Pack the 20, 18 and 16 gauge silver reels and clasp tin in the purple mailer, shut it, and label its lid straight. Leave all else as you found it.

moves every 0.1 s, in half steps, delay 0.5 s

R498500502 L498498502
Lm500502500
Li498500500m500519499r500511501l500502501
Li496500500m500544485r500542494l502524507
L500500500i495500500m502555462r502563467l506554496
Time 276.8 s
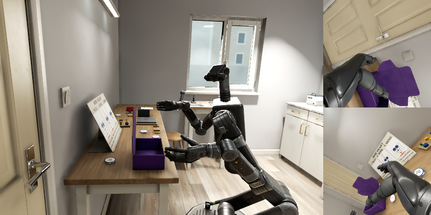C512 R507568599479488403402499521096t515488623i521606624m504606625r487607622l472604602e586632671 L515584462421488560561475575096t515512623i521394624m504394625r487393622l472396602e621638477

Lm502540456r503550448l507561468
Li498500500r502523457l505538455
Ll501511465
Lm500501494l500500486
Lm500500495r500500498l501500497
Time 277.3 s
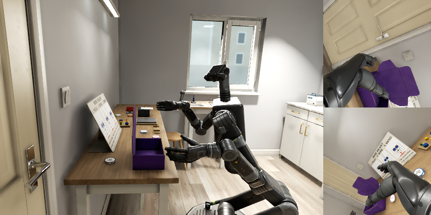C512 R507568599479488403402499521096t515488623i521606624m504606625r487607622l472604602e586632671 L515584462421488560561475575086t515512623i518395624m504428617r487423620l473411608e621638477

Rm500498500 L498498502r500500498l501500498
Ri498500500m500481499r500489501l500498501 Lr500500498
Ri496500500m500456485r500458494l502476507 Lr500500498
Ri495500500m502445462r502437467l506446496 Ll500500499
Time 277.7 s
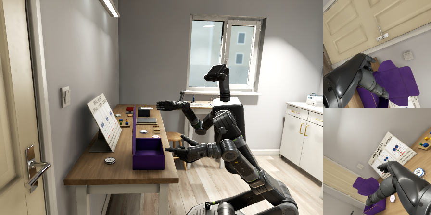C512 R507568599479488403402499521096t515488623i521606624m504606625r487607622l472604602e586632671 L515584462421488560561475575071t515512623i515395624m506457579r490461570l478462564e621638477

Rm502459456r503450448l507439468
Ri498500500m502483469l505462455 Lr500499499l500499499
Rl501489465
Rm500499494l500500486 Lr500499499
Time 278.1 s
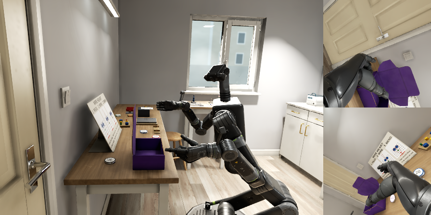C512 R507568599479488403402499521096t515488623i520606624m504594625r487599622l472602603e586632671 L515584462421488560561475575072t515512623i515395624m506456574r490461568l479462561e621638477

Rm500500496r500500495l501500495
R500498500l501501497
R500496500496498496500r500501497l500501497
R502492500489494493500l500501499e498496504
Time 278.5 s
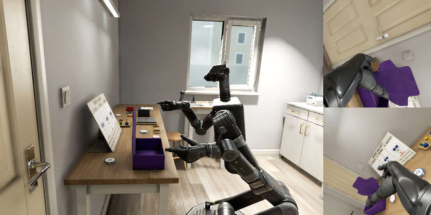C512 R507568599479488403402499521071t515488623i516605624m506544579r490540572l479537570e586632671 L515584462421488560561475575072t515512623i515395624m506456574r490460567l479461560e621638477

R502486500481490490500e499492510
R504480502474488485500e500488514
R504474504467484480500e500486514
R505470506461480472500e500482518
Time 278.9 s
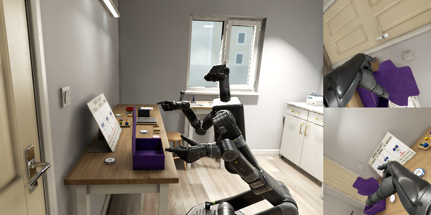C512 R508568599479488403402499521072t515488623i515605624m506544575r490540567l479539561e586632671 L515584462421488560561475575072t515512623i515395624m506456574r490460566l479461560e621638477

R503464510452476467500e500478520
R502460514445472462500e501476522
R497456523439470457500e501472526
R492454531434468449500e501470528
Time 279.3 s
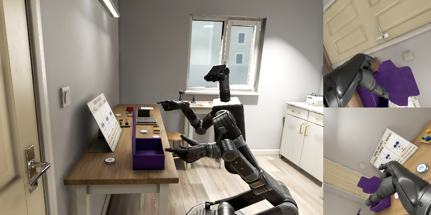C512 R509564598484476404401509514072t515488623i515606624m506544575r490540566l479539560e585630673 L515584462421488560561475575072t515512623i515395624m506456574r490460566l479461560e621638477

R485454542427468444500e501468530
R477452549422466438500e503464530
R469456560418466433500e505462530
R462460571411464430500e507460529
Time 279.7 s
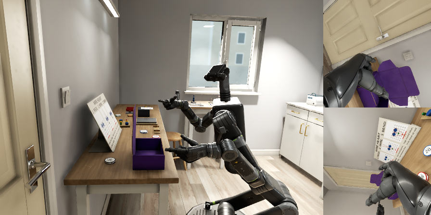C512 R510556601491448415406532491072t515488623i515606624m506544575r490540566l479539560e585625677 L515584462421488560561475575072t515512623i515395624m506456574r490460566l479461560e621638477

R455470580407466428500e509460529
R446476587401466425500
R441486595397466423500
R441496601391468424500
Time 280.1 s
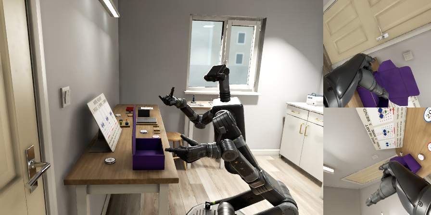C512 R506546610480418447429550450072t515488623i515606624m506544575r490540566l479539560e586618683 L515584462421488560561475575072t515512623i515395624m506456574r490460566l479461560e621638477

R442508607387472426500
R446518609381476429500
R450528608380480433500
R458536609376486440500e525456521
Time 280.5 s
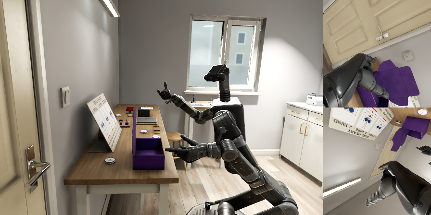C512 R496540628445417493467529410072t515488623i515606624m506544575r490540566l479539560e588610689 L515584462421488560561475575072t515512623i515395624m506456574r490460566l479461560e621638477

R468540606377492446500e527454521
R480544603378498452500e528456519
R489546598376502456500e528458517
R499548593379508462500e532462514
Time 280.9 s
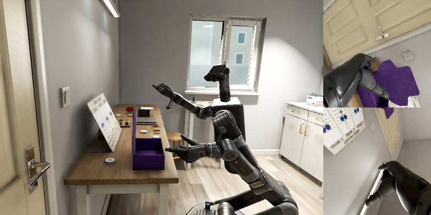C512 R484544650412463529484466407072t515488623i515606624m506544575r490540566l479539560e592601694 L515584462421488560561475575072t515512623i515395624m506456574r490460566l479461560e621638477

R506546586383514467500e527464511
R513544579390518470500e527466509
R518544572396522474500e527470509
R523540564405524479500e527472507
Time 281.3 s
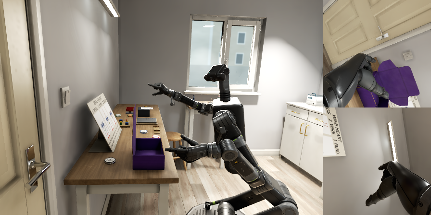C512 R478554671407523530466415459072t515488623i515606624m506544575r490540567l479539560e597593698 L515584462421488560561475575072t515512623i515395624m506456574r490460566l479461560e621638477

R526538555411526482500e525476505
R528530549422526485500e527478505
R527528541430524488500e523482503
R526524533440524489500e516484502
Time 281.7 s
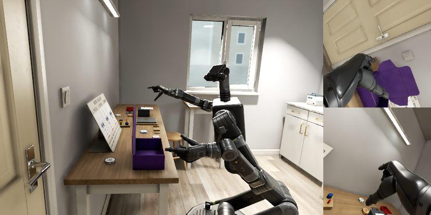C512 R480565686417556505448420531072t515488623i515606624m506544575r490540567l479539560e603586699 L515584462421488560561475575072t515512623i515395624m506456574r490460566l479461560e621638477

R523520528448522490500e518486502
R520516520459518491500
R516512514469514493500
R509508509479510496500
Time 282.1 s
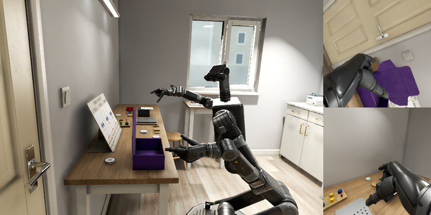C512 R486572696423561484451458576072t515488623i515606624m506544575r490540566l479539560e608582700 L515584462421488560561475575072t515512623i515395624m506456574r490460566l479461560e621638477

R505504506488506497500
hold
hold
hold
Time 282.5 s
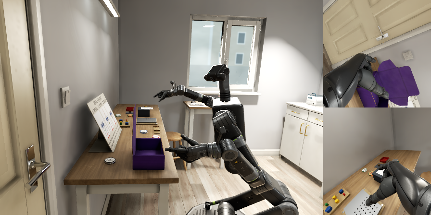C512 R491576701423558474461490591072t515488623i515606624m506544575r490540566l479539560e611580701 L515584462421488560561475575072t515512623i515395624m506456574r490460566l479461560e621638477

hold
hold
R496500498
hold
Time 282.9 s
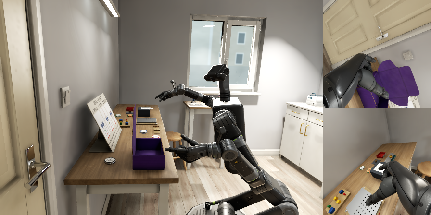C512 R492577702423557472464497593072t515488623i515606624m506544575r490540566l479539560e611580701 L515584462421488560561475575072t515512623i515395624m506456574r490460566l479461560e621638477

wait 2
B501499501
B505496510
B514490525
B523483542
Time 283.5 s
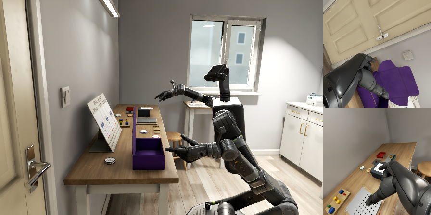C512 R492577702423557472464497593072t515488623i515606624m506544575r490540566l479539560e611580701 L515584462421488560561475575072t515512623i515395624m506456574r490460566l479461560e621638477

B532477556
B537473565
B540472570
B539473570
R502494496 B536475565
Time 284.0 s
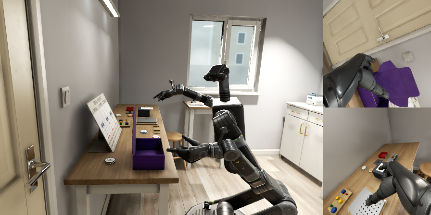C512 R483576699424557469460497592072t515488623i515606624m506544575r490540566l479539560e597580705 L518584460418487556557475578072t515512623i515395624m506456574r490460566l479461560e622638483

B531478556
B523483541
B514490525
hold
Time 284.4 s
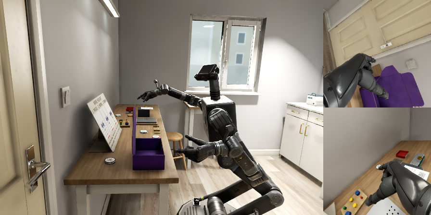C512 R446578688432557455443497582072t515488623i515606624m506544575r490540567l479539560e557580714 L525584460409488540542475587072t515512623i515394624m506456574r490460566l479461560e624638501

hold
hold
hold
hold
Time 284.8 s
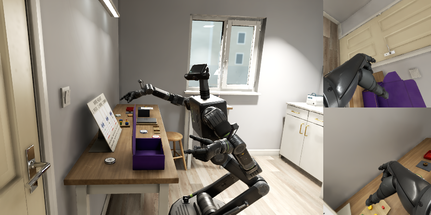C512 R419578673439558445432498573072t515488623i515606624m506544575r490540567l479539560e529580716 L531584460404488526528475593072t515512623i515394624m506456574r490460566l479461560e624638513

hold
hold
hold
R493508523500508498500t500502500i500499500 Lt500498500i500501500
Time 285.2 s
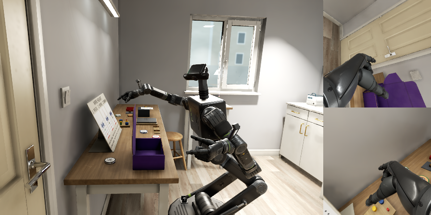C512 R419576672439557445431497573072t515488623i515606624m506544575r490540566l479539560e529580716 L532584459404488525528475593072t515512623i515394624m506456574r490460566l479461560e624638513

R482520550500516498500t500507502i500493502 Lt500493502i500507502
R473530578500524496500t500512501i500489501 Lt500488501i500511501
R470534586500526496500t500512501i500488501 Lt500488501i500512501
R468538592499528494500t500509502i500491502m500500499r500500499l500500499 Lt500491502i500509502m500500499r500500499l500500499
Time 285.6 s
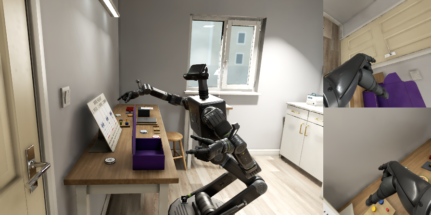C512 R419577672439557445431497573072t515488623i515606624m506544575r490540566l479539560e529580716 L532584459404488525528475593072t515512623i515394624m506456574r490460566l479461560e624638513

R468542590501528494500t500499500i500499500 Lt500501500i500501500m501500500
R470546588503528492500t500501499i500498499 Lt500499499i500502499
R469548584505528489500t500498499i500501499 Lt500502499i500499499m500500501
R469552584505528487500t500501499i500498499m500500501 Lt500499499i500502499l500500501
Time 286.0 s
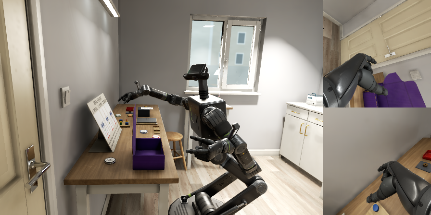C512 R414582685434558453441499581054t515499625i516594625m506544575r490540566l479539560e530580716 L532584459404488525528475593054t515501625i516406625m506456574r490460566l479461560e624638513

R469556582506526485500t500504500i500494500 Lt500496500i500506500
R469558582506526483500t501519500i501480499m500500498r500500498l500500499e463512478 Lt500481500i500520499m500500497r500500498l501500498
R470556576508526483500t500502500i500501500m501500500r500500501l500500501 Lt500498500i500499500m500500499r500500501l501500500
R475546561507522487500i499507500m500500501r500500501l500500501 Lm500500501r500500501
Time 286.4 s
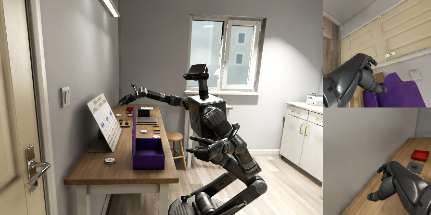C512 R409591704430563466457501590051t515501625i516591625m506544574r490540566l479539559e527583715 L532584459404488525528475593051t515499625i516409625m507456574r490460566l478461559e624638513

R481536546505516489500m500500501 Li500489500m500500502l500500501
R491520527 Lm500500501
R497506508502504498500
hold
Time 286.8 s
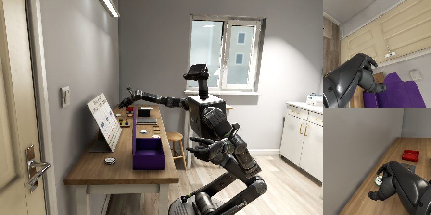C512 R403603720432571480473501596034t516512625i516578625m506544573r490540565l479539559e519586711 L532584459404488525528475593034t515488625i515422625m506456573r490460565l479461559e624638513

hold
hold
hold
hold
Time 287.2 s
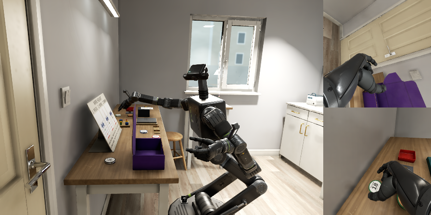C512 R401608727435574487480500598047t515504625i515589625m506544574r490540566l479539560e515587708 L532584459404488525528475593047t515496625i515411625m506456574r490460566l479461560e624638513

L500500496
hold
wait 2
R496516498
R492534499
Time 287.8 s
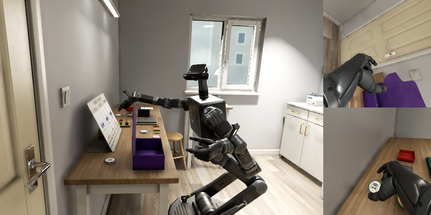C512 R401608727435574487481500598047t515504624i515589625m506544574r490540566l479539560e515587708 L532584459404488525528475593047t515496624i515411625m506456574r490460566l479461560e624638513

R490550499
R490548499
R492546499
R494540499
R496526496
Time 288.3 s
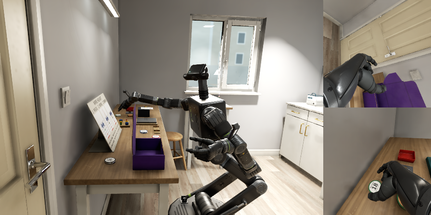C512 R401608727434574487481500598047t515504624i515589625m506544574r490540566l479539560e515587707 L532584459404488525528475593047t515496624i515411625m506456574r490460566l479461560e624638513

R498510498
Rt499500500
hold
hold
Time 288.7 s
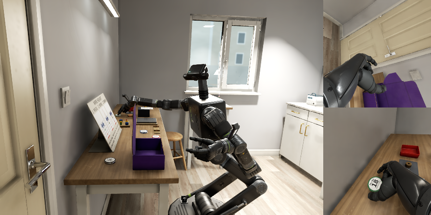C512 R399619727435575487481500598047t515504624i515589625m506544574r490540566l479539560e514591706 L532584459404488525528475593047t515496624i515411625m506456574r490460566l479461560e624638513

R498502498t499505500i500494500
Rt499511500i500489500
Rt499512500i500488500
Rt499511500i500489500
Rt499503500i500495500
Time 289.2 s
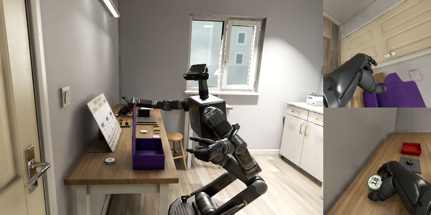C512 R398621727434574487481500598048t516504624i515589625m506544574r490540566l479539560e514592705 L532584459404488525528475593047t515496624i515411625m506456574r490460566l479461560e624638513

Rt500510499i501488499m500500499r500500499l500500499
Rt500524495i502474494m500500497r500500497l501500497
R500500498t502536490i504464489
R500478498m500500497r500500497l501501497
R500452496500498500500t502538489i504462488m500500497r500500497l501500498
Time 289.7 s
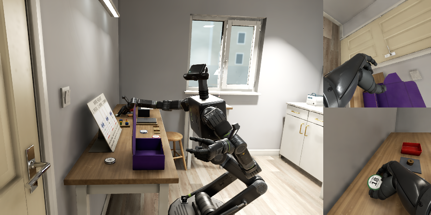C512 R398621727434574487481500598034t516513625i516580626m506544574r490540566l479539560e513592705 L532584459404488525528475593047t515496624i515411625m506456574r490460566l479461560e624638513

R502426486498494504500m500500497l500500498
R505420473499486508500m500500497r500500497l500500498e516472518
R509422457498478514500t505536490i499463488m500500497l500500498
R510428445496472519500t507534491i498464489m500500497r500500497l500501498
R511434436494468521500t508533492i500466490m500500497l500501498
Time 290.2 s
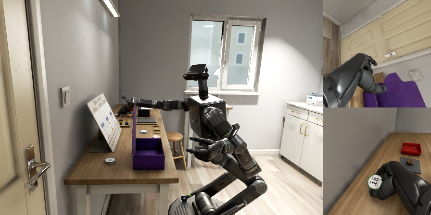C512 R398618727434574487481500598031t515515624i519578626m506544570r490540562l479540556e513591706 L531584459404488525528475593047t515496624i515411625m506456574r490460566l479461560e624638513

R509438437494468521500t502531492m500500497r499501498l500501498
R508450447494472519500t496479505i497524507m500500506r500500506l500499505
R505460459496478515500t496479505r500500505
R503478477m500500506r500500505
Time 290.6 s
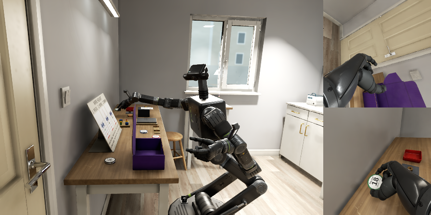C512 R399603720431568477468499595028t515517624i514576625m506544566r491540559l479540553e518587710 L532584459404488525528475593047t515496624i515411625m506456574r490460566l479461560e624638513

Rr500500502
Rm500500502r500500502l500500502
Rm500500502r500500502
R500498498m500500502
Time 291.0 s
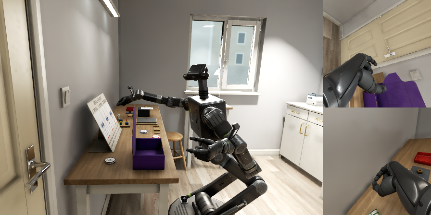C512 R401593709428559462452497587014t516526623i516568625m506543569r490540562l479539556e524585713 L532584459404488525528475593047t515496624i515411625m506456574r490460566l479461560e624638513

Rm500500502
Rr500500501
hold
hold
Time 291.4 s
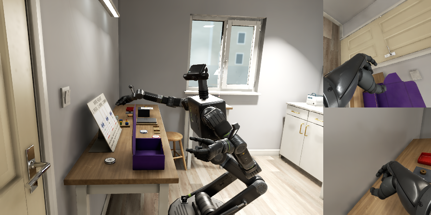C512 R401592708428558461450497587025t515519624i515574626m506544572r490540565l478539559e524585713 L532584459404488525528475593047t515496624i515411625m506456574r490460566l479461560e624638513

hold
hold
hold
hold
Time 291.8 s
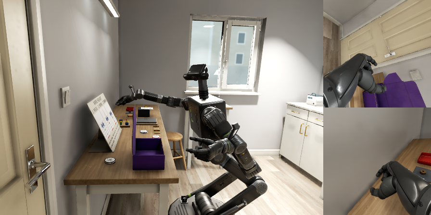C512 R401592708428558461450497587025t515519624i515575626m506543574r490540566l478539559e524585713 L532584459404488525528475593047t515496624i515411625m506456574r490460566l479461560e624638513

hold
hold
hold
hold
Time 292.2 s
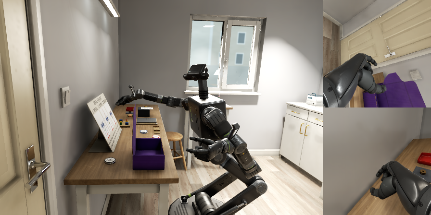C512 R401592708428558461450497587025t515519624i515575626m506543574r490540566l478539559e524585713 L532584459404488525528475593047t515496624i515411625m506456574r490460566l479461560e624638513

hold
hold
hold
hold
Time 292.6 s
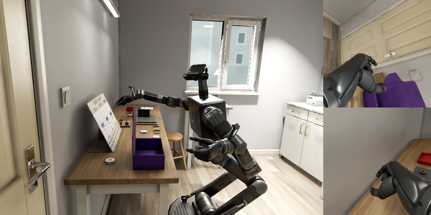C512 R401592708428558461450497587025t515519624i515575626m506543574r490540566l478539559e524585713 L532584459404488525528475593047t515496624i515411625m506456574r490460566l479461560e624638513

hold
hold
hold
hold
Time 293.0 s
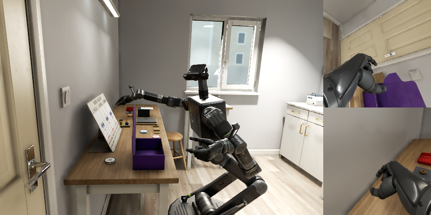C512 R401592708428558461450497587025t515519624i515575626m506543574r490540566l478539559e524585713 L532584459404488525528475593047t515496624i515411625m506456574r490460566l479461560e624638513

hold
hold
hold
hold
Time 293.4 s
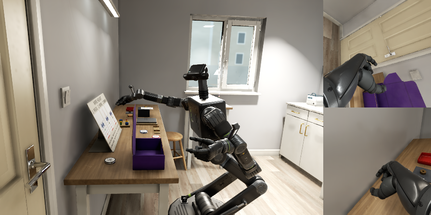C512 R401592708428558461450497587025t515519624i515575626m506543574r490540566l478539559e524585713 L532584459404488525528475593047t515496624i515411625m506456574r490460566l479461560e624638513

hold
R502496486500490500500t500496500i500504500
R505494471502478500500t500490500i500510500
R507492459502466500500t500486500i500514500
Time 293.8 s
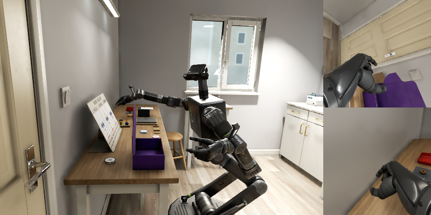C512 R401592708428558461450497587025t515519624i515575626m506543574r490540566l478539559e524585713 L532584459404488525528475593047t515496624i515411625m506456574r490460566l479461560e624638513

R507492453502462498500
R508490451502458498500
R508490449502458498500
R508492449502458500500
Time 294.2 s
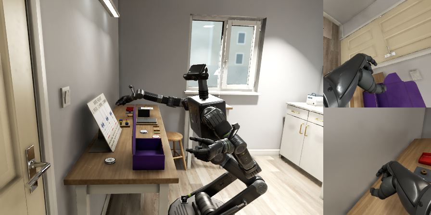C512 R402591705431558456445497583031t515515624i515579626m506543574r490540566l478539559e525584714 L532584459404488525528475593047t515496624i515411625m506456574r490460566l479461560e624638513

R508492449502460500500
R508492447502460500500
R506490447502460498500
R506490447502458498500
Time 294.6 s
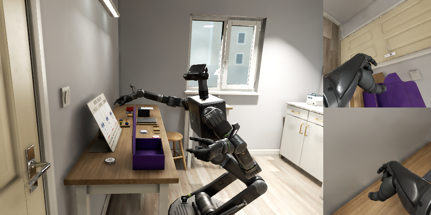C512 R404590696446559441425497566047t515505624i515589626m506544574r490540566l478539559e524584713 L532584459404488525528475593047t515496624i515411625m506456574r490460566l479461560e624638513

R506490447502458500500
R508492449502458500500
R508492449502460500500
R507490455500466500500
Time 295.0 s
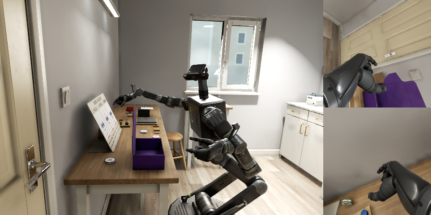C512 R406589685464560429410497543047t515504624i515589626m506544574r490540566l478539559e520585711 L532584459404488525528475593047t515496624i515411625m506456574r490460566l479461560e624638513

R504494465500474500500
R502496480
R501498492502494498500
hold
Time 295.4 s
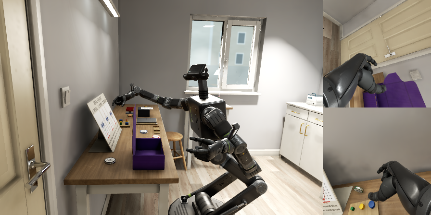C512 R408587675485561422401497517047t515504624i515589626m506544574r490540566l478539559e513587706 L532584459404488525528475593047t515496624i515411625m506456574r490460566l479461560e624638513

hold
hold
R492520479504506500500t500506500i500495500e507502505
R485542457508512497500t500512500i500490500
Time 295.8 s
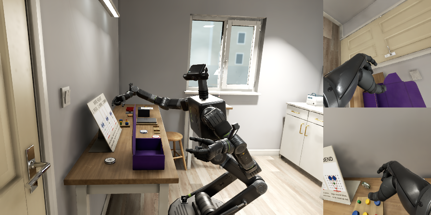C512 R409587671494561421400497505047t515504624i515589626m506544574r490540566l478539559e509587703 L531584459404488525528475593047t515496624i515411625m506456574r490460566l479461560e624638513

R479562440512516497500t500512500i500489500
R479564436512518497500t500511500i500489500
R479564436512516497500t500499500i500499500
R481560438510514497500t501508499i501490499m500500499r500500499l501500499
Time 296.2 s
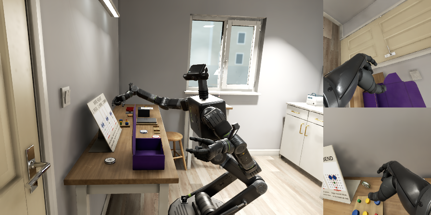C512 R409587670494562422400497506045t515505624i515588626m506544574r490540566l478539559e509586703 L532584459404488525528475593047t515496624i515411625m506456574r490460566l479461560e624638513

R484550447508510497500t500499500i500497500m499500500r499500500l501500500
R489542457t500504500i500496500m500500501
R492532467t500506499i500493499m500500501
R495530470t501520496i502480495m500500497r500500497l500500498
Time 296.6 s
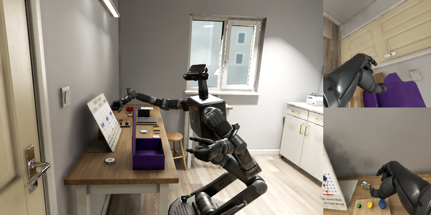C512 R405600659488568428401500516027t515518625i515576626m506544574r490540566l478539559e509590703 L532584459404488525528475593047t515496624i515411625m506456574r490460566l479461560e624638513

R495526472t500501500i500499500m500501500r501500500l500499500
R495524474i499508501m500500501l500500501
R496516482
hold
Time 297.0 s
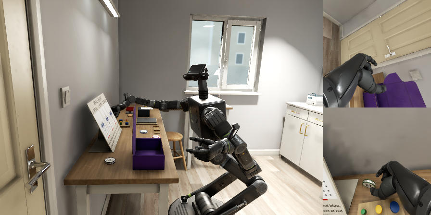C512 R402609650486571431402500520020t515521624i515570625m506543574r490540566l479539559e507593700 L532584459404488525528475593047t515496624i515411625m506456574r490460566l479461560e624638513

hold
hold
hold
hold
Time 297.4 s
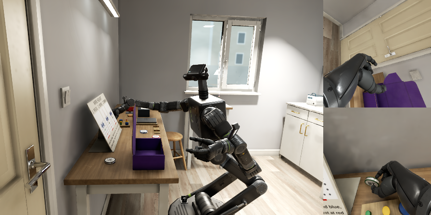C512 R401614645486571431402500520018t515524624i515570625m506544574r491540566l479539560e505595698 L532584459404488525528475593047t515496624i515411625m506456574r490460566l479461560e624638513

R500496502
hold
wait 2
R500498498t500502500i500498500
R499498494t500505500i500496500
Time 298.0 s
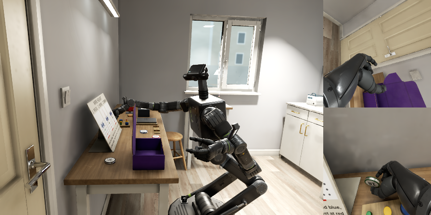C512 R401614645486571431402500520020t515522624i515571625m506543575r491540566l479539560e505595698 L532584459404488525528475593047t515496624i515411625m506456574r490460566l479461560e624638513

R499500492
R499500492t500504500i500496500
Rt500503500i500496500
R500498496t500503500i500496500
Rt500503500i500496500
Rt500503500i500496500
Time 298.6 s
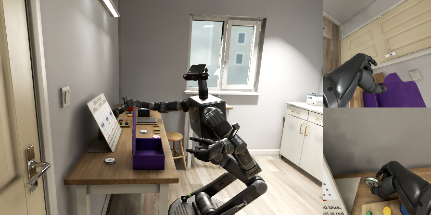C512 R401614645486571431402500521016t515525624i515569625m506543575r491540566l479539560e505595698 L532584459404488525528475593047t515496624i515411625m506456574r490460566l479461560e624638513

Rt500503500i500496500
R500496500t500504500i501496500
R504476504t500504500i501496500
R507454509t499504500i500496500
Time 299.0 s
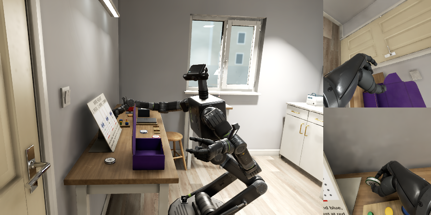C512 R401614644486571431402500521010t515529624i515565625m506543575r491540566l479539560e505595697 L532584459404488525528475593047t515496624i515411625m506456574r490460566l479461560e624638513

R515436508498504502500t500504500i500496500
R527432503496508502500t500505498i500495498e517470524
R556440500493518505500t502519493i503481492m500500497r499500498l500500498
R587452500489526505500t504529486i506471485r500500497
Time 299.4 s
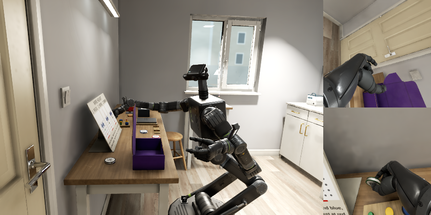C512 R401614644486571431402500520003t515533624i516560625m506543575r491540566l479539560e505595698 L532584459404488525528475593047t515496624i515411625m506456574r490460566l479461560e624638513

R607462502485532508500t500499502i500501502m500500501r500500501l500499500
R611462499483532508500t500499502m500500502r500500502l500500501
R594468497485528508500t500500501i500500501
R572476496489522505500t501506498i501494498
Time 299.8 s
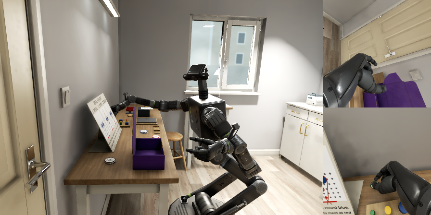C512 R404602645482569430403499524000t515539623i516554624m506543574r491540566l479539560e509590703 L531584459404488525528475593047t515496624i515411625m506456574r490460566l479461560e624638513

R540486497492512503500t502520492i503480491m500500497r500500498l501500498
Rt503524489i504476488r500500497
Rt502514495i502486494m500500497r500500497l501501497
Rt501504498i499495498m500500497r500500497
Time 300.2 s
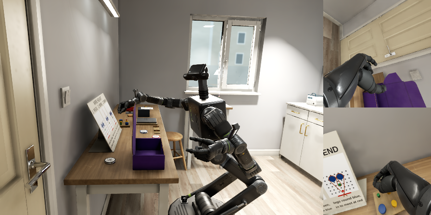C512 R424594645464561430410497544000t515540624i517554626m506543574r490540566l478539559e526585714 L532584459404488525528475593047t515496624i515411625m506456574r490460566l479461560e624638513

Rt501500499i499499499m500500497r500500497l500500498
Rm500500497r500500497l500500498
Ri500499500m500500497r500501498l500500498
R496500498m500501499
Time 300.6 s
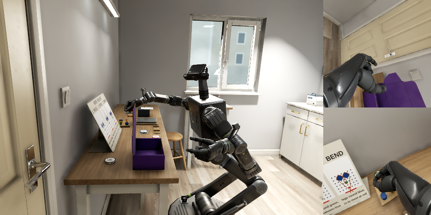C512 R431591645457557430414497551000t514543623i518551625m506543571r490540564l479539557e531583716 L532584459404488525528475593047t515496624i515411625m506456574r490460566l479461560e624638513

hold
Rm500500501l500500501
Ri501498499
R500500500
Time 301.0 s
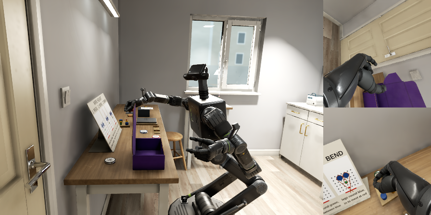C512 R431591645457557430414497551000t514541623i517552625m506543568r490540561l479540555e531583716 L532584459404488525528475593047t515496624i515411625m506456574r490460566l479461560e624638513

Ri500498499
R488504503502498500500t501501500i500499500m500500501r500500501
R469510510506492497500t501493501i499507501m500500503r500500502l500500502
R447518516507484495500t500485501i498516501m500500505l500500503
R434522520509480493500t500483501i498517500m500500505r500500502
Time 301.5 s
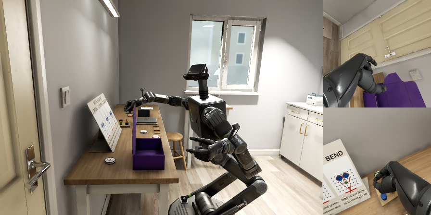C512 R430591645457557430414497551000t514541623i517552625m506544568r490541560l478540555e530583716 L532584459404488525528475593047t515496624i515411625m506456574r490460566l479461560e624638513

R428524522511478495500m500500502r500500502
R426524525513478494500m500500502l500500501
R428526522511478495500r500500502
R430528520511478495500r500500502
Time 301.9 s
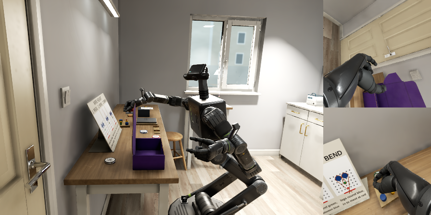C512 R427593646460559430412497548000t515537624i517556626m506544570r490541561l478540556e528584715 L532584459404488525528475593047t515496624i515411625m506456574r490460566l479461560e624638513

R441532513509482495500l501499501
R458534503508488497500t500501500r500499501e458506469
R475536493506494497500
R486534487
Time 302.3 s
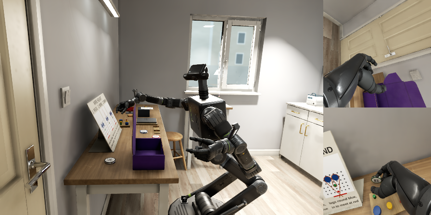C512 R414598651473566430406498534019t515523624i515570626m506544574r490541564l478540558e517588709 L532584459404488525528475593047t515496624i515411625m506456574r490460566l479461560e624638513

R494530485
R496530486
R496528486
R496526486
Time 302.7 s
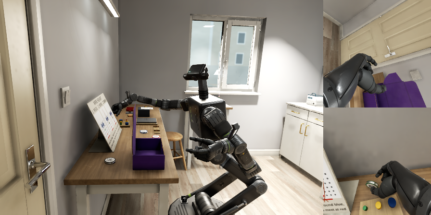C512 R404605653484570431403500523019t515523624i515571626m506544574r490540566l479539559e509590702 L531584459404488525528475593047t515496624i515411625m506456574r490460566l479461560e624638513

R499520488
R499510492
hold
hold
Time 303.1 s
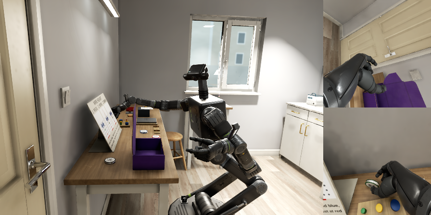C512 R403611651484571431403500523019t515523624i515571626m506544574r490540566l479539559e508593701 L532584459404488525528475593047t515496624i515411625m506456574r490460566l479461560e624638513

R500498500
hold
hold
hold
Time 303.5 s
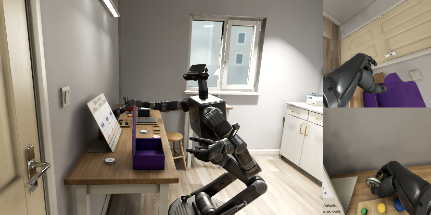C512 R402614649484571431403500523019t515523624i515571626m506544574r490540566l479539559e508594700 L532584459404488525528475593047t515496624i515411625m506456574r490460566l479461560e624638513

R502498500
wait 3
Rt500503500i499497500
Rt500505500i499495500
Rt501505500i500495500
Rt500505500i500494500
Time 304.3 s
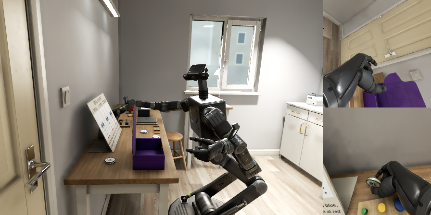C512 R402614649484571431403500523019t515523624i515571626m506544574r490540566l479539559e508594700 L532584459404488525528475593047t515496624i515411625m506456574r490460566l479461560e624638513

Rt500505500i501494500
Rt500504500i501494500
Rt500504500i501494500
Rt500504500i500495500
Rt500505500i500494500
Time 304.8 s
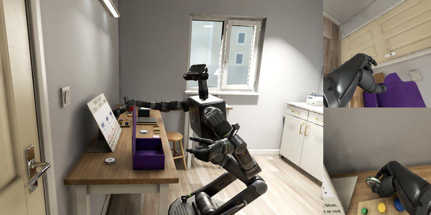C512 R402614649484571431403500523011t515529624i515565626m506544574r490540566l479539559e508594700 L532584459404488525528475593047t515496624i515411625m506456574r490460566l479461560e624638513

Rt500505500i500496500
Rt501512496i503486495m500500499r500501499
Rt502525489i505473487m500500497r500500497l500500498
Rt504535481i507464478
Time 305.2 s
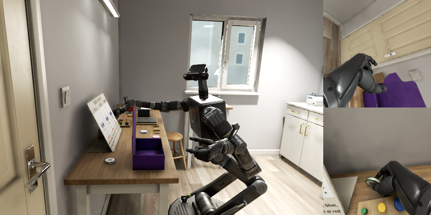C512 R402614649484571431403500523003t515533625i516559626m506544574r490540566l479539559e508594700 L532584459404488525528475593047t515496624i515411625m506456574r490460566l479461560e624638513

Ri507466480m500500497r500500497l501500497
Rt506536482i507465479m500500497r500500497
Rt506535482m500500497l501501498
Rm500500497r499500497l500500498
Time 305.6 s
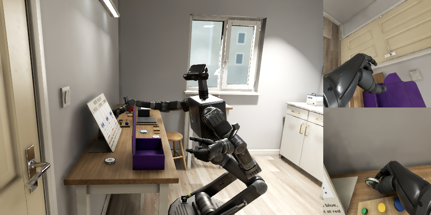C512 R402614649484571431403500523000t515535625i517556626m506544573r491540565l479539559e508594700 L532584459404488525528475593047t515496624i515411625m506456574r490460566l479461560e624638513

hold
R500494498t507535482m500500497r500501497l500500498
R500484498
R500472498m500500497r500501498l500501498
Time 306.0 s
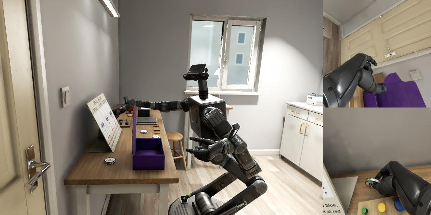C512 R402614649484571431403500523000t514536624i516555626m506544570r491540561l479539556e508594700 L532584459404488525528475593047t515496624i515411625m506456574r490460566l479461560e624638513

R500462500
R502454500i508466480m500501498r499501499
R504446500
R516444498498504502500m500501498r500501499l500501499
R538448496494510505500
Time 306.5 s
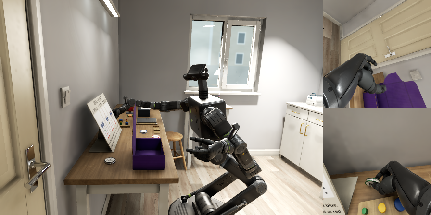C512 R402613649484571431403500523000t514536624i516555626m506544566r491541558l479540553e507593700 L531584459404488525528475593047t515496624i515411625m506456574r490460566l479461560e624638513

R560456493491518505500
R576466491489522505500
R581474489487524508500
R585478488487524508500e572474546
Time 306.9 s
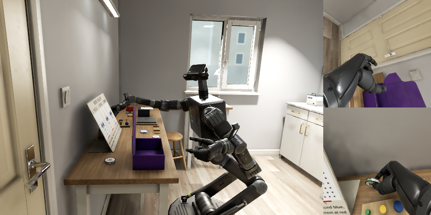C512 R403604649484571431403500523000t514536624i516555626m507545564r490541557l478541552e507590701 L532584459404488525528475593047t515496624i515411625m506456574r490460566l479461560e624638513

R581480489487524508500e567472539
R571482490489522505500e556474530
R551486490490514503500t508535482r499501500
R525492493494506501500
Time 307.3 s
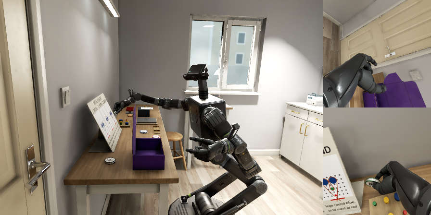C512 R414596648473566430406498535000t514536624i516555626m507545562r490542556l478541551e519587710 L532584459404488525528475593047t515496624i515411625m506456574r490460566l479461560e624638513

R506498495498502500500
hold
hold
hold
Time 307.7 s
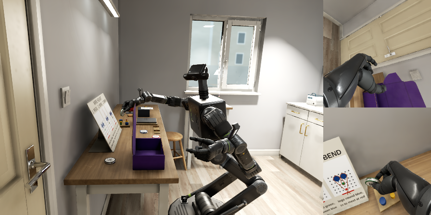C512 R429592646458558431413497550000t514536624i516555626m507545562r490542556l478541551e530582716 L532584459404488525528475593047t515496624i515411625m506456574r490460566l479461560e624638513

B497504499
B492510496
B485518493
B479526491
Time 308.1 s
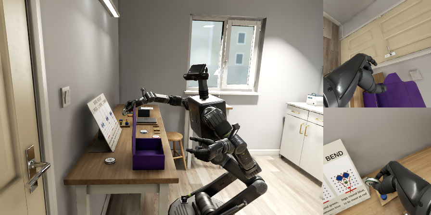C512 R431591645456557431414497551000t515536624i516555626m507545562r489543556l478541551e531582716 L532584459404488525528475593047t515496624i515411625m506456574r490460566l479461560e624638513

R506494495 B474533489
B470539486
B466545484
B462550483
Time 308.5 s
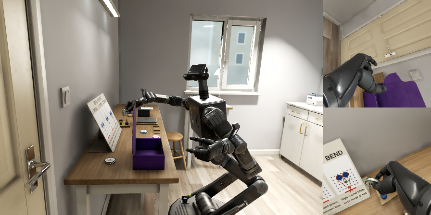C512 R433592644456557431414497552000t515536624i516555626m507545562r489543556l478541551e535582714 L532584458404488526528475593047t515496624i515411625m506456574r490460566l479461560e626638509

B459553482
B458554481
B456557479
B456557480
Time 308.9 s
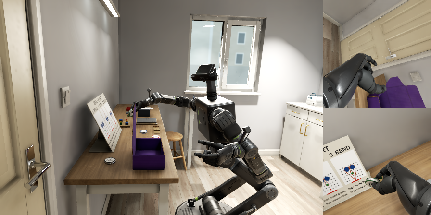C512 R448592636454557432416497555000t515536624i516555626m507545562r489543556l478541551e554582701 L541584446405488529532475591047t515496624i515411625m506456574r490460566l479461560e637638494

B457556480
B458555481
B460552482
B464547484
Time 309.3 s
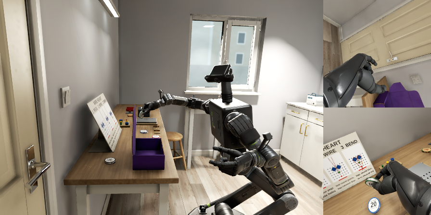C512 R471591623450557435419497559000t515536624i516555626m507545562r489543556l478541551e581582682 L554584428407488535537475590047t515496624i515411625m506456574r490460566l479461560e652638470

B467541485
B471536487
B477530489
B483523492
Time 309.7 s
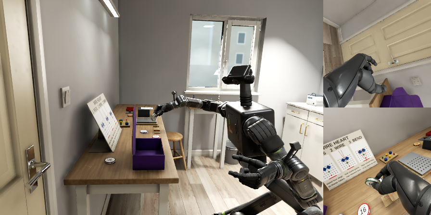C512 R494591608446557438423497564000t515536624i516555626m507545562r489543556l478541551e607582661 L566584409409488540542475587047t515496624i515411625m506456574r490460566l479461560e666638446

B488515494
B493508497
hold
hold
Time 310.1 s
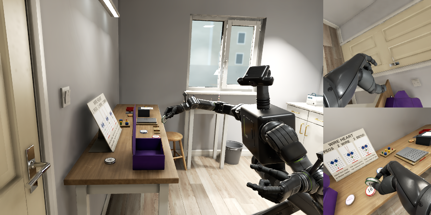C512 R511591597444557440426497567000t515536624i516555626m507545562r489543556l478541551e624582646 L574584395411488544545475585047t515496624i515411625m506456574r490460566l479461560e675638429

hold
hold
hold
hold
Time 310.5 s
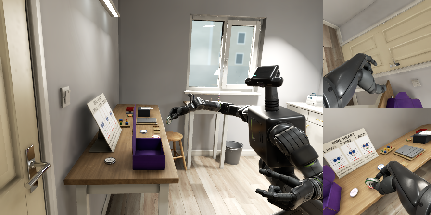C512 R516591593443557441427497568000t515536624i516555626m507545562r489543556l478541551e628582642 L576584390412488545547475585047t515496624i515411625m506456574r490460566l479461560e677638424

hold
R484496470505496506500
R471492439511492511500
R459488408516486514500
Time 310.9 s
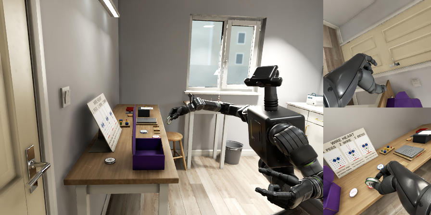C512 R516591593443557441427497568000t515536624i516555626m507545562r489543556l478541551e628582642 L576584390411488545546475585047t515496624i515411625m506456574r490460566l479461560e677638424

R454486397518486516500
R451486389518484518500t509536482
R449486387518484520500e404534449
R451490391520484518500e407524444
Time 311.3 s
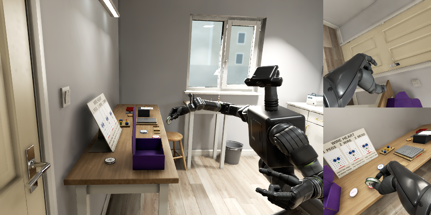C512 R514591590443557441426494567000t515536624i516555626m507545562r489543556l478541551e624585641 L576584390411488545546475585047t515496624i515411625m506456574r490460566l479461560e677638424

R451490389524484515500e408516438
R451494389525484511500t503536482e409510430
R451494389527484509500e411500426
R451498389531484507500e415492423
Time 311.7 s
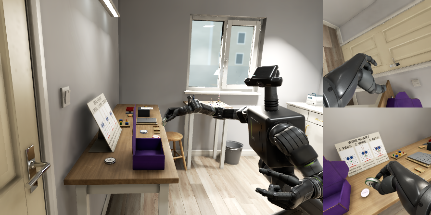C512 R505589570443558442421478557000t516536624i516555626m507545562r489543556l478541551e606593633 L576584390411488545546475585047t515496624i515411625m506456574r490460566l479461560e677638424

R451500389535484504500t500535482e418482417
R451502391536484502500e423472412
R453504391536484500500e431464409
R453508391536486500500t499535482e436460403
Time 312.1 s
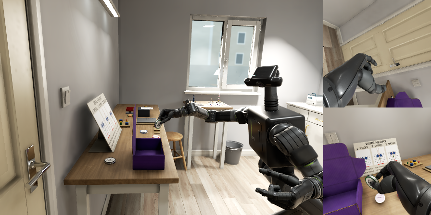C512 R495587549443562446418463543000t521536624i516555626m507545562r489543556l478541551e588595620 L576584390411488545546475585047t515496624i515411625m506456574r490460566l479461560e677638424

R454506397536486500500
R462506412532488498500
R470504435524490499500t498535482i507465479
R484502466
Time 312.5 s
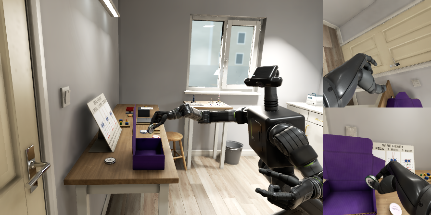C512 R486588528448573455415453524000t521536624i516555626m507545562r489543556l478541551e572590604 L576584390411488545546475585047t515496624i515411625m506456574r490460566l479461560e677638424

R495498491504498500500
R500498502
hold
hold
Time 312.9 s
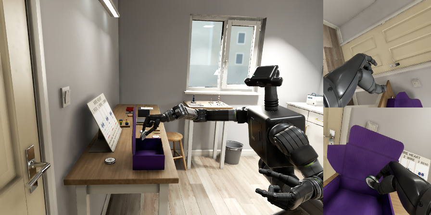C512 R477590509452582469413451505000t521536624i516555626m507545562r489543556l478541551e563583586 L575585390411488545546474585047t515496624i515411625m506456574r490460566l479461560e677638424

R502520502504498504500t498535482
R502542504511496505500
R503560506515494506500e505520509
R501558506517492506500
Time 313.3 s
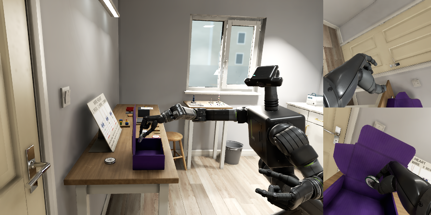C512 R476591506453583471413451502000t520536624i516555626m507545562r489543556l478541551e563582584 L576584390411488545546475585047t515496624i515411625m506456574r490460566l479461560e677638424

R503558506517492506500
R503556506515494506500t509533483
R502544504511496505500
R500536504t518532485
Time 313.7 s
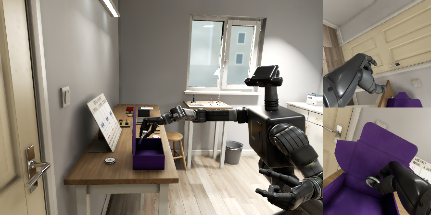C512 R476596506452584474414450498000t515537624i517556626m507545562r489543556l478541551e563585585 L576584390411488545546474585047t515496624i515411625m506456574r490460566l479461560e677638424

R500524502502498502500t517532485i505470481
R500520502i505477485
R502510502
Rt520524489i504481487
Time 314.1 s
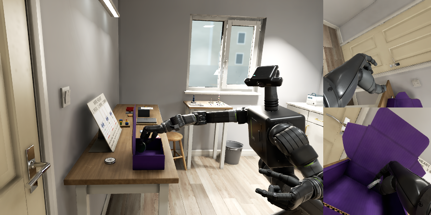C512 R476607507449584481416447488000t502540622i518551625m507545562r489543556l478541551e564589586 L576584390411488545546475585047t515496624i515411625m506456574r490460566l479461560e677638424

R500502502t511512494i500498499
Ri500500501
R500498502t509510495
Rt507508496i501498498m500498500
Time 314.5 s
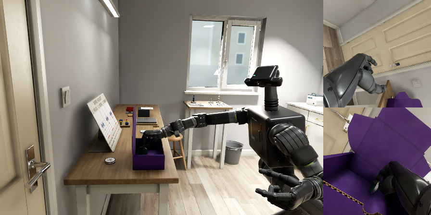C512 R476612507449584482417446486000t501552616i520535617m507545562r489543556l478541551e565592586 L576584390411488545546475585047t515496624i515411625m506456574r490460566l479461560e677638424

Rt503477511i495523513m500496512r501498510l501498509
R502498504i495524513
Rt504481508m500498510
Rt506490504
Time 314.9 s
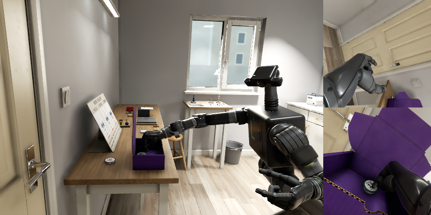C512 R476613507449584482417446486000t511560614i521527612m506547563r489543556l478541551e565592586 L575584390411488545546475585047t515496624i515411625m506456574r490460566l479461560e677638424

hold
Rt506491505i499512505
Rt506494504
Rt506492503i499510504l500500499
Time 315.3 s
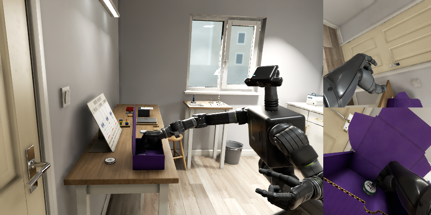C512 R476613507449584482417446486000t509550620i519537620m506543573r490540565l479539559e565592586 L576584390411488545546475585047t515496624i515411625m506456574r490460566l479461560e677638424

Ri499511504
Rt506492502i500510504
Rt505493502
Rt505495502i501507503
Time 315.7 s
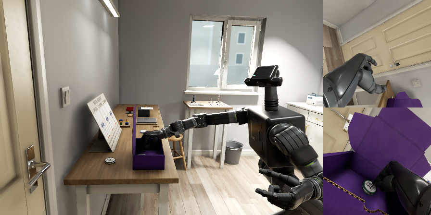C512 R476613507449584482417446486000t508548622i519539621m506544574r490541566l479539560e565592586 L576584390411488545546475585047t515496624i515411625m506456574r490460566l479461560e677638424

Rt504496502i500506503m500500499r500500499
hold
Ri501506502m500500498l500500499
Rt504495501i501506502m500500499
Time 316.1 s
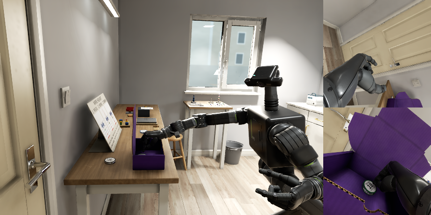C512 R476613507449584482417446486000t508546621i519543623m506544575r490541566l479539559e565592586 L576584390411488545546475585047t515496624i515411625m506456574r490460566l479461560e677638424

hold
Rt503496501
Rt503498501i501505502m500500499r500500499
Rm500500498r500500498l500500498
Rm500500497r500500497
Rt502497501i501506502
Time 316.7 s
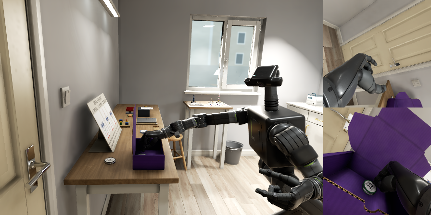C512 R476613507449584482417446486000t509545621i520542623m506544573r490541565l479539558e565592586 L576584390411488545546475585047t515496624i515411625m506456574r490460566l479461560e677638424

hold
Rm500500499
Ri502506502r499501499l501501499
Rt502498501m500500499
hold
Rr500500499
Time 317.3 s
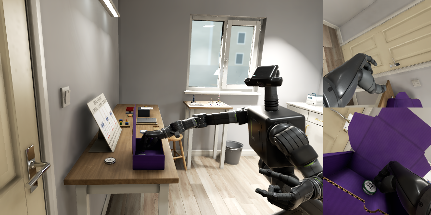C512 R476613507449584482417446486000t509545621i520542622m506544569r490541562l478539556e565592586 L576584390411488545546475585047t515496624i515411625m506456574r490460566l479461560e677638424

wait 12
R506468501
R511438505t502491502i501512504r500500501
R516414516496502500500t500475504i500527507m500500503r500500502l500500502
R520420534492506499500t499464502i501541505m500500505r500499505l500500503e504462532
R522432566484512498500t501467500i499535501m500500505l500500502e516476554
R521450594475518497500t503480499i499525498r500500502l500500502e530494571
R521464612471522497500i498512497r500500501l500499501e539508580
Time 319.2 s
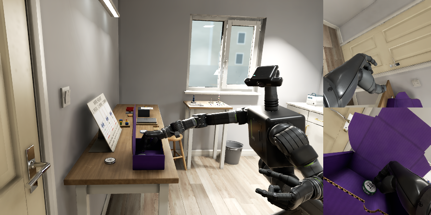C512 R477610507449584482417446487000t509545621i521542623m506544569r490541561l479540555e565590587 L575584390411488545546474585047t515496624i515411625m506456574r490460566l479461560e677638424

R519470615471522497500t503498500i497505498e543510578
R515478615471522495500i496501499l500499501e546510571
R509484616471522493500i497500499e548508567
R502494619473524491500t501500500e547506559
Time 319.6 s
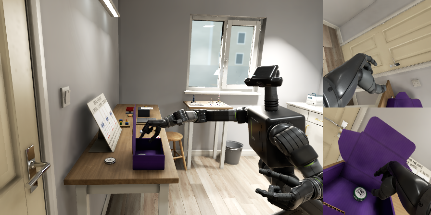C512 R480595516448583479416446495039t510508624i521582629m506544574r490540565l479540558e568585596 L576584390411488545546474585047t515496624i515411625m506456574r490460566l479461560e677638424

R495506617475524491500e544508551
R485514616477524489500i499500500e541506544
R481524615476522487500e536506536
R477528613478522486500t501500501i499500500e532506531
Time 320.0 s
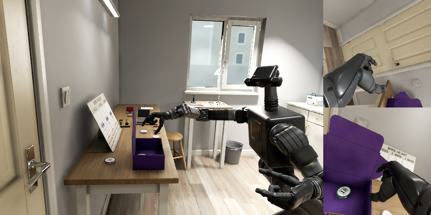C512 R484590537446579470416449518048t513504624i517589626m506544574r490540566l478539559e577587611 L576584390411488545547475585047t515496624i515411625m506456574r490460566l479461560e677638424

R476530609478522486500e527504525
R476534609478522486500e522504520
R476532609478522486500e520502516
R477532611478522486500e513500511
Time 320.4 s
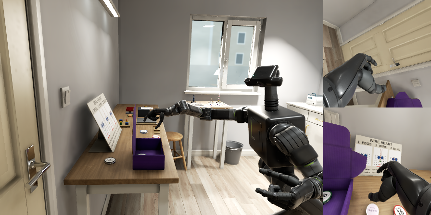C512 R483591560446577466417460539048t514504624i516589626m506544574r490540566l478539560e585588620 L576584390411488545546475585047t515496624i515411625m506456574r490460566l479461560e677638424

R474532610478522486500
R476534609480522486500
R478532603480520486500
R480526589483518488500
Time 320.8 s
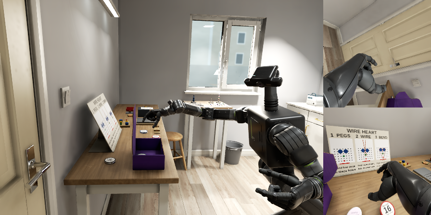C512 R478598581448576462421475556048t515504625i515589626m506544574r490540566l478539560e590589624 L576584390411488545546475585047t515496624i515411625m506456574r490460566l479461560e677638424

R484518568487514491500
R492510539
R498504514498504498500
R500500502
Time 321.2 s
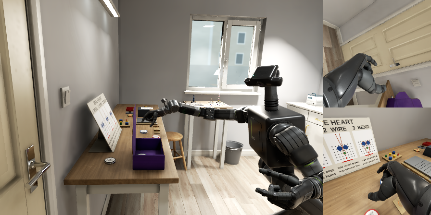C512 R474604603449575458429491570048t515504625i515589626m506544574r490540566l478539560e591589624 L576584390411488545546475585047t515496624i515411625m506456574r490460566l479461560e677638424

hold
hold
hold
hold
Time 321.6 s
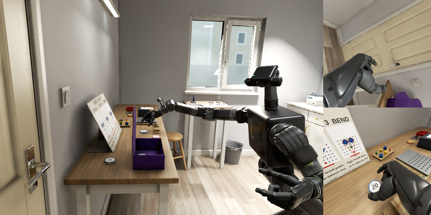C512 R471608614450574456434500575048t515504625i515589626m506544574r490540566l478539560e589589623 L576584390411488545546475585047t515496624i515411625m506456574r490460566l479461560e677638424

R500498498
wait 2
R496516496
R493536493
R491550491e497514494
R491548493
R491546495
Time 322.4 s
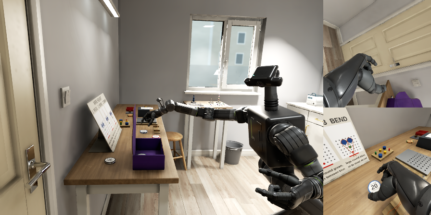C512 R471608614449574456435500576048t515504625i515589626m506544574r490540566l478539560e589589623 L576584390411488545546475585047t515496624i515411625m506456574r490460566l479461560e677638424

R493542495
R495526494
R498510498
Ri500499500
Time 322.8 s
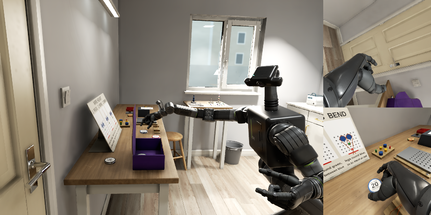C512 R470615613450574456435500576048t515504625i515589626m506544574r490540566l478539560e588592622 L576584390411488545546475585047t515496624i515411625m506456574r490460566l479461560e677638424

Rt500509500i500491500m500500498r500500498l501500499
Rt500517500i501483500m500500497r500500497l501500497
Rt501528497i502472497m500500497
R500504498t501536491i503465491m500500497r500500497l501500497
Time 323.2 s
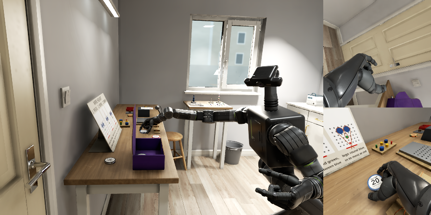C512 R469621612449574456435500576048t515504625i515589626m506544574r490540566l478539560e588594621 L576584390411488545546475585047t515496624i515411625m506456574r490460566l479461560e677638424

Rt501535491i503467490m500500497r500500497
Rt501537489i503463488m500500497l501501498
Rt502537489m500500497r500500497l500500498
Rm500500497l500500498
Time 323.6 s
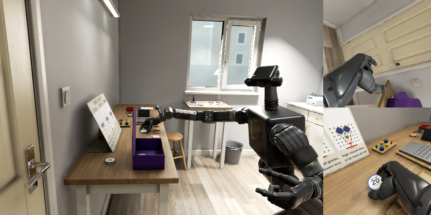C512 R469621612449574456435500576034t517513625i516580626m506544572r490540564l479539558e588594621 L576584390411488545546475585047t515496624i515411625m506456574r490460566l479461560e677638424

Rt502534490i505466490m500500497r500501497l500500498
Rt501530492i505470492m500500497l500501498
Rt501526494i505474494
Rt500523495i504476495m500501498r499501498l500501499
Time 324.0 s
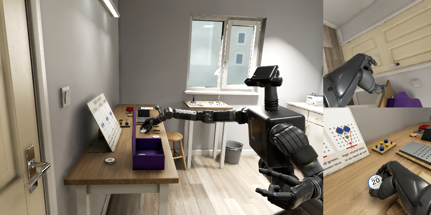C512 R468621612449574456435500576031t516515625i514578625m506544568r490540561l479540555e588594620 L576584390411488545546475585047t515496624i515411625m506456574r490460566l479461560e677638424

Rt500523496i503478496l500501499
Rr500501499
R500490500t500526495i502475495r500502499l500501499
R500464498t500529494i502473493
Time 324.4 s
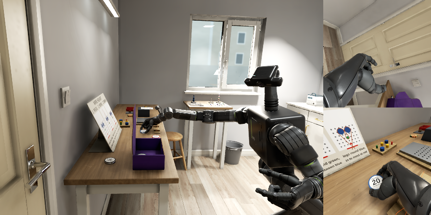C512 R468621612449574456435499576032t516515624i514578625m506544564r490541558l479540552e588594621 L576584390411488545546475585047t515496624i515411625m506456574r490460566l479461560e677638424

R503440488500498500500t501532492i503469491
R508428467498496502500t503533492
R515436438496494504500
R520452411495490507500e505492506
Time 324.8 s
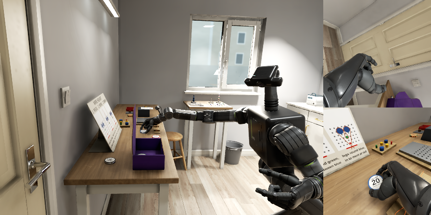C512 R469621612449574456435500576033t516514624i516578626m506545563r490542556l478541551e588594621 L576584390411488545546475585047t515496624i515411625m506456574r490460566l479461560e677638424

R524462395495488507500
R526468390495488507500t503532492i503470492
R525470388493488507500
R524470391493488507500t503531493i503471493
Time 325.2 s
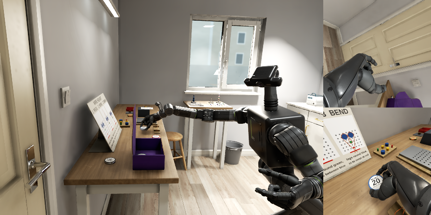C512 R469611608450574455433500575032t515514624i515578625m506545563r490543556l478542551e588591621 L576584390411488545546475585047t515496624i515411625m506456574r490460566l479461560e677638424

R524468391493488507500e484502486
R523468389493486507500t503529493i504472493e480500482
R523468389493486507500t502528494i503473494e477502478
R524470391493488507500e475504473
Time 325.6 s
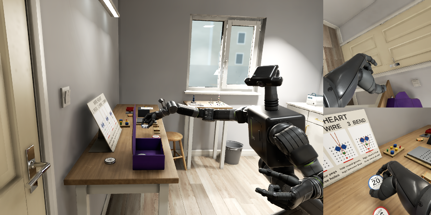C512 R474604588450570449428499570032t515514624i515578625m506545563r490543556l478542551e588591621 L576584390411488545546475585047t515496624i515411625m506456574r490460566l479461560e677638424

R523470389494486505500
R519474389498486502500
R515480386504484500500i503474494
R513486384508484499500t502527494e455488441
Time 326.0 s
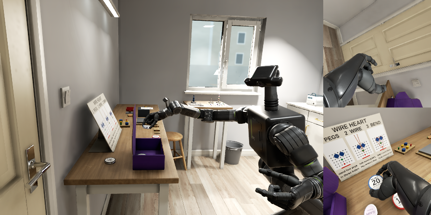C512 R478598567451565442423499564032t515514624i516578625m506545563r490543556l478542551e584592618 L576584390411488545546475585047t515496624i515411625m506456574r490460566l479461560e677638424

R509494382511482495500e452480433
R505498383517482492500e449472425
R500506381523480489500e448468413
R496510382527480487500e451462403
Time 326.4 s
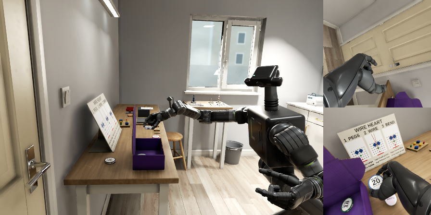C512 R482592545455562436418498557032t515514624i515578625m506545563r490543556l478542551e578592610 L576584390411488545546475585047t515496624i515411625m506456574r490460566l479461560e677638424

R495512384528480485500e457458392
R497514384530480484500e462456384
R496512394527482487500e473460386
R496512414523484489500e485468403
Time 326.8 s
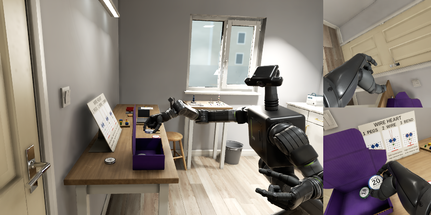C512 R484592521465569437411497546032t515514624i514578625m506545563r490543556l478542551e568588596 L576584390411488545546475585047t515496624i515411625m506456574r490460566l479461560e677638424

R498506444515490494500
R501502476
hold
hold
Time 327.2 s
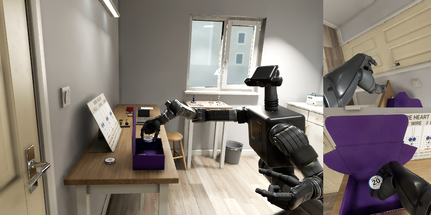C512 R483596499481583448406499533032t515514624i514578625m506545563r490543556l478542551e560580574 L575584390411488545546474585047t515496624i515411625m506456574r490460566l479461560e677638424

hold
hold
hold
hold
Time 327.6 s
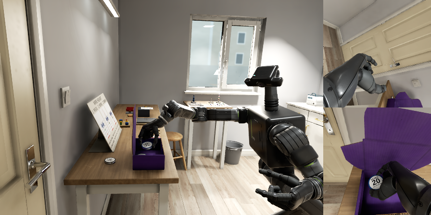C512 R483597489487588455404500527032t515514624i514578625m506545563r490543556l478542551e559577565 L575584390411488545546474585047t515496624i515411625m506456574r490460566l479461560e677638424

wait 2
R502526504
R502554504
R500574504
R498574504
R500566502
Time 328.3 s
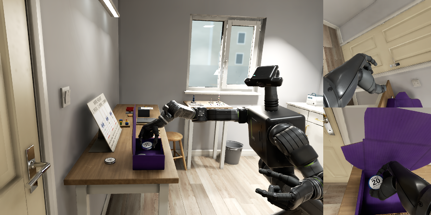C512 R483597489487588455404500527032t515514624i514578625m506545563r490543556l478542551e559577565 L576584390411488545546474585047t515496624i515411625m506456574r490460566l479461560e677638424

R502556502e504526504
R502542502500500500500e502516502
R502532504
R502518502
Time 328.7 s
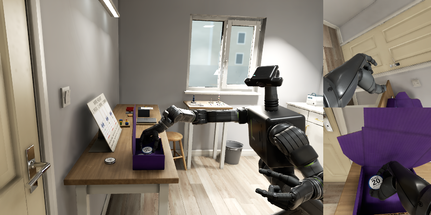C512 R483608489487588455404500527032t515514624i514578625m506545563r490543556l478542551e560584567 L575584390411488545546475585047t515496624i515411625m506456574r490460566l479461560e677638424

hold
hold
Rt500528494
R500500502
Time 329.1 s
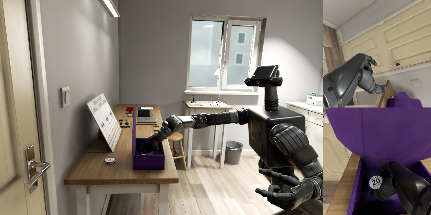C512 R483619489487588455404500527032t515514624i514578625m506545563r490543556l478542551e561589567 L575584390411488545546475585047t515496624i515411625m506456574r490460566l479461560e677638424

Rt500514498i502486498
Rt501500500i500499500
R500500504t501499500i500501500
Rt500499500i499501500
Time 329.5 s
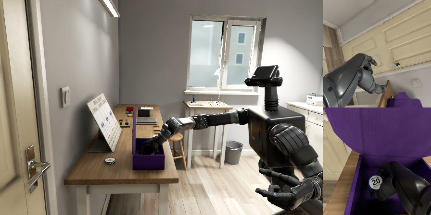C512 R483620489487588455404500527032t516514624i514578625m506545563r490543556l478542551e561589567 L576584390411488545546475585047t515496624i515411625m506456574r490460566l479461560e677638424

R500482504t500499500i500502500
R500452502t500498500i500503500
R500418500t499493500i500508500m500499504r500498504l500499503
R502404500t499492500i500509500m500498507r500499504
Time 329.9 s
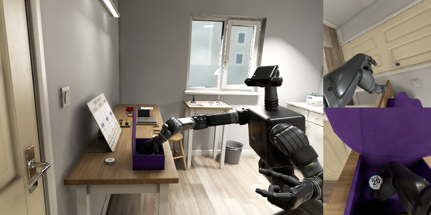C512 R483620489487588455404500527034t516512624i515579625m506545563r490543556l478542551e561589567 L576584390411488545546475585047t515496624i515411625m506456574r490460566l479461560e677638424

R505412522494504503500t499495500i500506500m500498507r500498507l501498506e496458517
R509432559487510506500i501502500m500500506l500499503e505484564
R511458597477516511500m500501504r500500504l500500503e516514605
R514478619471518513500m500501503r500500502l500500502e530538623
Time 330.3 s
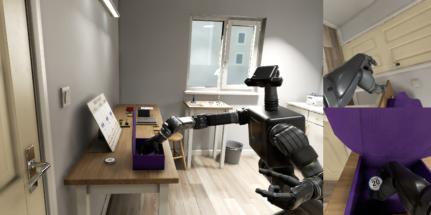C512 R483617490487588455404500527037t516511624i514581625m506545563r490543556l478542551e560588568 L575584390411488545546474585047t515496624i515411625m506456574r490460566l479461560e677638424

R516490625470518516500r500500502e544546624
R518496625472520515500e553548615
R518498623473520513500r500500502l501500501e558544606
R516502623477520511500e561536596
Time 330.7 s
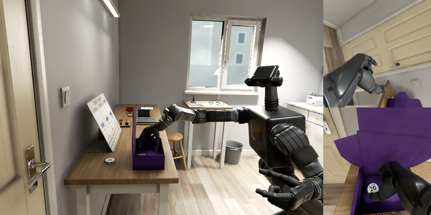C512 R484600496483585451405499531047t515504624i515589626m506543572r490540563l478540556e561582577 L576585390411488545546474585047t515496624i515411625m506456574r490460566l479461560e677638424

R514504623483520506500e564526587
R516508621488520503500l500499501e563516577
R516514621494520501500e562508569
R514516619500520498500e559502562
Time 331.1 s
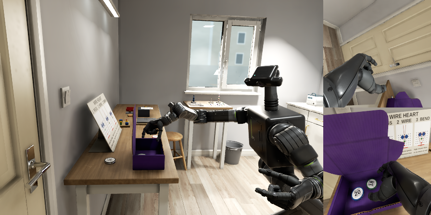C512 R486597519467572439411496545048t515504624i515589626m506544574r490541565l478540558e571591600 L576584390411488545547475585047t515496624i515411625m506456574r490460566l479461560e677638424

R511520617503520494500e555494554
R513524617507520489500
R513526615509518489500
R513524615511518489500
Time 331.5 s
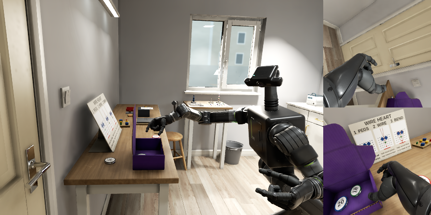C512 R489598543455563437418498557048t515504624i515589626m506544574r490541566l479539559e583595616 L576584390411488545547475585047t515496624i515411625m506456574r490460566l479461560e677638424

R510524606511518489500
R508518588509516491500
R505512558507510493500
R503506528e509490509
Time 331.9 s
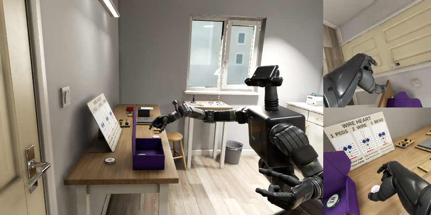C512 R492602566450567445426500567048t515504624i515589626m506544574r490541566l478539560e594593625 L576584390411488545546475585047t515496624i515411625m506456574r490460566l479461560e677638424

hold
hold
hold
hold
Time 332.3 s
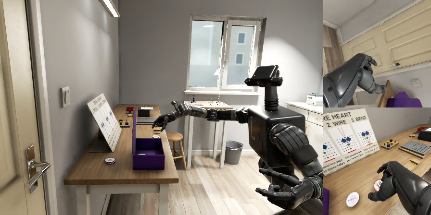C512 R494607585449573455434500575048t515504624i515589626m506544574r490541566l478539560e600592630 L576584390411488545546475585047t515496624i515411625m506456574r490460566l479461560e677638424

hold
hold
R498500498
hold
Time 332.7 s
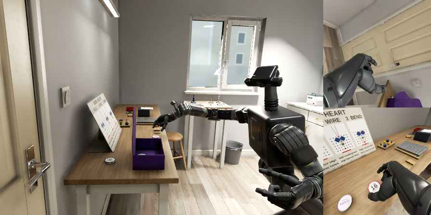C512 R494607587450574456434500575048t515504624i515589626m506544574r490541566l478539560e600591631 L576584390411488545546475585047t515496624i515411625m506456574r490460566l479461560e677638424

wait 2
R496518498
R493536495
R491550493
R491548493
R493548493
R493544495500502500500
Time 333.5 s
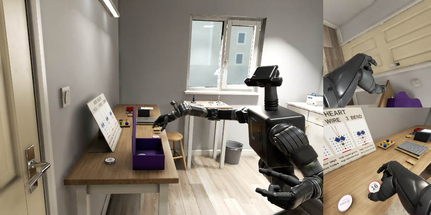C512 R494608587449574456434500575048t515504624i515589626m506544574r490541566l478539560e600592630 L576584390411488545546475585047t515496624i515411625m506456574r490460566l479461560e677638424

R496526496
hold
R500502498
hold
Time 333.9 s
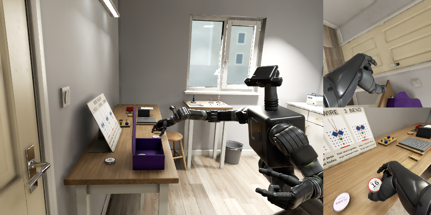C512 R493618586450574456434500575048t515504624i515589626m506544574r490541566l478539560e600596629 L576584390411488545546475585047t515496624i515411625m506456574r490460566l479461560e677638424

hold
R498502498t499505500i500495500
Rt499511500i500489500
R498504498t499512500i500488500
R500504500t499511500i500489500
R500504500t499505500r500500499
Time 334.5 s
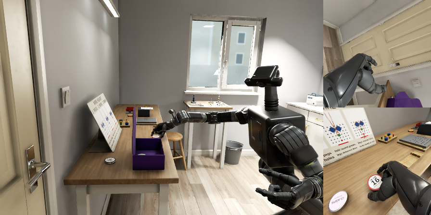C512 R492621585449574456435500576047t516504624i515590626m506544574r490541566l478539560e600597628 L576584390411488545546475585047t515496624i515411625m506456574r490460566l479461560e677638424

R498504500t499518497i501481497m500500498r500500497l501501498
R498504500t501532492i503468491m500500497
R500504500t501536490i503465489m500500497r500500497l501500497
R500504500t502538489i504462488m500500497r500500497l500500498
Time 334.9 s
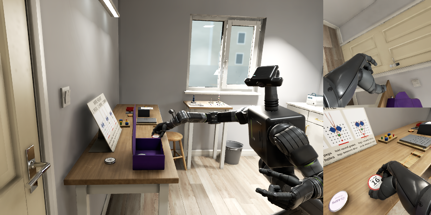C512 R492621585449574456435500576034t517513625i516580626m506544574r490541566l478539560e599598628 L576584390411488545546475585047t515496624i515411625m506456574r490460566l479461560e677638424

Rm500500497r500500497l500500498
Rt502537489i505463488m500500497r500500497l500500498
R500500502t502534491i505466490m500500497r500500497l501501498
R502478502t501531492i505469492m500500497l501501498
R502450498498498498500t501527494i505473494m500500497r500501497l500501498e492474503
R497424476498492500500t500524495i502475495m500500497l500500498e482468498
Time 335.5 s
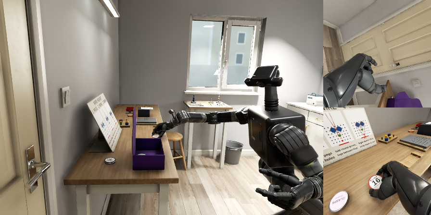C512 R492621585449574457435499576031t516515624i514578625m506544570r490541562l479539556e599598628 L576584390411488545546475585047t515496624i515411625m506456574r490460566l479461560e677638424

R494422448498484500500t501523495i502476495m500501498l500500498e471470489
R491432419498476500500m500501498r499501498l500501499
R489440401498470502500t502524495l500501499
R487446391498466502500t503529494i503471493r500501499
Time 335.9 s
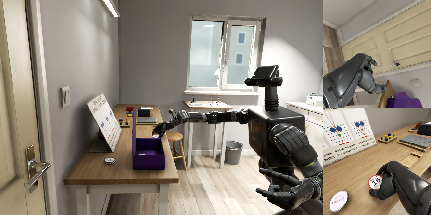C512 R492619585449574456435500576031t516515625i516578625m506544566r490541559l479540554e599596628 L576584390411488545546475585047t515496624i515411625m506456574r490460566l479461560e677638424

R487448389498466504500t503532492i503467491r500501500
R487452387500468502500t503533492e446482454
R489460385502470500500e443478446
R488468379504474500500t502532492i504468491e440478436
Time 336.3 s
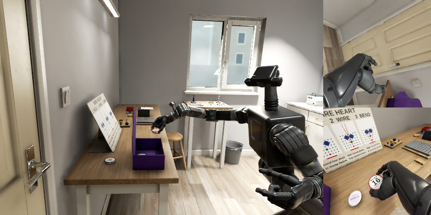C512 R491605574455574450426500567032t515515624i516578626m506545563r490542556l478541551e592592625 L576584390411488545546475585047t515496624i515411625m506456574r490460566l479461560e677638424

R488476379504478500500t502531493i504469492e441482428
R490486378508482497500t502529493i504470492e442482420
R490492376510486497500t502528494i504471493e446480412
R492500374511490495500i504472493e449478405
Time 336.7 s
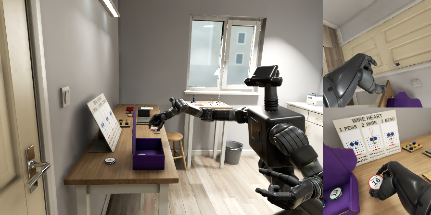C512 R489596552466573441413500549032t515515624i514578625m506545562r490543556l478542551e581588616 L576584390411488545546475585047t515496624i515411625m506456574r490460566l479461560e677638424

R492504374511492495500t502527494e452476399
R492506376513492494500i504473494e459474392
R490506380514492496500e467474389
R492504396512494497500
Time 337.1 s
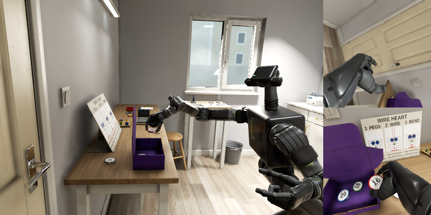C512 R486592528476576439407499536032t515515624i514578625m506545562r490543556l478542551e570585601 L576584390411488545546475585047t515496624i515411625m506456574r490460566l479461560e677638424

R495504422510496497500
R497500458t502529494i503471493
R500498486
hold
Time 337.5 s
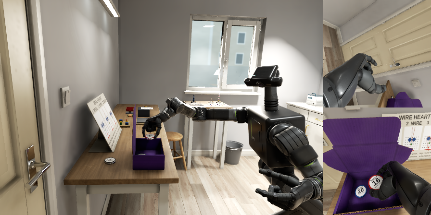C512 R484594503483582445405500530032t515515624i515578625m506545562r490543556l478542551e561580580 L575584390411488545546474585047t515496624i515411625m506456574r490460566l479461560e677638424

hold
hold
hold
hold
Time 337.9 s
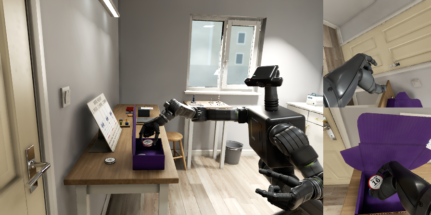C512 R483595490486585449404501528032t515515624i515578625m506545562r490543556l478542551e559578569 L575584390411488545546474585047t515496624i515411625m506456574r490460566l479461560e677638424

R502496504
hold
hold
hold
R500526502
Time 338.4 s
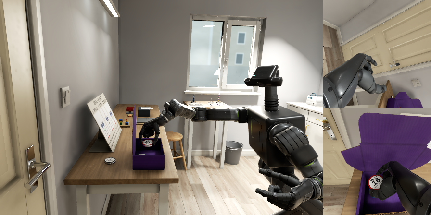C512 R483595490485585449404500528032t515515624i515578625m506545562r490543556l478542551e559578569 L576584390411488545546474585047t515496624i515411625m506456574r490460566l479461560e677638424

R500554502
R502576502
R500574502e505538507
R502568502e505532507
R502556502
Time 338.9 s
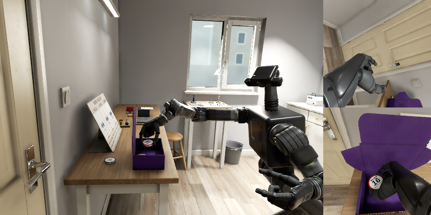C512 R483595490485585449404500528032t515515624i515578625m506545562r490543556l478542551e560578569 L576584390411488545546475585047t515496624i515411625m506456574r490460566l479461560e677638424

R502542502
R500532502
R500518502
Rt503529494
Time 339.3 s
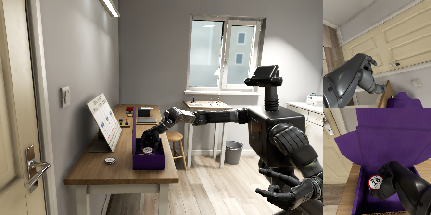C512 R483609490486585449404500528032t515515624i515578625m506545562r490543556l478542551e560586571 L575584390411488545546475585047t515496624i515411625m506456574r490460566l479461560e677638424

hold
hold
R500500504t501515498i501485498
Rt499500500i500499500
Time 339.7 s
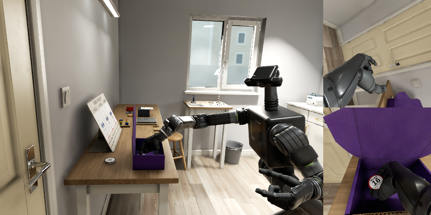C512 R484617490486585449404500528032t515515624i515578625m506545562r490543556l478542551e561590571 L576584390411488545546475585047t515496624i515411625m506456574r490460566l479461560e677638424

R503498506t499499500i500501500
R502492504t499499500i500502500
R500468502t500499500i500502500
R500438498t500498500i500502500
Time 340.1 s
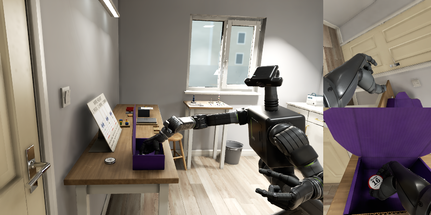C512 R484617490485585449404500528032t517515625i515578625m506545562r490543556l478542551e561590571 L576584390411488545546475585047t515496624i515411625m506456574r490460566l479461560e677638424

R500414498t500492500i500507500m500499504r500499502l500500502
R503408506t500492500i500508500m500499506r500498506l500499503e494448497
R504422536496504502500m500500506l501498506e499460528
R508444570493510505500m500500506r500499503
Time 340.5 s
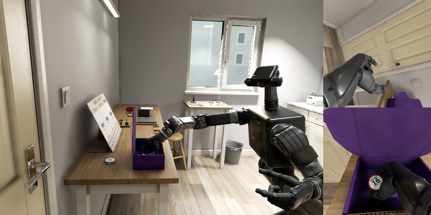C512 R484617490486585449404500528036t516512625i515581626m506545562r490543556l478542551e561589572 L575584390411488545546475585047t515496624i515411625m506456574r490460566l479461560e677638424

R512476601489516505500t499500500m500500506r500500502l500500503
R513492613487518506500r500500502l500500502
R514504619487520506500l500500502
R513502617487520506500r500500502e541524598
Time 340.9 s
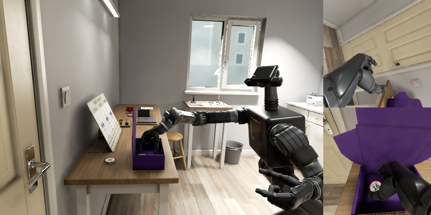C512 R484601491485585449404500528046t516505625i515588626m506544567r490541560l478541553e560581572 L575584390411488545546474585047t515496624i515411625m506456574r490460566l479461560e677638424

R513504617487520506500r500500502e547520595
R514504619487518506500e553520591
R514508619489518505500e556522582
R513512617491518505500e559518576
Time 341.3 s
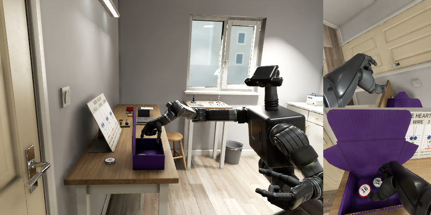C512 R485597507478581445407499537047t515504625i515589626m506544573r490541563l478540558e563583586 L576584390411488545547475585047t515496624i515411625m506456574r490460566l479461560e677638424

R513526609496518500500l500499501e556516564
R512540601502518496500e550514553
R509546581505514493500e539510538
R505538562506510495500
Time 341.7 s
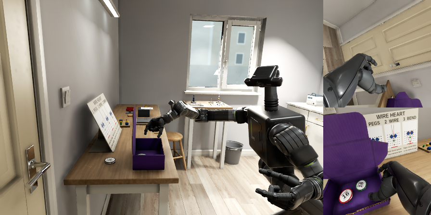C512 R488597532465574442413499550047t515504625i515589626m506544574r490541565l479540559e575589608 L576584390411488545546475585047t515496624i515411625m506456574r490460566l479461560e677638424

R502522534504506498500
hold
hold
hold
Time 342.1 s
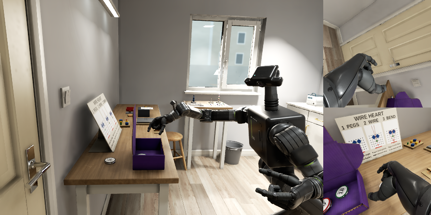C512 R490603553458572445420500560047t515504625i515589626m506544574r490541566l478539560e585592619 L576584390411488545547475585047t515496624i515411625m506456574r490460566l479461560e677638424

hold
hold
hold
hold
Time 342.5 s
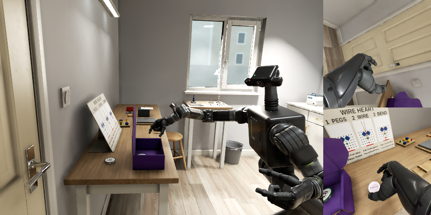C512 R491607559458574448422500563047t515504625i515589626m506544574r490541566l478539560e587593620 L576584390411488545546475585047t515496624i515411625m506456574r490460566l479461560e677638424

hold
R498518496
R495536493
R493552491
R491548493
R493548493
R495544493
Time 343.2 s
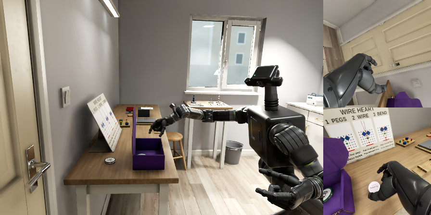C512 R491608559457574448422500563047t515504625i515589626m506544574r490541566l478539560e587593620 L576584390411488545546475585047t515496624i515411625m506456574r490460566l479461560e677638424

R497528494
hold
hold
R498502500t499501500i500498500
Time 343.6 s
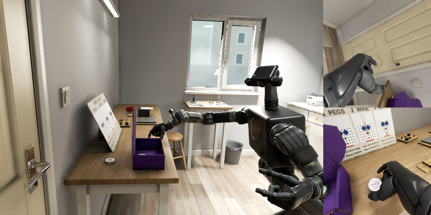C512 R489618557458574448422500563047t515504625i515589626m506544574r490541566l478539560e587598618 L576584390411488545546475585047t515496624i515411625m506456574r490460566l479461560e677638424

R498502498t499506500i500492500
Rt499510500i500489500
R500502500t499510500i499489500
Rt499510500i500488500
R498504502t499509500i500495500
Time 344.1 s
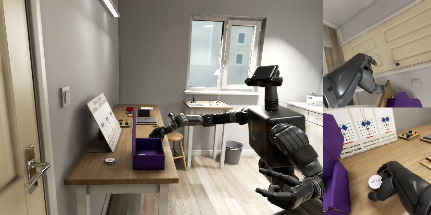C512 R489621557458574448422500563047t516504625i515589626m506544574r490541566l478539560e587600617 L576584390411488545546475585047t515496624i515411625m506456574r490460566l479461560e677638424

Rt499509500i500494500
Rt499504499i500492499l501500499
Rt500518496i502478495m500500497r500500498l501501498
R498504500t501531491i504466488r500500497l501500497
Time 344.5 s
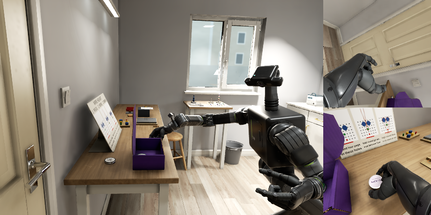C512 R489621556458574448422500563032t516513625i515577626m506544574r490541566l478539560e587600617 L576584390411488545546475585047t515496624i515411625m506456574r490460566l479461560e677638424

Rt502535490i505465487m500500497l501500497
R502504500t503538489i506463486m500500497r500500497l501500497
Ri504463486m500500497r500500497
R500498500m500500497l500500498e498492502
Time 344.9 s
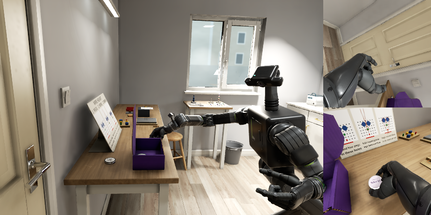C512 R489621556457574448423500563029t516515625i515574626m506544573r490541565l479539559e587600617 L576584390411488545546475585047t515496624i515411625m506456574r490460566l479461560e677638424

R500474500t502536489i505464487m500500497r500500497l500500498e494482503
R500446500t502533491i505468489m500500497l500500498e490472503
R495420489500498500500t500525494i504475493m500500497r500501497l500501498e479464492
R487408473502498498500t500516497i503483496m500500497r500501497l500501498e465458480
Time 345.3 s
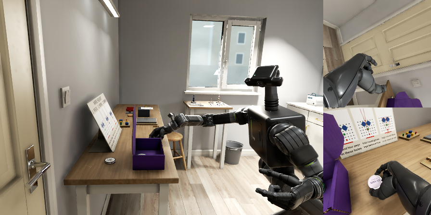C512 R489621556457574448422500563028t517516625i516573625m506544569r490540561l479539555e587600617 L576584390411488545546475585047t515496624i515411625m506456574r490460566l479461560e677638424

R478404452504496498500t500511499i498487498m500500497l500501498e449452460
R470406435506494495500i501488498m500501498r499501498
R469416419507494495500t501514498i501487498l500501499
R471428407507494495500
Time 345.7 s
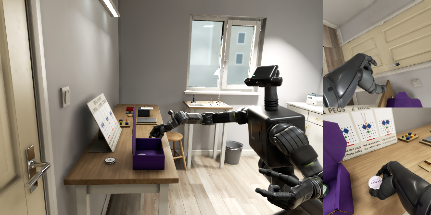C512 R488613556458574448422500563028t516516625i518573626m507544565r490540558l479540553e585595617 L576584390411488545546475585047t515496624i515411625m506456574r490460566l479461560e677638424

R477456392507496495500t502516497i502486497r500502500l500501500
R483480383509498493500t502519497i502481496e448464399
R488506379511500493500t502523496i503478494e458472396
R491514384511500495500t502526494i503474492e466478397
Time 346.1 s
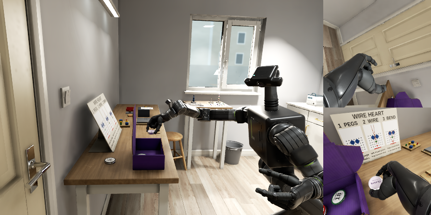C512 R483596544462577449420500560030t515514625i515573626m507545562r490542556l478541551e574586607 L576584390411488545546475585047t515496624i515411625m506456574r490460566l479461560e677638424

R493520402507500495500t501524495i503476493
R496514426506500495500t501519497i503481496
R499508460t501517497i503483496
Rt501516498i503485497
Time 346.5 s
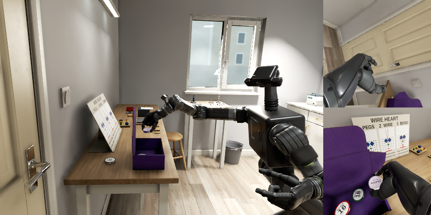C512 R479591523466582453419500559029t516515624i515573626m507545562r490543556l478542551e564579588 L575584390411488545546474585047t515496624i515411625m506456574r490460566l479461560e677638424

Ri502485497
hold
R500498502t501518497i502483496
R500514502t501523495i502478494
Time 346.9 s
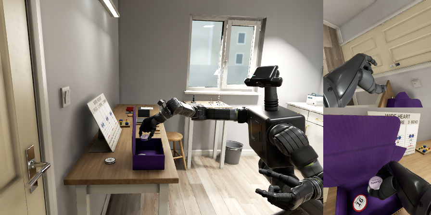C512 R478594507469585457419500558029t516515624i515573626m507545562r490543556l478542551e560577573 L575584390411488545546474585047t515496624i515411625m506456574r490460566l479461560e677638424

R500540502t502527494i503475493
R500564502t502530493i504472491
R500574502t501527494i504474492e505538507
R500572502t500518497i502482496r500500499e507534507
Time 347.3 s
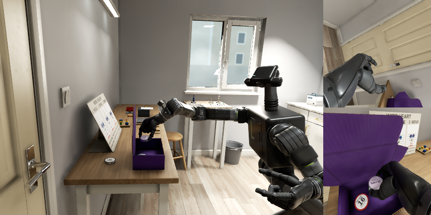C512 R478594507469585457419500559029t516515625i515573626m507545562r490543556l478542551e560577573 L576584390411488545546475585047t515496624i515411625m506456574r490460566l479461560e677638424

R502564504t500515498i501485497
R502550502t501515498
R502540502i502485497
R500524502
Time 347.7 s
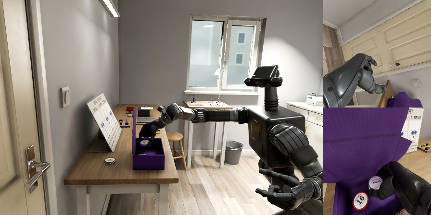C512 R478605507469585457419500559029t516515624i515573626m507545562r490543556l478542551e560583574 L575584390411488545546474585047t515496624i515411625m506456574r490460566l479461560e677638424

R500510502i502486497
Rt500515498
Ri502485497
Rt500516498
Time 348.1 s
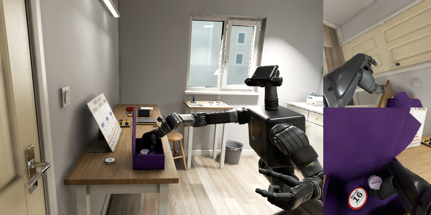C512 R478616507469585457419500559029t516515625i514573626m507545562r490543555l478542551e562589575 L576584390411488545546474585047t515496624i515411625m506456574r490460566l479461560e677638424

hold
hold
R502500502t500508499i501492499 Lt500495500i500506500
R502500504t501500500i500499500 Lt500489500i500512500
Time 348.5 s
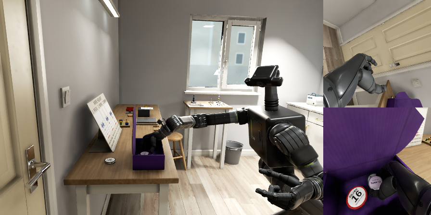C512 R478617507469585457419500559029t516515625i515573626m507545562r490543555l478542551e562590575 L576584390411488545546475585047t515496624i515411625m506456574r490460566l479461560e677638424

Rt500499500i500501500 Lt500489500i500513500
R500494504t500499500i500502500 Lt500490500i500512500
R500466502t500498500i500502500 Lt500491500i500511500
R498434500t500498500i500503500 Lt500491500i500505500
R500408498t499493500i500510500m500499504r500498504l500499503e491448493 Lt500492500i500505500
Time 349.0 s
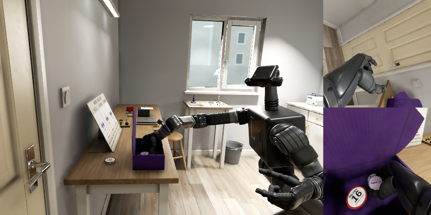C512 R478617507469585457419500559030t516514625i515573626m507545562r490543555l478542551e562590575 L576584390411488545546475585043t515493625i515414625m506456574r490460566l479461560e677638424

R502400502502498502500i500511500m500498507r500499503e491442495 Lt500494498i500509498m500500499r500500499l500500499
R505392511505492509500t499497500i500508500m500498508r500498507l501498506e495444511 Lt500499500i500502500m500499500r500499500l501500500
R510390519510484517500m500500506r500499504l501500503e501450526 Lt500495499i500504499m500500499r500499500
R513392527515480522500m500501505l500500503e507454540 Lt501484496i502513496m500500498r500500498l500500498
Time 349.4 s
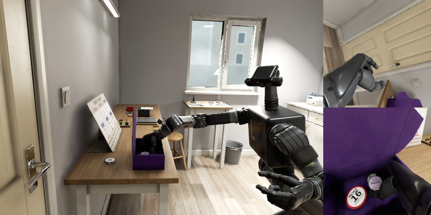C512 R478614507469585457419500559034t516512625i515576626m507545562r490543555l478542551e561587575 L575584390411488545546474585022t515480625i515430625m506457574r490460566l479461560e677638424

R515394528517476526500r500500502l500500502e509456543 Lt499500500i499500500m500500501r500501500l499500500
R516398530517474528500e514462549 Li499494502m500500501r500500501l500500501
R516398532517472528500r500500502e516462551
R516396532517472528500m500500501r500500502l500500501 Lt500504501
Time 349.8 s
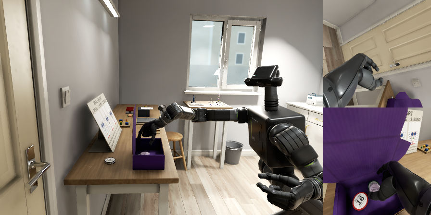C512 R479595508467585458417496556043t515506625i515586626m507543570r490541561l478540556e560577577 L575584390411488545546474585014t515474624i516435625m506456574r490460566l479461559e677638424

R516398530517474528500r500500502
R511400525519474528500
R502406514521472526500l501499501
R478424482522472520500
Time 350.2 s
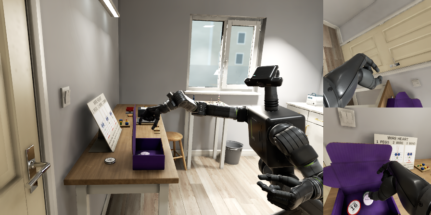C512 R481577512460583461412478543044t515507625i515587626m507544574r490541563l478540558e562570583 L576584390411488545547475585008t515470623i516437625m506456574r490460565l478461559e677638424

R456442453525474511500e489450441
R447464438523480505500
R453478443519486504500
R472492467510492503500
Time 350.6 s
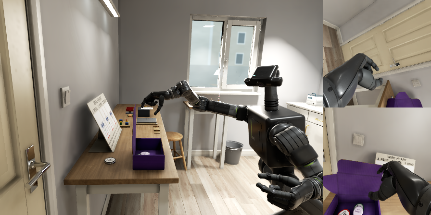C512 R483555518451579464413455519044t515507625i515587626m506544574r490541566l478540559e566562592 L576584390411488545546475585014t515474624i515433626m506456574r490459566l479461560e677638424

R489498489
R498498502500500500500
hold
hold
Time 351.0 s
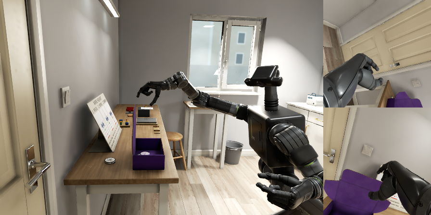C512 R475545510451581469415447498044t515507625i515587626m506544574r490541566l479539560e564554580 L576584390411488545546474585014t515474624i515433626m506456574r490459566l479461560e677638424

hold
hold
hold
R501500506 L503496506
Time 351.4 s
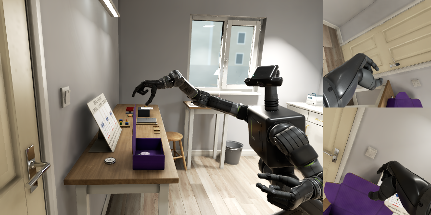C512 R473544507451582471415447494044t515507625i515587626m506544574r490541566l479539560e563553577 L576584390411488545546475585014t515474624i515433626m506456574r490459566l479461560e677638424

hold
L503496506
hold
R502498502
hold
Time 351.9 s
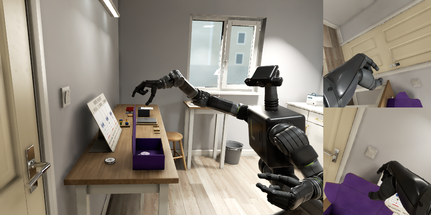C512 R473544507451582471415447494044t515507625i515587626m506544574r490541566l479539560e563553577 L576584390411488545546475585014t515474624i515433626m506456574r490459566l479461560e677638424

hold
L498496500
L492496501498500502500
L486494500496498504500
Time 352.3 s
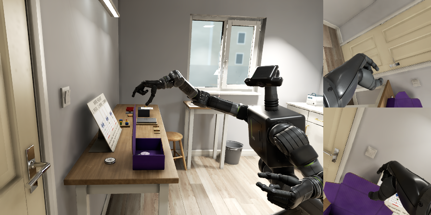C512 R473544507451582471415447494044t515507625i515587626m506544574r490541566l479539560e563553577 L576584390411488545546475585014t515474624i515433626m506456574r490459566l479461560e677638424

L480490498494498505500
L472486499493496507500
L464482500491496509500
L458478501489496511500
L452470503487496514500e458510467
L449466508483496514500e454508465
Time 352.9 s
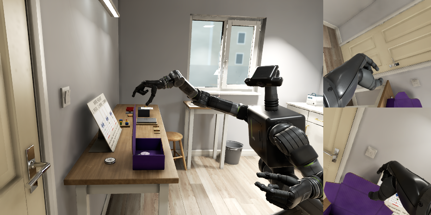C512 R473544507451582471415447494044t515507625i515587626m506544574r490541566l479539560e563553577 L574584390411487544546476585014t515474624i515433626m506456574r490459566l479461560e675638423

L445458512480496516500e448506464
L442448519476496521500e437506463
L441442529476496523500e431504462
L434448542480502522500e421506465
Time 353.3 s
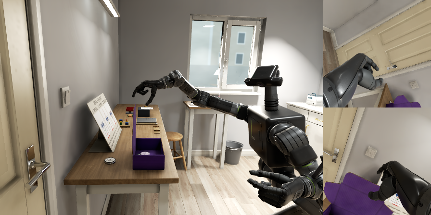C512 R473544507451582471415447494044t515507625i515587626m506544574r490541566l479539560e563553577 L566580390411484543546485588014t515474624i515433626m506456574r490459566l479461560e667641418

L426456555484510518500
L417466568489518513500
L409478585495526507500e395502484
L405488602498534498500e390500492
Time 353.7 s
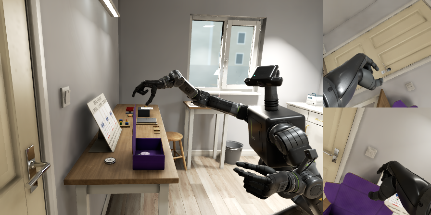C512 R473544507451582471415447494044t515507625i515587626m506544574r490541566l479539560e563553577 L555572392413479544544503590014t515474624i515433626m506456574r490459566l479461560e656642411

L407494615495540494500e391494496
L414490627491542493500e393486496
L423490638487542491500e395478494
L432486647481542492500e395468494
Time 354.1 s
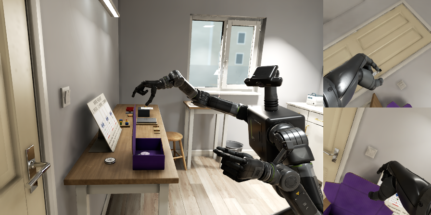C512 R473544507451582471415447494044t515507625i515587626m506544574r490541566l479539560e563553577 L540564404419474553550517585014t515474624i515433626m506456574r490459566l479461560e637643406

L443488650477542493500e399460494
L453490648471538493500
L463494647467536494500
L470500642463534494500
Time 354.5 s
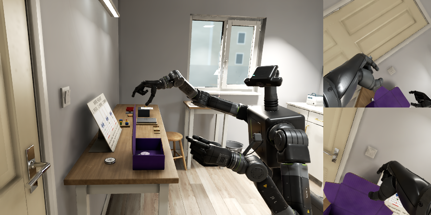C512 R472544507451582471415447494044t515507625i515587626m506544574r490541566l479539560e563553577 L523562427435478573571518568014t515474624i515433626m506456574r490459566l479461560e616640405

L479506631461530494500e421434495
L485514618459526495500e429432494
L488520606457524495500e437428491
L490526590457520495500e443428492
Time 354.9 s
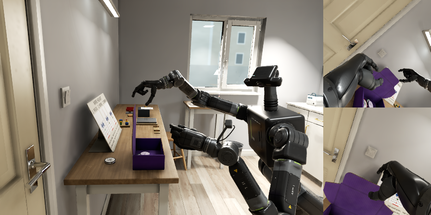C512 R472544507451582471415447494044t515507625i515587626m506544574r490541566l479539560e563553577 L512561456456494589586524544014t515474624i515433626m506456574r490459566l479461560e597632405

L491532576457518497500e451428494
L493536563457514497500e457430495
L494538551459512495500e463432496
L494538539461510494500e468434498
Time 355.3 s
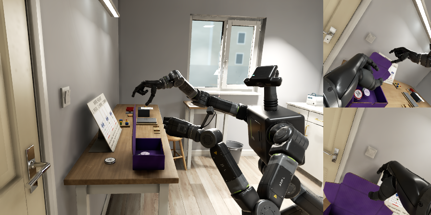C512 R473544507451582471415447494044t515507625i515587626m506544574r490541566l479539560e563553577 L509564481474519595593529520014t515474624i515433626m506456574r490459566l479461560e582619404

L495536525463510494500e473438497
L494534515465508496500e479442496
L493530507467504496500e484446498
L492526501471502497500e488454497
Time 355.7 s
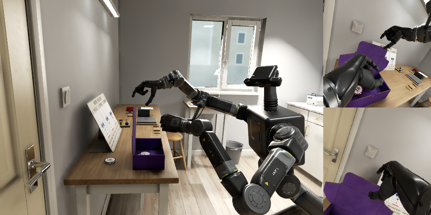C512 R472544507451582471415447494044t515507625i515587626m506544574r490541566l479539560e563553577 L507572495485546588595530501014t515474624i515433626m506456574r490459566l479461560e574605403

L494522497475502497500e490460499
L493518493478502499500e492466499
L495514493482500498500e494470499
L495510494486500500500e496478498
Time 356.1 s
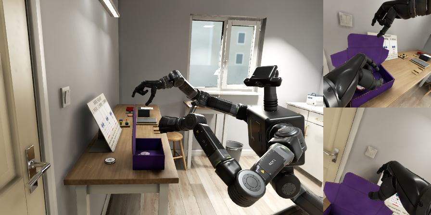C512 R472544507451582471415447494044t515507625i515587626m506544574r490541566l479539560e563553577 L505580499491566575596526488014t515474624i515433626m506456574r490459566l479461560e569594402

L498506496492500499500e498484500
L500502498494500499500
hold
hold
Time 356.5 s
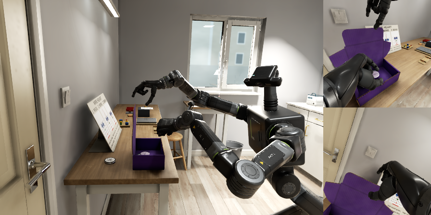C512 R473544507451582471415447494044t515507625i515587626m506544574r490541566l479539560e563553577 L504585497493577563596522483014t515474624i515433626m506456574r490459566l479461560e568587401

L502498502
hold
hold
hold
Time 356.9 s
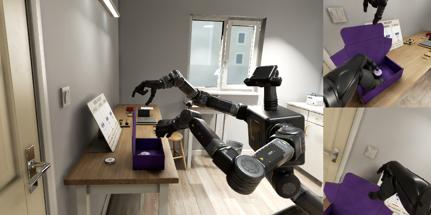C512 R473544507451582471415447494044t515507625i515587626m506544574r490541566l479539560e563553577 L503587496494581559596520482014t515474624i515433626m506456574r490459566l479461560e568585401

hold
hold
L504498502
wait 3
R496506498t500503500i500497500 L502510502
R491516495t500509500i500492500 L502526502
R487524491t500510500i500491500 L502536502
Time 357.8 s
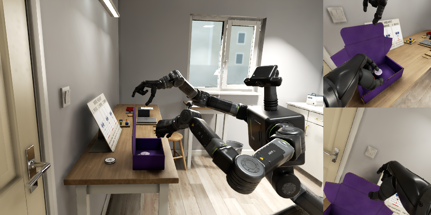C512 R473544507451582471415447494044t515507625i515587626m506544574r490541566l479539560e563553577 L503587496494581558596520482014t515474624i515433626m506456574r490459566l479461560e568585401

R487524491t500510500i500490500 L500536502
R489522493t500509500i500488500 L502536502
R491520493t500509500i500493500 L502536502
R491516495t500501500 L502534502
R491516495t501508498i502488497m500500499r500500499l500500499 L502532502
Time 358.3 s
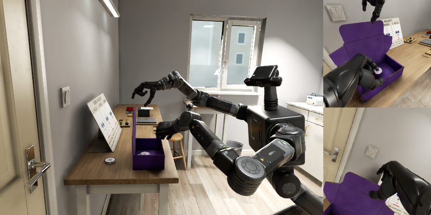C512 R471547506451582471415447494033t515514625i515580626m506544574r490541566l479539560e563555576 L503591496494581558596520482014t515474624i515433626m506456574r490459566l479461560e569587401

R492516497t500502500i500497500m499500500r500499500l500501500 L502530502500500502500
R491518495t501506499i501493499m500500499l500500499 L502526502
R491516495t501514497i501488497m500500497r500500498l500500498 L502524502
R493514495t499500500i499503500m500500501r500500501l500500501 L502520502
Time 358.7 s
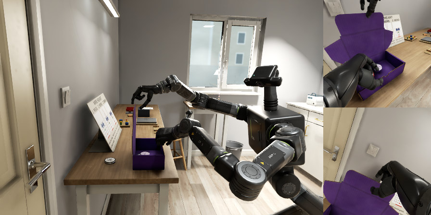C512 R468551505451582471415447494019t515523625i515570626m507544574r490541566l479539560e562556575 L503598496494581558596520482014t515474624i515433626m506456574r490459566l479461560e570590400

Rt499496501r500500501l500500501
R500502502m500500502 L502504502
hold
hold
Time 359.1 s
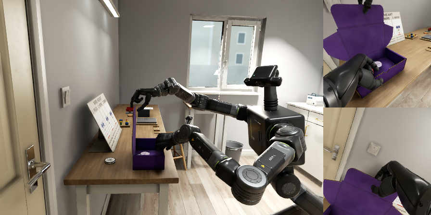C512 R466555503451582471415447494006t516531623i516560624m506544573r490540565l479539558e561559572 L503604496493581559596521482014t515474624i515433626m506456574r490459566l479461560e571593400

hold
hold
R504496504
hold
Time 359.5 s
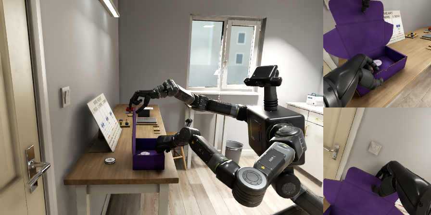C512 R465557503451582471415447494014t515527624i515567625m506544575r490540566l478539559e561560572 L503607496493581558596521482014t515474624i515433626m506456574r490459566l479461560e572594399

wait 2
R504496502t500504500i500498500 Lt500497500i500504500
R506498501t500506500i500496500 Lt500495500i500506500
Ri500495500 Lt500495500i500506500
R506498503t500505500i500495500 Lt500496500i500506500
Rt500504500i500495500 Lt500496500i501506500
R506498501t500504500i501495500 Lt500496500i501506500
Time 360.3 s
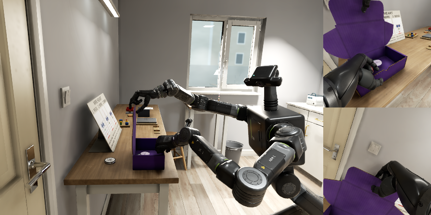C512 R465556503451582471415447494014t515527624i515567625m506544575r490540566l478539559e561559572 L503607496493581558596521482014t515474624i515433626m506456574r490459566l479461560e572594399

R506498501t500504500i501495500 Lt500496500i501507500
Rt500504500i501495500 Lt500496500i501506499
R506500503499500510500t500504500i500495500 Lt500496500i500502499
R510502503498500520500t500501499i500498499e501516528 Lt500495500
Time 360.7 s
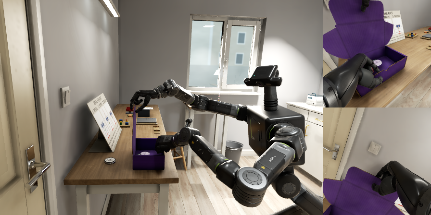C512 R466556503451582471415447494004t515533624i515562625m506544574r490540566l478539559e561560572 L503607496493581559596521482005t515468624i516441626m506456574r490459566l479461560e572594399

R517506504497500527500t501514494i502486494m500500498r500501498l500500499 Lt500499499i500503499e498494498
R519508504497500529500t503527487i505473486m500500497r500500497l501500497 Lt501487495i503517494m500500499r500500498l500500498
R521512504497500529500t504535482i507467481m500500497r500500497 Lt503475489i506529486m500500497r500500497
R519514504497500530500t504533483i507469482m500500497r500500497l501501497 Lt504467483i508536479r500500497l501500497
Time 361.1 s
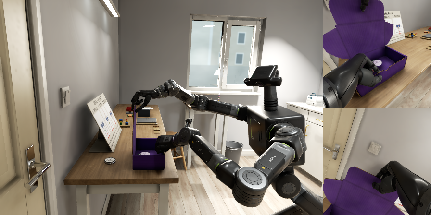C512 R466556503451582471415447494000t515537625i516557626m506544574r490540566l478539559e561560573 L503607496493581559596521482000t515464624i516446626m506456574r490459566l479461560e572594399

R518516502497500530500m500500497r500500497 Lm500500497r500500497
R514520502497500530500m500500497r500500497l500500498 Lm500500497r500500497l501499497
R512524503497500529500m500500497r500500497l500500498 Lm500500497r500500497
R510528503497500529500 Lm500500497r500500497l500500498
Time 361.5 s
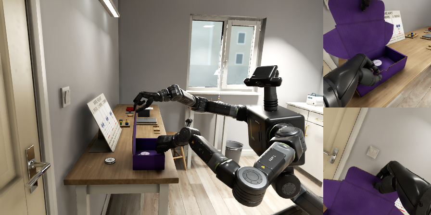C512 R469557503437572470426433495000t516540623i517554624m506544572r490540564l479539558e562566581 L503607496493581558596521482000t515461624i516447626m506456573r490459565l479461559e572594399

R510532503497500529500t504530484m500500497r500501497l500501498 Li508535478m500500497r500500497l500500498
R508534503497500530500 L502498504
R506534501497500530500t503528485i507468481m500500497l500501498 Lt502469483m500500497r500499498l500499498
R504536502497500529500m500500497r499501499e513568494
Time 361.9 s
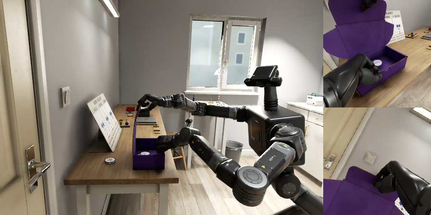C512 R472558503424558469440420496000t516541623i516554624m506544569r490540560l479540555e562576584 L503607495493581558596521483000t517460624i517448625m506456569r490460561l479460556e572594399

R504536502497500529500
R502534502499500528500 L502496502500500500500m500499498r499499499l500499499
R500536502499500528500m500501499r500501499l500501499 L502498502
R496536502497500529500
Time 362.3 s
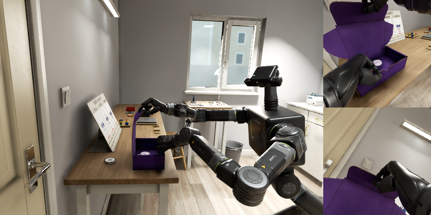C512 R474561503415541468458409497000t516543623i516555625m507544566r491541557l479541552e564589585 L503607496493581558596521483000t517460624i517448625m506456566r490460558l479460553e572594399

R494536503497500529500 Lt501469484r500499499
R492536501497500529500
R490538501499502526500
R488538501499500522500 L502498504
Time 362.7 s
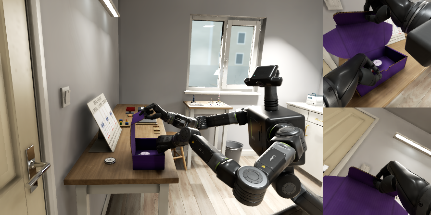C512 R475566503408523467476403498000t515542623i516554624m507544563r490542557l478541551e567601583 L503607495493581559596520483000t517460623i517448625m506456563r490458557l478459552e572594399

R492528501500500514500t504530484i506470483r500501500
hold
Rt505531483i506471483
hold
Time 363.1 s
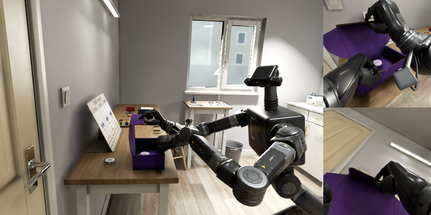C512 R474571503406504467495400500000t515542623i517553624m507545562r490542556l478542551e569609578 L503606495493581559596520483000t517460623i517448625m506455563r490458556l478458551e572594399

hold
Rt502517493i503484493 Lt500483493i504519491
R500506502t500499500i500499500 Lt499500500i500501500
R502506502i500501500 Lt500501500i500499500
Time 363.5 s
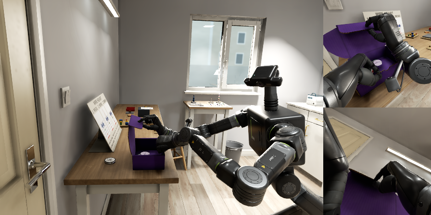C512 R472574503406495467505400501000t515541624i517552624m507545562r490543556l478542551e569610577 L503607496493581558596520483000t517460624i517448625m506455563r490458556l478458551e572594399

Rt500499500i500502500 Lt500501500i500499500
R502502504t500498500i500501499 Lt501501499i500499499
R507500505t500497500i500500499 L502494502t501502499i500498499
R523492511t500490500i499507499m500499504r500498504l500498503 L502472500t500509500i499490499m500501504r500501502l500501501
R540486520500500498500t500489501i499510500r500499503l500499503e514512535 L500446498500498500500t499512501i499484499r500502506l501503503
R550482531495500491500i499511500m500499508r500498507l501498506e519516546 L488428481506492499500t499508501i499489500m500501508l501502505
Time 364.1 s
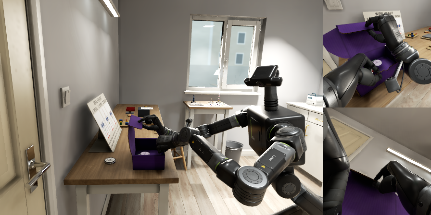C512 R473575503406496467504400501000t515539624i516556625m507545562r490543556l478542551e569610577 L503606496493581559596520483000t516462624i516446626m506455563r490458556l478458551e572594399

R549482539492498483500i500507500m500500505l501499503 L476426463512484499500t499504501l500501503
R537486542487496473500m500500506r500500504l500500502 L461428438516474496500t499501500m500499504r500500502l500500502
R523490540484494468500m500500504r500500502l500500502 L453434427520470496500i500501500m500500502r500500502l500500502
R513494539482494466500r500500502 L449436423522468495500m500500502r500500502
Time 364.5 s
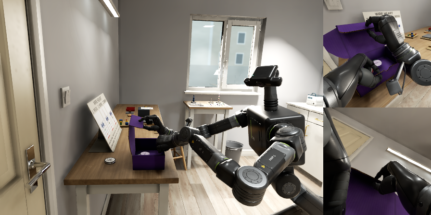C512 R475574504406497467504400500006t515533624i516563625m507544564r490542558l478541552e571612580 L503604495493581559596521483004t517468624i516440625m506456565r490458557l478459552e571592399

R509496541482492464500i500497501 L446438420524466497500m500500502r500500502
R507496541482492464500t501500500r500500502l500500501 L447438422522466497500m500500502r500500502l500500502e507482489
R507496543482494464500i500495500l500500501 L449442423522466497500e505480491
R509498541482494462500i500495500 L449452423522464495500
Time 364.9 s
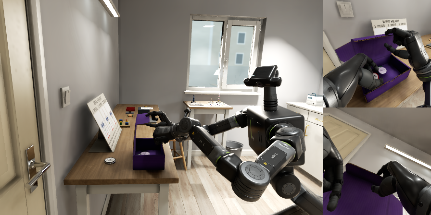C512 R483572511407507465490401506017t514527625i515574625m507544572r490541564l478540556e575614589 L497590487487576564598520496015t515474624i515432625m506456571r490460563l478461556e572588397

R509498541482494462500i499495499 L449470425520466496500l501500501
R507498541482494462500i499495499l501499501e505454546 L456492435516470496500
R507498541484494464500 L466506450512478497500
R507498541484494462500i500496500 L481508472506486497500
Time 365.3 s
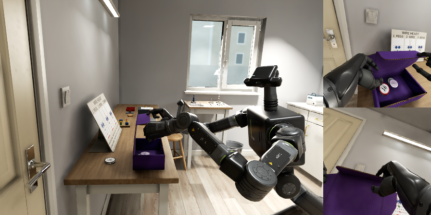C512 R485572518412524459467407517017t515527625i515573626m507544574r490541566l478540558e576610597 L486578472474566570597516521014t515474624i515432625m507457573r490460565l478461559e574584394

R507498541482492462500i500497500
R507498543482492462500
R505498542482492464500
R497498541484494464500i500501500
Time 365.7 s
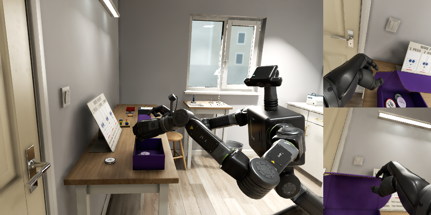C512 R487573525422539451444421526015t515527625i515569625m507544574r490541566l479539559e578601606 L475573458461558571590509542014t515474624i515432625m507457574r490460566l479461560e574584393

R486498540484494464500e507454523
R471498544482494464500e500452514
R455498543482494464500
R431500546482494464500
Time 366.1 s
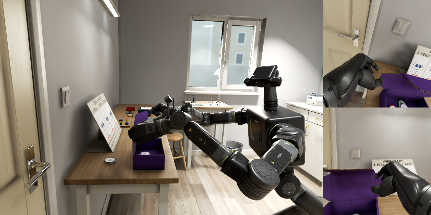C512 R488573533436550442426441532013t515527625i515566625m507544574r490541567l479539560e580594613 L473574456459558571589507546014t515474624i515432625m507457574r490460566l479461560e574585394

R414498544482492464500
R418498538484494470500
R433496530487496477500
R464498516
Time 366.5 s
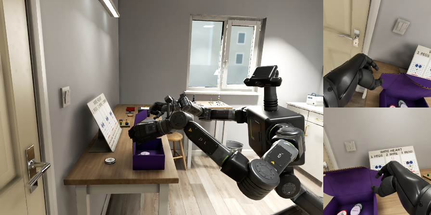C512 R485574540451557434413465534014t515527625i515567625m507544574r490541567l479539560e581585616 L474574456459558571589507546014t515474624i515432625m507457574r490460566l479461560e574585394

R489498507498500496500
hold
hold
R502500500
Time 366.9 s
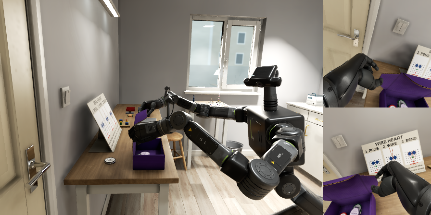C512 R470574548467558425406489533014t515527625i515567625m507544574r490541567l479539560e574579608 L473574456459558570589507546014t515474624i515432625m507457574r490460566l479461560e574585394

hold
hold
R502500498
L502498500
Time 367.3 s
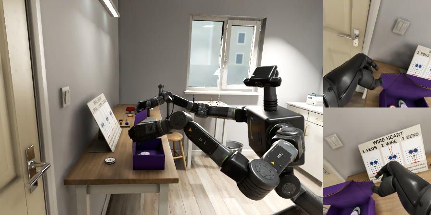C512 R467574550470557424406493532014t515527625i515567625m507544574r490541567l479539560e573579607 L474574456459558571589507546014t515474624i515432625m507457574r490460566l479461560e574585394

hold
hold
hold
R499506488 L498506514
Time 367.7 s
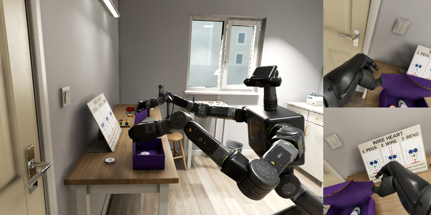C512 R466574550469557424406493532014t515527625i515567625m507544574r490541567l479539560e572579606 L473574456459558571589507546014t515474624i515432625m507457574r490460566l479461560e574585394

R493516477500498500500 L493516525500498500500
R490524469 L488524532
R491522471 L487522528
R493518473 L487518528
R493516475 L491514523
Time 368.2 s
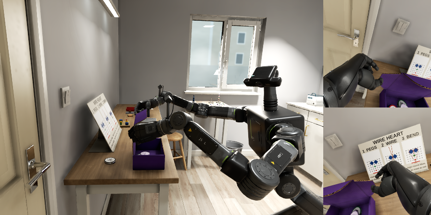C512 R466574549469557424406493532014t515527625i515567625m507544574r490541567l479539560e572579606 L473574456459558571589507546014t515474624i515432625m507457574r490460566l479461560e574585394

R496510484 L494508515
hold
L502498502
hold
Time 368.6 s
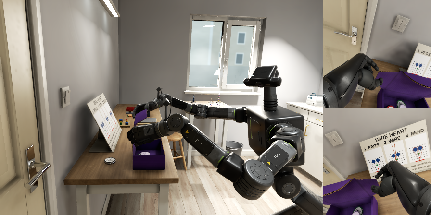C512 R464579543470557424405493532014t515527625i515567625m507544574r490541567l479539560e570581602 L471579461458558570588507546014t515474624i515432625m507457574r490460566l479461560e571587397

hold
hold
hold
R504496502
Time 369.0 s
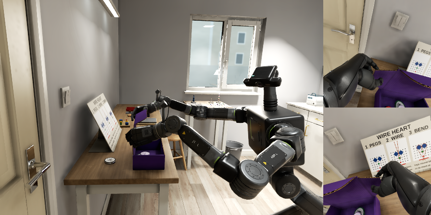C512 R463581541470557424405493532014t515527625i515567625m507544574r490541567l479539560e569582601 L469581464458558570588507547014t515474624i515432625m507457574r490460566l479461560e570588399

R504494502
hold
R502496502
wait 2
R504498500t500506500i501495500 Lt500496500i500503500
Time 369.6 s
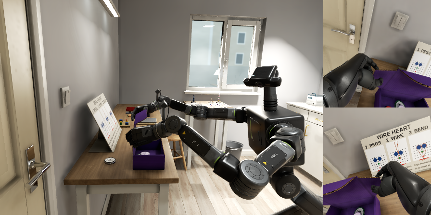C512 R463581541470557424405493532014t515527625i515567625m507544574r490541567l479539560e569582601 L469581464458558570588507547014t515474624i515432625m507457574r490460566l479461560e570588399

L504498502
R506498501t499506500i500495500 Lt500496500i500503500
Rt500506500i500495500 L506498501t500496500i500503500
R506498501t500505500i500495500 L506496501i500503500
Rt500506500i500495500 L506496503t500497500i500503500
R506498501t500506500i501495500 Lt500496500i500504500
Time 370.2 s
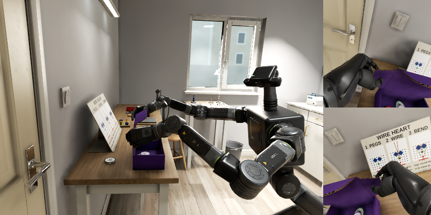C512 R463580541470557424405493532010t515529625i515565626m507544574r490541567l479539560e569582601 L469581464458558570588507547012t515472624i515433625m507457574r490460566l479461560e570588399

R506498501500502500500t500506500i501494500 L506498501
R512498501498508500500e507498511 L510498503502492502500t500496500i500504500
R518498500494516503500t501514494i502486494m500500499r500500498l500500499 L517498504506484503500t500496500i501504500
R526500497492520503500t503528487i505474487m500500497r500500497l500500497 L523498509507478505500t500496500i501504500
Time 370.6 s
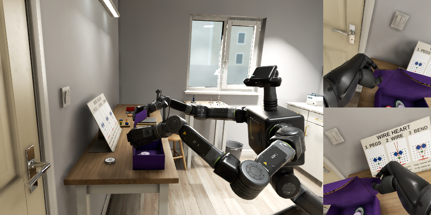C512 R464581541470557424405493532000t515536625i516559626m507544574r490541567l479539560e570582601 L470581464458558570588507547006t515467624i516437625m507457574r490460566l479461560e570588398

R529500493491522505500t505537479i507467480l501500497 L528500513507476505500t500496500i500499500
R531498490493522505500t506535480m500500497r500500497 L528500517507478507500t499496500
R531500488493524505500i507467480m500500497r500500497l501501497 L528500519507478507500t500498499i500504499e497512508
R529498487493524505500t507534481m500500497 L526500519507478505500t501489495i502516495m500500498r500500498l500500498
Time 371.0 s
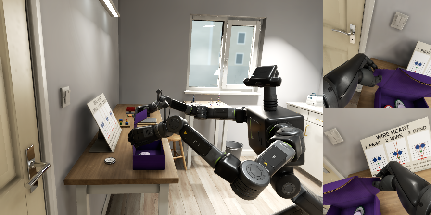C512 R465581541467557424407493535000t515540626i516556626m507544574r490541567l479539560e571582604 L471581464456557569587507549000t515463624i516441625m507457574r490460566l479461560e571589398

R528500481493524505500i507466480m500500497r500500497l500500498 L525500523507476505500t503480491i505525490m500500497r500500497
R528500477493522505500t507533482m500500497r500500497l500500498 L523502528505478506500t504474486i506529485m500500497l501500497
R527502471493522505500 L522502534505478506500t505472485i506531483m500500497r500500497
R524500465495520507500m500500497r500501497l500501498 L518502538505478506500t506472484i507533481m500500497r500500497l501499497
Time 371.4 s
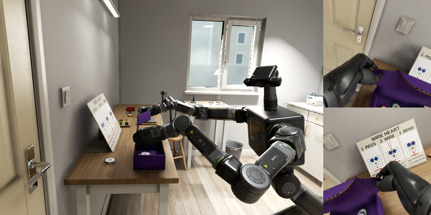C512 R470581540455552427413492549000t514543624i516554625m507544570r490540563l479539556e574586607 L475581466443551564578508562000t515458624i516440626m506457574r490460566l479461560e571592399

R522502463495520507500e484516468 L517502540505480507500m500500497
R520502463495520507500e484514466 L515504541503480508500t505474485m500500497r500500497l500500498
R520504463493520507500m500501498r499501499l500501499e484516462 L513506539503480508500m500500497l500500498
R523506457493518509500 L513508545505480509500
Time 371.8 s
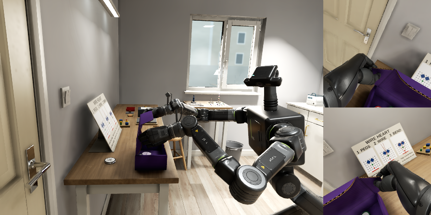C512 R474581538441547434423493563000t513544623i516555626m507544566r491540559l479540553e574590606 L479581468431547556566508575000t514455622i516443625m507456571r490460563l479461557e569595402

R525510453491516509500 L514514549505482511500t505475486m500500497r500499498l500499498
R524516449491514511500t502533482i508464479r500501499l500501500 L514518551505484511500
R525520451491512513500 L513522545506486513500e484520550
R533534458491504513500 L525536541506492513500t502471483m500499499r500499499l500499499e497528530
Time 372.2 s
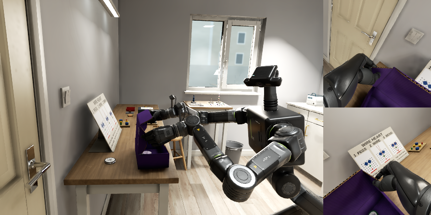C512 R477582534429542443435492575000t517543624i516555626m507544564r491541557l479540552e571593600 L482581473421542545553508584000t515453622i516443625m507456567r490460560l479460554e565598411

R543550471491496511500 L536552534506500513500e511538509
R544564483493492509500 L541566525505506507500e526552495
R539572489494490505500 L536574516502510504500r499499499e538568494
R524566501496490500500 L525568503e543568489
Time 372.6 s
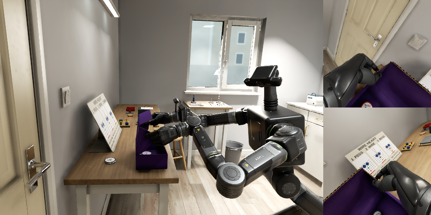C512 R480583530418533453448491585000t518544624i516558626m507545563r490542556l478542551e569599593 L484583478412533534539509592000t518455623i516442625m507456564r490459558l479459552e562602420

R515552510 L515560490500508498500e545560485
R505530509 L507538489e531534486
R502516500
Rt506532482 L500514498i506533482
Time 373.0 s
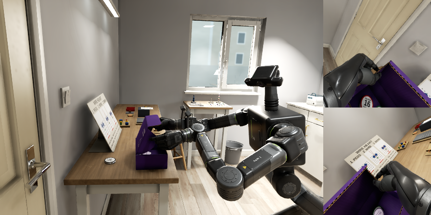C512 R488590529413523456453490588000t517546623i515561627m507545563r490543556l478542551e574607594 L492589480407522530533509594000t518455622i516441625m507455563r490458557l478459551e566610420

hold
hold
R500506496t502517492i503479492 Lt501476488i504526488r500499499
Rt499500500i500499500 Lt500483493i503519493m500500499
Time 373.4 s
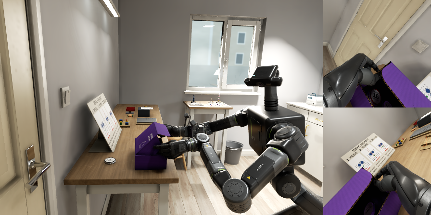C512 R491598531414521453451491587000t515546623i516559626m507545562r490543556l478542551e578611598 L495597479407520532534510594000t517457623i517443625m507455563r490458556l478459551e571617419

R502506496t500499500i500501500 Lt500487495i502514495
Rt500499500i500501500 Lt498490497i499511496
R502504498t500499499i500501499 Lt497492497i496509496
R506502497t500498500i500502500 Lt498493498i498507498
R524500499t500488501i499506499m500499504r500500503l501498502 Lt500494498i500505499m500500501
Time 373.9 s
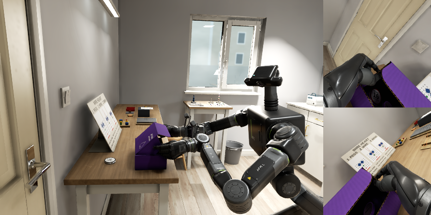C512 R491598531414521453450491586000t515545623i515559626m507545562r490543556l478542551e578611598 L495597479407520532534510594000t518458623i517443625m507455563r490457556l478458551e571618419

R547496503t500485501i499509498r500499504l500499503e512502517 Lt500495499i501504499r500500501
R567484506500498500500i500508498m499499508r500498507l501498505e515498526 Lm500501502r500501501l500500501
R575468507502494500500t500493500i500502500m499500505l500499504e514490531 Lt499496499m500501502r500501502
R579452505504492498500i500497500m500500506r500501503e510482531 Li500504499m500501503r500501502l501501502
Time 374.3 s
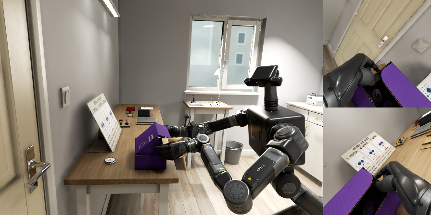C512 R491599531415522452449492586000t515543623i515562626m507545562r490543556l478542551e578611599 L495598479408521532535509593000t517459623i516443625m507455562r490457556l478458551e571618418

R578438499504488496500i500496500m500500502r500500502l500500502e501474524 Li500504499
R570434476503488494500i500497500m500500502r500500502e484472498 Lr500500502
R554440447503488494500m500500502r500499502l500500502e464474466 Li500504499m500500501r500500501l500500501
R535452417504488496500e448476433 Lm500500501
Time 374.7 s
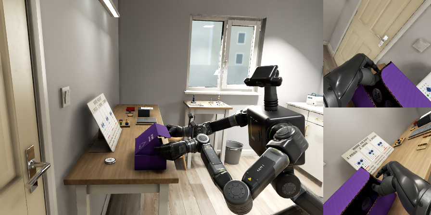C512 R501597531416523451448492585014t515529624i515571625m506544569r490541562l479540555e581611603 L495598479408521533535509593000t517460624i516442625m507455563r490458557l478458552e571618418

R519464401504490496500e444480414
R508470396504490496500e447480405 Lt499497499m499500501r500500501
R502472397504492498500l501499501e455478407 Ll501500501
R486480411502494498500e467482419
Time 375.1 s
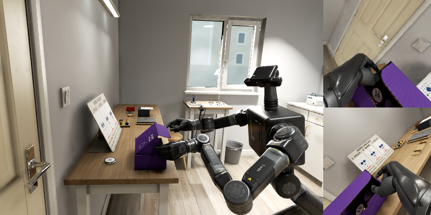C512 R514588530420526446443492582014t515527624i515568625m506544572r490541564l478540558e580607606 L495598479408521533535509593000t517459624i516442626m507456566r490458559l479459553e571618418

R470488429e477486438 Lm500500501
R462504454
R465518474500498500500
R473528489
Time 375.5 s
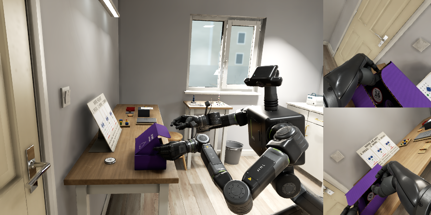C512 R518580510425530441436492577014t515527624i515568625m507543574r490540566l478540559e568602586 L495598479408521533535509593000t517460624i516442626m506456567r490458560l478459554e571618418

R481530496
R490518501
hold
R500500502
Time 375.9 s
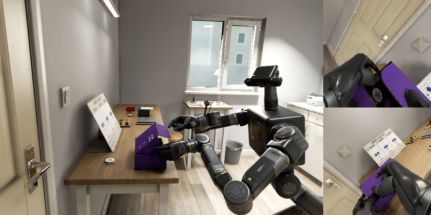C512 R513579497426531440435492576014t515527624i515568625m507543574r490540566l479539560e565600577 L495598478408521533536508593000t517460624i516442626m506456568r490458560l479459555e571618418

hold
hold
hold
Lt499497499i500502499
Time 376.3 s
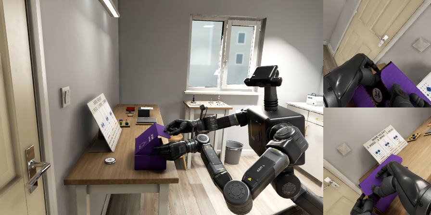C512 R509584496427531439434492575013t515527624i515567625m507543574r490540566l479539560e566603577 L495598479408521533536509593000t517460624i516442626m506456568r490458560l479459555e571618418

L502504502t500499500i500501500
Lt500501500i500499500
L502502502t500501500i500499500
L504500502t500502500i500498500
L508500503t500503500i500498500
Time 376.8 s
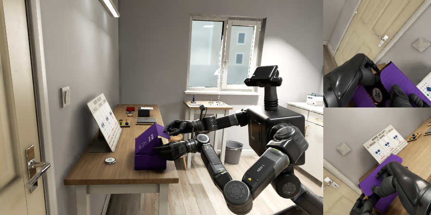C512 R509584496427531439434492575013t515527624i515567625m507543574r490540566l479539560e566603577 L495598479408521533536509593000t517460624i516442625m506456568r490458560l479459555e571618418

L527500505t499507500i499494500m500500501r500500501l500500501
Ri499501500 L546496501t498510500i499492500m500500502r500500502l500501502e516520500
L558488475t498509500i499494500m500500502l500502503e530524482
L552476446500502500500m500500502r500500502
Ri500502501 L531464416498506496500m500500502r500500502l500500502
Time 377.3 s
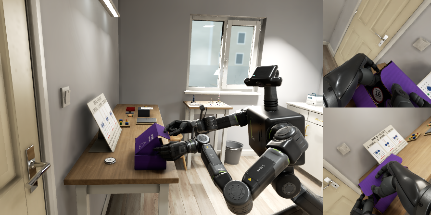C512 R509584496427531439434492575013t515527624i515567625m507543574r490540566l479539560e566603577 L495599479408522533536509593000t517462624i516440626m506456568r490458560l479459555e572618418

L508458409493514493500m500500502r500500502e544452396
L479458426487524489500m500500502l500500502e539434401
Ri500501500 L459464454484532486500m500500502r500501501e527432422
L443468474482534484500m500500502r500501501e514436446
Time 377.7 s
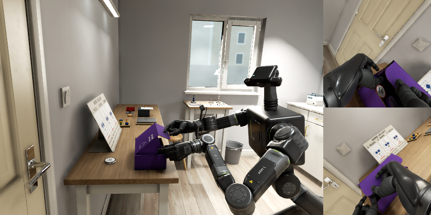C512 R509584496427531439434492575013t515527624i515567625m507543574r490540566l479539560e566603577 L504598476409523534536509593013t516472624i515433626m506456570r490458562l479461557e577621414

L440470483482536484500e505440459
Ri499500500 L440470487482536484500r500501501e501442470
L440470487482536484500
Ri499500500 L437472493482536484500
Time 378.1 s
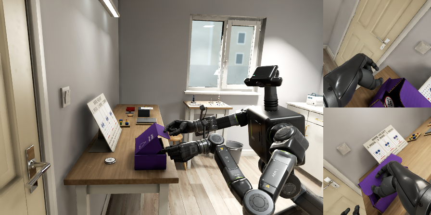C512 R509584496427531439434492575014t515527624i515568626m507543574r490540566l479539560e566603577 L503591461414529542547512587014t515473624i515432626m506456572r490458564l478461559e584611396

L434478500482538484500
L431486516482538484500
L427496533482536484500
Ri500499499 L422510557482534484500
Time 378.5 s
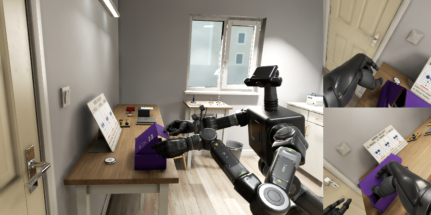C512 R509584496427531439434492575014t515527624i515568626m507543574r490540566l479539560e566603577 L492586458430544556568515572014t515473624i515432626m506456574r490460566l478461560e584600390

L419522580482534484500
L418530594482534486500
L422534595482532486500
L438542594485524490500
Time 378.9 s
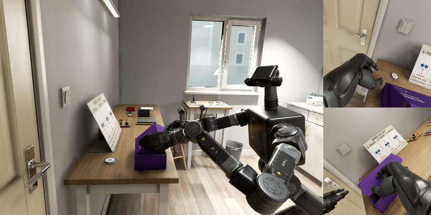C512 R509584496427531439434492575014t515527624i515568626m507543574r490540566l479539560e566603577 L480584458451558565585514551014t515473624i515432626m506456574r490460566l478461560e577592393

L458548587489516493500
Ri500501501 L479554579494508497500e473504563
L495554565
L511542545
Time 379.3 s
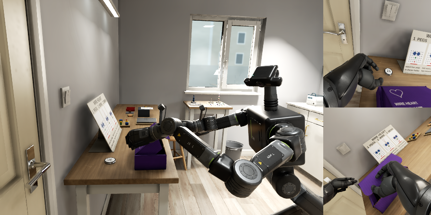C512 R509584496427531439434492575013t515527624i515567625m507544574r490540566l479539560e566603577 L465588473473569567595509529014t515473624i515432626m506456574r490460566l478461560e562588411

L523526524
Ri499501500 L519512510
hold
hold
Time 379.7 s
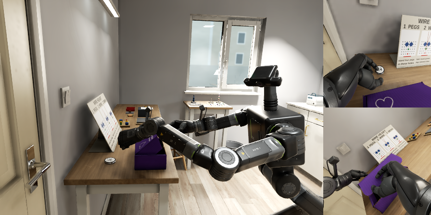C512 R509584496427531439434492575013t515527624i515567625m506544574r490540566l479539560e566603577 L458598488483574565598506519014t515473624i515432626m506456574r490460566l478461560e556588424

hold
hold
hold
hold
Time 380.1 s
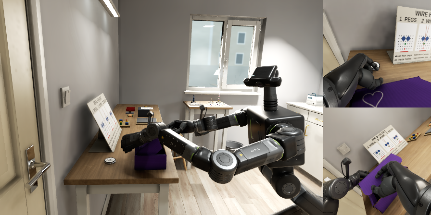C512 R509584496427531439434492575014t515527624i515567626m506544574r490540566l479539560e566603577 L460603492483574565598506519014t515473624i515432626m506456574r490460566l478461560e557591423

L504496502
hold
hold
hold
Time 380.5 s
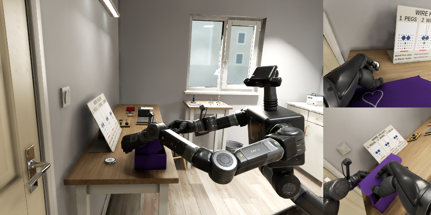C512 R509584496427531439434492575014t515527624i515567625m507544574r490540566l479539560e566603577 L460603492483574565598506519014t515473624i515432626m506456574r490460566l478461560e557591424

R503510506500496500500
R503522508500494500500e511510523 L502498504
R499528508e510510521
R494522505i500501500 L502496504500502500500
R490520501
R490518499
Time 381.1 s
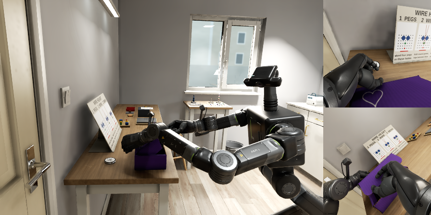C512 R509584496427531439434492575014t515527624i515567625m507544574r490540566l479539560e566603578 L461603492483574565598506519014t515473624i515432626m506456574r490460566l478461560e557591423

R488516497
R486514500
R486512500i499503501
R486512500 L504496502
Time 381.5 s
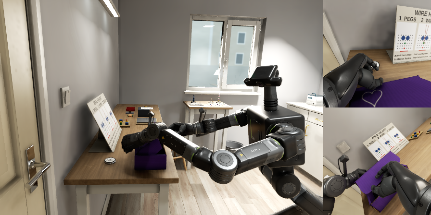C512 R508589497428531437432492573013t515527624i515566625m506544574r490540566l479539560e568605580 L461603493483574565598506518014t515473624i515432626m506456574r490460566l478461560e557590424

R490508499 L514486502
L529476505
L539468506t499502501
R502500500i498504500 L541466505t499503501
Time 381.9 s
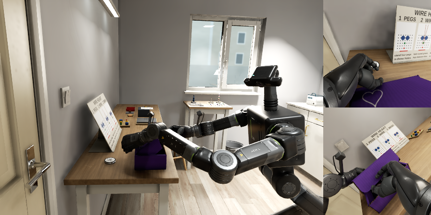C512 R506592497428531437432492573013t515527624i515566625m506544574r490540566l479539560e568607580 L461603493483574565598506518014t515473624i515432626m506456574r490460566l478461560e557590424

L541466505
R502502502 L541466507t499505501
Ri499504501 L543466507t499506501
R502502502 L543470507
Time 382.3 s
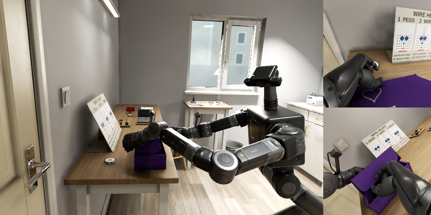C512 R504593497428531437432492573013t515527624i515566625m506544574r490540566l479539560e568607580 L463601493483574565598506518013t515472624i515432626m506456574r490460566l478461560e557590422

R504506502 L535484506t498507501
R506512503 L527500507t498508501
R508516503e505506507 L521510506t498509501
R510516503e505506507 L521514506t497511501
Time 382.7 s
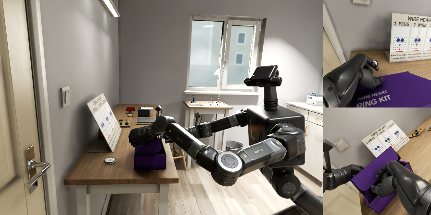C512 R504594496428531437432492573013t515527624i515567625m507544574r490540566l479539560e569607580 L471594494483574565598506519011t516470624i515432626m506456574r490460566l478461560e559589417

R512512503 L521518506t497512501
R512508503i500504500 L519522506t496513501
R508502503 L515520504t496513501
R506500503 L511518505t495514502
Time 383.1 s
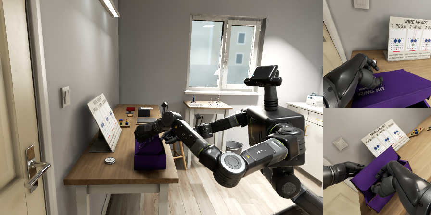C512 R505596497429531437432492573013t515527624i515567625m507544574r490540566l479539560e569609581 L477591494483574565598506519010t516469624i515432626m506456574r490460566l478461560e560589415

R504498504 L508516503t495515502
R508496503 L508516503t494516502
R521490504i500505501 L509514505t493516502
R535486506 L509514505t493517502
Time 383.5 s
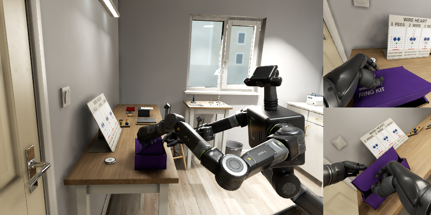C512 R507599497429531438432492573014t515527624i515567625m507544574r490540566l479539560e570610581 L480594495483574565598506519010t517469623i515432626m506456574r490460566l478461560e562591413

R547482509e501498506 L509520505t493515501e504504496
R553480508i500499500e499496506 L506524503t495508500
R543480505i500497500 L506524501t496503500
R527484503i500496500 L504522502t497501500
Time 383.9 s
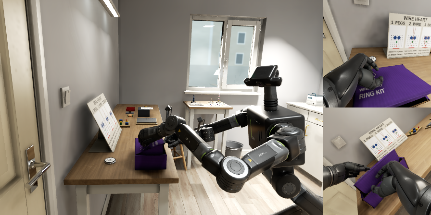C512 R508600497429532437432492573013t515527624i515567625m507544574r490540566l479539560e571611582 L481596495483574565598506519012t517471623i515432626m506456574r490460566l478461560e562592412

R516486502 L504518500t497499500
R512488501 L502518502t498498500
R508490501 Lt498496500
R504494502 Lt499495500
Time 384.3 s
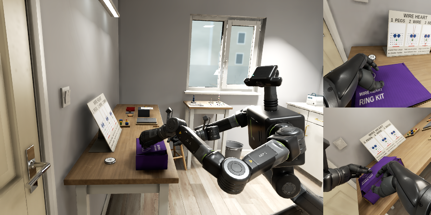C512 R517597498428531437432492573015t515527624i515570626m507544574r490540566l479539560e571611582 L482599495483574565598506518023t513483625i515432626m506456574r490460566l478461560e563593411

Lt499494499
Lt499493499
Lt499492499
L500506500t498493499
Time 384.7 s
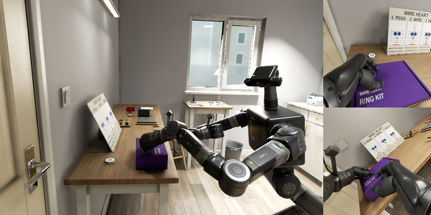C512 R520595498429531437432492573014t515527624i515567626m507544574r490540566l479539560e571610582 L483602495483574565598506518022t513482625i515432626m506456574r490460566l478461560e564595411

L500500500t498494499
L500478498t498495499
L504454496500496502500t497496499
L520442480508490503500t500500499
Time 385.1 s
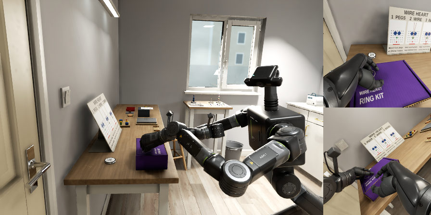C512 R520594498428531437432492573014t515527624i515567626m507544574r490540566l479539560e571610582 L483602495484574565598506518018t515477625i515432626m506456574r490460566l478461560e564595411

L536450460517482504500t501502500
L547470440525476505500t502503501
L551482436527474505500e555520435
L546494444523476503500e552516444
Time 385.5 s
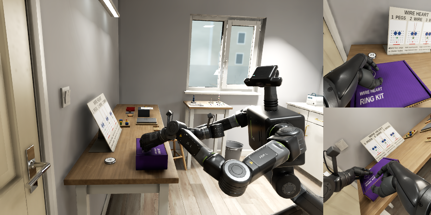C512 R520595498428531437432492573014t515527624i515567626m507544574r490540566l479539560e571610582 L483599495483574565598506519012t513471624i515432626m506456574r490460566l478461560e563593411

L534494460517482504500
L520496478510490503500
hold
hold
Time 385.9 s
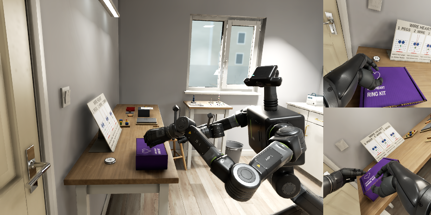C512 R520594498429531437432492573014t515527624i515567626m507544574r490540566l479539560e571610582 L490592485471564571594505534014t515474625i515432626m506456574r490460566l478461560e571595401

L502498504
hold
B501498499
B504492497
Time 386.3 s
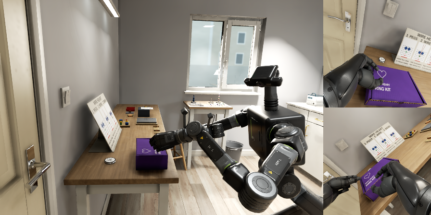C512 R520594498428531437432492573014t515527624i515567626m507544574r490540566l479539560e571610582 L494591479464557574591503542015t515474625i515432626m506456574r490460566l478461560e576597395

B509483494
B515473491
B519463488
B523455485
B526449483
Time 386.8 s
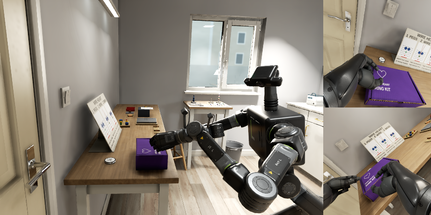C512 R520594499428531438433491573014t515527624i515567626m507544574r490540566l479539560e570610583 L494591480464557574591503542015t515474625i515432626m506456574r490460566l478461560e575597397

B529445482
B531440480
B531439479
B531438479
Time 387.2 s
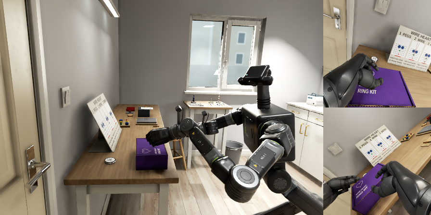C512 R513594519426531440435492576014t515527624i515567626m507544574r490540566l479539560e567610601 L487591501467557575592503538015t515474625i515432626m506456574r490460566l478461560e565597415

B531438479
B531439480
B529444481
B526450483
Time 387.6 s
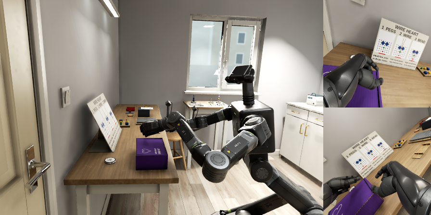C512 R504595552423531444440492579014t515527624i515567626m507544574r490540566l479539560e562610631 L476591536471557577594503533015t515474625i515432626m506456574r490460566l478461560e550597445

B523456485
B519463488
B515472490
B510481493
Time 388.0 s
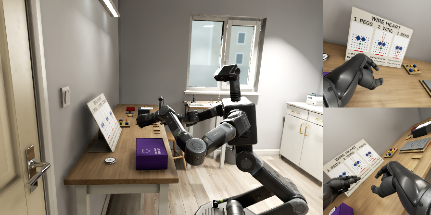C512 R497594583420531448444492582014t515527624i515567626m507544574r490540566l479539560e560610655 L469591568475557578596503528015t515474625i515432626m506456574r490460566l478461560e539597469

B505491497
hold
hold
R500492532512498501500 B500500500
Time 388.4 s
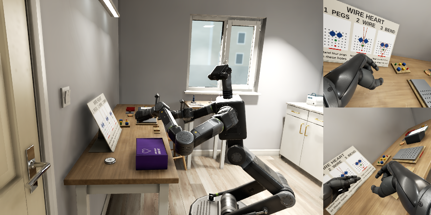C512 R493594610418531452447492585014t515527624i515567626m507544574r490540566l479539560e558610682 L464591596478557579597503524015t515474625i515432626m506456574r490460566l478461560e529597497

R496486573522496499500e526470571
R494478609532496500500e542454602
R496476619536494502500e555446608
R496474621540494501500e569444607
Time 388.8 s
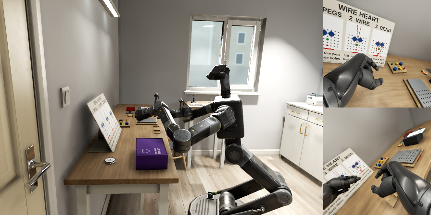C512 R492594612418531452448492585014t515527624i515567626m507544574r490540566l479539560e558610685 L463591598479557579597503524015t515474625i515432626m506456574r490460566l478461560e527597500

R498474621540494501500e578442602
R498474621540494499500e585442591
R496476623540494499500e592444582
R494476623540494501500e594448568
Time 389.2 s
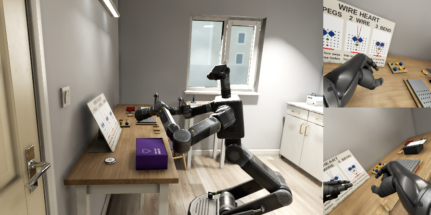C512 R491592630419540457446476580014t515527624i515567626m507544574r490540566l479539560e565603701 L463591599479557579597503523015t515474625i515432626m506456574r490460566l478461560e527597501

R496478621540494501500e595452558
R496482621540494501500e592460546
R496484621540494501500e587464536
R496488623542494501500e582470529
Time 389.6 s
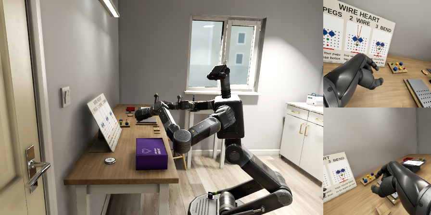C512 R490588654421551466442455568014t515527624i515567626m507544574r490540566l479539560e581592720 L463591599479557579597503523015t515474625i515432626m506456574r490460566l478461560e527597501

R496490621542494501500e573474522
R496494621540494501500e562478515
R496496621540494501500e553482510
R496496621540494501500e543484507
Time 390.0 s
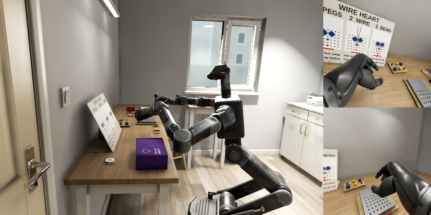C512 R489585678422558478440439551014t515527624i515567626m507544574r490540566l479539560e600583729 L463591599479557579597503523015t515474625i515432626m506456574r490460566l478461560e527597501

R496494621541494503500e533484504
R496496619541494503500
R495496617540494501500
R497496599534496500500
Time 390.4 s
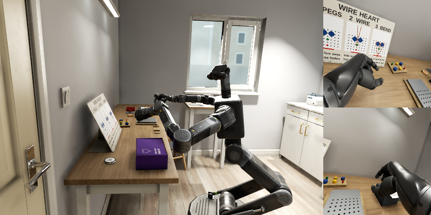C512 R488584702422562491438427530014t515527624i515567626m507544574r490540566l479539560e612579732 L463591599479557579597503523015t515474625i515432626m506456574r490460566l478461560e527597501

R499496579526496501500
R501496542516498502500
R500496516
hold
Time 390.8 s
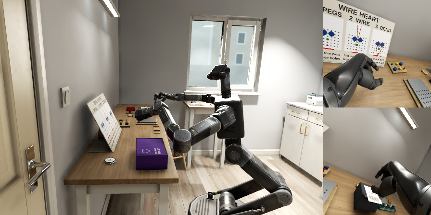C512 R487584726422562505438422506014t515527624i515567626m507544574r490540566l479539560e618576733 L463591599479557579597503523015t515474625i515432626m506456574r490460566l478461560e527597501

hold
hold
hold
hold
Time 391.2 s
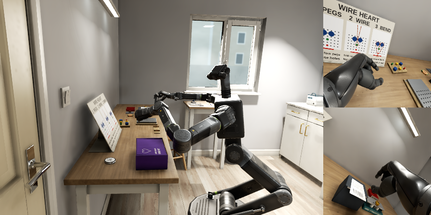C512 R487583738421560512439421495014t515527624i515567626m507544574r490540566l479539560e618575733 L463591599479557579597503523015t515474625i515432626m506456574r490460566l478461560e527597501

R501496494
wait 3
R500528498
R500560498
R502586498
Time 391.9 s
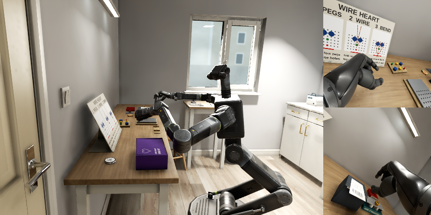C512 R487583737421560512439421495014t515527624i515567626m507544574r490540566l479539560e618575733 L463591599479557579597503523015t515474625i515432626m506456574r490460566l478461560e527597501

R500584500
R490572499500500500500
R473552495
R461524494
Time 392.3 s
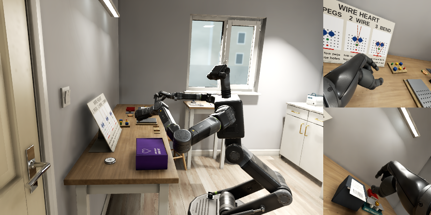C512 R487586737421560512439421495014t515527624i515567626m507544574r490540566l479539560e617579733 L463591599479557579597503523015t515474625i515432626m506456574r490460566l478461560e527597501

R457508493
R457498493
R463498492
R475498495
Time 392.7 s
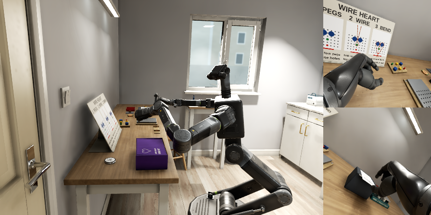C512 R485602737421561512439421495014t515527624i515567626m507544574r490540566l479539560e615592731 L463591599479557579597503523015t515474625i515432626m506456574r490460566l478461560e527597501

hold
hold
hold
hold
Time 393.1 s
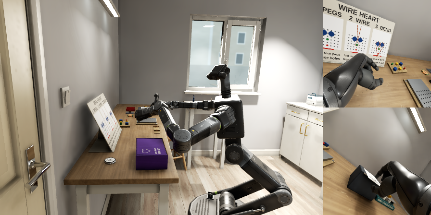C512 R477605736421561511439421495014t515527624i515567626m507544574r490540566l479539560e606594729 L463591599479557579597503523015t515474625i515432626m506456574r490460566l478461560e527597501

hold
R502494500t500504500i500494500
R504492500
R504490500t500504500i500493499
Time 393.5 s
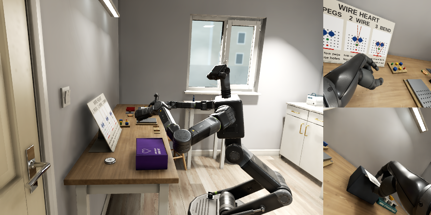C512 R475605736421561512439421495014t515527624i515567626m507544574r490540566l479539560e605594729 L463591599479557579597503523015t515474625i515432626m506456574r490460566l478461560e527597501

R504490498t500504500i501493499
R504490500t500504500i501494500
R504490500t500504500
R504490500t500504500i500496500
R504490498t500504500i500495500
R504490498t500504500i500495500
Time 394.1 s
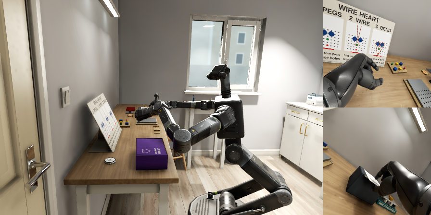C512 R475604736421561511439421495006t515531624i515560625m507544574r490540566l479539560e605593729 L463591599479557579597503523015t515474625i515432626m506456574r490460566l478461560e527597501

R504490500t500504500
R504490500t500505500
R506486499t500505500i500499500
R506476497t500502499i501497499m500500499l500500499
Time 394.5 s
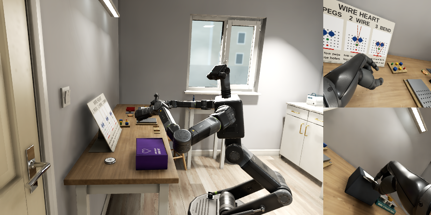C512 R475602736421560512439421495000t515536624i516555626m506544574r490540566l479539560e606592729 L463591599479557579597503523015t515474625i515432626m506456574r490460566l478461560e527597501

R508462499i501496499r500500499l500501498
R508446499t500503499i501495499m500500498r500500498
R510436499
R516432498500500502500
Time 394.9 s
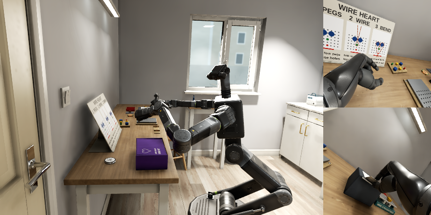C512 R476601736421561512439421495000t515539625i516552626m506544574r490540566l479539560e606590730 L463591599479557579597503523015t515474625i515432626m506456574r490460566l478461560e527597501

R522432499498500504500
R530436501499500508500
R538438502499500510500
R543446503499500512500
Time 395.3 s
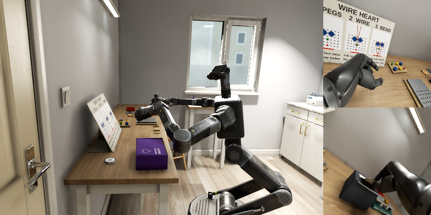C512 R477594736421560512439421495000t515539625i517551625m506544572r490540564l479540558e607582731 L463591599479557579597503523015t515474625i515432626m506456574r490460566l478461560e527597501

R538450502499500512500
R524470499
R510484499500498504500
hold
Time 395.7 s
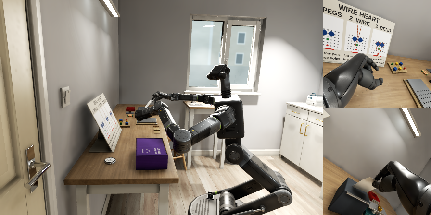C512 R481581736419558511442419496000t515539625i517551626m506544572r490540564l479540558e613577732 L463591599479557579597503523015t515474625i515432626m506456574r490460566l478461560e527597501

hold
hold
B499502500
B494507501
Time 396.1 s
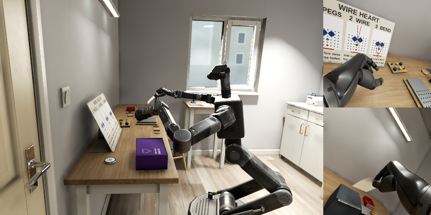C512 R487573737416553511447415496000t515539625i517551626m506544572r490540564l479540558e618577733 L463591599479557579597503523015t515474625i515432626m506456574r490460566l478461560e527597501

B487515503
B479524505
R507490489 B473532507
B467539508
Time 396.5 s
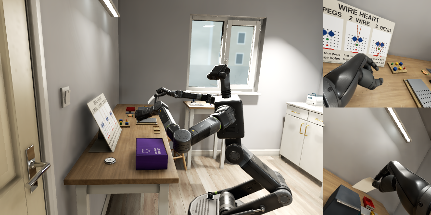C512 R487573737415552511447415495000t515539625i517551626m506544572r490540564l479540558e618577733 L463591599479557579597503523015t515474625i515432626m506456574r490460566l478461560e527597500

B462544510
B459548510
B456551511
B455553511
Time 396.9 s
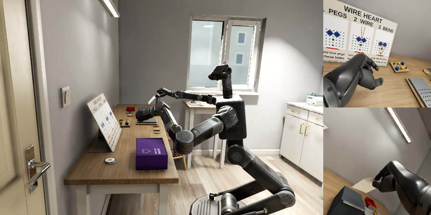C512 R489574728415552510447415495000t515539625i517551626m506544572r490540564l479540558e621577722 L467591590478557579597503524015t515474625i515432626m506456574r490460566l478461560e534597488

B454553512
B456552511
B458549510
B461546509
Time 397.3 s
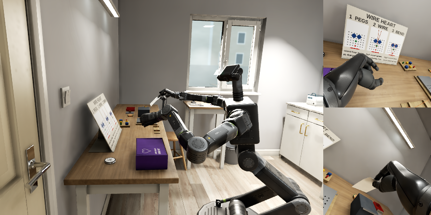C512 R497573701415552507447415493000t515539625i517551626m506544572r490540564l479540558e629577699 L478591562476557578596503527015t515474625i515432626m506456574r490460566l478461560e548597462

B465541509
B470535508
B477527506
B483520504
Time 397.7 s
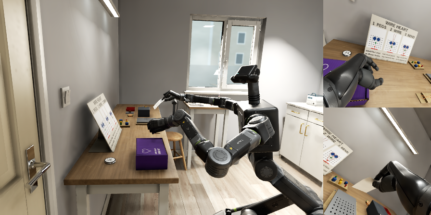C512 R506573670415552505448415491000t515539625i517551626m506544572r490540564l479540558e637577673 L491591531473557578595503530015t515474625i515432626m506456574r490460566l478461560e564597434

B490511502
hold
hold
hold
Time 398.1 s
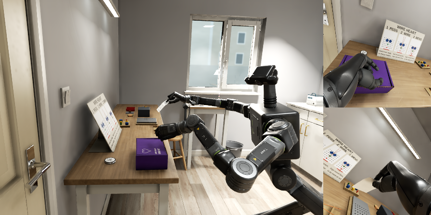C512 R513573647415552503448415490000t515539625i517551626m506544572r490540564l479540558e644578655 L502591508471557577594503533015t515474625i515432626m506456574r490460566l478461560e576597415

hold
hold
R500494462500502500500 L489494489495496494500
R492494428498502498500 L470494485490490485500
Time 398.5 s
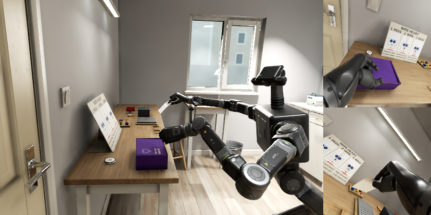C512 R515573642415552502448415490000t515539625i517551626m506544572r490540564l479540558e645577652 L505591503471557577594503533015t515474625i515432626m506456574r490460566l478461560e579597412

R484494393496502496500 L453492479487486477500
R481492383496504496500 L447492474485484476500
R481492373496504496500 L444488472483484474500
R483492373498504496500e433504479 L444488472481484474500
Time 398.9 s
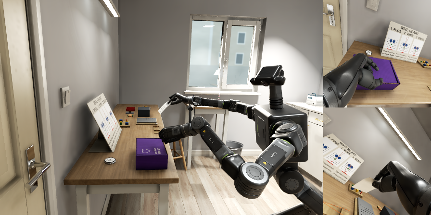C512 R515573643415552502448415490000t515539625i517551626m506544572r490540564l479540558e645578652 L505591503471557577594503533015t515474625i515432626m506456574r490460566l478461560e578596412

R485490373496504498500e424502472 L443488474481482474500
R484490375496504498500e420502467 L447490476483482474500
R484492375496504498500e415506457 L455490479486486480500
R484496375496504498500e412510450 L468492484488490485500
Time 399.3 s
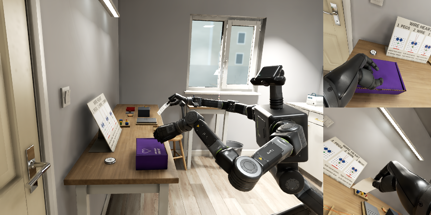C512 R511573623416554503446416494000t515539625i517551626m506544572r490540564l479540558e637579650 L495591499474568569591493542015t515474625i515432626m506456574r490460566l478461560e571590419

R485498373496504500500e411514442 L483494490493494491500
R484502375496504502500e410518432 L496496496498496496500
R484504375497504506500e413520425
R484506375497504508500e416522417
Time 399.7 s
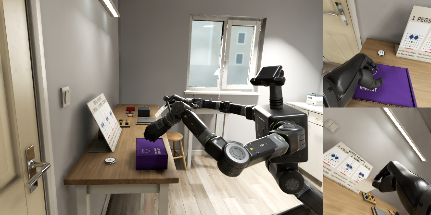C512 R507572599417555503445417498000t515539625i517551626m506544572r490540564l479540558e621580644 L485589494480580557583483553015t515474625i515432626m506456574r490460566l478461560e564582430

R484510375497504510500e421526408
R484510377495504511500e428526402
R484514379495504513500e436526397
R486512379495504513500e443524392
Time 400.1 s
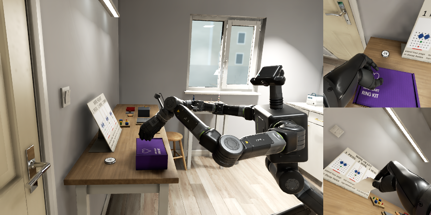C512 R504572575417555504445416501000t515539625i517551626m506544572r490540564l479540558e604583632 L481589492483583553580481556015t515474625i515432626m506456574r490460566l478461560e563579433

R486514377497504512500e451524385
R486512377497504512500e458520382
R484516381497504512500e466518381
R485522391497504512500e477516388
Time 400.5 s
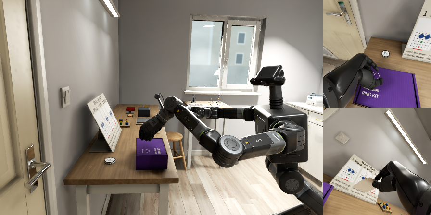C512 R500574551413550505451413505000t515539625i517551626m506544572r490540564l479540558e590587613 L481589492482583553580481557015t515474625i515432626m506456574r490460566l478461560e563579433

R492532428497502508500e491520423
R500540468e502522462
R502532496e503518490
hold
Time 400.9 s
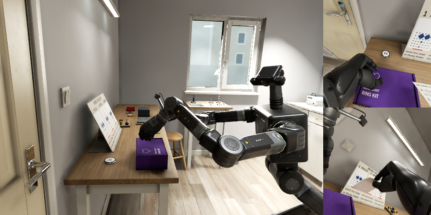C512 R496577527410542507458410508000t515539625i517551626m506544572r490540564l479540558e581591591 L481589492482583553580481557015t515474625i515432626m506456574r490460566l478461560e563579433

hold
hold
hold
hold
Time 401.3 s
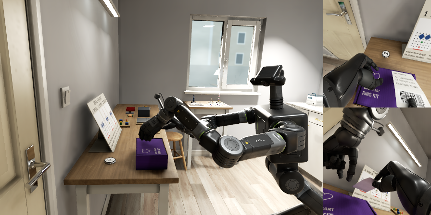C512 R494583514408538507462408510000t515539625i517551626m506544572r490540564l479540558e580595581 L481589492482583553580481557015t515474625i515432626m506456574r490460566l478461560e563579433

hold
R503498506
R503498508
hold
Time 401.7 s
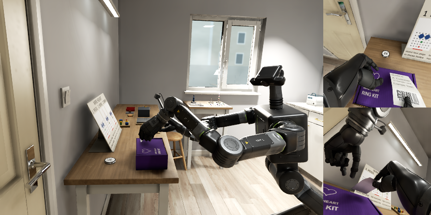C512 R494584514408538507462408510000t515539625i517551626m506544572r490540564l479540558e580595581 L481589492482583553580481557015t515474625i515432626m506456574r490460566l478461560e563579433

hold
hold
R504508498502502500500
R503518494504502502500 L502498504
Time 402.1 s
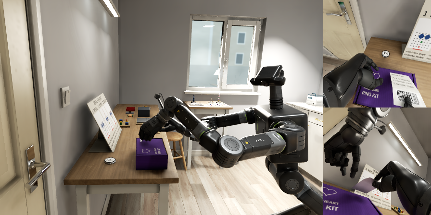C512 R494584514408538507462408510000t515539625i517551626m506544572r490540564l479540558e580595581 L481589492482583553580481557015t515474625i515432626m506456574r490460566l478461560e563579433

R506528495 L499504522
R506528501 L497512545
R511528505 L495516563
R513526505 L496518567
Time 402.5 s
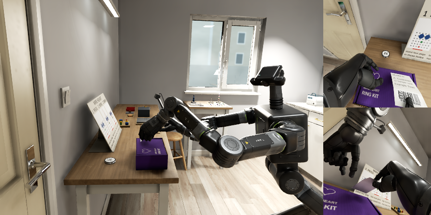C512 R494585515408538507462408510000t515539625i517551626m506544572r490540564l479540558e580595581 L481589492482583553580481557015t515474625i515432626m506456574r490460566l478461560e563579433

R514528502 L496518567
R514526502e504510500 L495520561e489500544
R512526503500502500500 L498524551
R512524503 L500526536
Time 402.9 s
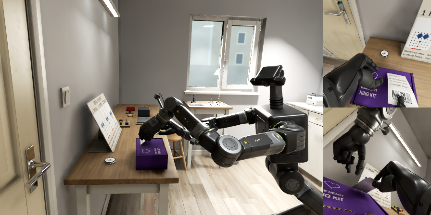C512 R494590514408538509463408508000t515539625i517551626m506544572r490540564l479540558e581599581 L481591497482583553580481557015t515474625i515432626m506456574r490460566l478461560e561580438

R508518501 L503530524
L504528516
L503526512
L505522509
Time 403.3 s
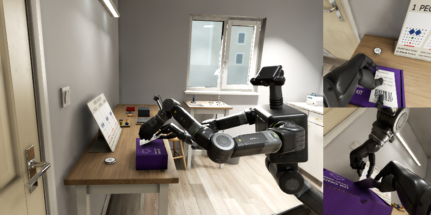C512 R497596514408538509463408508000t515539625i517551626m506544572r490540564l479540558e582601581 L479595510483583553580481556015t515474625i515432626m506456574r490460566l478461560e560580446

L505518506
L505516506
hold
Li499498500
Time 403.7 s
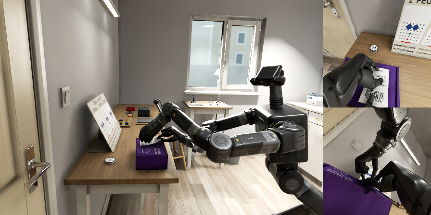C512 R498599514408538509463408509000t515539625i517551626m506544572r490540564l479540558e583603581 L479601514482583553580481557015t515474625i515432626m506456574r490460566l478461560e560583448

hold
hold
R500494502t501503499i500497499 Li498497501
R500492502t500501500i500499500
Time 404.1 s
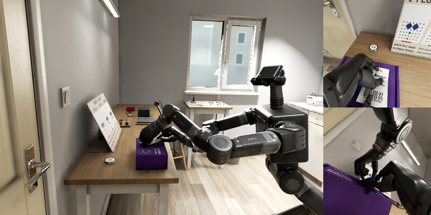C512 R498599514408538509463408509000t515539625i517551626m506544572r490540564l479540558e583603581 L479602514481582553580482557013t515474625i516434625m506456574r490460566l478461560e560584448

R498492502t500499500i500501500 Li498496501
R498492502t500498500i500501500 Li498496501
R498490502t500498500i500503500
R502490502t500498500i499506501
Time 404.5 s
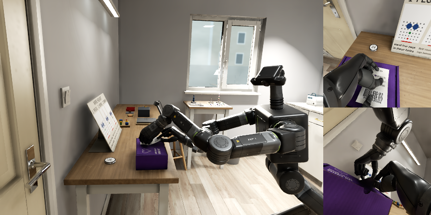C512 R498599514408538509463408509000t515539625i517551626m506544572r490540564l479540558e583603581 L479602514481582553580482557013t515474625i516434625m506456574r490460566l478461560e560584448

R508492503t500495500i499511501 Li498495502
R519494504t500493499i498512500m500500501r500500501l500500501
R531494505t500495498i499508499m500500502r500500502
R539492506e504502516 Li498492501
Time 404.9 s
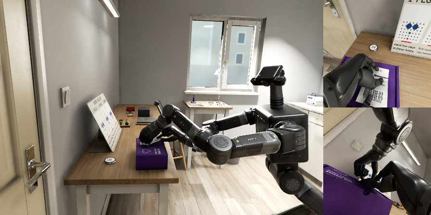C512 R497598514408538509463408509000t515537625i517550625m506544572r490540564l479540558e583602581 L479602514481582553580482557014t515474625i515434625m506456574r490460566l478461560e560584448

R532492502t499502498l500499501e501498512 Li497488502
Rt499504498 Li497484503
Rt498505498 Li497482503
Rt499505499 Li497482502
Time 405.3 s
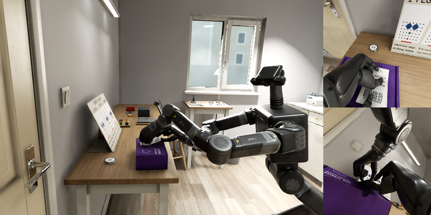C512 R499597515408538510463408509008t515529625i516559626m506544572r490540564l479540558e583603582 L479602514481583553580482557012t515474625i515438625m506456574r490460566l478461560e560584448

Rt499503500 Li497481502
Li497481502
Rt500501501 Li497481502
R498502498 Li497480502
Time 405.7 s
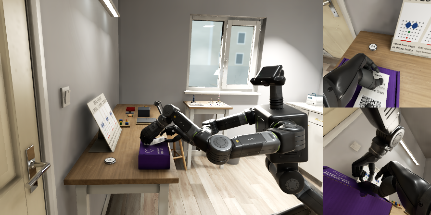C512 R503596515408538509463407509009t515529623i516561625m507544574r490540566l478539559e583603584 L480602515482582553580481556011t515474625i516440624m506456574r490460566l478461560e560584448

R498502496 Li497479502
Rt500500501 Li497479502
Li497478502
Li497477502
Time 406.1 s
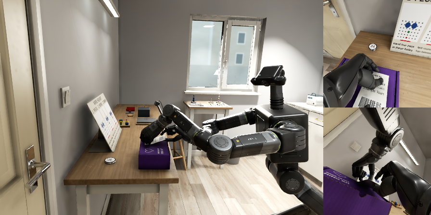C512 R503596515408538509463408509005t514532623i516561625m507544574r490540566l478539560e583603584 L480602515482582554581481556012t515474625i515437624m506456574r490460566l478461560e560584448

Rt501500500
Rt501499500 Li496476502
Li496476501
R502500502
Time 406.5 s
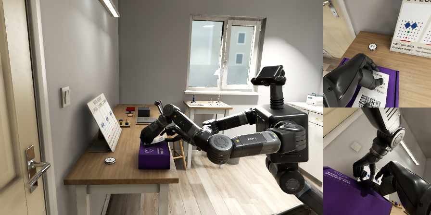C512 R503597515408538509463408509005t514533624i516561625m507544574r490540566l478539560e583603583 L480602515482582554581481556012t515474625i515436625m506456574r490460566l478461560e560584448

R506500501 L497516494
R514500500 Li496477501
R520500500
R524502501
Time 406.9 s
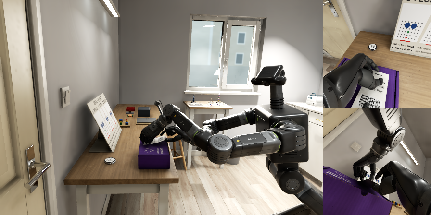C512 R503597515408538509463408509005t515532625i516561625m507544574r490540566l478539560e583603583 L480601516481582554581482556013t515474625i515435625m506456574r490460566l478461560e560584448

R522502501 Li496478500
R520500500
hold
Rt500500499
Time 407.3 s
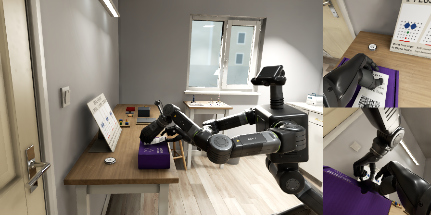C512 R505597515408538509463408509006t515532625i516561625m507544574r490540566l478539560e584603584 L480601516481582554581482556014t515474625i515433625m506456574r490460566l478461560e559584448

hold
Li496480501
hold
hold
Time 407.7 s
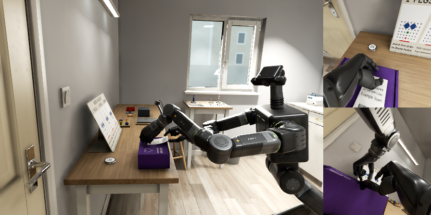C512 R509597515408538509463408509006t515532625i516561625m507544574r490540566l478539560e584605585 L480601516481582554581482556015t515474625i515432625m506456574r490460566l478461560e559584448

hold
R502498498 Li496481501
Rt500500501
hold
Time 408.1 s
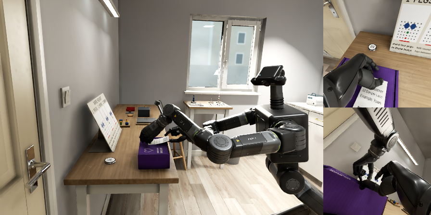C512 R509597515408538509463408509006t515532624i516561625m507544574r490540566l478539560e584605585 L480601516481582554581482556015t515474625i515431625m506456574r490460566l478461560e560584448

Li496481501
hold
Li496481501
Rt500501500i500496500
Li496481501
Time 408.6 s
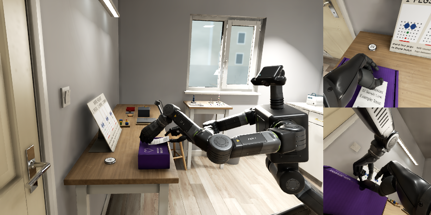C512 R509597515408538509463408509006t515531624i516561625m507544574r490540566l478539560e584605585 L480601516481582554581482556015t515474625i515432625m506456574r490460566l478461560e560584448

Ri500496500
Ri501495500
Li497481501
Ri501495500
Rt500503500i500497500
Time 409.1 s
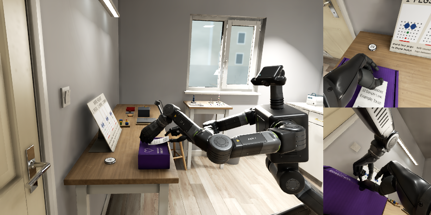C512 R509597515408538509463408509005t515532625i516560625m507544574r490540566l478539560e584605585 L480601516481582554581482556015t515474625i515432625m506456574r490460566l478461560e560584448

Rt500504499i500499499m500500499r500500499l501500499
Rt500505499i500498499m500500498r500500498
Rl500501498 Li496482502
hold
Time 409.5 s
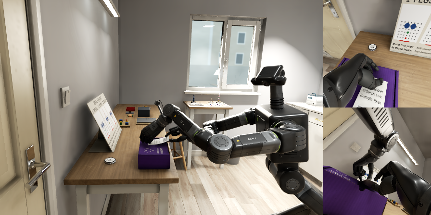C512 R509597515408538509463408509002t515532625i517554626m506544574r490540566l478539560e584605585 L480601516481582554581482556015t515474625i515432625m506456574r490460566l478461560e560584448

Rm500500499 Li497482501
hold
Li497480500
hold
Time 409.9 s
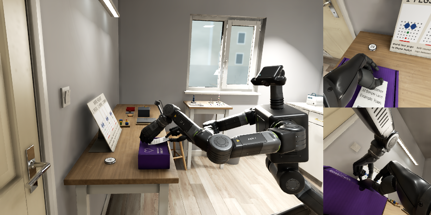C512 R509597515408538509463408509000t515537624i517552625m507544572r490540565l479539559e584605585 L480601516481582554581482556015t515474625i515432625m506456574r490460566l478461560e560584448

Rr500500499 L498508496
L498484496
R498496500 L499460488i497480500
R496484500 L505444473500502498500
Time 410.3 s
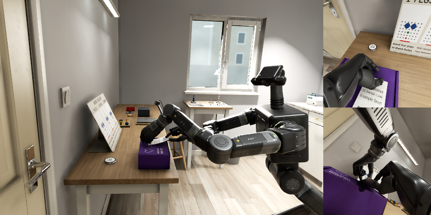C512 R509597515408538509463408509000t515537624i517551625m507544571r490540564l478540557e584605585 L480601515481582554581482556014t515474625i515434626m506456574r490460566l478461560e560584448

R498470500500498500500 L515440452500506500500i501510500
R498466500e492478501 L520456429500510500500i502517500e513486438
R494468501 L520472415500510500500i502516499
R488470499502500500500 L517484420500510500500
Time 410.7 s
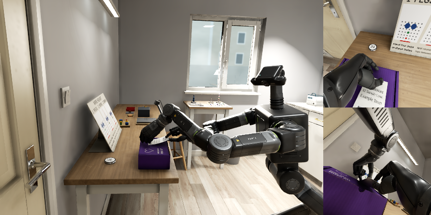C512 R509597515408538509463408509000t515537624i517551625m507544571r490540563l478540557e584605585 L479600515482583553580481557021t515474625i513420627m506456574r490460566l478461560e559582449

R484470500 L513488438
R476470503502498500500 L508494467500504500500
R470472501 L505496491i500501500
R466478500502498500500
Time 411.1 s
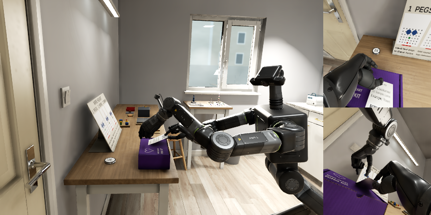C512 R507593515408538509463408508000t515537624i517551625m507544571r490540563l478540557e583601585 L481591504484583554582481553017t515474625i514427626m506456574r490460566l478461560e561579438

R468484498502498500500
R480490500e495486494
hold
R502498502
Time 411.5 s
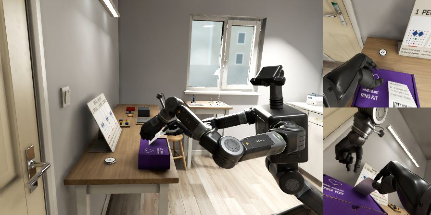C512 R503587515408538509462408507000t515537624i517551625m507544571r490540563l478540557e582598584 L483589494486583554585481550015t515474625i515431625m506456574r490460566l478461560e564580432

hold
hold
hold
hold
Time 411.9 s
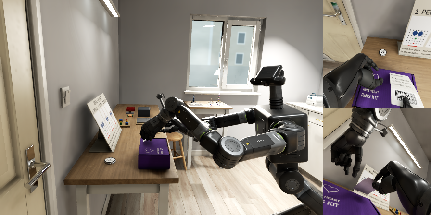C512 R498585514408538508462408505000t515537624i517551625m507544571r490540563l478540557e581595583 L483589494487583554585481550014t515474625i515432625m506456574r490460566l478461560e564580432

R504498504 L502498502
hold
hold
hold
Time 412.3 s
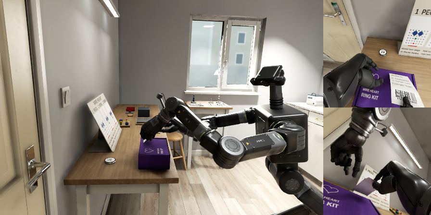C512 R498585514408538508462408505000t515537624i517551625m507544571r490540563l478540557e581595583 L483589494486583554585481550014t515474625i515432625m506456574r490460566l478461560e564580432

R502508504498498500500 L502498502
R503518506496494500500 L503500506
R505526506 L503506526
R507528505 L503512548500498500500
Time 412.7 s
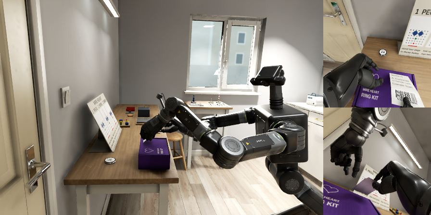C512 R498585514408538508462408505000t515537624i517551625m507544571r490540563l478540557e581595583 L483589494487583554585481550014t515474625i515432625m506456574r490460566l478461560e564580432

R510528503 L503516564
R512528503 L502518566500498500500
R514528502e504512502 L502518568500498500500
R514526502 L503520564
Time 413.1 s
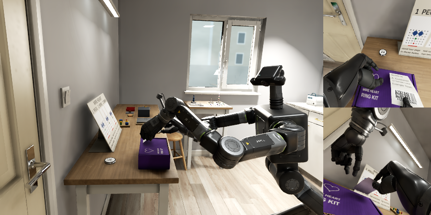C512 R498587515408538506462408506000t515537624i517551625m507544571r490540563l478540557e582598585 L483589494487583554585481550014t515474625i515432625m506456574r490460566l478461560e563580433

R514528502 L504524552
R512526503 L504528538500498500500e496508521
R508516501 L505530522
L506528513
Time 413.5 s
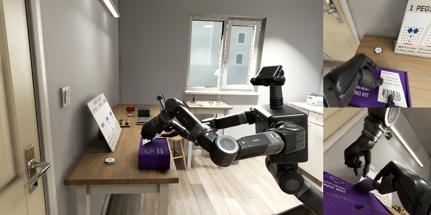C512 R499593515408538505462408506000t515537624i517551625m507544571r490540563l478540557e583601585 L483593506486583554584481551014t515474625i515432625m506456574r490460566l478461560e561581441

L505526511
L505524511
L505520509
hold
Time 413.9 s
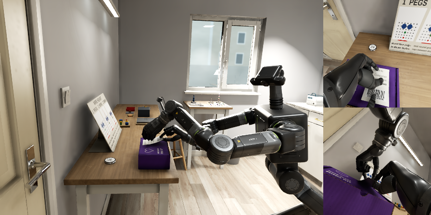C512 R502598515408538505462408506000t515537624i517551625m507544571r490540563l478540557e584604586 L484598515486583554583480552014t515474625i515432625m506456574r490460566l478461560e560583446

hold
Li499498501
hold
R500498504 Li499497502
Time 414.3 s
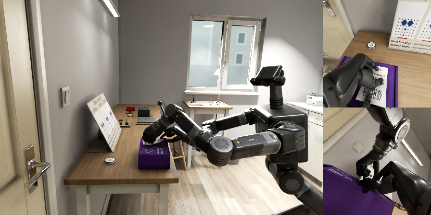C512 R502599515408538505462408506000t515537624i517551625m507544571r490540563l478540557e584604586 L484602516484582554583481552014t515474625i515434625m506456574r490460566l478461560e560585446

R498498504 Li499496502
Li499495502
hold
Li498494501
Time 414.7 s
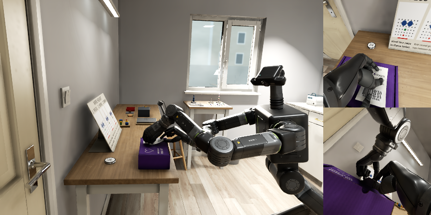C512 R502599515408538505462408506000t515537624i517551625m507544571r490540563l478540557e584604586 L484602516484582554583482552013t515474625i516435624m506456574r490460566l478461560e560585446

hold
Li498493501
R500496504t500499500i500502500m500500501r500500501
R500494504t499497500i499507500m500500502r500500502l500500501 Li498493501
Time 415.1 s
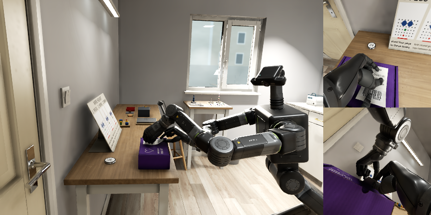C512 R502599515408538505462408506000t516537624i517551625m507544571r490540563l478540557e584604586 L484602516484582554583482552013t515474625i516435625m506456574r490460566l478461560e560585446

R500492502t499495501i499509501m500500503l500500502 Li498492501
R498492502i499508501r500500502
R500492502t498497500
R500492502t499498500l501499501 Li498492501
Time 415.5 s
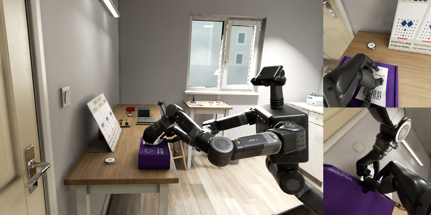C512 R502599515408538505462408506000t516537624i517551625m507544571r490540563l478540557e584604586 L484601516484582554583482552013t515474625i515435625m506456574r490460566l478461560e560585446

hold
Rt499499500 Li499491501
hold
hold
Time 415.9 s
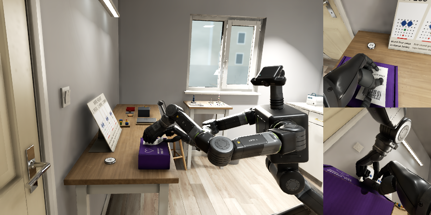C512 R501598515408538505462408506003t516533625i516559626m507544574r490540565l478540559e584603586 L484601516484582554583482552013t515474625i515434625m506456574r490460566l478461560e560585446

Rt499500500 L503510506i498491502
L503502506
Rt498500500 L503496506
L500492504
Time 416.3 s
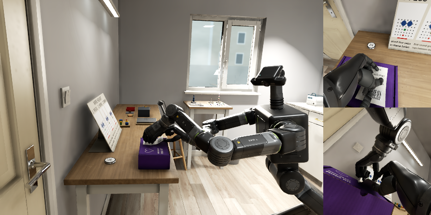C512 R501597515408538505462408506006t516531625i516561626m507544574r490540566l479539560e584603586 L484602517484582554583482552014t515474625i515434625m506456574r490460566l478461560e560585446

R504498504t498501500 L500492502
R508496503 L502494500500500500500i500497501
R512496503 Li500501500
R512498501 Li500503500
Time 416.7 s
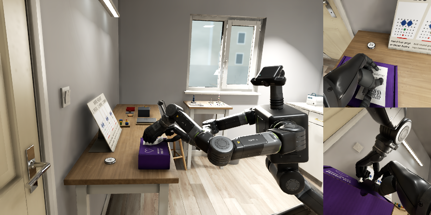C512 R501597515408538505462408506006t515531625i516561626m507544574r490540566l479539560e584603586 L484601517485583554583481552015t515474625i515432625m506456574r490460566l478461560e560585447

R510500501 Li501505499
Rt501500500 Li501505499
hold
Rt502501499
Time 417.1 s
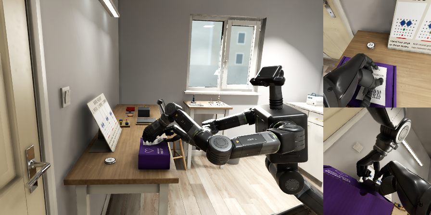C512 R502597516408538505462408506005t514532625i516561626m507544574r490540566l479539560e584603586 L484600517485583554583481552018t515474625i514426627m506456574r490460566l478461560e560584447

hold
hold
Rt501500500
R504498500
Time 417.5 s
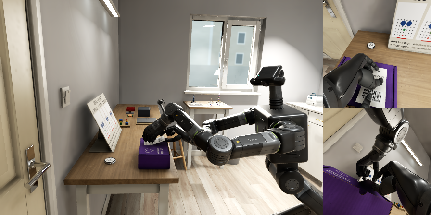C512 R503597516408538505462408506005t513532625i516561626m507544574r490540566l479539560e584604587 L484600517485583554583481552015t515474625i515431626m506456574r490460566l478461560e560584447

hold
R504498498
hold
Rt502500501
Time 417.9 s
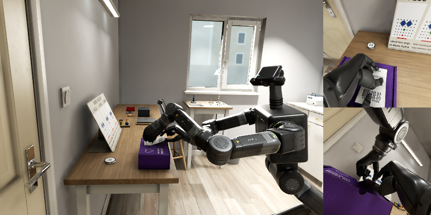C512 R503597516408538505462408506005t515533624i516561626m507544574r490540566l479539560e584604587 L484600517485583554583481552015t515474625i515432626m506456574r490460566l478461560e560584447

hold
L506500501500502500500
L514506502500504500500
L516512502
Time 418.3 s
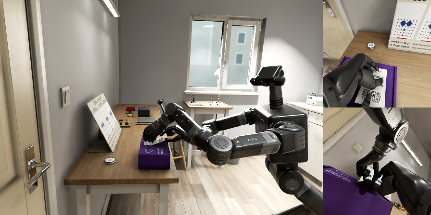C512 R503597515408538505462408506005t514532624i516561626m507544574r490540566l479539560e584604586 L484600517485583554583481552015t515474625i515432626m506456574r490460566l478461560e560584447

L512518501
R504498502 L506518501
R506498503 L504518502
R508500503t500500499
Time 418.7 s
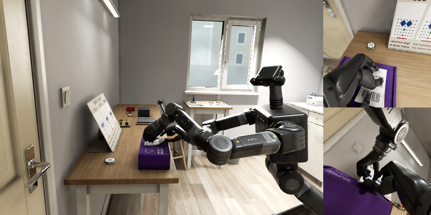C512 R503597515408538505462408506005t515532625i516561626m507544574r490540566l479539560e584604586 L485601517486583554584481551015t515474625i515432626m506456574r490460566l478461560e560585446

R510500503 Li498499500
R514498502e500496504 Li498498500
R516496502 Li497496501
R516496502t499501500 Li497493502
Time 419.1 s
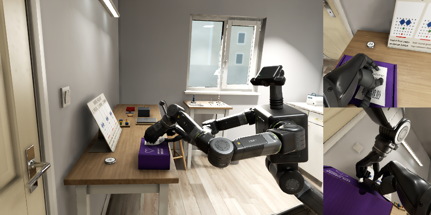C512 R504597515408538505462408506005t516532625i516561626m507544574r490540566l479539560e584604586 L486602517485582555584482551014t515474625i516434625m506456574r490460566l478461560e560586445

R514498502 Li497490502
R514496502 Li497489502
Rt499503499 Li497487503
Rt498504499 L502512504i497486503
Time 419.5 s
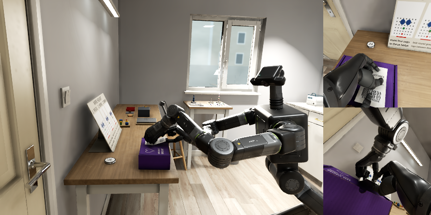C512 R505598515408538505462408506006t516531624i516561626m507544574r490540566l479539560e584603587 L486602517485582555584482550011t515474625i516439624m506456574r490460566l478461560e561586445

Li497485503
Li497484503
Rt498501499i500502500 Li497483503
R502496502t498494499i500508500 Li497482502
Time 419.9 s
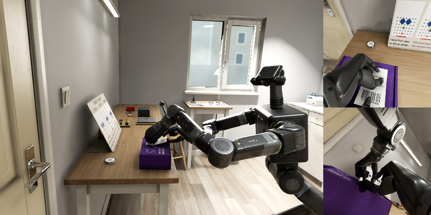C512 R507598515408538505462408506007t516530625i516561626m507544574r490540566l479539560e585604588 L486602517485582555584481550011t515474625i516439624m506456574r490460566l478461560e560586445

R500494502t498487499i500513500 Li497481502
R500492502t498486499i499511500 Li497481502
R500490502t498489499 Li497480502
R500490502t498493499 Li497479502
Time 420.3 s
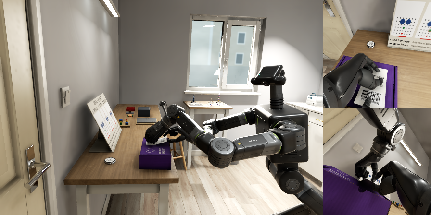C512 R507598515408538505462408506005t516532625i516561626m507544574r490540566l479539560e585604588 L487602517485582555584481550011t515474625i515438624m506456574r490460566l478461560e560586445

R500490502t499496499 Li497479502
R498492502t500501500 Li497479502
R496492502t501504501 Li497479502
R496492500 Li497479501
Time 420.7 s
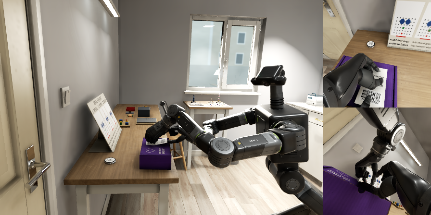C512 R507597515408538505462408506025t515519624i515574626m507544574r490540566l479539560e584604588 L487602517485582555584481550012t515474625i515437625m506456574r490460566l478461560e560586445

R498492500t501503501
Li497479501
hold
Li497479502
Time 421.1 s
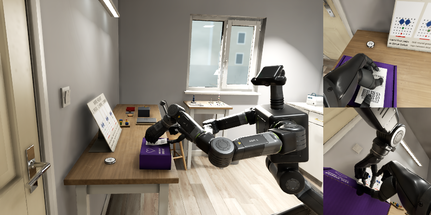C512 R507596516408538505462408506029t514515623i515574626m507544574r490540566l479539560e584603588 L487602518485582555585482550013t515474625i515435625m506456574r490460566l478461560e560586445

hold
Li497478502
hold
Li497479501
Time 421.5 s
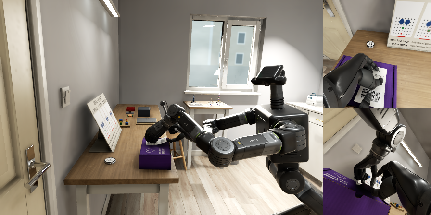C512 R507595516408538505462408506025t514519624i515574626m507544574r490540566l479539560e584603588 L487602518485582555585482550014t515474625i515434625m506456574r490460566l478461560e560586445

R496500500
R494500501 Li497479500
hold
hold
hold
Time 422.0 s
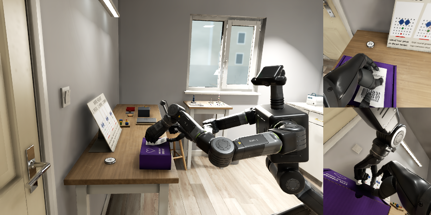C512 R507594515408538505462408506025t515519624i515574626m507544574r490540566l479539560e584603588 L487601518485582555585482550014t515474625i515433626m506456574r490460566l478461560e560586445

hold
R504500502
R506502501
R510502501 Li497480501
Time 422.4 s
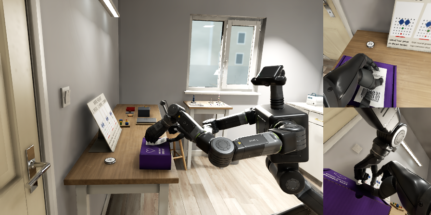C512 R506595516408538505462408506025t515519624i515574626m507544574r490540566l479539560e584603587 L487601518485582555585482550014t515474625i515433625m506456574r490460566l478461560e560586445

R510502501
R512502501
R510502501
R508500501
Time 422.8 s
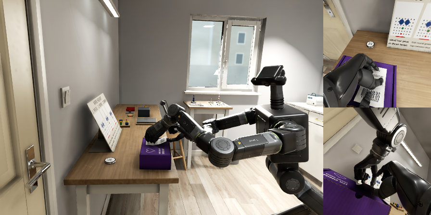C512 R507595516408538505462408506025t515519624i515574626m507544574r490540566l479539560e584603588 L487601518485582555585482550014t515474625i515432625m506456574r490460566l478461560e560586445

hold
hold
hold
R527494511498500496500e502496516 L506520497
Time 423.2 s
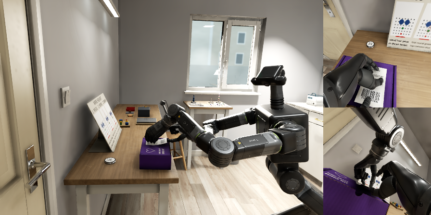C512 R509595516408538505462408506025t515519624i515574626m507544574r490540566l479539560e585604588 L487601518485582555585482550014t515474625i515432625m506456574r490460566l478461560e560586445

R553486524493498495500e508498533 L516520496
R566472547487498489500e514500555 L522520495498500496500
R558464564480498486500e519500564 L526522495i496484500
R541456576476498483500e524494572 L527522493497500494500i496489500
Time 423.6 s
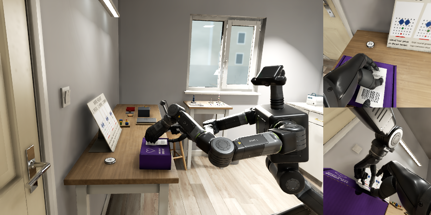C512 R509595516408538505462408506025t515519624i515574626m507544574r490540566l479539560e585604588 L487601518485582555585482550014t515474625i515432625m506456574r490460566l478461560e560586445

R525454578474498483500e526488569 L527524493i494494499
R512456571474498485500e523486562 L527524493i494499499
R507464560479498488500e520488548 L528524495i494503499
R502476536487500493500 L530524495499500492500i495507500
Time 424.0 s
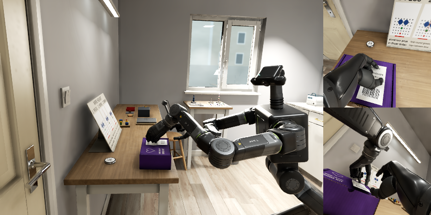C512 R520591523410544501456411513025t515519624i515574626m507544574r490540566l479539560e587604597 L490601518484582555585483549019t515474625i517423627m506456574r490460566l478461560e561587443

L530524497i496510500
R500498500 L522524499i496513499
L514524500i496514498
Li497509498
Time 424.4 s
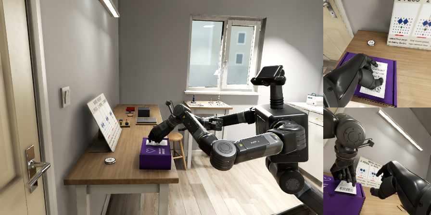C512 R524584537415552491447419526025t515519624i515574626m507544574r490540566l479539560e592601609 L494601517484582555586484549022t515474625i516417626m506456574r490460566l478461560e562588440

Li498508499
Li498508499
hold
Li498507499
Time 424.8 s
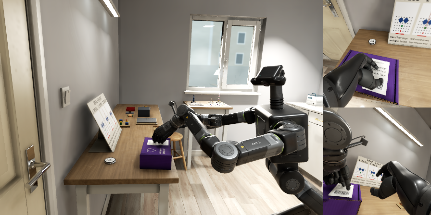C512 R524583538416553490447420528025t515519624i515574626m507544574r490540566l479539560e592601611 L497601516484582555586484549016t515474625i514429626m506456574r490460566l478461560e562588439

R504496502
Li498502500
Li497499500
Li497497500
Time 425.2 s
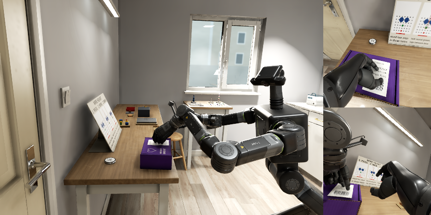C512 R524583538416553490447420528025t515519624i515574626m507544574r490540566l479539560e592601611 L497602516484582555585483549014t515474625i515434625m506456574r490460566l478461560e562588439

Li497496501
Li497495501
L505506506i497494501
R500500502 L505492506i497493501
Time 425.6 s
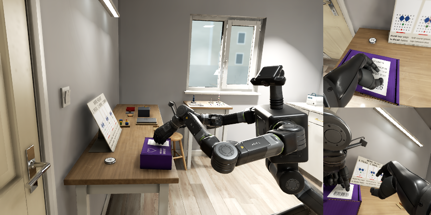C512 R524582538416553490447420528025t515519624i515574626m507544574r490540566l479539560e592601611 L498602516485582555585483549011t515474625i516439624m506456574r490460566l478461560e562589439

L513482505500502496500i496492501
L527478503500504498500e501488492
L542482501500506500500i499499500e504492483
L548490500500506500500i500502500
L544500501i501503500
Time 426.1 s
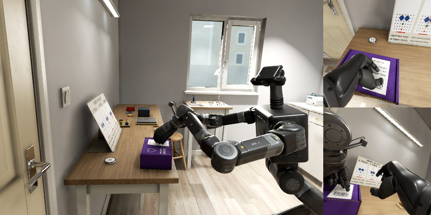C512 R524582539416553490447420528025t515519624i515574626m507544574r490540566l479539560e592601611 L498602517486583554585482549013t515474625i515436625m506456574r490460566l478461560e562588439

L540508499
L530512501
L518514502
L508518501
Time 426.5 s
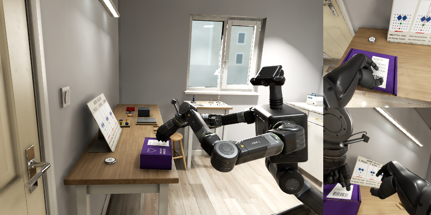C512 R524582539416553490447420528025t515519624i515574626m507544574r490540566l479539560e593601611 L505599517488583555587481547015t515474625i514431626m506456574r490460566l478461560e563587437

L504520500
L502516500
Li499499500
hold
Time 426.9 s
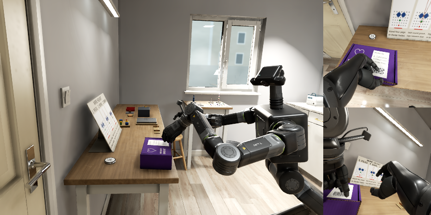C512 R524582539416553490447420528025t515519624i515574626m507544574r490540566l479539560e593601611 L510601517489583555587481546014t515474625i515433626m506456574r490460566l478461560e564589435

Li498497500
L504500504
L504474504
L504450502i498496500
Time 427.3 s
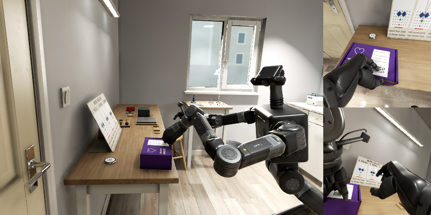C512 R524582539416553490447420528025t515519624i515574626m507544574r490540566l479539560e593601611 L510602517488582555587482546013t515474625i516435625m506456574r490460566l478461560e564590434

L502434500i499499500
L504446502i500501500e493468507
hold
L502490500
hold
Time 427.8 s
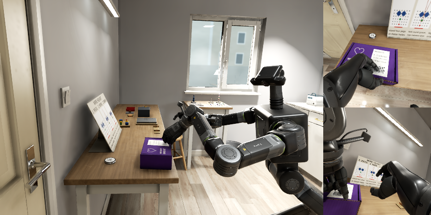C512 R524583539416553490447420528025t515519624i515574626m507544574r490540566l479539560e593601611 L511602517489583555587481546014t515474625i515433625m506456574r490460566l478461560e564589435

hold
hold
hold
R505494507491500495500t500495500i500505500 L509490471506500501500t500505500i500495500
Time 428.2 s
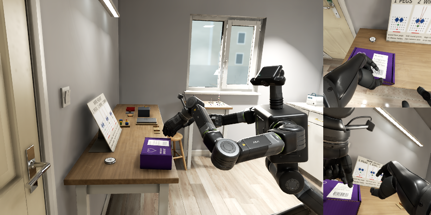C512 R524582539416553490447420528025t515519624i515574626m507544574r490540566l479539560e593601611 L511592517489583555587481546014t515474625i515432625m506456574r490460566l478461560e562584436

R506488513484500488500t500489500i500511500 L517482440510500503500t500511500i500489500
R506484519478498484500t500484500i500515500 L526474408517500504500t500515500i500485500
R508480521474498483500t500482500i500517500 L530472396519500504500t500517500i500483500
R507482525472498481500t500483500i500515500 L530472390521500504500t500518500i500483500e568510392
R507480527469500479500t501484499i501515498 L530470390521502504500t500518500i500483500e578504392
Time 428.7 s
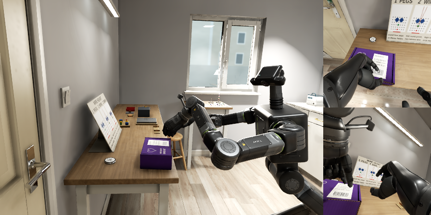C512 R524582539416553490446420528025t515519624i515575626m507544574r490540566l479539560e593601611 L511592517489583555587481546014t515474625i515432625m506456574r490460566l478461560e563584435

R507482527472500481500 L530470392521502504500t500518498i500486499e587500397
R507482525472498481500 L532470392521500504500i500490498
R506486521478498484500e506494513 L532470392521500504500
R506488517483500488500 L530470396519500504500
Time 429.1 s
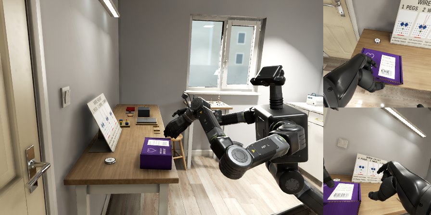C512 R525580542422559480438432539053t514500625i515594626m507544574r490540566l479539560e594601613 L515587500487576564587478544041t515491625i515414626m506456574r490460566l478461560e573587416

R503492512 L526474410517500504500
R503496506496500498500 L518480431512500503500i501499500
L510488463
L505494487
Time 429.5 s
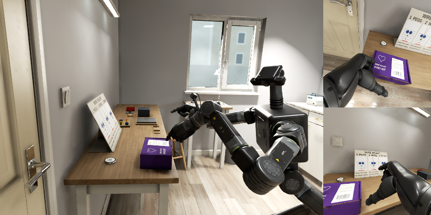C512 R526577546430564468430449550071t515488623i516605624m507544574r490540566l479539560e595601615 L520581478485566574588474540070t515511623i515396624m506456574r490460566l478461560e591586397

hold
L502498502500500500500
hold
hold
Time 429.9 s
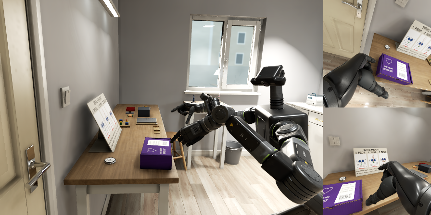C512 R527576548433564464428455553072t515488623i516605624m507544574r490540566l479539560e595600616 L524577462484558580588472538072t515512623i515395624m506456574r490460566l478461560e606582387

hold
hold
hold
hold
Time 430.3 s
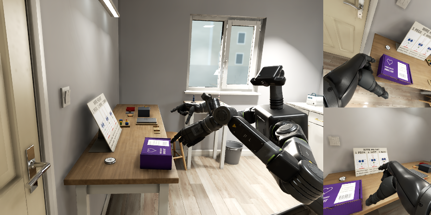C512 R527576548433564464428455553072t515488623i516605624m507544574r490540566l479539560e595600616 L524576462484557580588472537072t515512623i515394624m506456574r490460566l478461560e606581387

hold
hold
hold
hold
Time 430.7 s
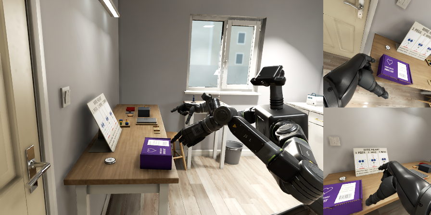C512 R527576548433564464428455553072t515488623i516605624m507544574r490540566l479539560e595600616 L524576461484557580588472537072t515512623i515394624m506456574r490460566l478461560e606581387

hold
hold
hold
hold
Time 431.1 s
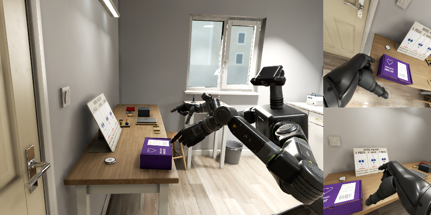C512 R527576548433564464428455553072t515488623i516605624m507544574r490540566l479539560e595600616 L524577461484557580588472537072t515512623i515394624m506456574r490460566l478461560e606581387

done
